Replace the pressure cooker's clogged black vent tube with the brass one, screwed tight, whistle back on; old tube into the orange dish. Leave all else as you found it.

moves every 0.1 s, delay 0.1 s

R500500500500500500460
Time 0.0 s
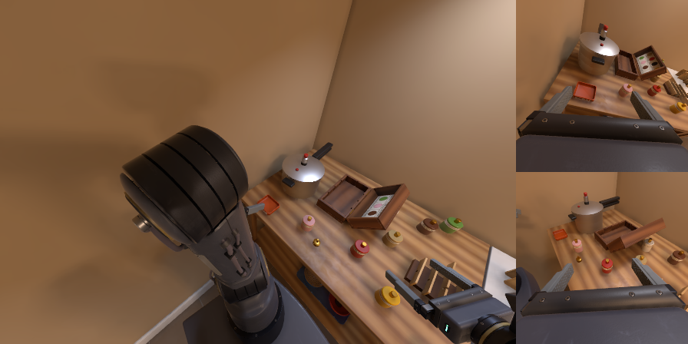C544 R592616285487548587598494518110e568538182 L494623343573544552566476429110e482533280

R498498509500499500460
R496496523500499501460
R492495538499497502460
R489494551498495502460
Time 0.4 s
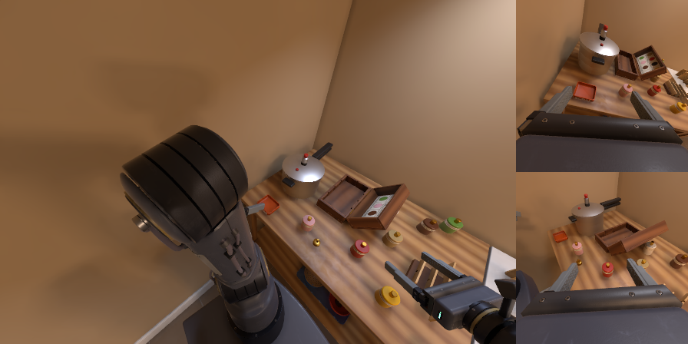C544 R591615291485548586598495520085e570538185 L494623344573544552566476429110e482533280

R486494557498494502473
R483494560498494503500
R482495559499495503500 L499499499
R482495560
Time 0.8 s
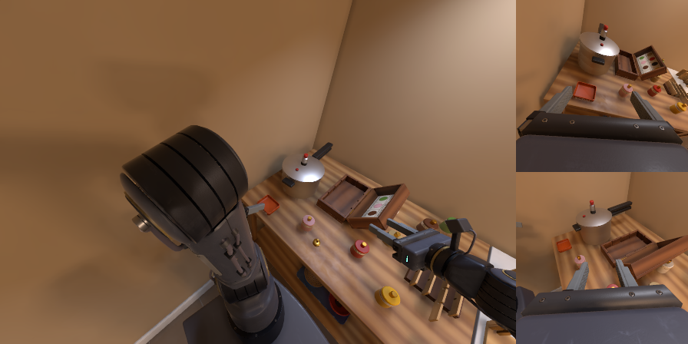C544 R585613316476550583596499528050e580540201 L494623343573544552566476429110e482533280

R482496558500499500500
R480497559
R479498558
R479499557
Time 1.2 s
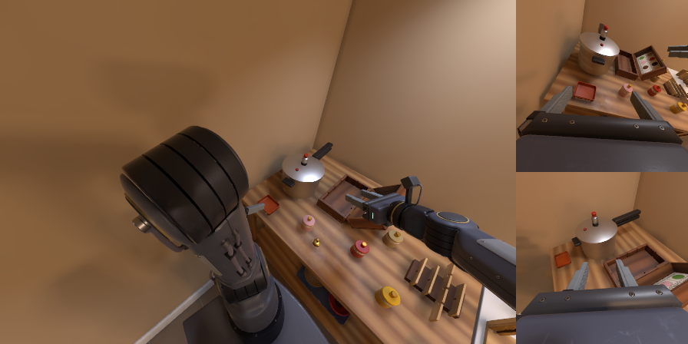C544 R577612341474551582595500530050e581544222 L494623343573544552566476429110e482533280

R477500558
R477501556
R476503556
R475504555
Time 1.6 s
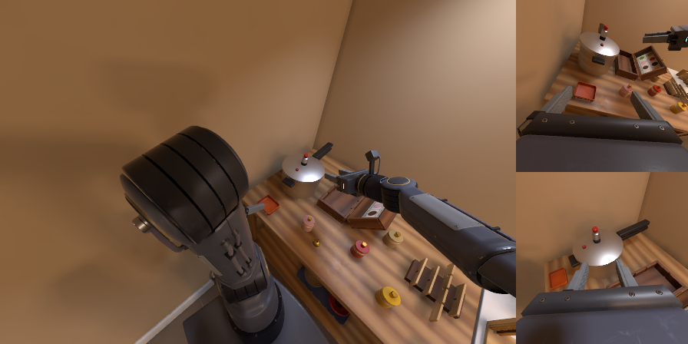C544 R567613366474551582595500530050e574551243 L494623343573544552566476429110e482533279

R476506551
R478507545
R483508535501500500500
R489507524
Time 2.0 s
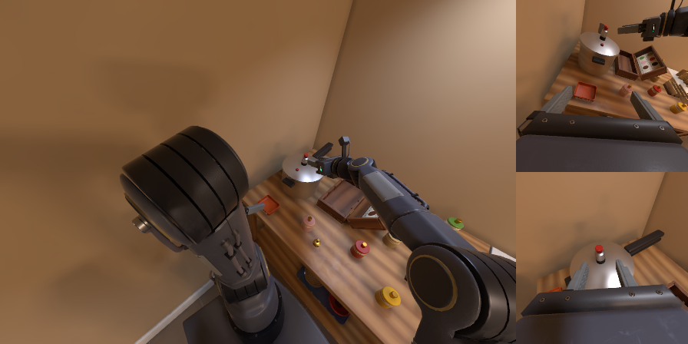C544 R557616387474551582595500530050e563563262 L494623343573544552566476429110e482533279

R494504513
R498501505
hold
hold
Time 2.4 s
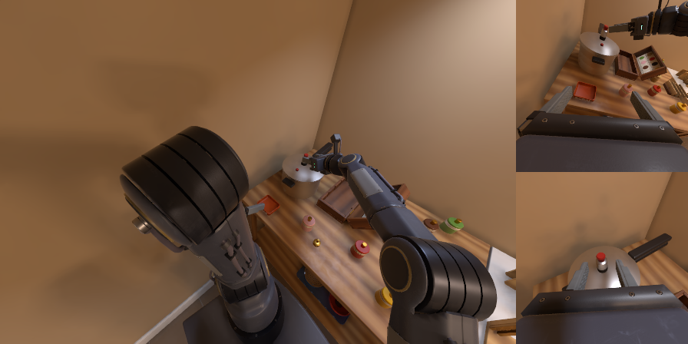C544 R555618392474550582595500531050e559570268 L494623343573544552566476429110e482533279

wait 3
R500498497
hold
R500498498
hold
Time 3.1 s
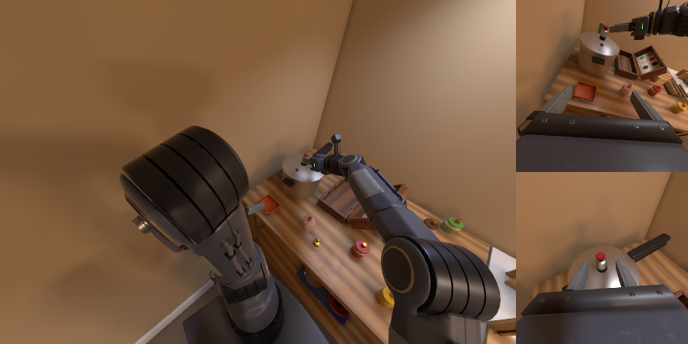C544 R555618392474550583595500530050e560569268 L494623343573544552566476429110e482533279

hold
R497504505
R494510512
R492514517
R492515519
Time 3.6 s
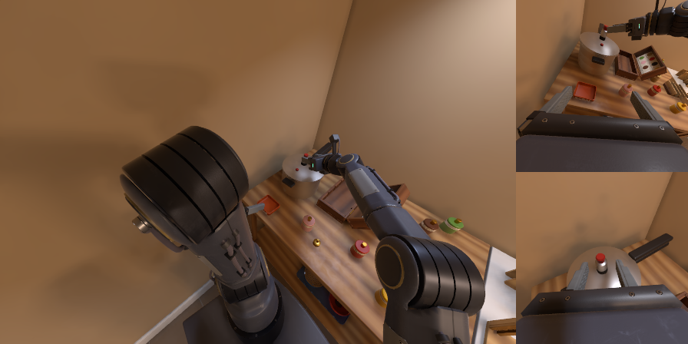C544 R554620395474550582595500530050e559573271 L494623343573544552566476429110e482533279

R493512515
R495509510500500500460
R497503505500500500460
R499501501500500500460
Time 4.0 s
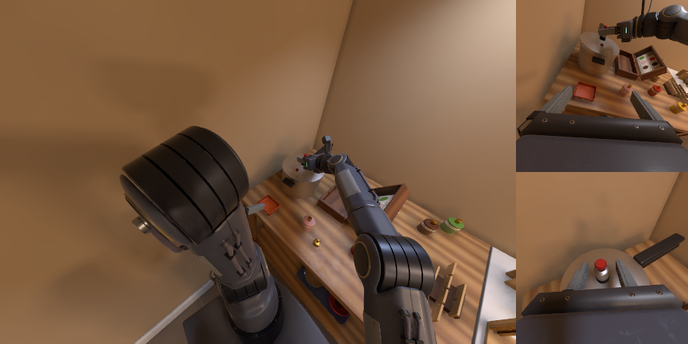C544 R552625401474550582595500530050e556583276 L494623343573544552566476429110e482533279

hold
R500499498501500500464
hold
hold
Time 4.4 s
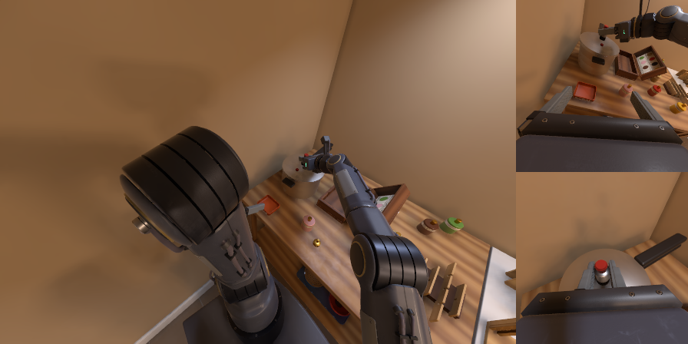C544 R551626402474550582595500531025e556584277 L494623343573544552566476429110e482533279

hold
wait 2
R500487499 L505493511504503505460
R500475497 L510487523510508512460
R505467489 L513484528519517523460
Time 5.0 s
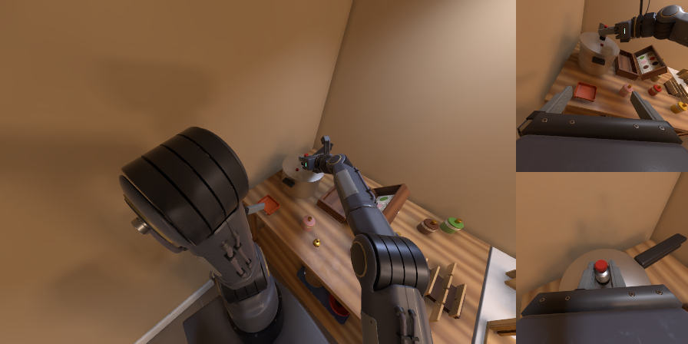C544 R551625402473550582595500531025e556583277 L495623345573545552565479427110e482534278

R511469479 L513486526526524532500
R518470466 L513488524530529536500
R522473455 L513489521530531536460
R523476449 L513490520528533534460
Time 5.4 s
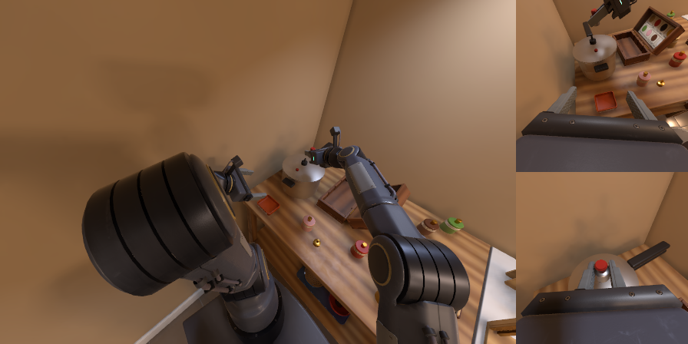C544 R556612394474550583595500530025e558570269 L501617356567558547537529412086e480535270

R522480446499500500500 L513491520527536534470
R522485445 L513492520525538533500e494499514
R521487444 L514492519524539532500e495499517
R521490442500500500500 L516492518523541531500e494499520
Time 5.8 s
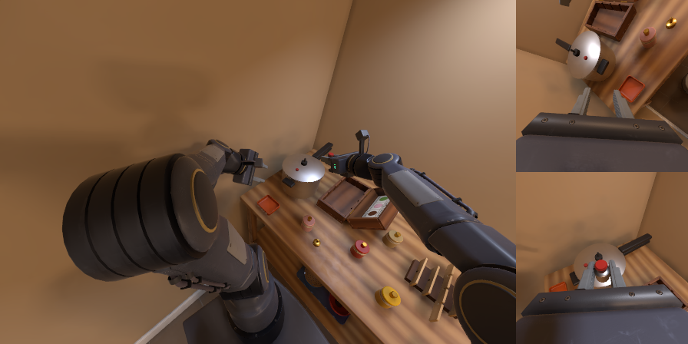C544 R565603373474550583595500530025e566552250 L506614366557572540469564430042e476535273

R519493443 L516493517521542529500
R518495442e508481451 L516494518519543528500
R517496441 L517494518518545527500
R515498441 L517494516516547525500
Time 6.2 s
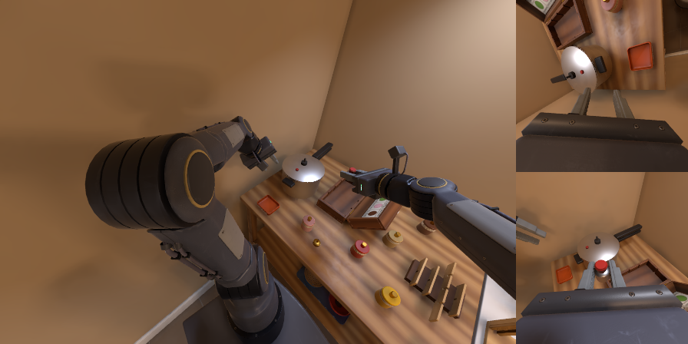C544 R573600349474550583595500530025e572543229 L513611374545583532415551488042e473535283

R515500441 L517495515514547524500
R514502440500501500500 L518496516512548523500
R512504441 L519496516510550522500
R510505447 L519497514508551521500
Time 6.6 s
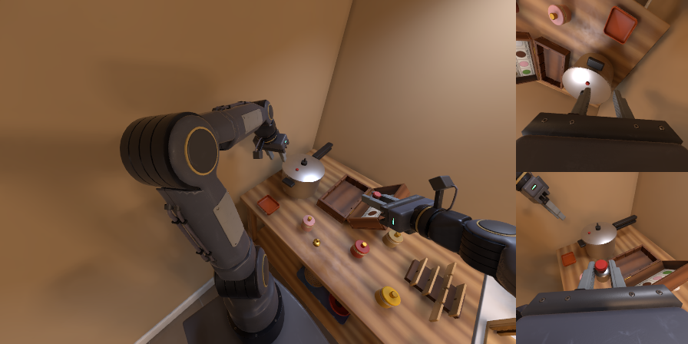C544 R579600324475550583596500529025e573538207 L521609381533592523420514558042e472536298

R509504455 L519498513507551519500
R507503466 L520499514505553518500
R505502477 L520499513503552516500
R503501488 L522500513501553515500
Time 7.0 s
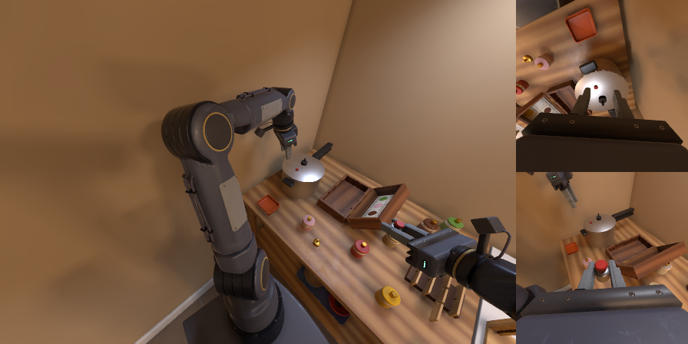C544 R583602305475550583596500529025e570537192 L530608388518598512482491598042e475541316

L522501512499554513500e518522543
L523503511498555511500
R499499499 L523504511498555508500
L527507510499550505500
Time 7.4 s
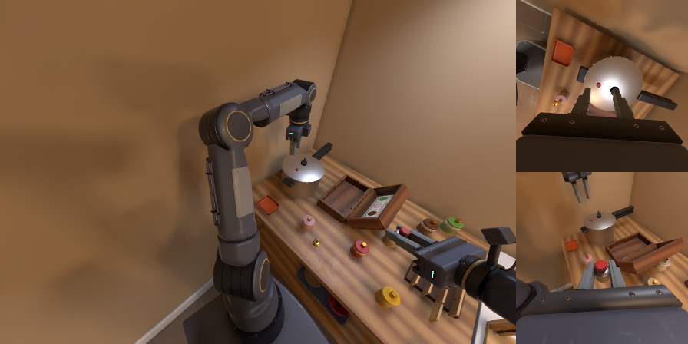C544 R584603302475550583596500529025e569537190 L539609393504600502559495580042e484550334

L529510510500543502500
L525514507500529501500
L516514504500515500500
L507509501
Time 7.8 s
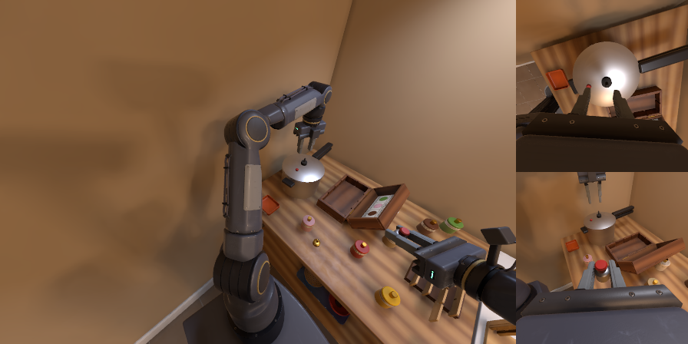C544 R583603302475550583596500529025e569537190 L550614398500600500595500532042e493558344

hold
hold
L499499499500500500500
L500499499
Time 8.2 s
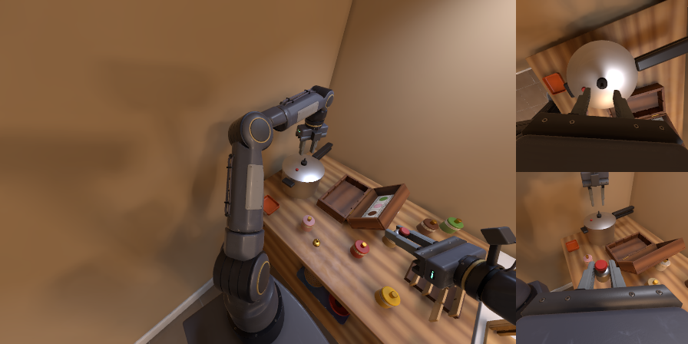C544 R583603302475550583596500529025e569537190 L552616398500600500596500528042e494560345

hold
L500500499
L499508498
L500518498501500500500
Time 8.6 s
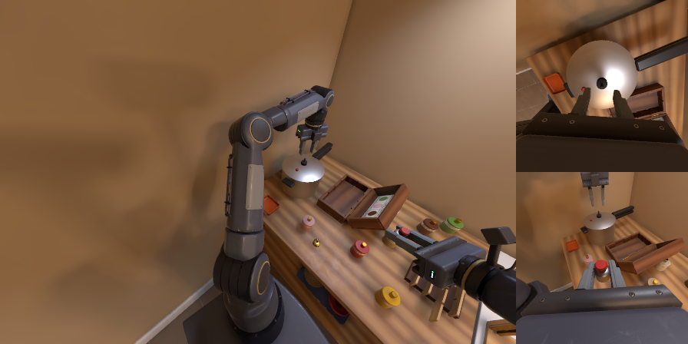C544 R583603302475550583596500529025e569537190 L552616398500600500596500528042e495560345

L500525498
L500528498
L499523499
L499516499500500500460
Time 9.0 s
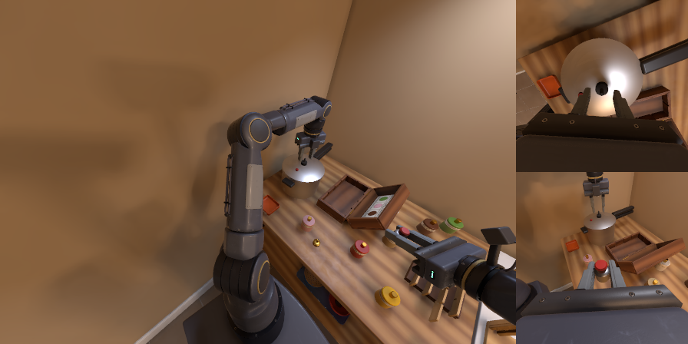C544 R583603302475550583596500529025e569537190 L553626398500600500596500528042e494561346

L499508499500500499460
L500503499500500499460
L500499499
hold
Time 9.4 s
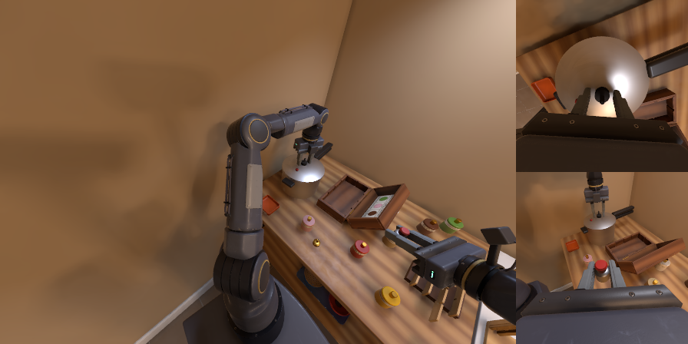C544 R583603302475550583596500529025e569537190 L552631398500600500596500528042e493562347

L500498499500500500471
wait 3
L500500499
L500501499501499500500
L500501499501492500500
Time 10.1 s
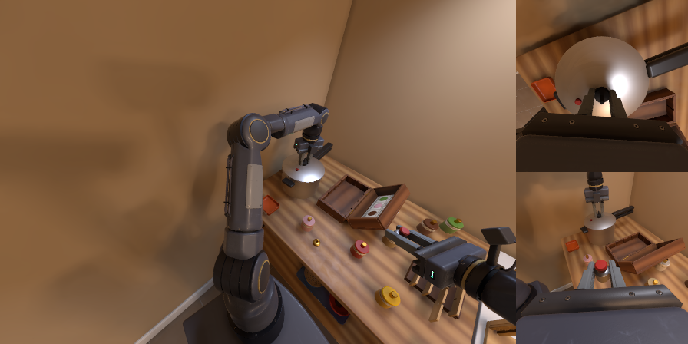C544 R583603302475550583596500529025e569537190 L553631398501600500596500528026e493562347

L500501499500484500500
L500501498500480500500
L500501498500480500500
L500501498500480500500
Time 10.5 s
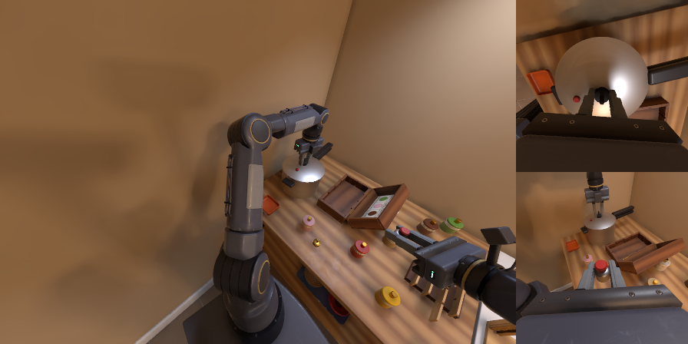C544 R583603302475550583596500529025e569537190 L553631398500600501589500545026e494561347

L500501499500479500500
L500500499500478500500
L500499499500476500500
L500499499500465500500e502500499
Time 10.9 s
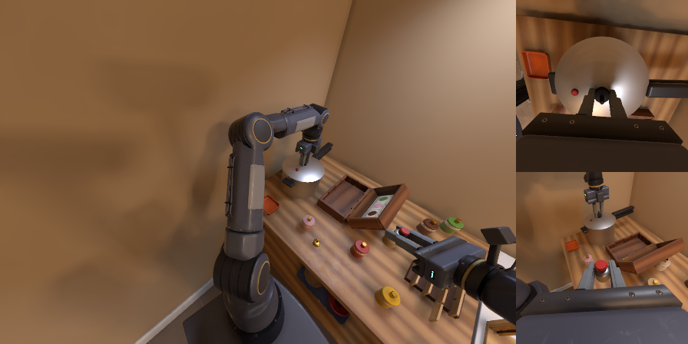C544 R583603302475550583596500529025e569537190 L553631398500600501573499568026e495560346

L500499499500455499500
L500499499500468499500
L500499499500486500500
hold
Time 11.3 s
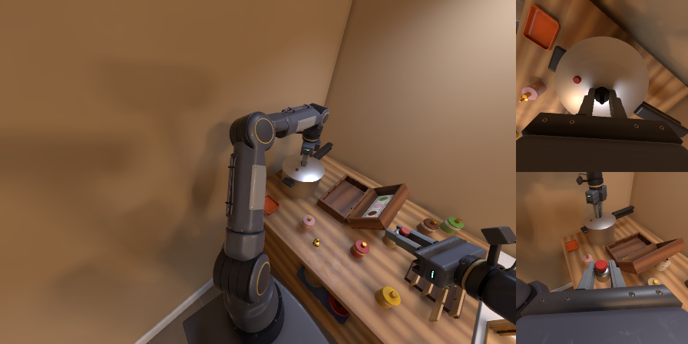C544 R583602302475550583596500529025e569537190 L552631398500600501532499595026e496559345

hold
L500499499500478499500
L500499499500456499500
L500499499500446500500
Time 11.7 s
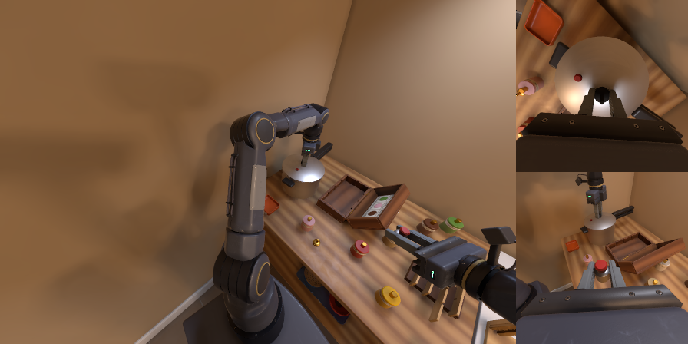C544 R583602302475550583596500529025e569537190 L552631398500600500518500598026e496559345

L500498499500446500500
L500498499500446499500
L500498499500444500500
L500498499500445500500
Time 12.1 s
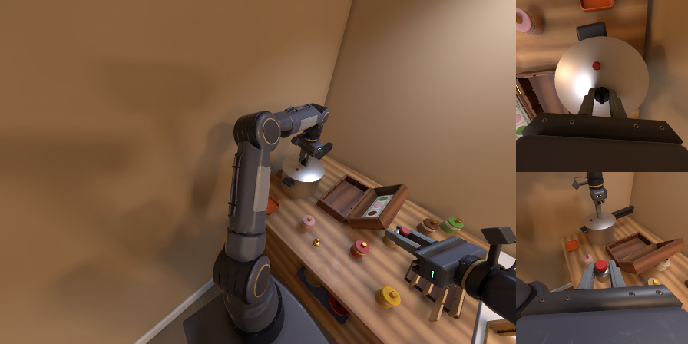C544 R583602302475550583596500529025e569537190 L552631398500600500443500582026e499557342

L500498499500445500500
L500498500501446500500e504498497
L500498500501446500500
L500498500501444499500
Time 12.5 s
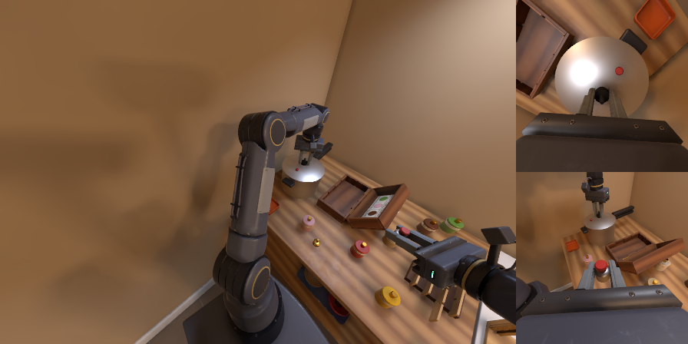C544 R583602302475550583596500529025e569537190 L553631398500600500401500517026e502556340

L500498500501445500500
L500498500500446500500
L500498500501446499500
L499498499501445500500
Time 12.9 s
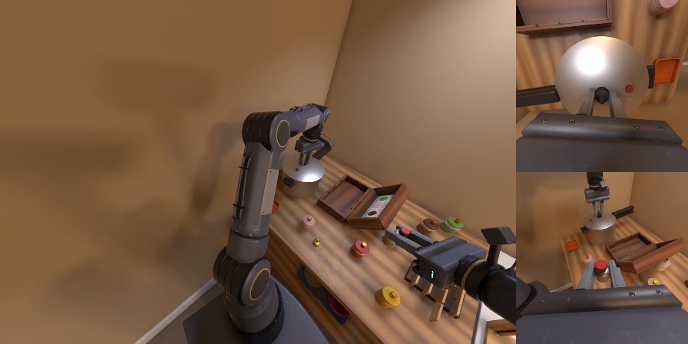C544 R583603302475550583596500529025e569537190 L553631398500600500420500441026e504555339

L499498499500445500500
L499498499500445500500
L499498499501446500500
L499498499501446500500
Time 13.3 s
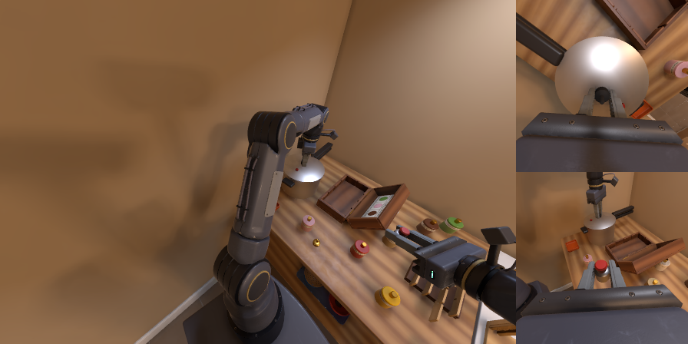C544 R583603302475550583596500529025e569537190 L553631398500600500488500401026e508554336

L499498499500449500511
L499498499500467500500e503500499
hold
hold
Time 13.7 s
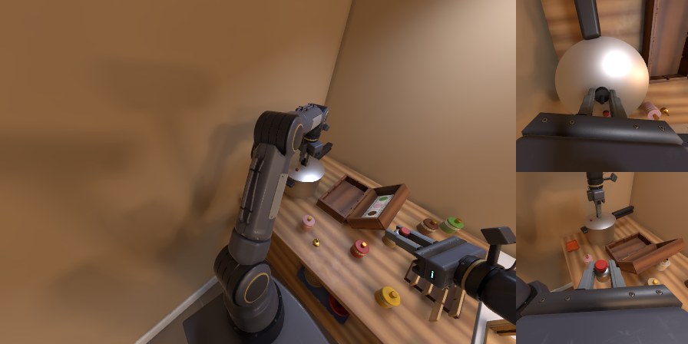C544 R583603302475550583596500529025e568537190 L552631398500600500552500414026e510553334

L500499499500504500500
L500499499500523500500
L500499499500544500500
L499499499500554500500
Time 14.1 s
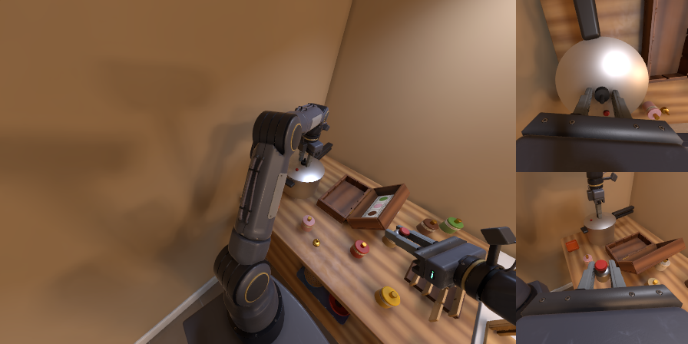C544 R583603302475550583596500529025e569537190 L553631398500600500542500409037e510553335

L499499499501556500500
L500499499500557500500
L500499499500557500500
L500500499500556500500
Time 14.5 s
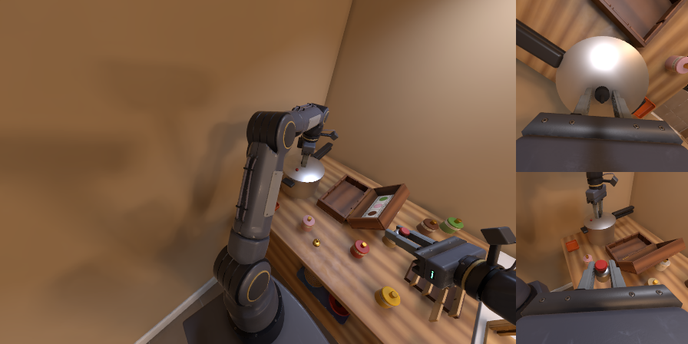C544 R583603302475550583596500529025e569537190 L553631398500600500463500407037e507554337

L499499499500556500500
L499499499500557500500
L499499499500556500500e491505507
L500499498500557500500
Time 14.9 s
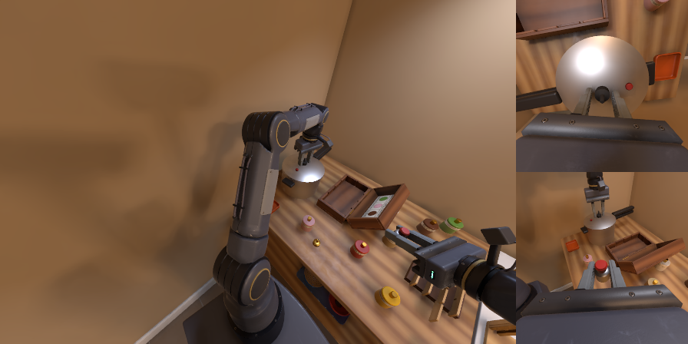C544 R583603302475550583596500529025e569537190 L553631398500600500407500464037e504555339

L500499499500556500500
L500499499500556500500
L499499499500557500500
L499499499500556500500
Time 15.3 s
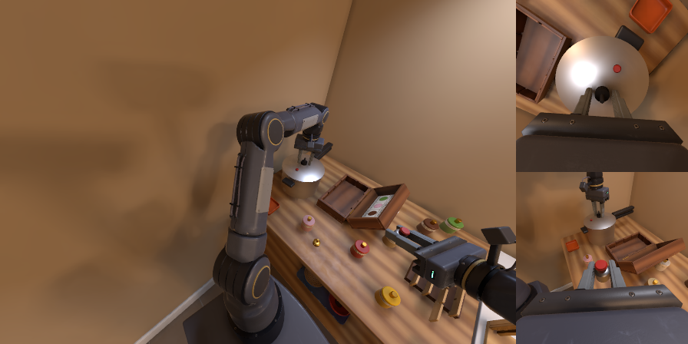C544 R583602302475550583596500529025e569537190 L553631398500600500411500545037e500556341

L500499499501556500500
L500499498501557500500
L499499498500556500500
L499499499500557501500
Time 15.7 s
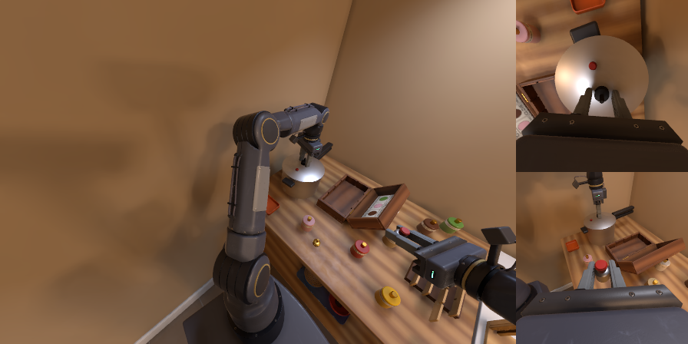C544 R583602302475550583596500529025e569537190 L553631398501600501472500596037e498558343

L500499499500556500500e493507508
L500499499500557500500
L499499499500556500500
L500499499501557500500
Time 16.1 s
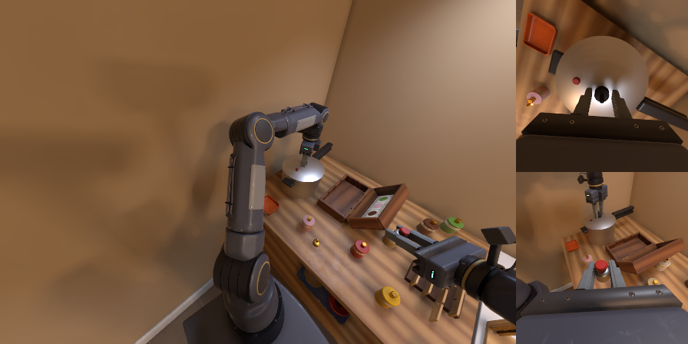C544 R583603302475550583596500529025e569537190 L553631398500600500551500586037e495560346

L500499499501553500464
L499499499500535500500
L499499499500516500500
hold
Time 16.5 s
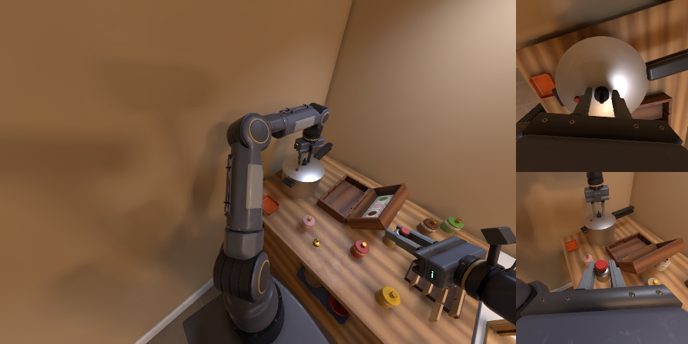C544 R583603302475550583596500529025e569537190 L553631398500600500595500532036e493562347

hold
L500499499500500500500
hold
hold
L500499499500477500500
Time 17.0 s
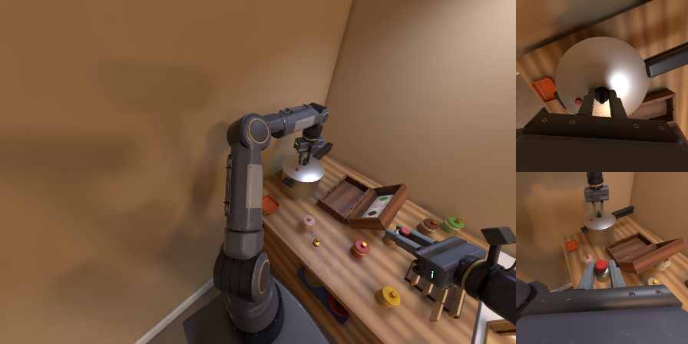C544 R583603302475550583596500529025e569537190 L553631398500600500596500528026e493562347

L500499499500454500500
L500499499500444500500
L500499499500442500500
L500499499500442500500e505497497
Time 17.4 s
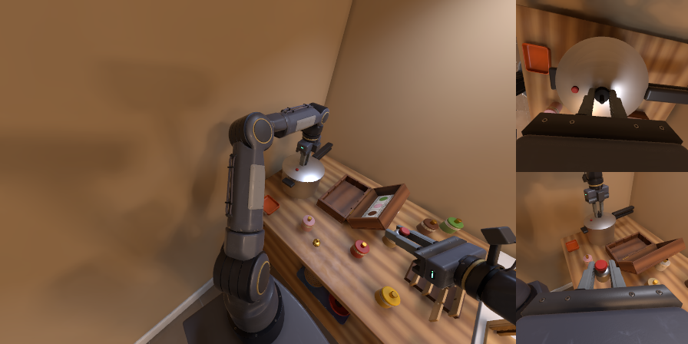C544 R583603302475550583596500529025e569537190 L553631398500600500561500579026e495560346

L500499499500444500500
L500499499500444500500
L500499499500443500500
L500499499500442500500
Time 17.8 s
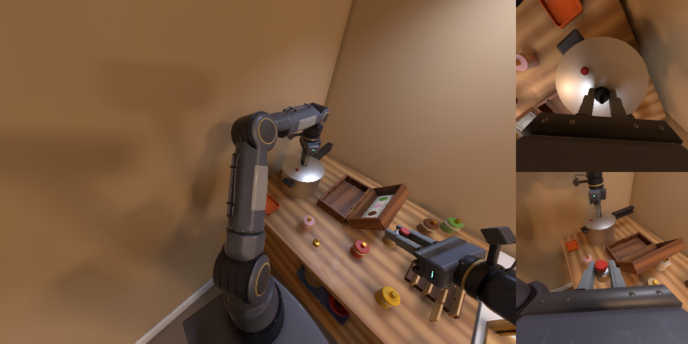C544 R583603302475550583596500529025e569537190 L552631398500600500483500599026e497558344

L500499499500443500500
L500499499500443500500
L500499499501443500500
L500499500501442500500
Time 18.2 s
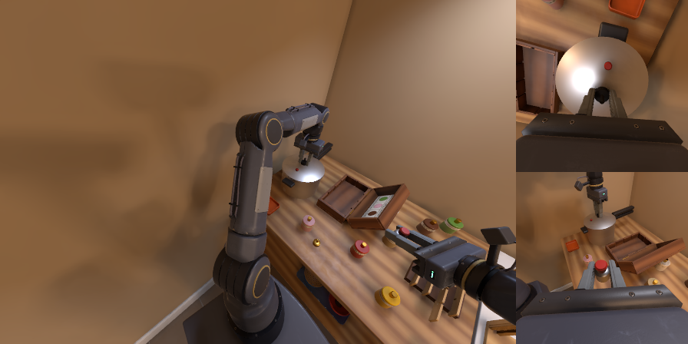C544 R583603302475550583596500529025e569537190 L553631398500600500416500554026e500557342

L500499500500443500500e505499497
L500499500500442500500
L500499500501443500500
L500499500501444500500
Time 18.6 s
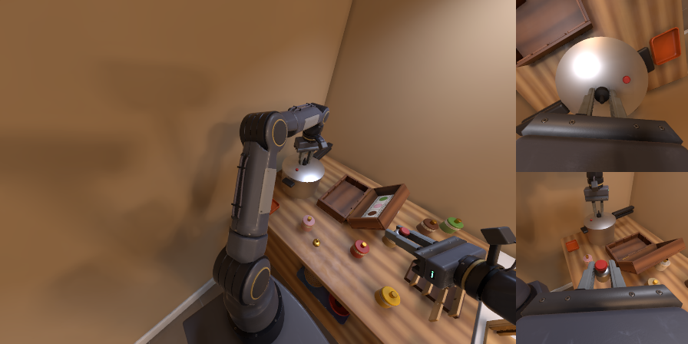C544 R583603302475550583596500529025e569537190 L553631398500600500404500473026e503555340

L500499500501444500500
L499499500501443500500
L499499500500443499500
L499499499500444500500
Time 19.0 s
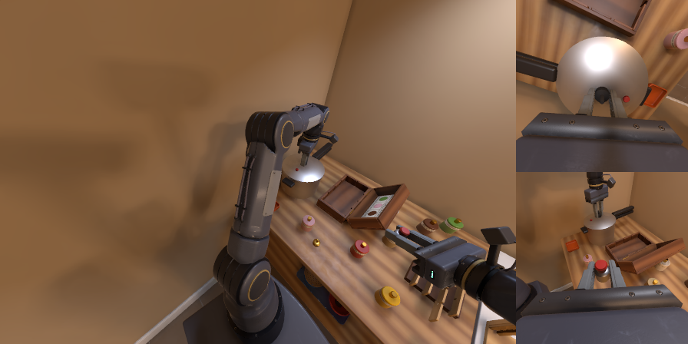C544 R583603302475550583596500529025e569537190 L553631398500600500455500411026e506554337

L499499499501444500500
L499499499501443500500e506499496
L499499499500446500510
L499499499500466500500
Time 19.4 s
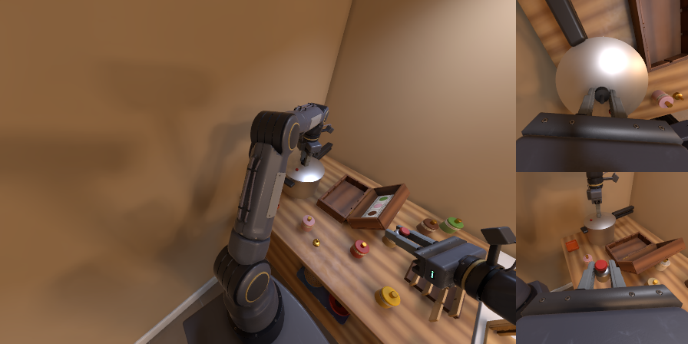C544 R583603302475550583596500529025e569537190 L553630398500600500535500406026e509553335

hold
hold
hold
hold
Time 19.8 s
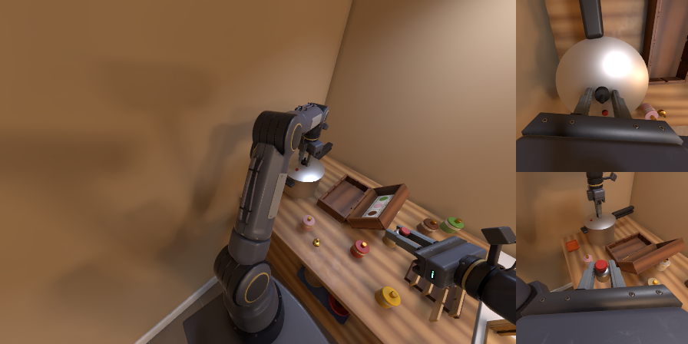C544 R583602302475550583596500529025e569537190 L552630398500600500553500415036e510553334

L500499499500503500500
L500499499500522500500
L500499499500544500500
L499499499501555500500
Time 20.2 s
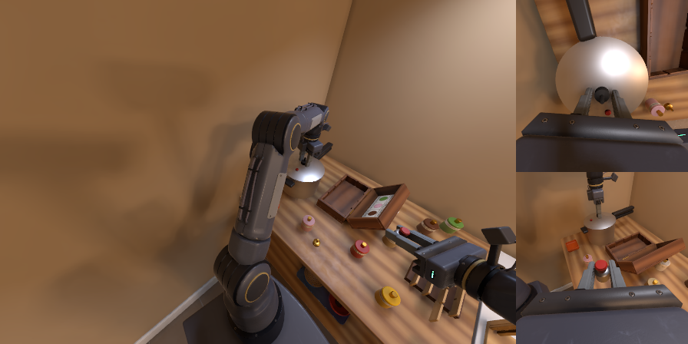C544 R583602302475550583596500529025e569537190 L553630398500600500533500406036e509553335

L499499499501556500500
L500499499500556500500
L500499499500557500500
L500499499500557500500
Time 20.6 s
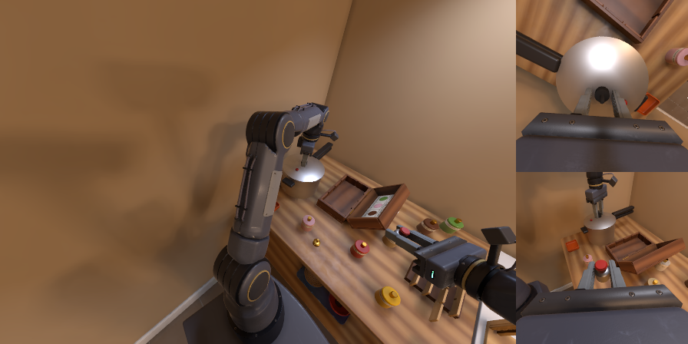C544 R583602302475550583596500529025e569537190 L553630398500600501454501411036e506554337

L499499499500557500500
L499499499500556501500
L499499499500557501500e492504507
L500499498500557500500
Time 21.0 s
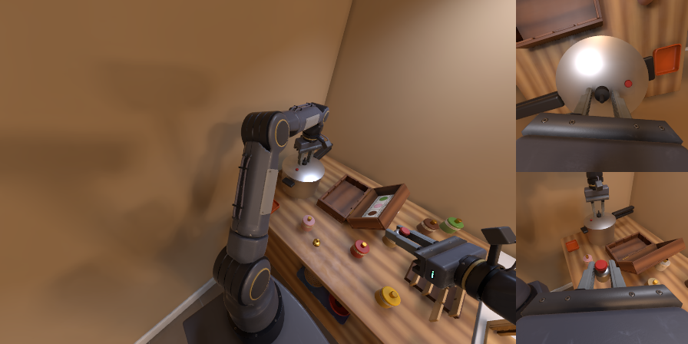C544 R583602302475550583596500529025e569537190 L553630398500600501403500474036e504555339

L500499499500557500500
L500499499500557500500
L500499499500556500500
L499499499500557500500
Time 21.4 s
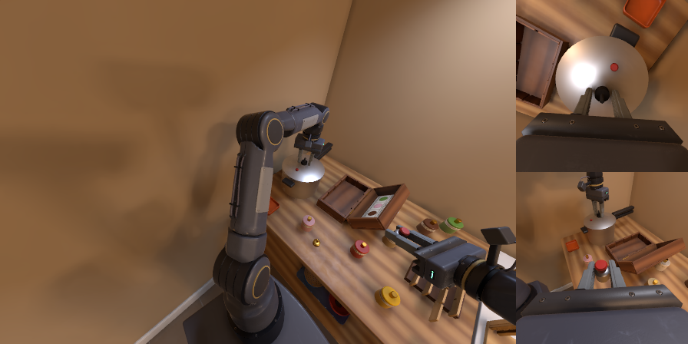C544 R583603302475550583596500529025e569537190 L553630398500600500415500553036e500556341

L499499499500557500500
L499499499500556500500
L500499499500557500500
L500499498501556500500e493506507
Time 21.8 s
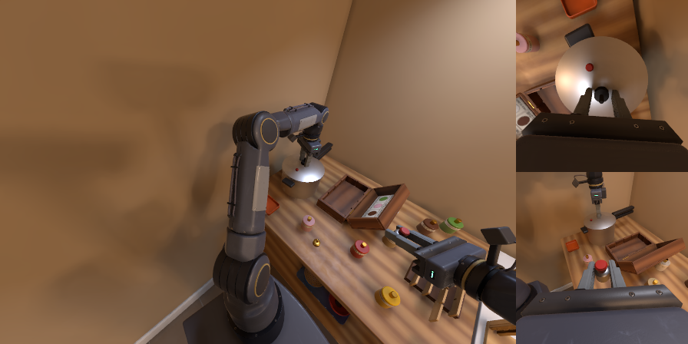C544 R583603302475550583596500529025e569537190 L552630398500600500483500598036e498558343

L500499498501556500500
L499499499500556500500
L500499499500556501500
L500500499500555500500
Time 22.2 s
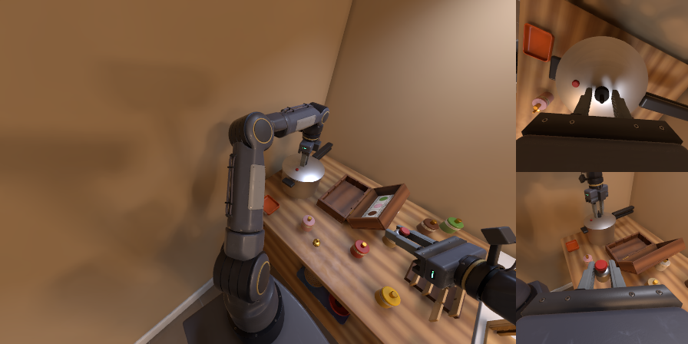C544 R583602302475550583596500529025e569537190 L552630398500600500560500580036e495560345

L500499499500553500464
L499499499500536500500
L499499498500516500500
L499499499
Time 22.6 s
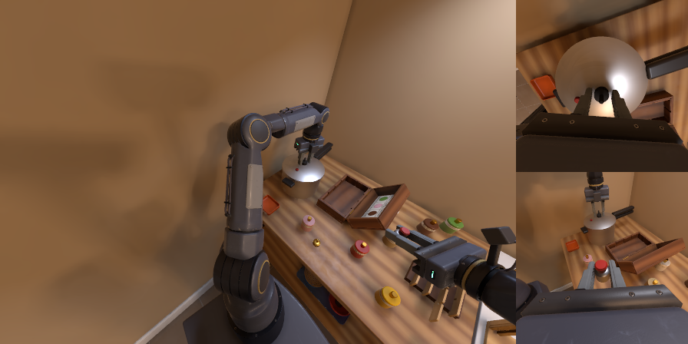C544 R583602302475550583596500529025e569537190 L553630398500600500596500530036e494562347

L499499499501501500500
L500499499
hold
hold
hold
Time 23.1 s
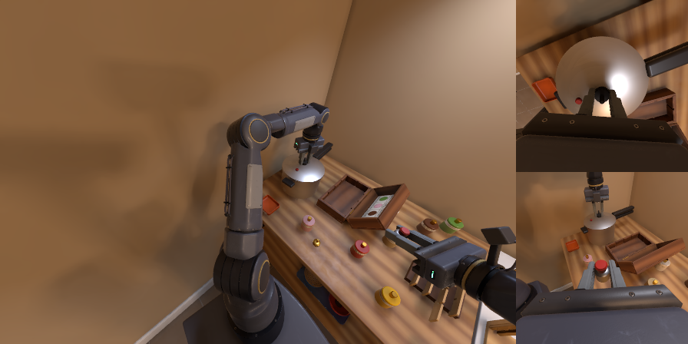C544 R583603302475550583596500529025e569537190 L553630398500600501596500528026e493562347

hold
hold
L500498498
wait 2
L500498498500477500500
L500497498500454500500
L500497498500443500500
L500497498500443500500e504497497
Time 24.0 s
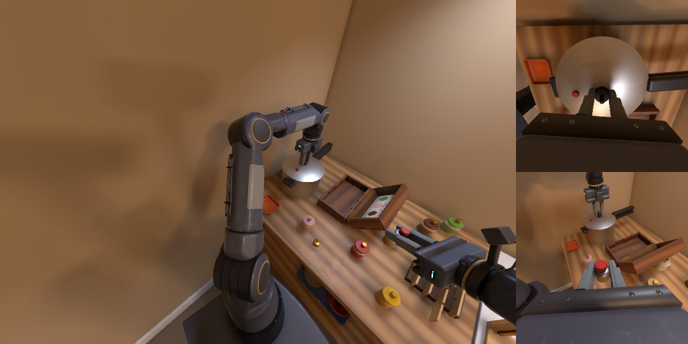C544 R583603302475550583596500529025e569537190 L553630398500600500576500565026e494560346

L500497498500443500500
L500497498500444499500
R500500498 L500497498500444499500
L500497498500443500500
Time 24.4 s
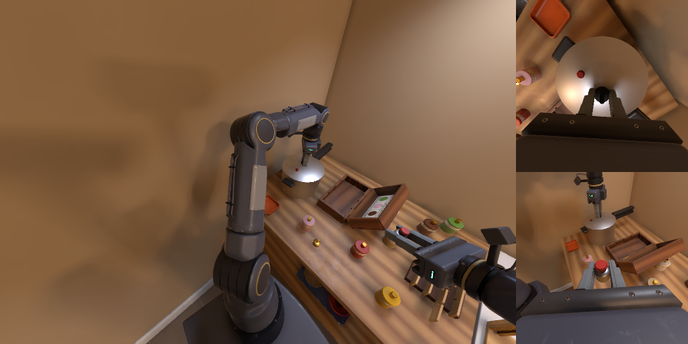C544 R583603302475550583596500529025e569537190 L553631398500600500503500600026e496559344

L500497498500444500500
L500497498500444500500
L500497498500443500500
L500497498500442500500
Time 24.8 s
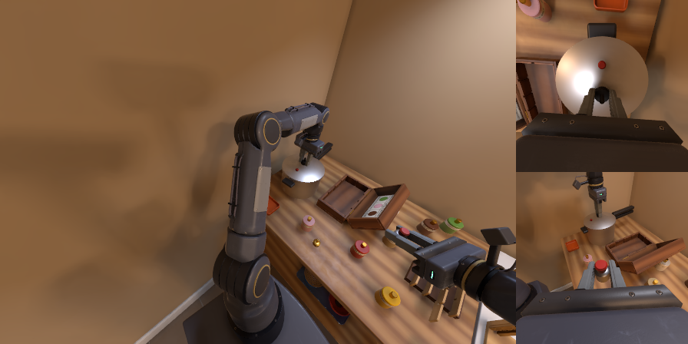C544 R583603302475550583596500529025e569537190 L553630398500600500429500570026e499557342

L500497498500443500500
L500497498500443500500
L500497498500443500500e505498497
L500497498500443500500
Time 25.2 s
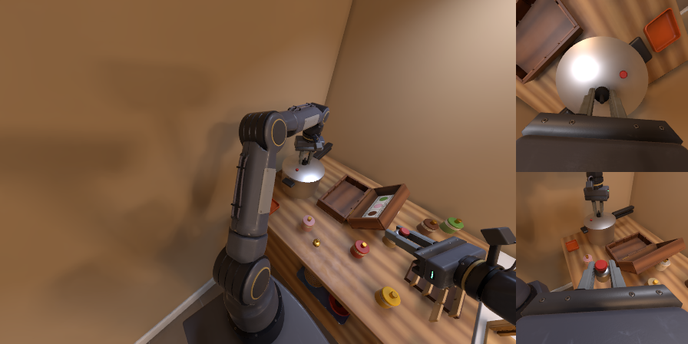C544 R583603302475550583596500529025e569537190 L553630398500600500400500495026e502555339

L499497499500442500500
L499497499501443500500
L500497499501444500500
L500497499500443500500
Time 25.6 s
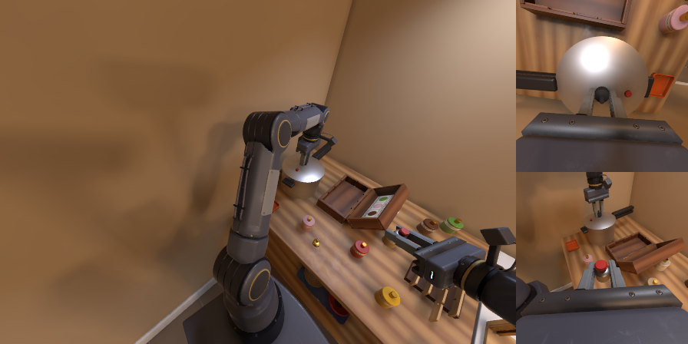C544 R583603302475550583596500529025e569537190 L552631398500600500437500422026e505554338

L500497499500443500500
L500497499501442500500
L499497499501443500500
L499497499500448500511e505500497
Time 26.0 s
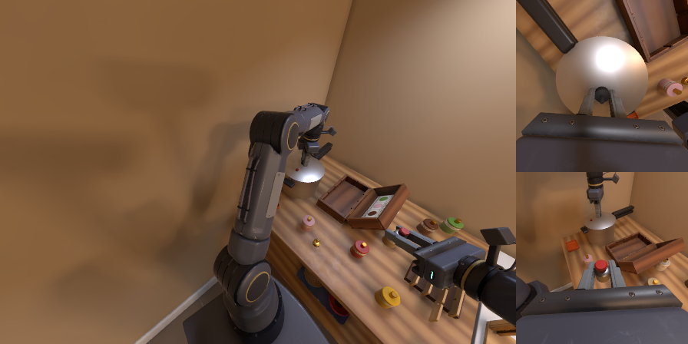C544 R583603302475550583596500529025e569537190 L553630398500600500515500401026e508553335

L499497499500466500500
L499498499501487500500
hold
L500499498
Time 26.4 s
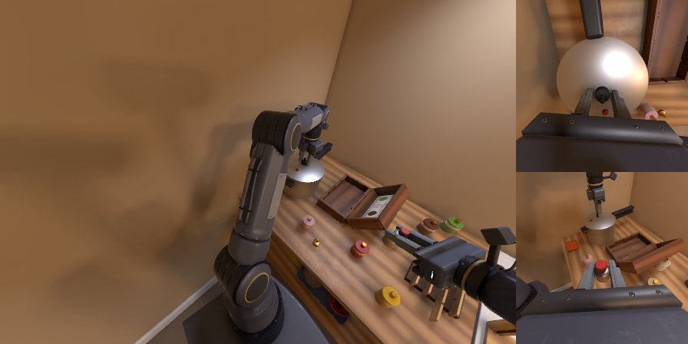C544 R583603302475550583596500529025e569537190 L552630398500600501554501416037e510553334

hold
L500499499500504500500
L499499499500523500500
L499499499500544500500
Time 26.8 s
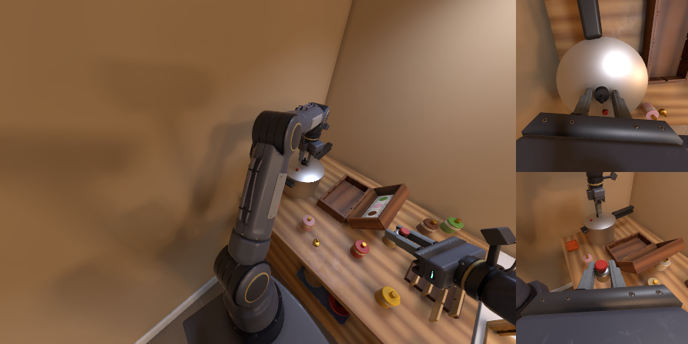C544 R583603302475550583596500529025e569537190 L553630398500600501548501412037e510553334

L499499499500554500500
L500499499500556500500
L499499499500557500500
L499499499500557500500
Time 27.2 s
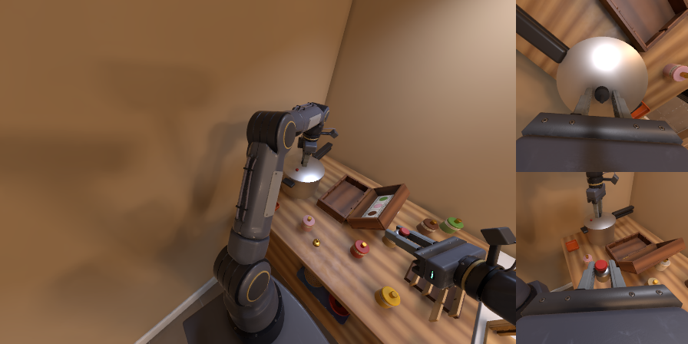C544 R583603302475550583596500529025e569537190 L553630398500600501472501404037e507553336

L499499499500556500500
L500500498500556501500
L500499498500557501500
L500499499500557500500
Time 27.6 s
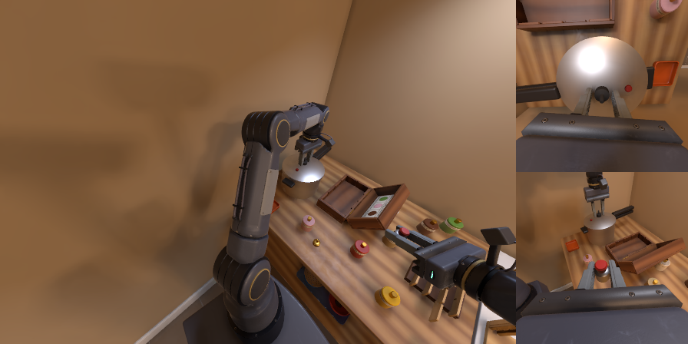C544 R583603302475550583596500529025e569537190 L553630398500600501411500455037e504554338

L499499499500556500500e491505508
L499499499500557500500
L499499499500556500500
L500499499500557500500
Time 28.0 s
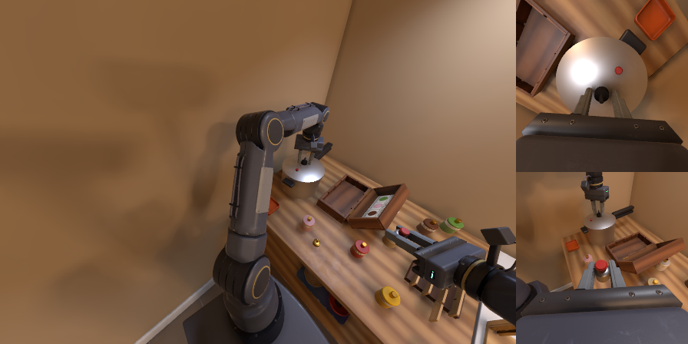C544 R583603302475550583596500529025e569537190 L552630398500600500406500535037e500556340

L500499499500556500500
L500499499500556500500
L500499499500556500500
L499499499501557500500
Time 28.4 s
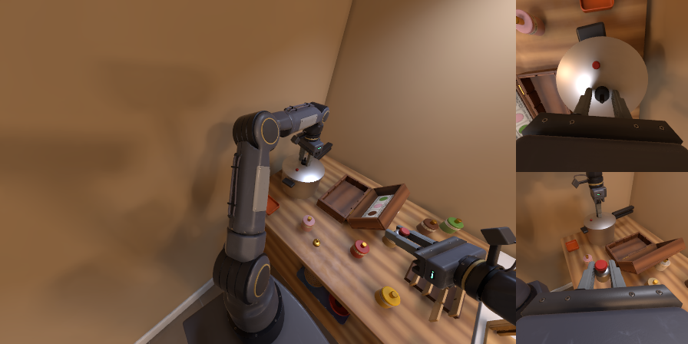C544 R583603302475550583596500529025e569537190 L553630398500600500462500592037e498557342

L499499499501557500500
L500499498500557500500
L500499499500557501500
L500499499500557500500e493507507
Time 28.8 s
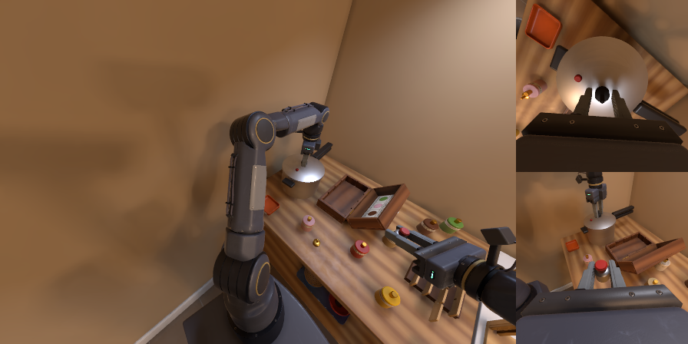C544 R583603302475550583596500529025e569537190 L553630398500600500542500591037e496559344

L500499499500557500500
L499499499500554500464
L500499499501536500500
L499499498501516500500
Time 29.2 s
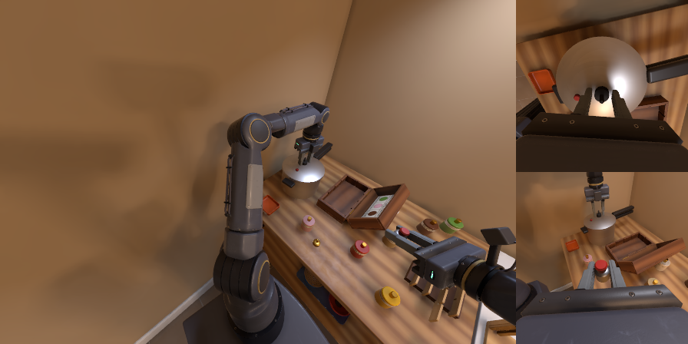C544 R583603302475550583596500529025e569537190 L553630398500600500594500535037e494561347

hold
hold
L500498499500500500500
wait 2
L500498499500477500500
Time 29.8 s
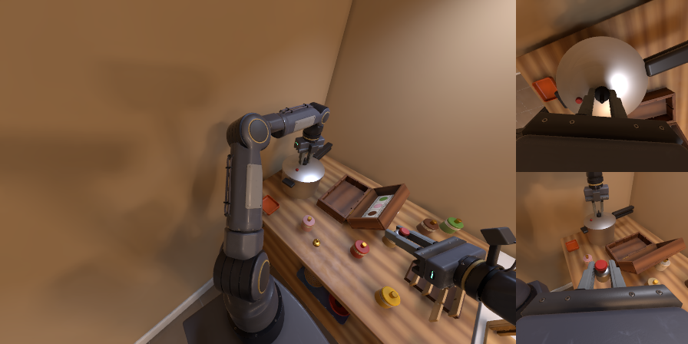C544 R583603302475550583596500529025e569537190 L553630398500600501596500527026e493561347

L499498499500454500500
L499498499500443500500
L499498499500444500500
L499498499500444500500
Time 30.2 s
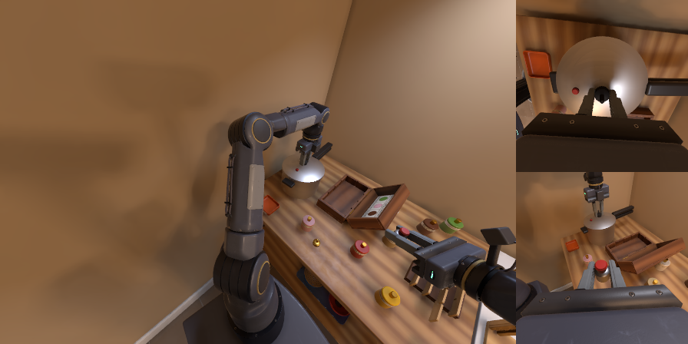C544 R583603302475550583596500529025e569537190 L553630398500600500569500573026e495560345

L499498499500442500500e504498497
L499498499500442500500
L499498499500442500500
L499498499500443500500
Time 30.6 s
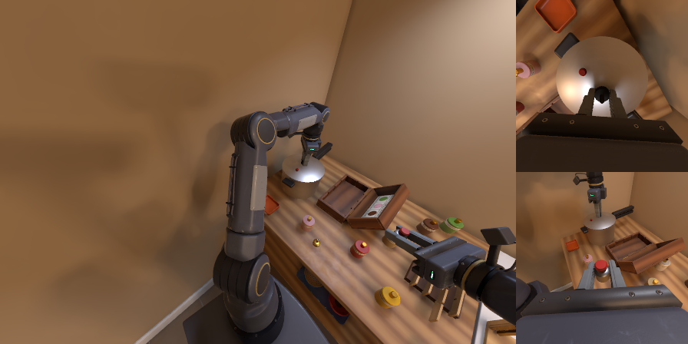C544 R583603302475550583596500529025e569537190 L553630398500600500493500600026e497558344

L499498499500442500500
L499498498501443500500
L499498498501443500500
L499498498500444500500
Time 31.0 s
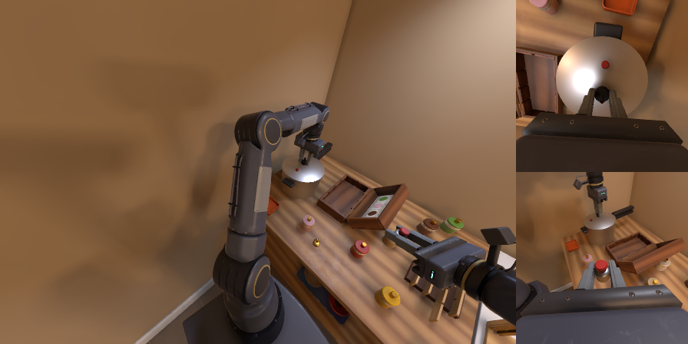C544 R583603302475550583596500529025e569537190 L552630398500600500421500562026e500556341

L499498498500443500500
L500497498500442500500
L500497498500444500500e505499497
L500497498500444500500
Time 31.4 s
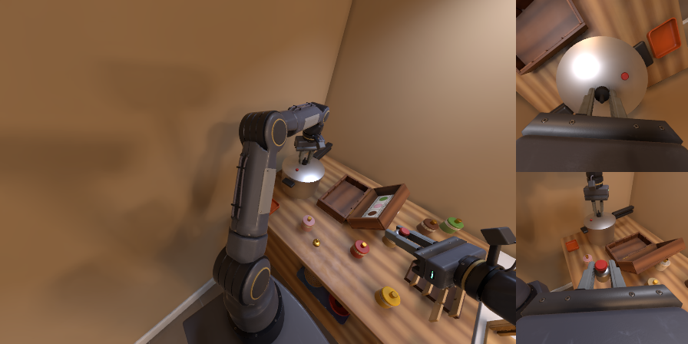C544 R583603302475550583596500529025e569537190 L552630398500600500401500483026e503555339

L500497498500443499500
L500497498500443499500
L500497498500442500500
L500497499500443500500
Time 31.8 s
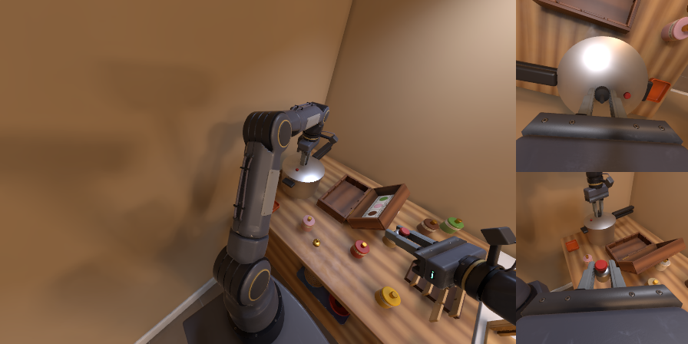C544 R583603302475550583596500529025e569537190 L552630398500600500446500416026e505554337

L500497499500443500500
L499498498500444500500
L499499498500447500500
L499499499501466500500
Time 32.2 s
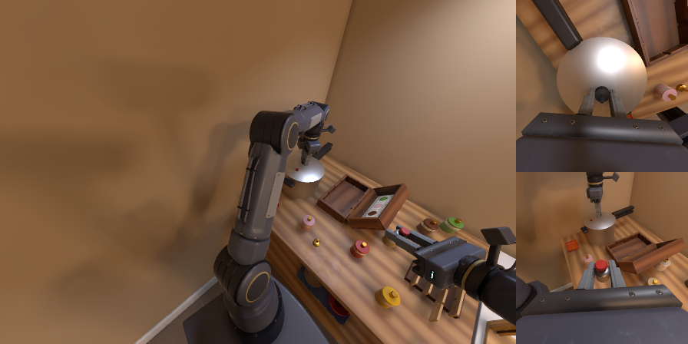C544 R583603302475550583596500529025e569537190 L553629398500600500525500403026e509553335

L500499499501487500500
L499499499500498500500
hold
hold
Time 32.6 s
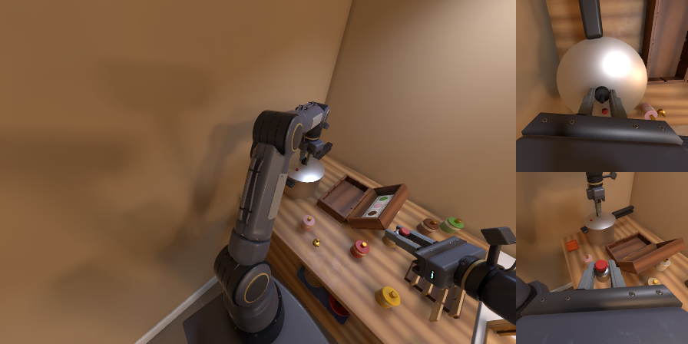C544 R583603302475550583596500529025e569537190 L553629398500600501553500415026e510552334

L497487497
L493477494501501499500
L482475487503503493500
L472483480505506487500
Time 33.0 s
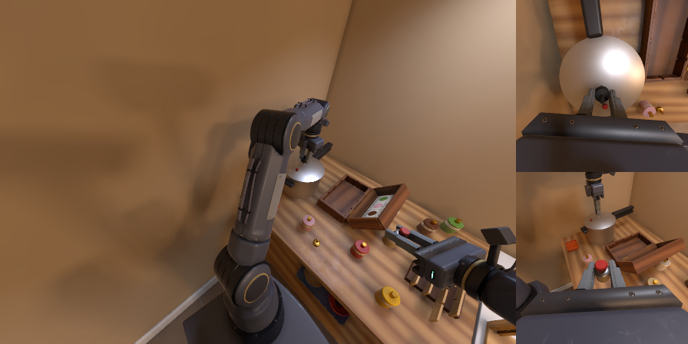C544 R583603302475550583596500529025e569537190 L551625397501600501553500415026e508551332

L465492474507511482500
L463501471509515479500
L463509470511513478500
L463515470511510477500
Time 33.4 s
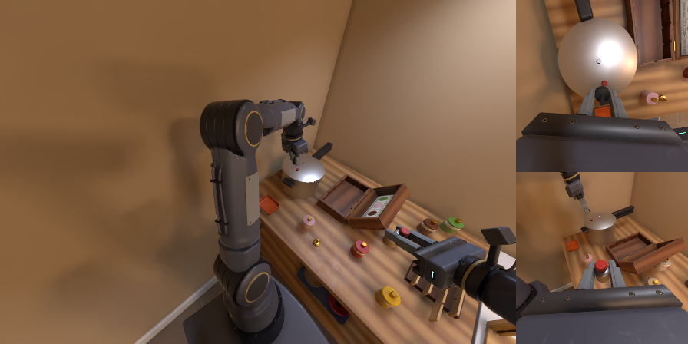C544 R583603302475550583596500529025e569537190 L538621387526596509539498408026e484540318

L466518472509505478500
L469521475507502480500
L470526475505501486500
L468532475503500493500
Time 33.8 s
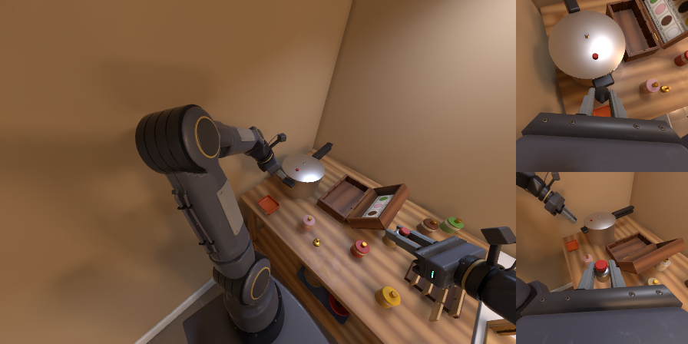C544 R584603302475550583596500529025e569537190 L523629376556581518531500405026e470538304

L470536476501500497500
L476536480
L486530487
L493522492
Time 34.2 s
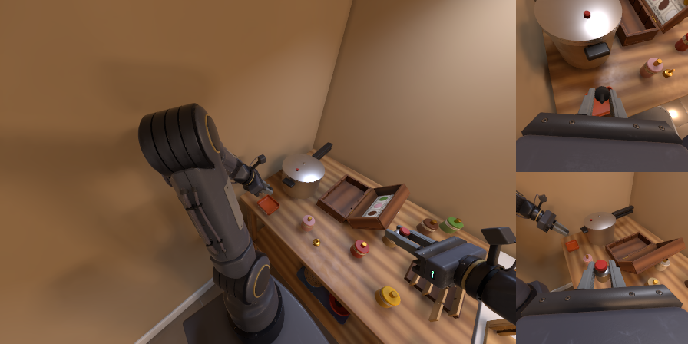C544 R584603302475550583596500529025e569537190 L511644367562576520531500405026e472538306

L497511496
L499503498
L500499499501500500500
hold
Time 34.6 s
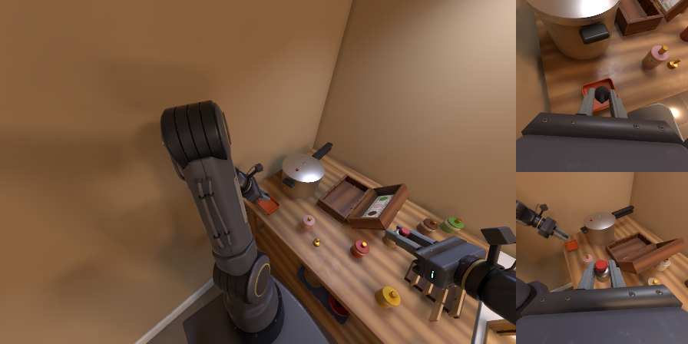C544 R584603302475550583596500529025e569537190 L509650365561577520531500405026e475539311

hold
L502509500
L504519501
L506526502
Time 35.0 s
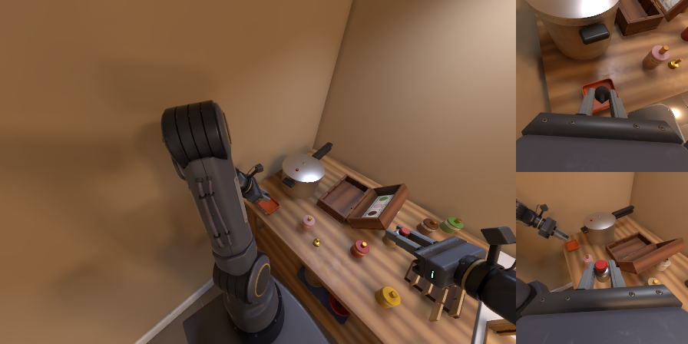C544 R584603302475550583596500529025e569537191 L510651365561576520531500405026e476539313

L507527502
L506524501
L504516500500500500510
L502507499500500500509
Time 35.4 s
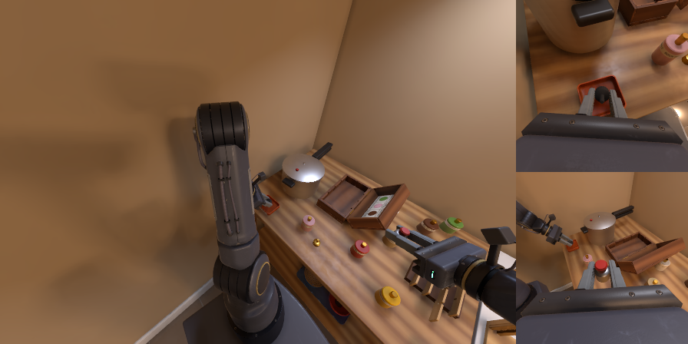C544 R584603302475550583596500529025e569537190 L513662366561576520531500405026e483545326

L501503499
L500500499
hold
hold
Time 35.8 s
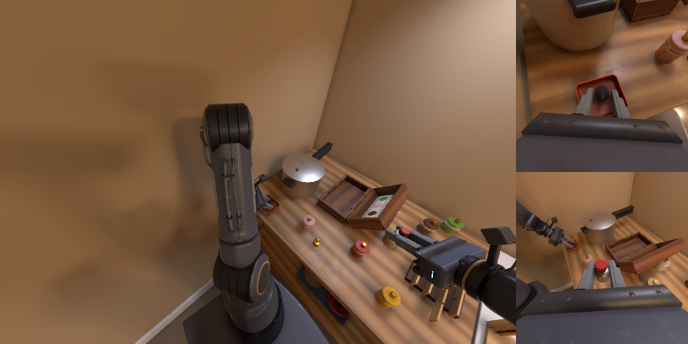C544 R584603302475550583596500529025e569537190 L513665367561577520531500405035e484546329

hold
hold
L496486498
L494471496
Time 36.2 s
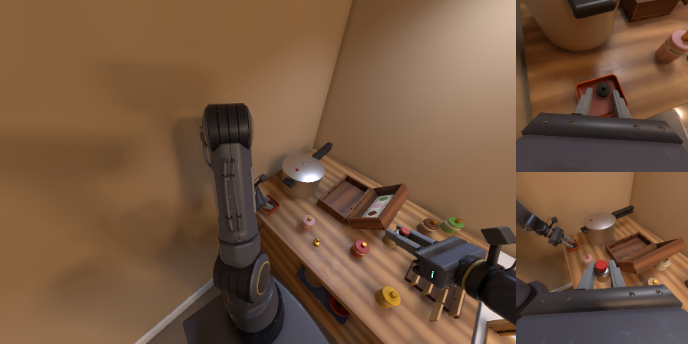C544 R584603302475550583596500529025e569537190 L513664366561577520531500405035e484546329

L499461493
L509460490500501501510
L524464485502506505500
L534471481506512510500
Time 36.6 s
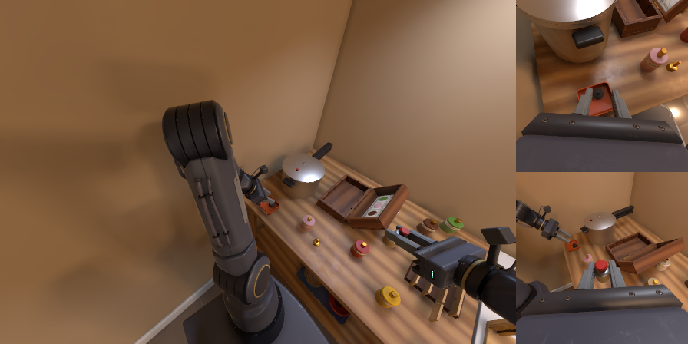C544 R584603302475550583596500529025e569537190 L515649363560577519529501404035e476539312

L534481480509519514500
L532487479511524517500
L531493477511528520500
L533496472510532521500
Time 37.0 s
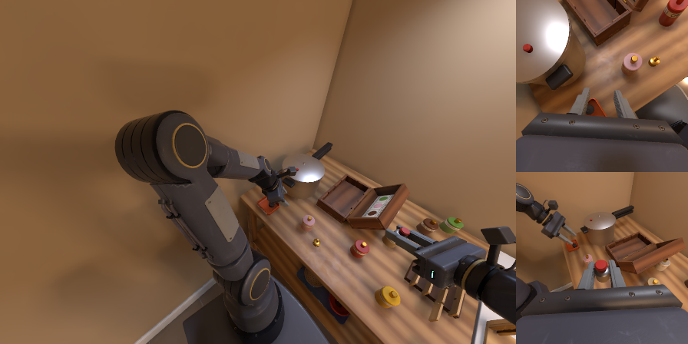C544 R584603302475550583596500529025e569537190 L530641355547587515498518402045e467538300

L536500466509538523500
L537503461507542524500
L536508457504546524500
L533512456501545522500
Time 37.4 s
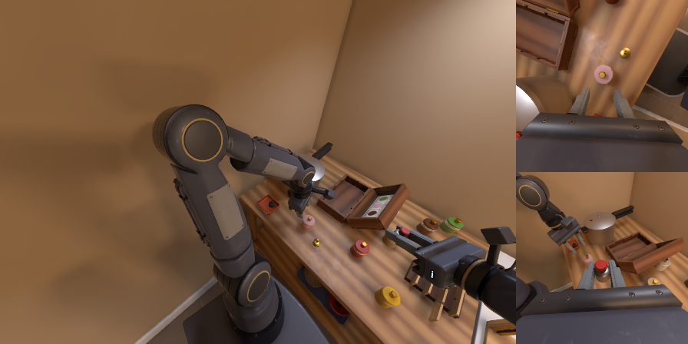C544 R584603302475550583596500529025e569537190 L545642340521598506439518423045e473538308

L526516460500538517500
L520519464499531511500
L512519476498519505500
L506517486499509501500
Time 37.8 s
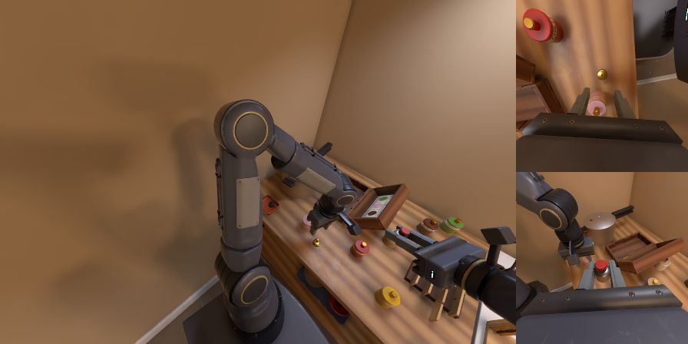C544 R583603302475550583596500529025e569537190 L555649324500600501407500465045e492541320

L502510494
hold
hold
hold
hold
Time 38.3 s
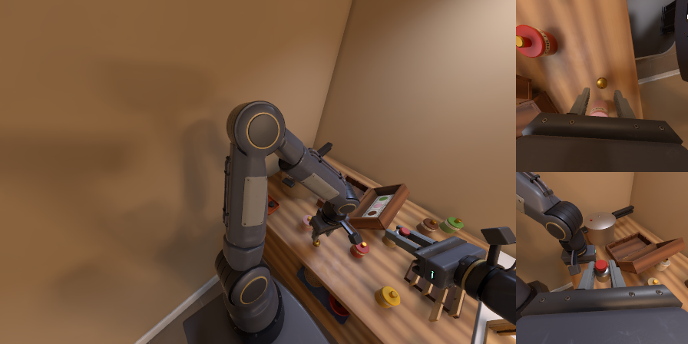C544 R583603302475550583596500529025e569537190 L556653322500600500405500468045e497543322

hold
L498500500
hold
L499499500
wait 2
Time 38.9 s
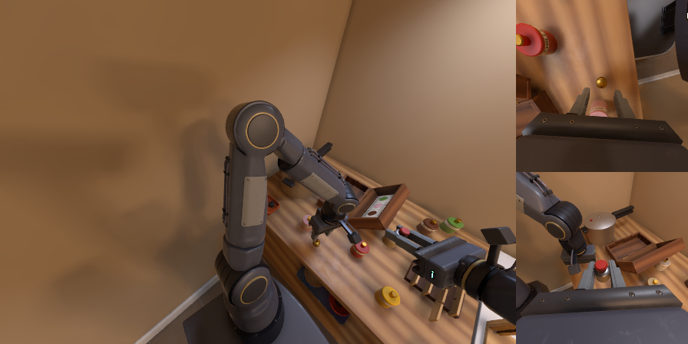C544 R583603302475550583596500529025e569537190 L556653322500600500405500468045e497543322

L499509499
L500520499
L500527500
L500528500e521512514
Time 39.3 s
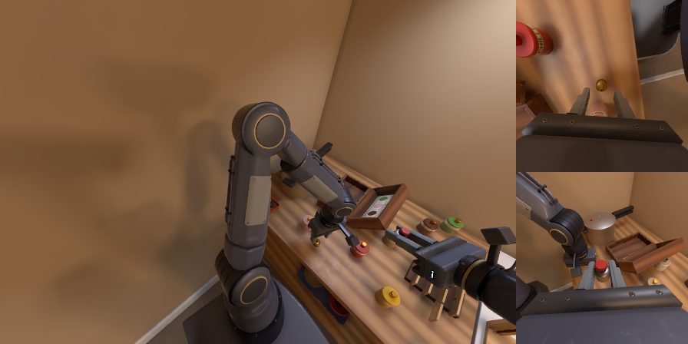C544 R583603302475550583596500529025e569537190 L556658322500600500405500468045e500544324

L500523499500500500500e517511512
L499517499500500500460
L499509499500500500460
L499503500500500500460
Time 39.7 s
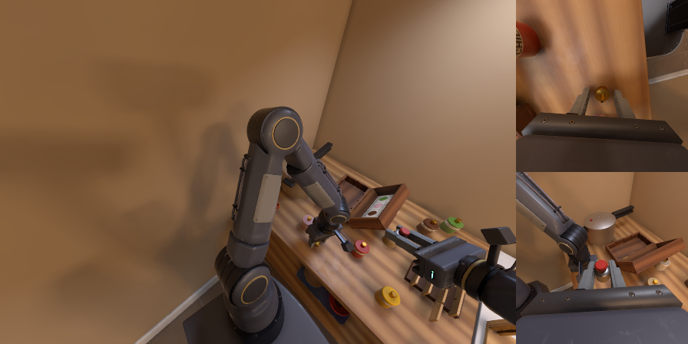C544 R583603302475550583596500529025e569537190 L556668322500600500405500468045e507548328

L500500500
hold
L500499499500500500465
hold
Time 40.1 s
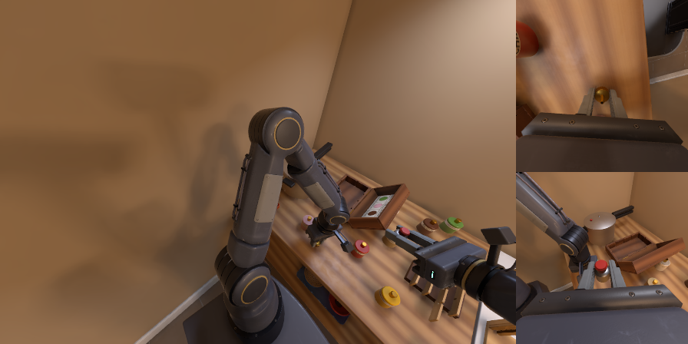C544 R583603302475550583596500529025e569537190 L556668322500600500405500468027e508548328

hold
hold
L500484501500498500500
L501469505500494500500
L504457516500480500500
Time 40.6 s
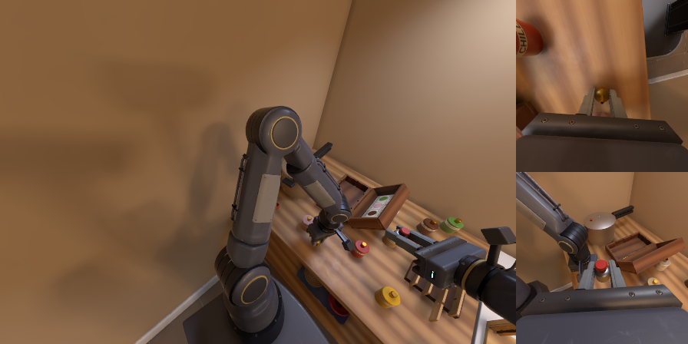C544 R583603302475550583596500529025e569537190 L557664323500600500406500466026e506547328

L507453528500466500500
L508452537500458500500
L507454543501455500500
L505460545501457501500
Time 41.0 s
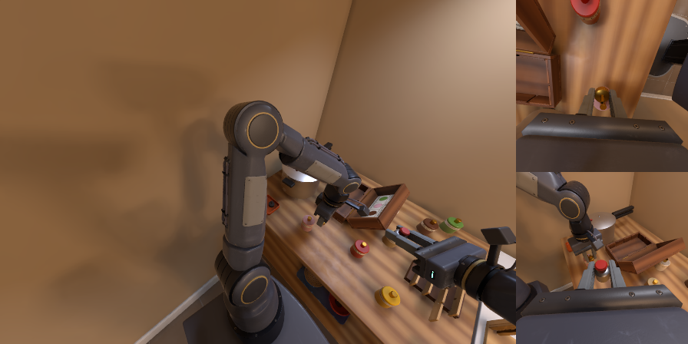C544 R583603302475550583596500529025e569537190 L560644335500600499434500425026e496543323

L504462548501461501500
L501464551500474500500
L498466553500488500500
L495469554501496500500
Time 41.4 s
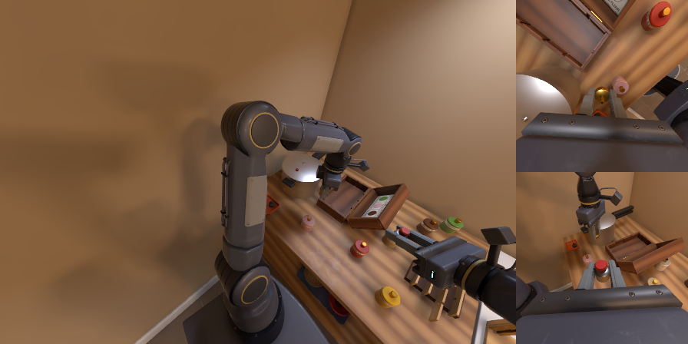C544 R583603302475550583596500529025e569537190 L561628356500600499476499403026e496543323

L494472554
L491474555e509512519
L488477556
L486485551
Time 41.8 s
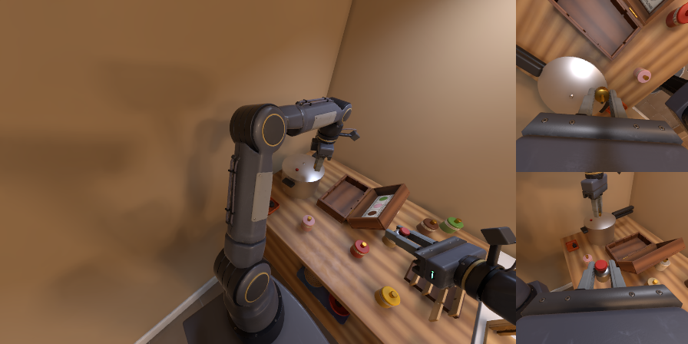C544 R583603302475550583596500529025e569537190 L558617380500600500478499403026e499546328

L485492545
L488500531
L491506519
L496505507
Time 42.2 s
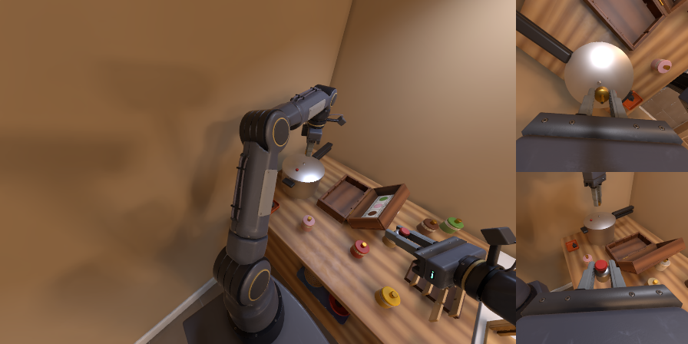C544 R583603302475550583596500529025e569537190 L553615397500600500477500403026e503552336

L498502501
hold
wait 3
L500498498
L501498498
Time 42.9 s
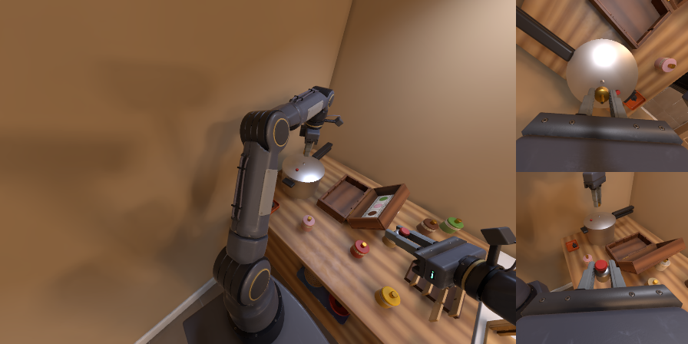C544 R583603302475550583596500529025e569537190 L552616398500600500477500403026e503553337

hold
hold
hold
L499508499
L499518499
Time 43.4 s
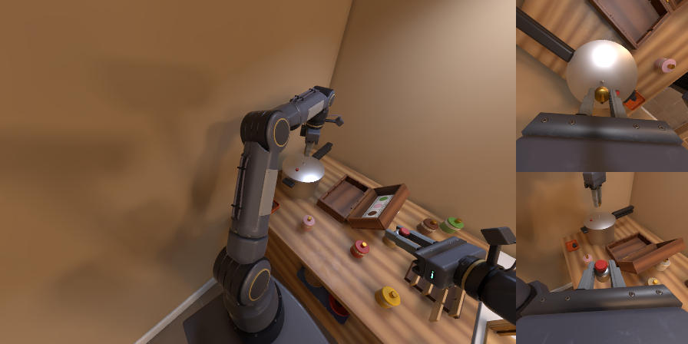C544 R583603302475550583596500529025e569537190 L553616398500600500477500403026e503553337

L499525499
L499525498500500499500
L499522498
L499516499
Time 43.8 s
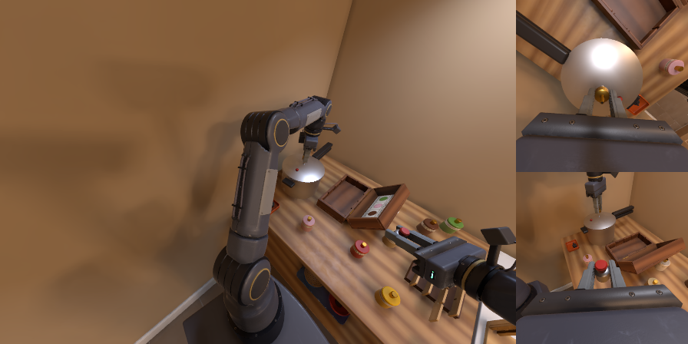C544 R583603302475550583596500529025e569537190 L553626398500600500477500403026e503554338

L499508499
L499502499
hold
hold
L500500499500523500500
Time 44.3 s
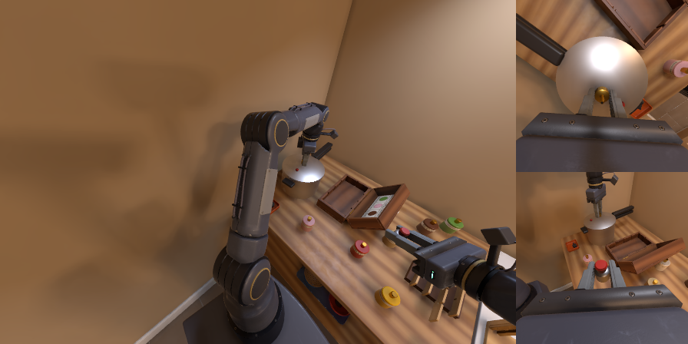C544 R583603302475550583596500529025e569537190 L553630398500600500477500403026e503555339

L500500499500545500500
L500500499500555500500
L499500499500555500500e492505507
L499500499500555500500
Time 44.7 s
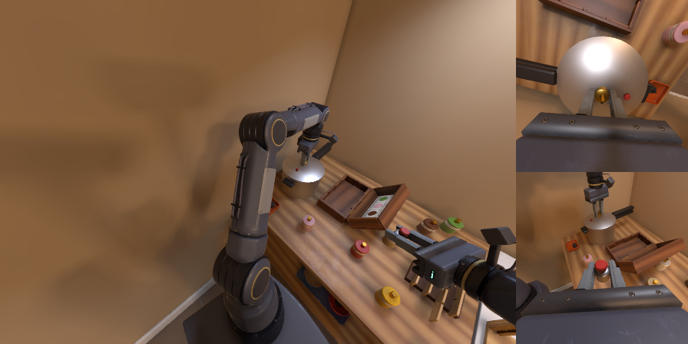C544 R583603302475550583596500529025e569537190 L553630398500600500432500426026e502556340

L499500499500557500500
L500500499500556500500
L500500499500555499500
L500500499500555499500
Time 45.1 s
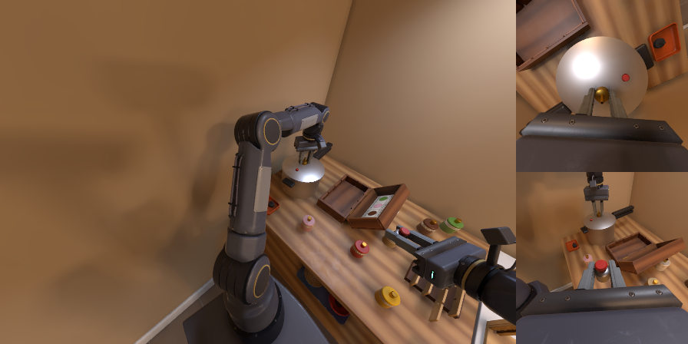C544 R583603302475550583596500529025e569537190 L553630398500600500400500498026e499557342

L500500499500556500500
L500500499500555500500e493507508
L500500499500555500500
L500500499500555500500
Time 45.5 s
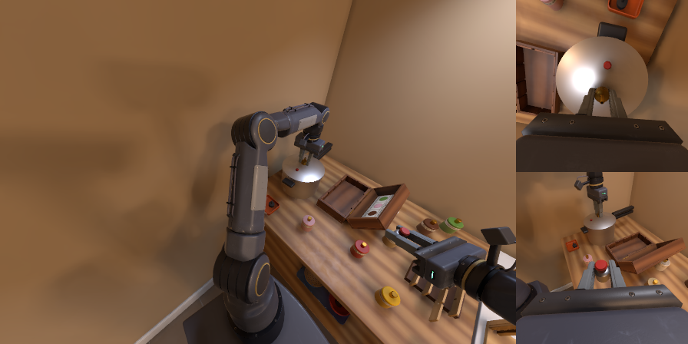C544 R583603302475550583596500529025e569537190 L553630398500600500430500571026e496559345

L500500499500555499500
L500500499500556499500
L500500499500556500500
L500500499500556500500
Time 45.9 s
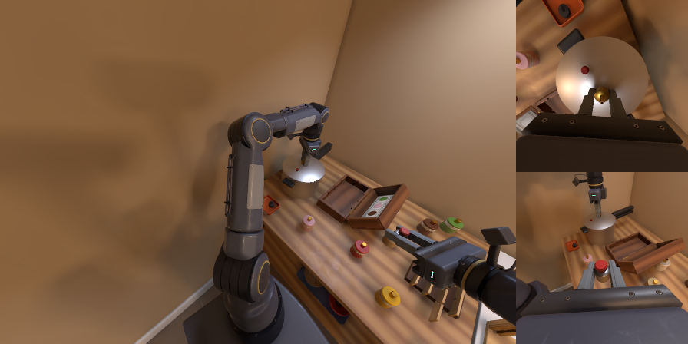C544 R583603302475550583596500529025e569537190 L553630398500600500502500600026e494561347

L500500499500556500500e494509508
L500500499500556500500
L500500499500556500500
L500500498500556500500
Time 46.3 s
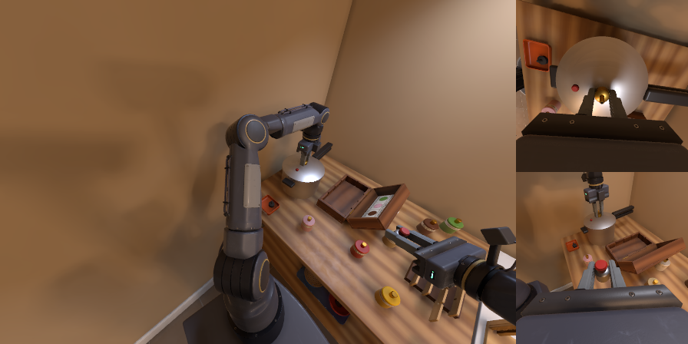C544 R583603302475550583596500529025e569537190 L553630398500600500574500568026e492564349

L500500498499555500500
L500500498499556500500
L500500498500552500510
L500500498500533500500
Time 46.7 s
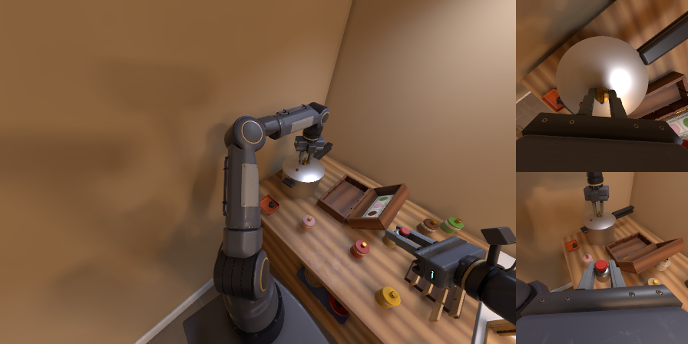C544 R583603302475550583596500529025e569537190 L553630398500600500600500492026e490566351

hold
hold
L499499499500496500500
L499499499500478500500e500500500
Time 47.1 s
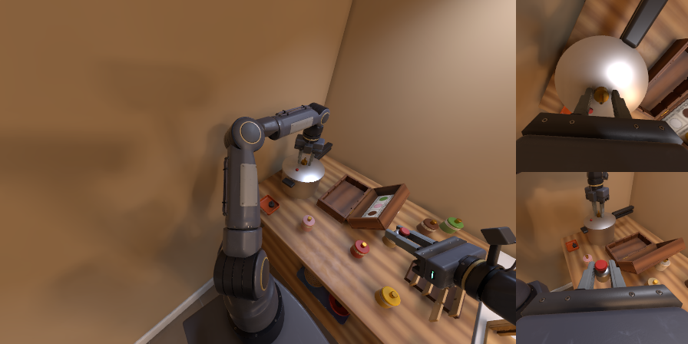C544 R583603302475550583596500529025e569537190 L553631397500600500593500464036e489567352

L500498499500457500500
L500498499500448500500
L500498499500446500500
L500499499501444500500
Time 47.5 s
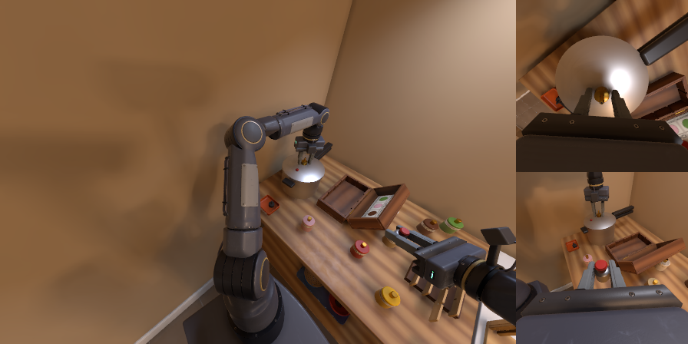C544 R583603302475550583596500529025e569537190 L553631398500600499599500514036e490566351

L500499499501444500500
L500499498500445500500e504497497
L499499499500446500500
L499499499500445501500
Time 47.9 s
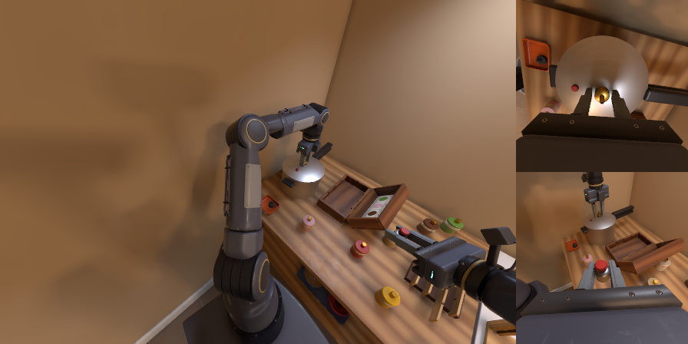C544 R583603302475550583596500529025e569537190 L553631398500600500559500581036e492563348

L500498499500445500500
L500498499500446500500
L499499499500446500500
L500499499500445500500
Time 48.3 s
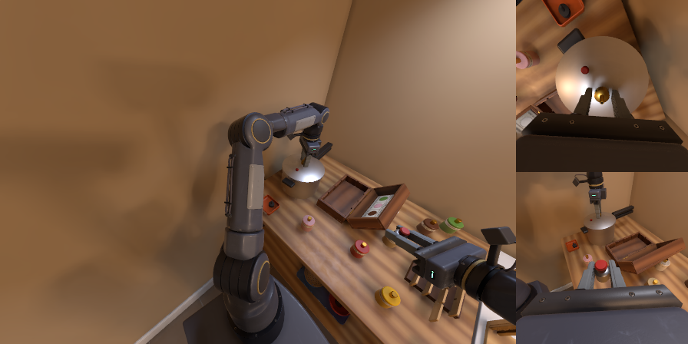C544 R583603302475550583596500529025e569537190 L553630398500600500482500598036e495560346

L500499499500445500500
L499499499500445500500e504498497
L499499498500445500500
L499499498500446500500
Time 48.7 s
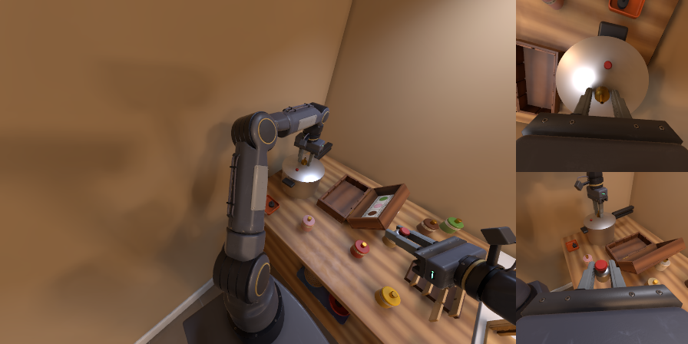C544 R583603302475550583596500529025e569537190 L553630398500600500417500555036e497559344

L500498499500445500500
L500498499500445500500
L500499499500444500500
L499499498500445500500
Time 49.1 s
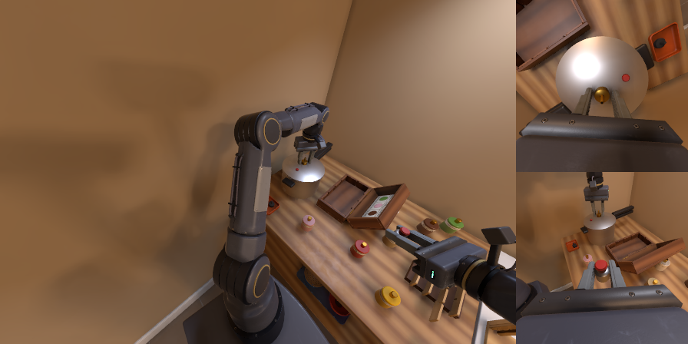C544 R583602302475550583596500529025e569537190 L553630398500600500402500479036e500557342

L499499499500445501500e505498498
L500499499500446501500
L500499499500448500464
L500499499500465500500
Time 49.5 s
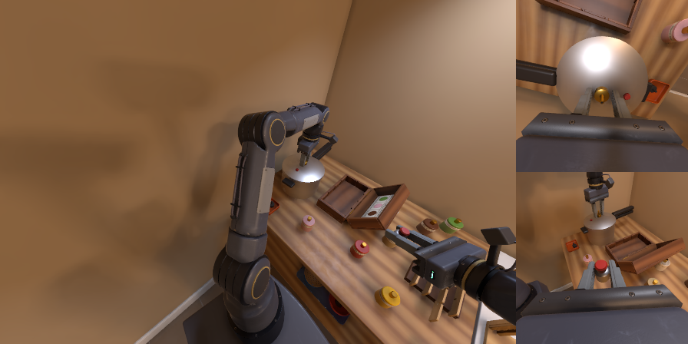C544 R583603302475550583596500529025e569537190 L553631398500600500447499415036e502556340

L499498499500485500500
L499499499
hold
hold
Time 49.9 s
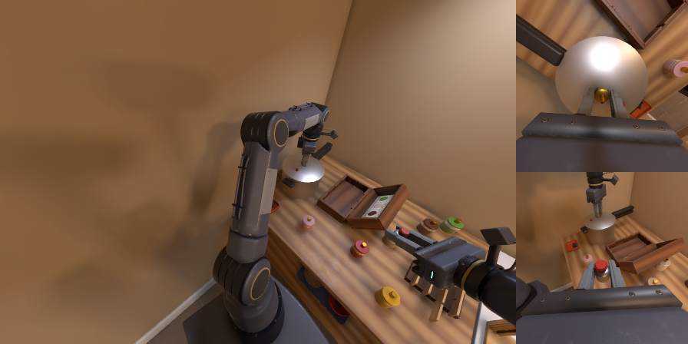C544 R583603302475550583596500529025e569537190 L553630398500600499477499403027e503555339

hold
hold
L500499499500522500500
L500499499500544499500
L500499499500555499500
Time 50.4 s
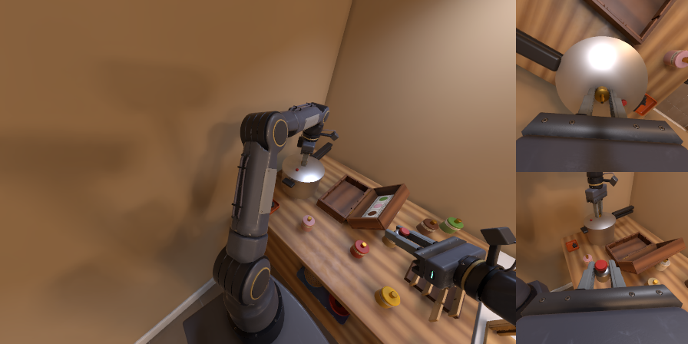C544 R583603302475550583596500529025e569537190 L553630398500600499457499410026e503555340

L500499499500555499500
L500499499500555499500
L500499499500555499500e492505506
L500499499500555499500
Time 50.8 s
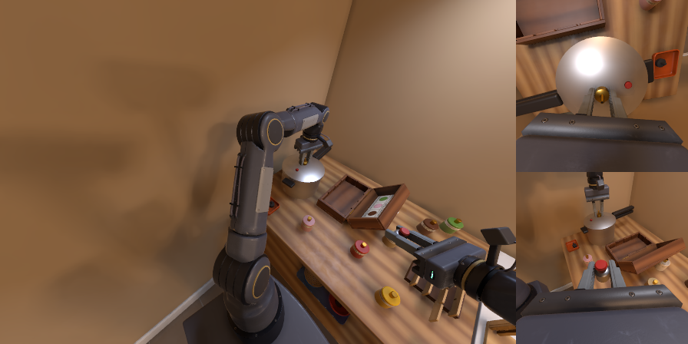C544 R583603302475550583596500529025e569537190 L553630398500600499405500468026e501557341

L500499498500555499500
L500499498500556499500
L500499498500556499500
L500499498500556499500
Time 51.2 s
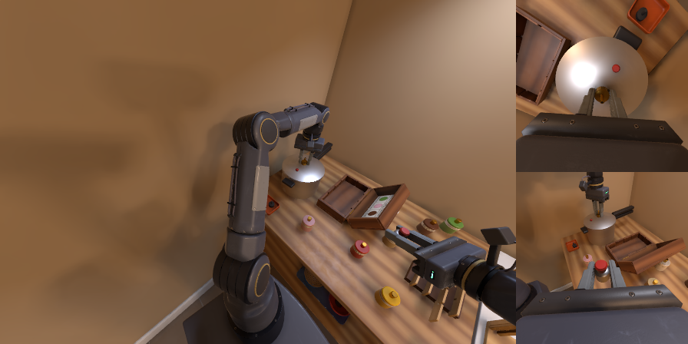C544 R583603302475550583596500529025e569537190 L553630398499600500412500547026e498558343

L500499498500555499500e492506507
L500499499500556499500
L500499499499555499500
L500499499499556499500
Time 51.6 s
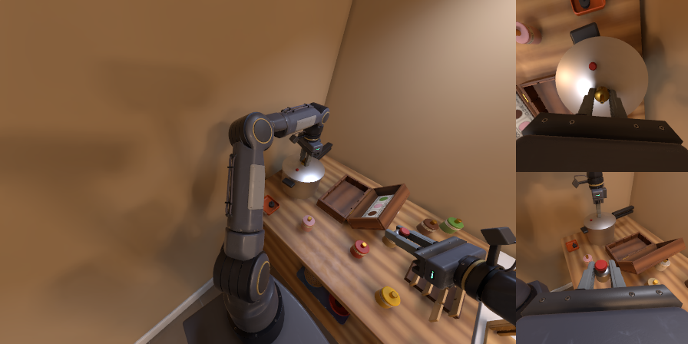C544 R583603302475550583596500529025e569537190 L553630398500600500473500596026e495560346

L500499499500555499500
L500499499500555500500
L500499499500555500500
L500499499500555499500e494508507
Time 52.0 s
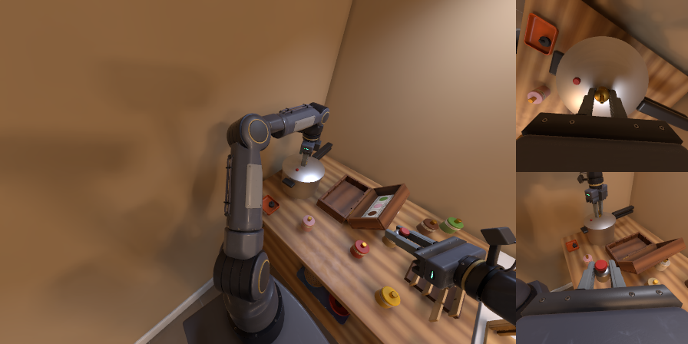C544 R583603302475550583596500529025e569537190 L553631398500600500550500586026e493562348

L500499499500556499500
L500499499500556500500
L500499499500556500500
L500499499500555499500
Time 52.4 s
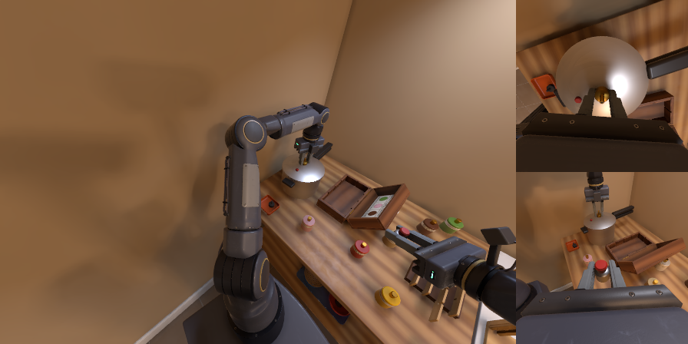C544 R583603302475550583596500529025e569537190 L553631398500600500597500523026e491565350

L500499499500552499510
L500499499500534499500e496507505
hold
L500499499500502500500
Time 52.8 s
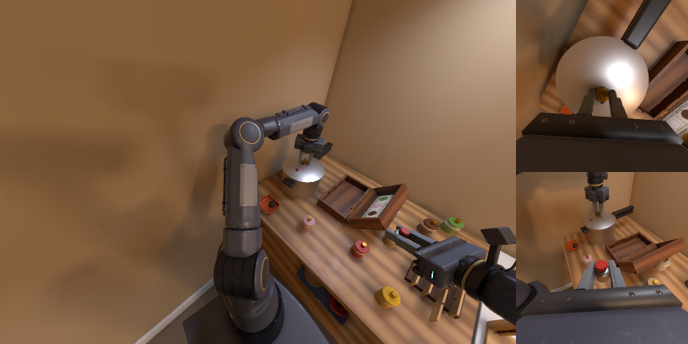C544 R583603302475550583596500529025e569537190 L553630398500600500593500464027e489567352

hold
hold
L499499498500496499500
L499499498500478500500
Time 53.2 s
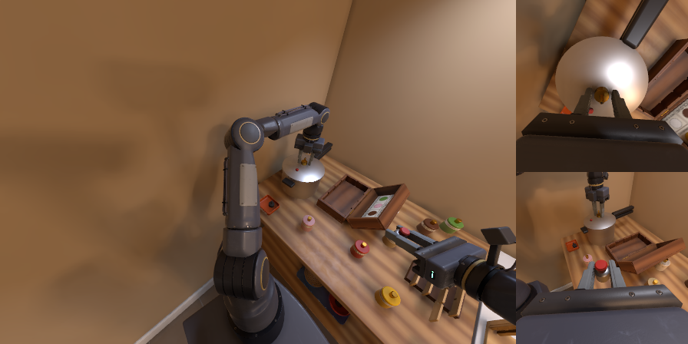C544 R583603302475550583596500529025e569537190 L553630398500600499593500464036e489568352

L499499499500457500500
L500499499501447500500
L500499499500445500500
L500499498500445500500
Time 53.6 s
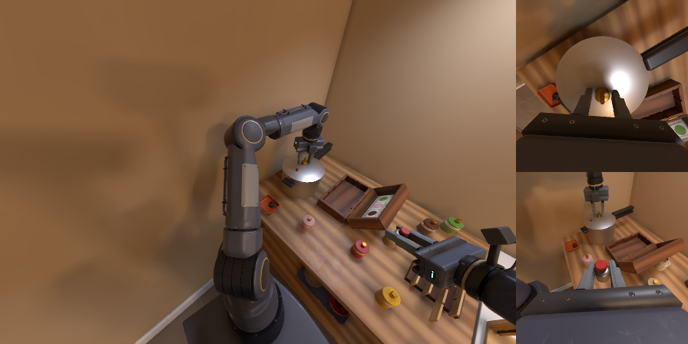C544 R583603302475550583596500529025e569537190 L553631398500600500597500524036e490565350

L499498499500444501500e505496497
L500498499500445501500
L500500499500446500500
L500499498500446500500
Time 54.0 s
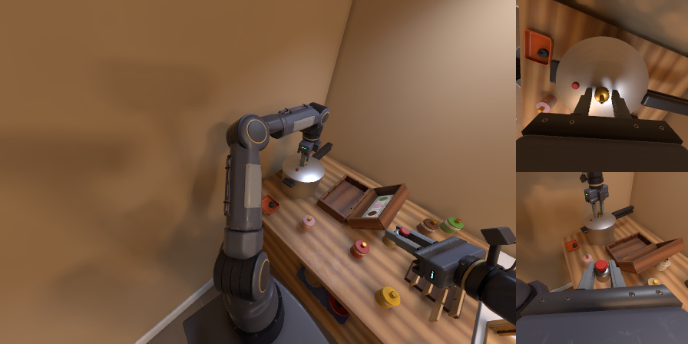C544 R583603302475550583596500529025e569537190 L553631398500600499550501587036e492563348

L499499499500445500500
L499498499500446500500
L499499499500445501500
L500499499500445501500e505498497
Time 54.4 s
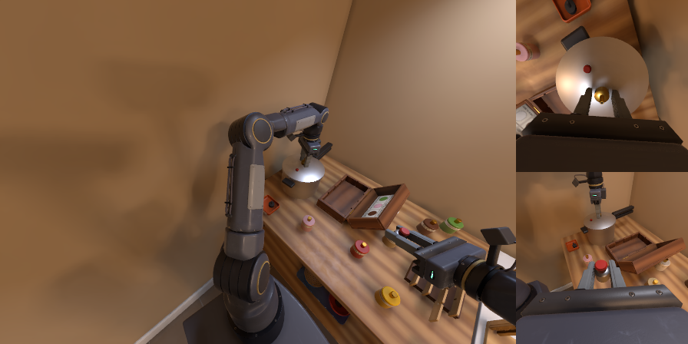C544 R583603302475550583596500529025e569537190 L552631398500600499473501596036e495560346

L501499499500445500500
L500499499500446500500
L499499498500445500500
L499499498500446501500
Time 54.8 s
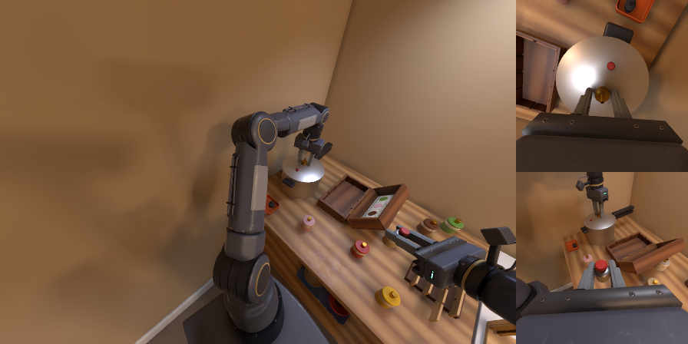C544 R583603302475550583596500529025e569537190 L553631398500600499411501546036e497559344

L500499499500446500500
L500499499501445500500
L499499499501444500500e504498497
L499498499500445500500
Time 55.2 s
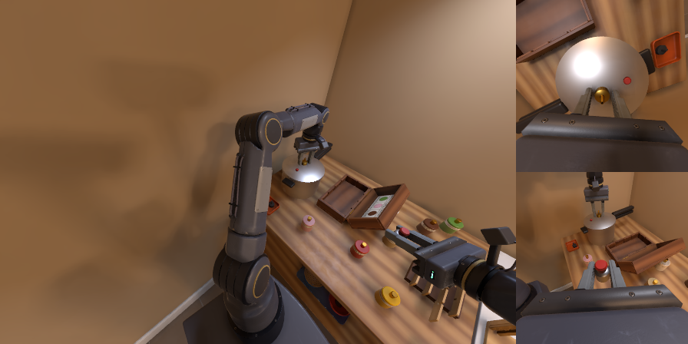C544 R583603302475550583596500529025e569537190 L553631398500600500405500470036e500557342

L499499499500444500500
L500499499500445500500
L500499499500448500464
L500499499500466500500
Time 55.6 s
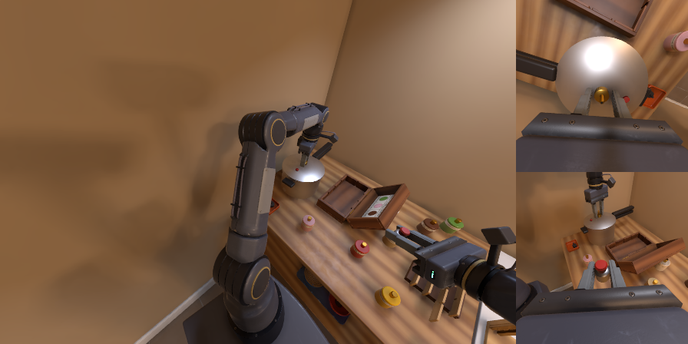C544 R583602302475550583596500529025e569537190 L553630398500600500456500410036e502555340

L500499499500484500500
L499499499
hold
L499499499500500500500
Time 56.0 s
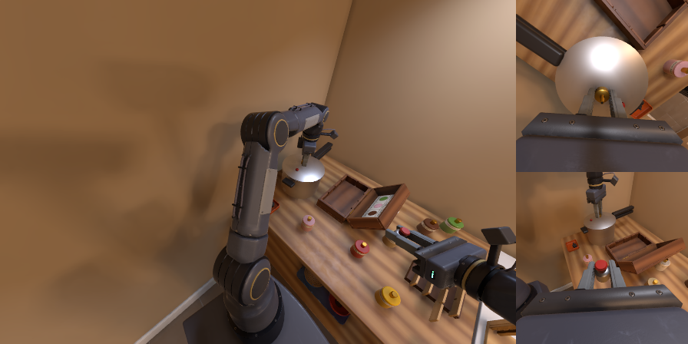C544 R583603302475550583596500529025e569537190 L553630398500600500477500403026e503555339

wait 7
L499499499500522500500
L499499499500545500500
L499499499500554500500
L499499499500555500500
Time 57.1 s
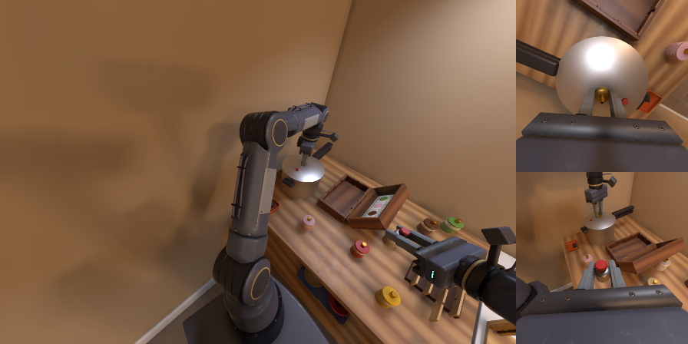C544 R583603302475550583596500529025e569537190 L553630398500600500448500414026e502555340

L499499499500556500500e492505507
L499499499500555500500
L499499499500556499500
L499499499500555499500
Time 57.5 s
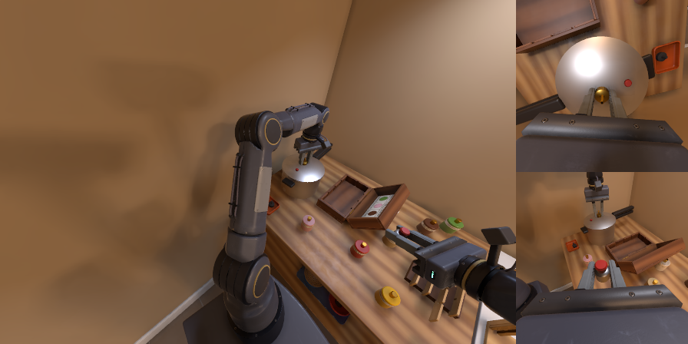C544 R583603302475550583596500529025e569537190 L553631398500600500402500478026e499557342

L499499499500555500500
L499499499500556500500
L499499499500555499500
L499499499500556500500e493506507
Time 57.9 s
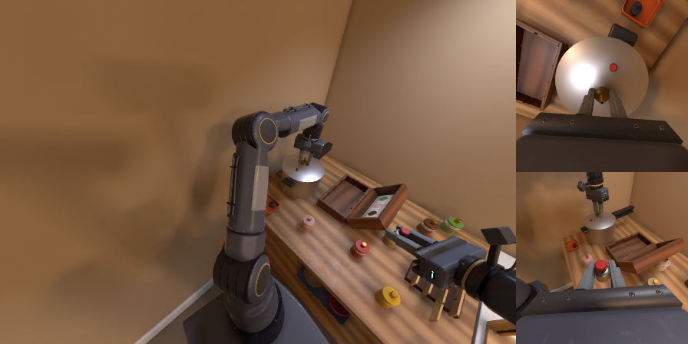C544 R583603302475550583596500529025e569537190 L552631398500600500417500555026e497558344

L499499499500556500500
L499499499500555500500
L499499499500554500500
L499499499500555500500
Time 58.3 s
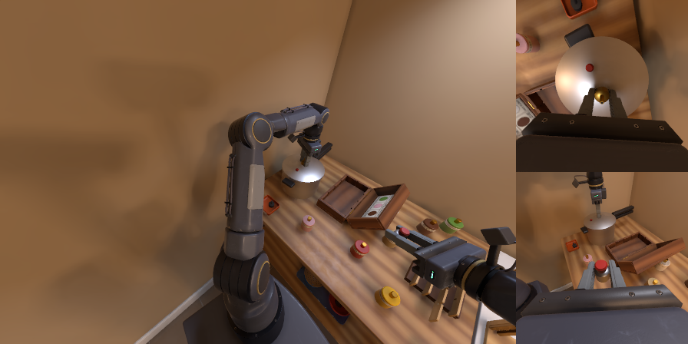C544 R583603302475550583596500529025e569537190 L552631398500600500483500598026e494561346

L499499499500555500500
L499499499500556500500e494509507
L499499499499555500500
L499499499499556500500
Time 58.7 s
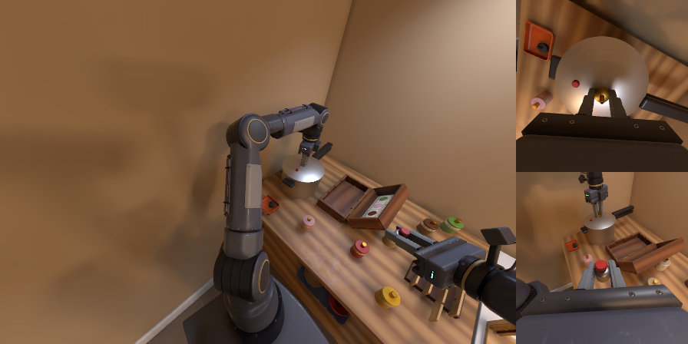C544 R583603302475550583596500529025e569537190 L552631398500600500559500581026e492563348

L499499499500555500500
L499499499500555500500
L499499499500556500500
L499499499500552499510
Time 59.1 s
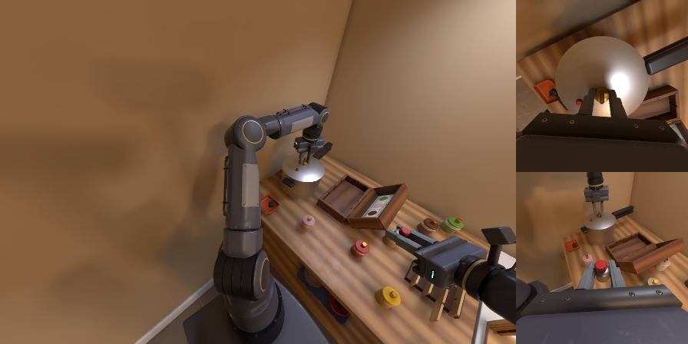C544 R583602302475550583596500529025e568537190 L552631398500600500599500513026e490565350

L499499499500533499500
Le498504504
hold
hold
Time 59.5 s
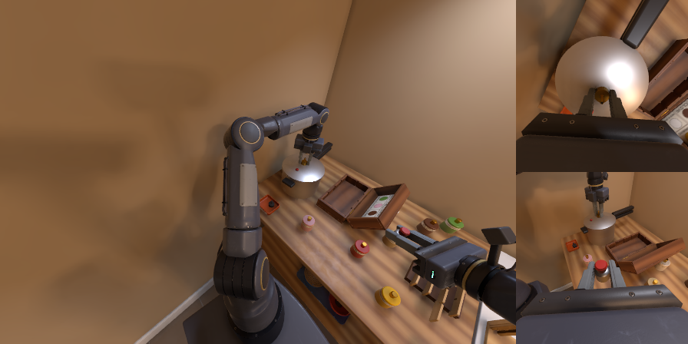C544 R583602302475550583596500529025e569537190 L552631398500600500593500464030e489567352

hold
L500499498500496500500
L500499498500478500500
L500499498500458500500
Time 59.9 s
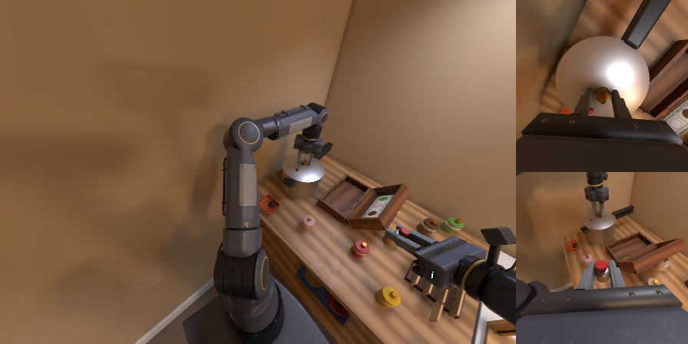C544 R583603302475550583596500529025e569537190 L552631398500600499594499466036e489568352

L500498499500447501500
L500499499500446501500
L500499499501445500500
L499499499501444500500e503495496
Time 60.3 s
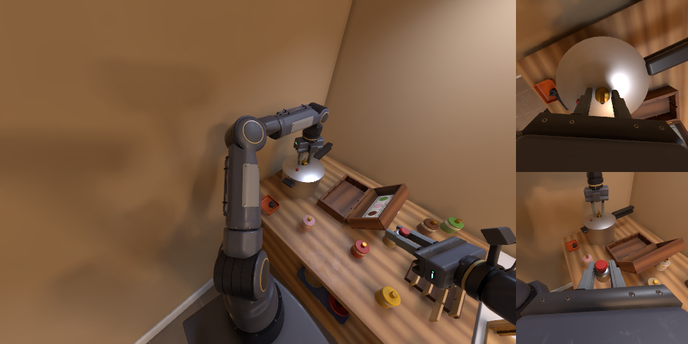C544 R583603302475550583596500529025e569537190 L552631398500600499594500533036e491565350

L500498498500446500500
L500499499500446500500
L500499499500445500500
L499499499500445500500
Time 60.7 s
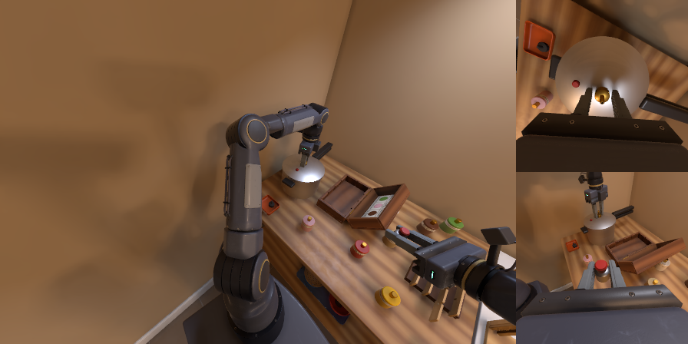C544 R583603302475550583596500529025e569537190 L553631398500600500541500591036e493562348

L499499499500445500500
L500499499500445501500
L500499498500446501500e505498498
L500499498500446500500
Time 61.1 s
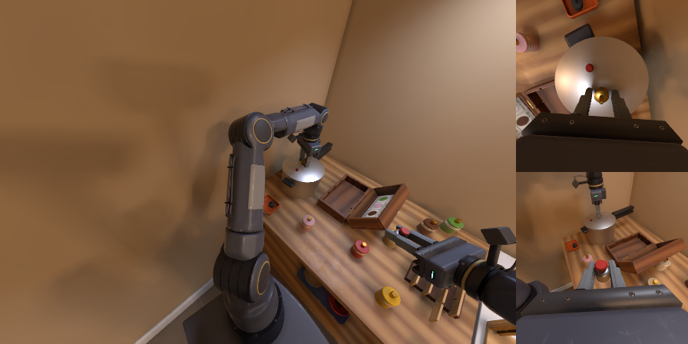C544 R583603302475550583596500529025e569537190 L552631398500600500462500593036e495560345

L499499499500444500500
L499499499500445500500
L500498499500445500500
L500498499500446500500
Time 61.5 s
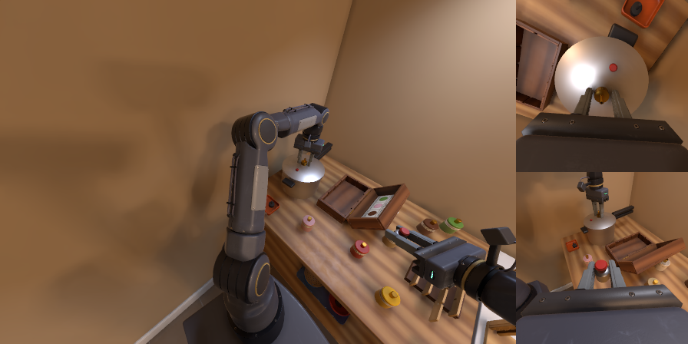C544 R583603302475550583596500529025e569537190 L552631398500600500407500537036e497558344

L500499499500445500500
L499499499500445500500
L499499498500446500500e504498497
L500499499500446500500
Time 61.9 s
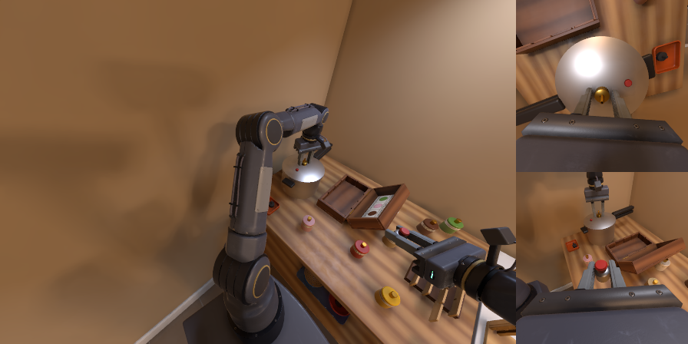C544 R583603302475550583596500529025e569537190 L552631398500600499409500459036e500557341

L499499499500446501500
L500499499500448501464
L500499499501464500500
L500499499501485500500
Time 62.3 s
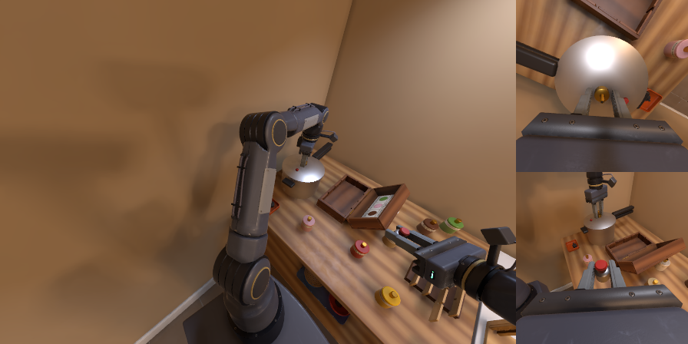C544 R583603302475550583596500529025e569537190 L552631398500600499464499407036e503556340

L499499499500496500500
hold
hold
hold
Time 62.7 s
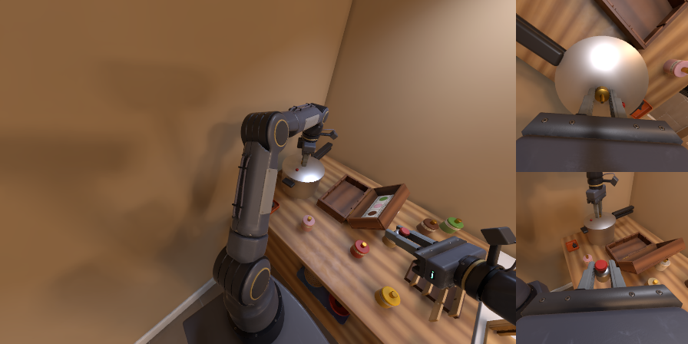C544 R583603302475550583596500529025e569537190 L552631398500600499477499403026e503555339

hold
L499499499500523500500
L499499499500545500500
L499499499500555500500
L499499499500555499500
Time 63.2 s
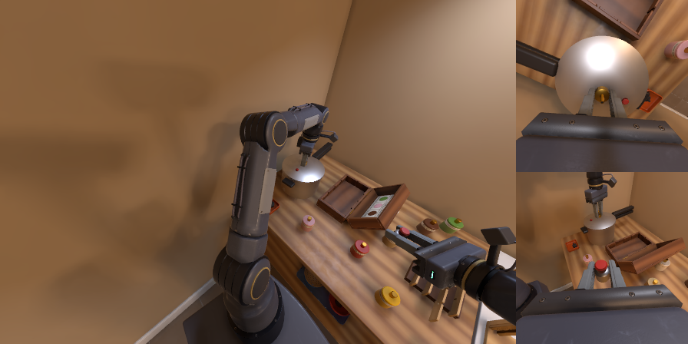C544 R583603302475550583596500529025e569537190 L552631398500600500448500415026e502556340

L499499499500556499500e491505507
L499499498500556500500
L499499498500555500500
L499499498500556500500
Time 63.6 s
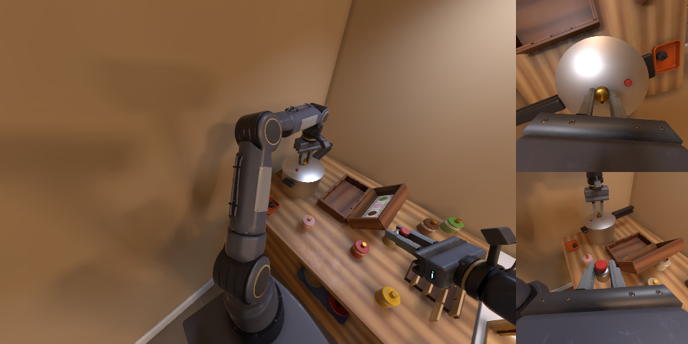C544 R583603302475550583596500529025e569537190 L552631398500600500402500479026e499557342

L499499498500556499500
L499500498500557499500
L499500498500556500500e493506507
L499500498500556500500
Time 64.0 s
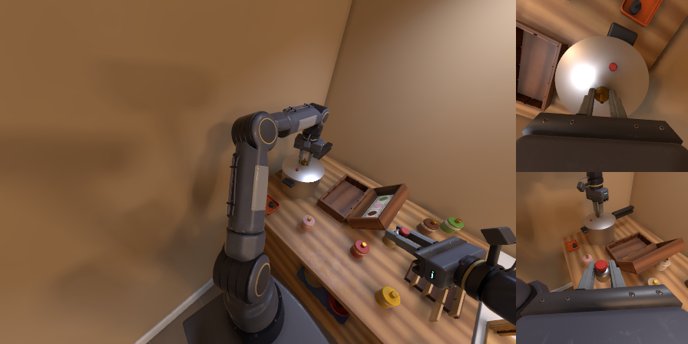C544 R583603302475550583596500529025e569537190 L552631398500600500418500557026e497558344

L499500499499556500500
L499500499500555500500
L499501499500557500500
L499501499500556500500
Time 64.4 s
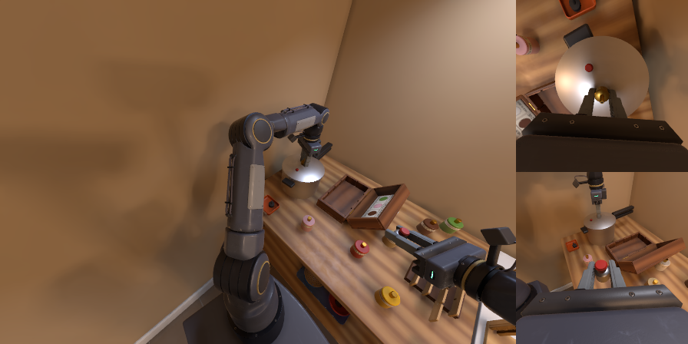C544 R583603302475550583596500529025e569537190 L553631398500600500485500599026e494561346

L499501499500557500500e493508507
L499501499500556500500
L499501499500555500500
L499501499500553500500
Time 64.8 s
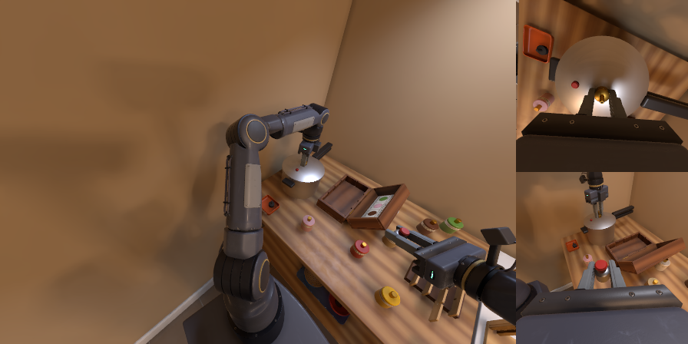C544 R583603302475550583596500529025e569537190 L553631398500600500562500578026e492563349

L499502499500541500500
L499503499500528500500
L499503499499522500500
L499503499499520500500
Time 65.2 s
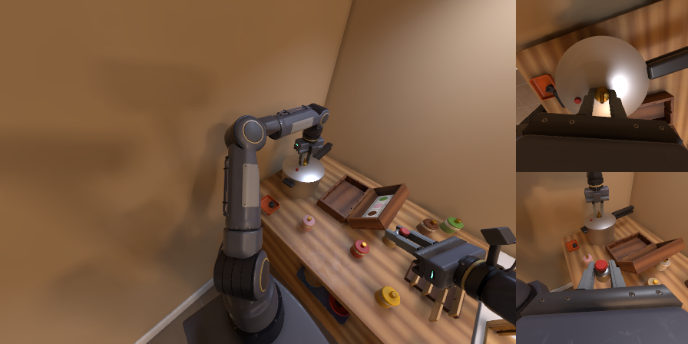C544 R583603302475550583596500529025e569537190 L553631398500600500596500529026e491565350

L499503499500520500500
L499503499500520500500
L499502499500521500500
L499502499500520500500e498506505
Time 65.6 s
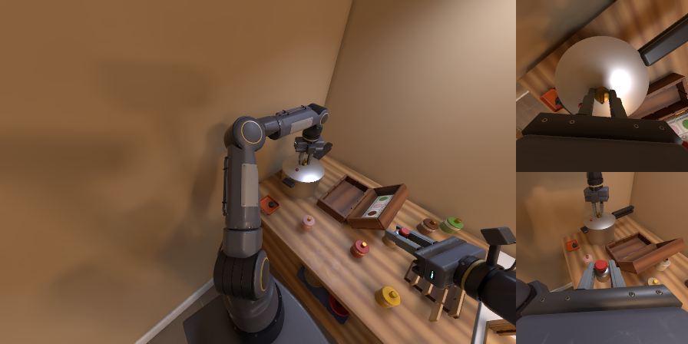C544 R583603302475550583596500529025e569537190 L553631398500600500600500501026e490566351

L499502499500516500500
L499502499500511500500
L499502498500508500500
L499501498500507501500
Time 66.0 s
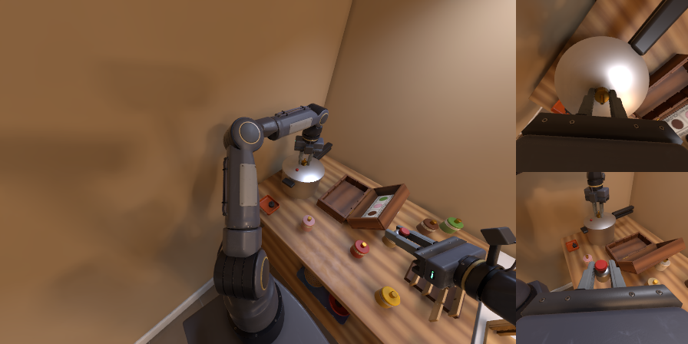C544 R583603302475550583596500529025e569537190 L553632398501600500598499478026e489567352

L499501498500507501500
L499501499500507500500
L499501499500511500500
L499501499500515500500
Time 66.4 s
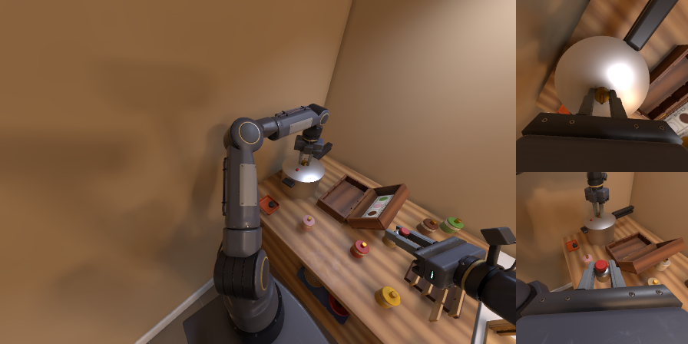C544 R583603302475550583596500529025e569537190 L552632398500600500595500468026e489568352

L499501499500512500500
hold
hold
R496495513 L499499498500501500519
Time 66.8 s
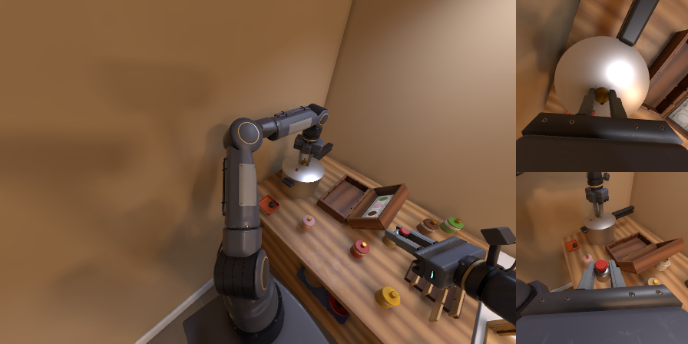C544 R583603302475550583596500529025e569537190 L552632398500600500589500455026e488568352

R492490529 L499498498
R488490544
R485491553500499500500 L499495498
R482496558 L500485499
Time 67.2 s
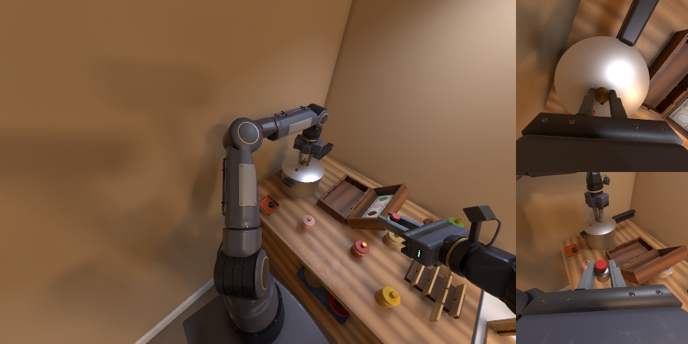C544 R581600313475550583596500529025e571537198 L552632398500600500589500455033e488568352

R481501558 L499474499500499500500
R480506558 L494468499503495500500
R479509558501500500500 L487469499507489500500
R479514556 L472471501515478500500
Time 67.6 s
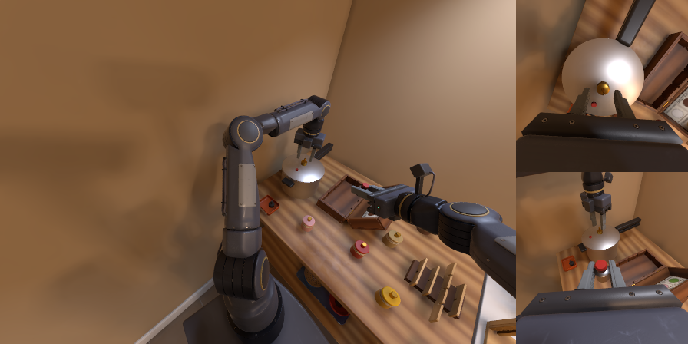C544 R573601338474551582595500530025e573540219 L551623398500600502590500457045e488565350

R480517554 L459474503523468499500
R479521554 L450475504528466496500
R479523553 L448478504529471494500
R481524548 L450483504526483496500
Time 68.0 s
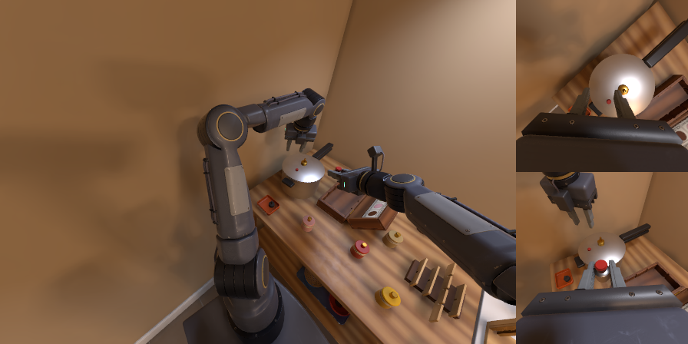C544 R565608362473550582595500531025e570548242 L536612400497595531600505497045e478549332

R484521540 L456488503520494500500
R488517530 L465492501511499501500
R493510520 L477496499
R497504510 L488497498
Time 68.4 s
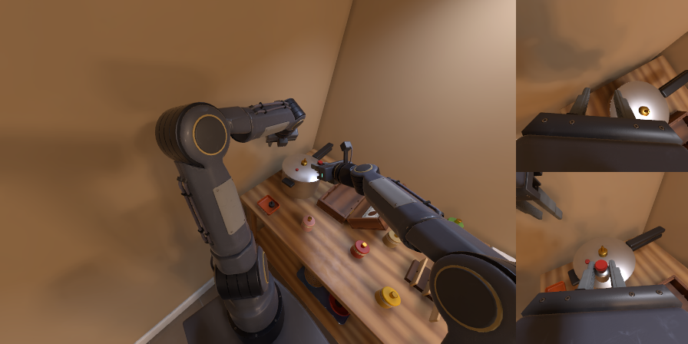C544 R558617380473550582595500531025e565560259 L518607402493583556599500513045e473539310

hold
L500499498
L500499499501500500500
hold
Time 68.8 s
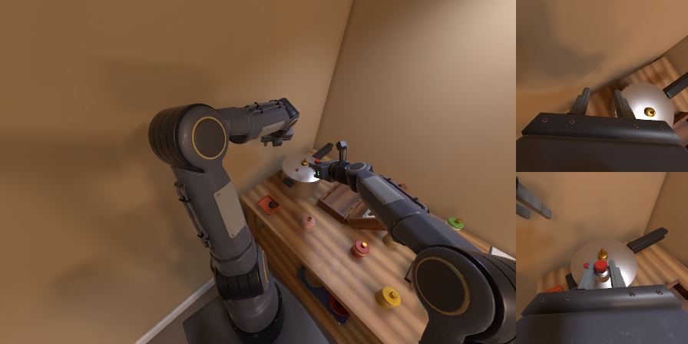C544 R557618383474550583595500530025e564562261 L514606401493582556599500512045e473538307

hold
L500499498
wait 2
L501499498
hold
L500499498
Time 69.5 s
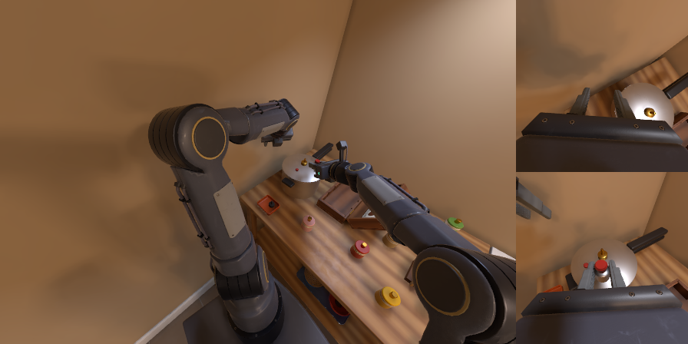C544 R557618383474550583595500530025e564562261 L515606401493582557599499513045e473538307

hold
hold
R497498508
R494498518
R490498527
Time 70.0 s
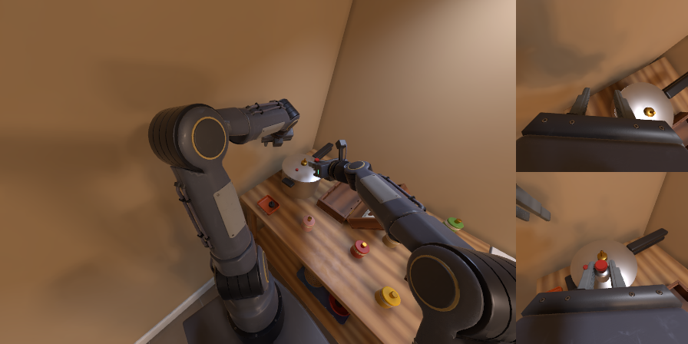C544 R556618386474550582595500530025e563563262 L515606401493582557599500512045e473538307

R490496530
R490496530 L500499498
R490498527
R493505516
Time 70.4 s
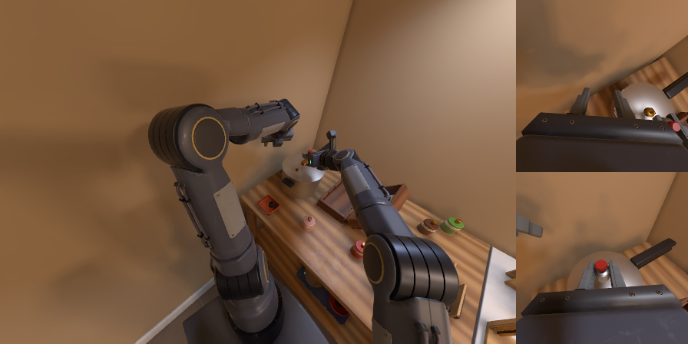C544 R552618398474551582595500531025e556575272 L515606401493582557599499512045e473538307

R497511506
R500512500
R500512499
R500511498
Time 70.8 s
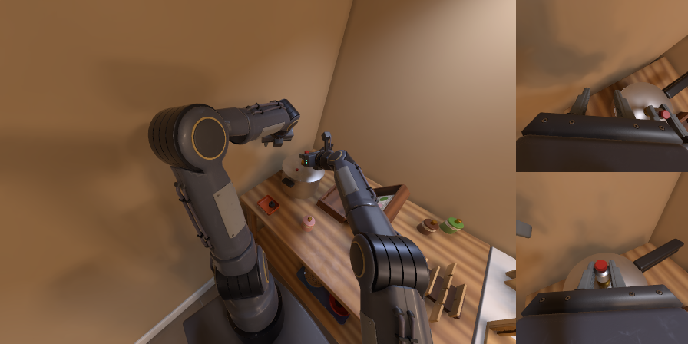C544 R551622402474550583595500530025e555582276 L515606401493582557599499512045e473538307

R500510498
R500506498
hold
hold
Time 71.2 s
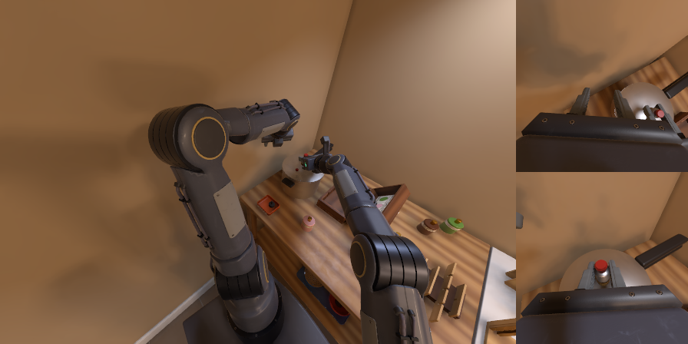C544 R551626402474550583595500530025e555583277 L515606401493582557599499512045e473538307

R500499498500499500525
hold
hold
hold
hold
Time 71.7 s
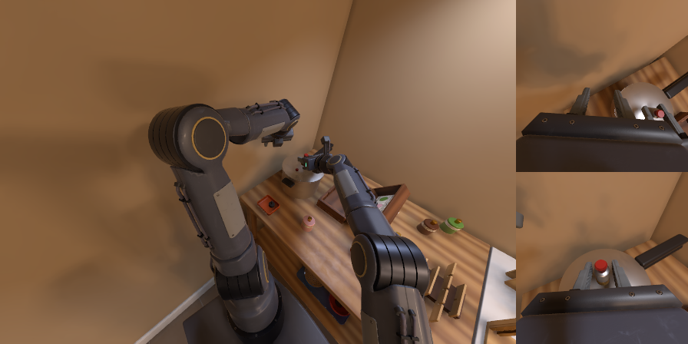C544 R551626402473550582595500531043e556584277 L515606401493582557599499512045e473538307

hold
R501495494
R504488485
R508478474
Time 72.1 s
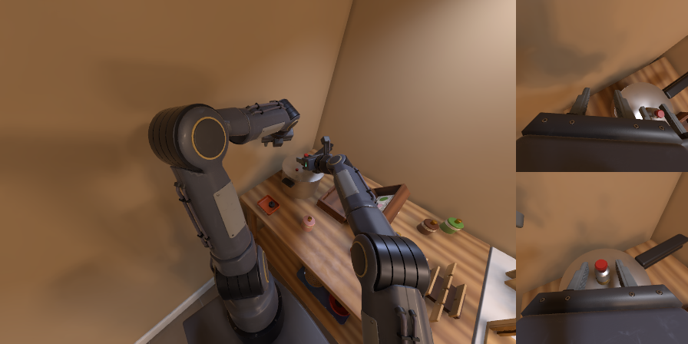C545 R551626401473550582595500531050e556582276 L515606401493582557599499512045e473538307

R512472464
R513469458
R513471457
R511476463
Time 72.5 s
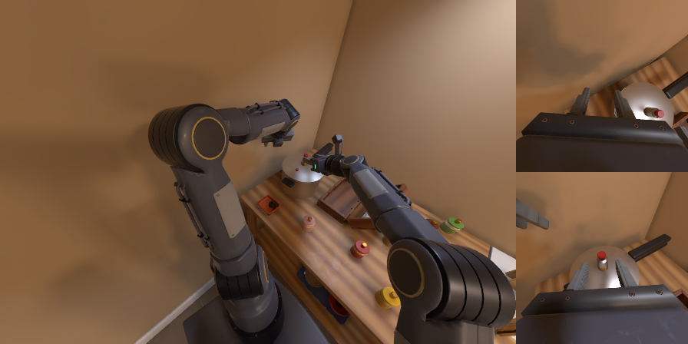C544 R556615388473550583595500531050e561565264 L515606401493582557599499512045e473538307

R509482472
R505489483e498489487
Re496496496
hold
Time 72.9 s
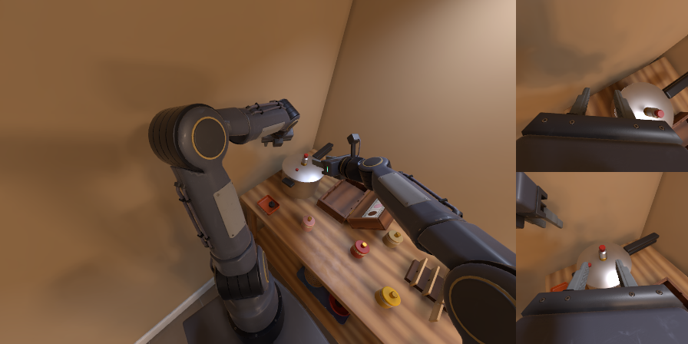C544 R559607376473550582595500531050e563555254 L515606401493582557599499512045e473538307

hold
hold
hold
hold
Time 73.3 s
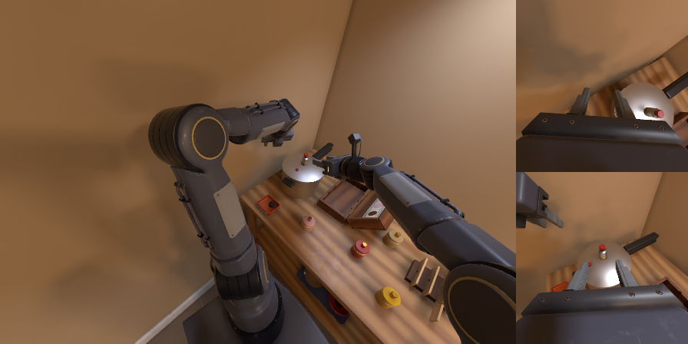C544 R559607376473550582595500531050e563554253 L515606401493582557599499512045e473538307

hold
hold
hold
hold
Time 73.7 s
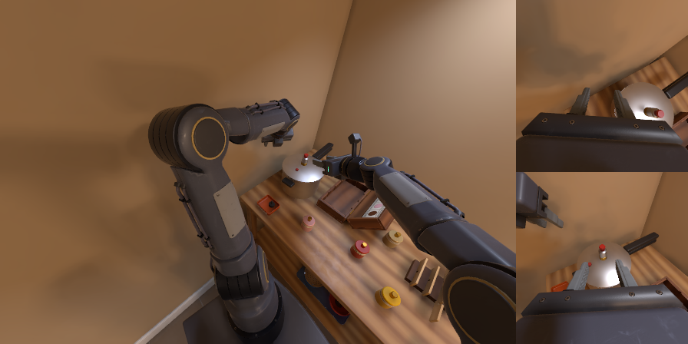C544 R559607376473550582595500531050e563554253 L515606401493582557599499512045e473538307

done
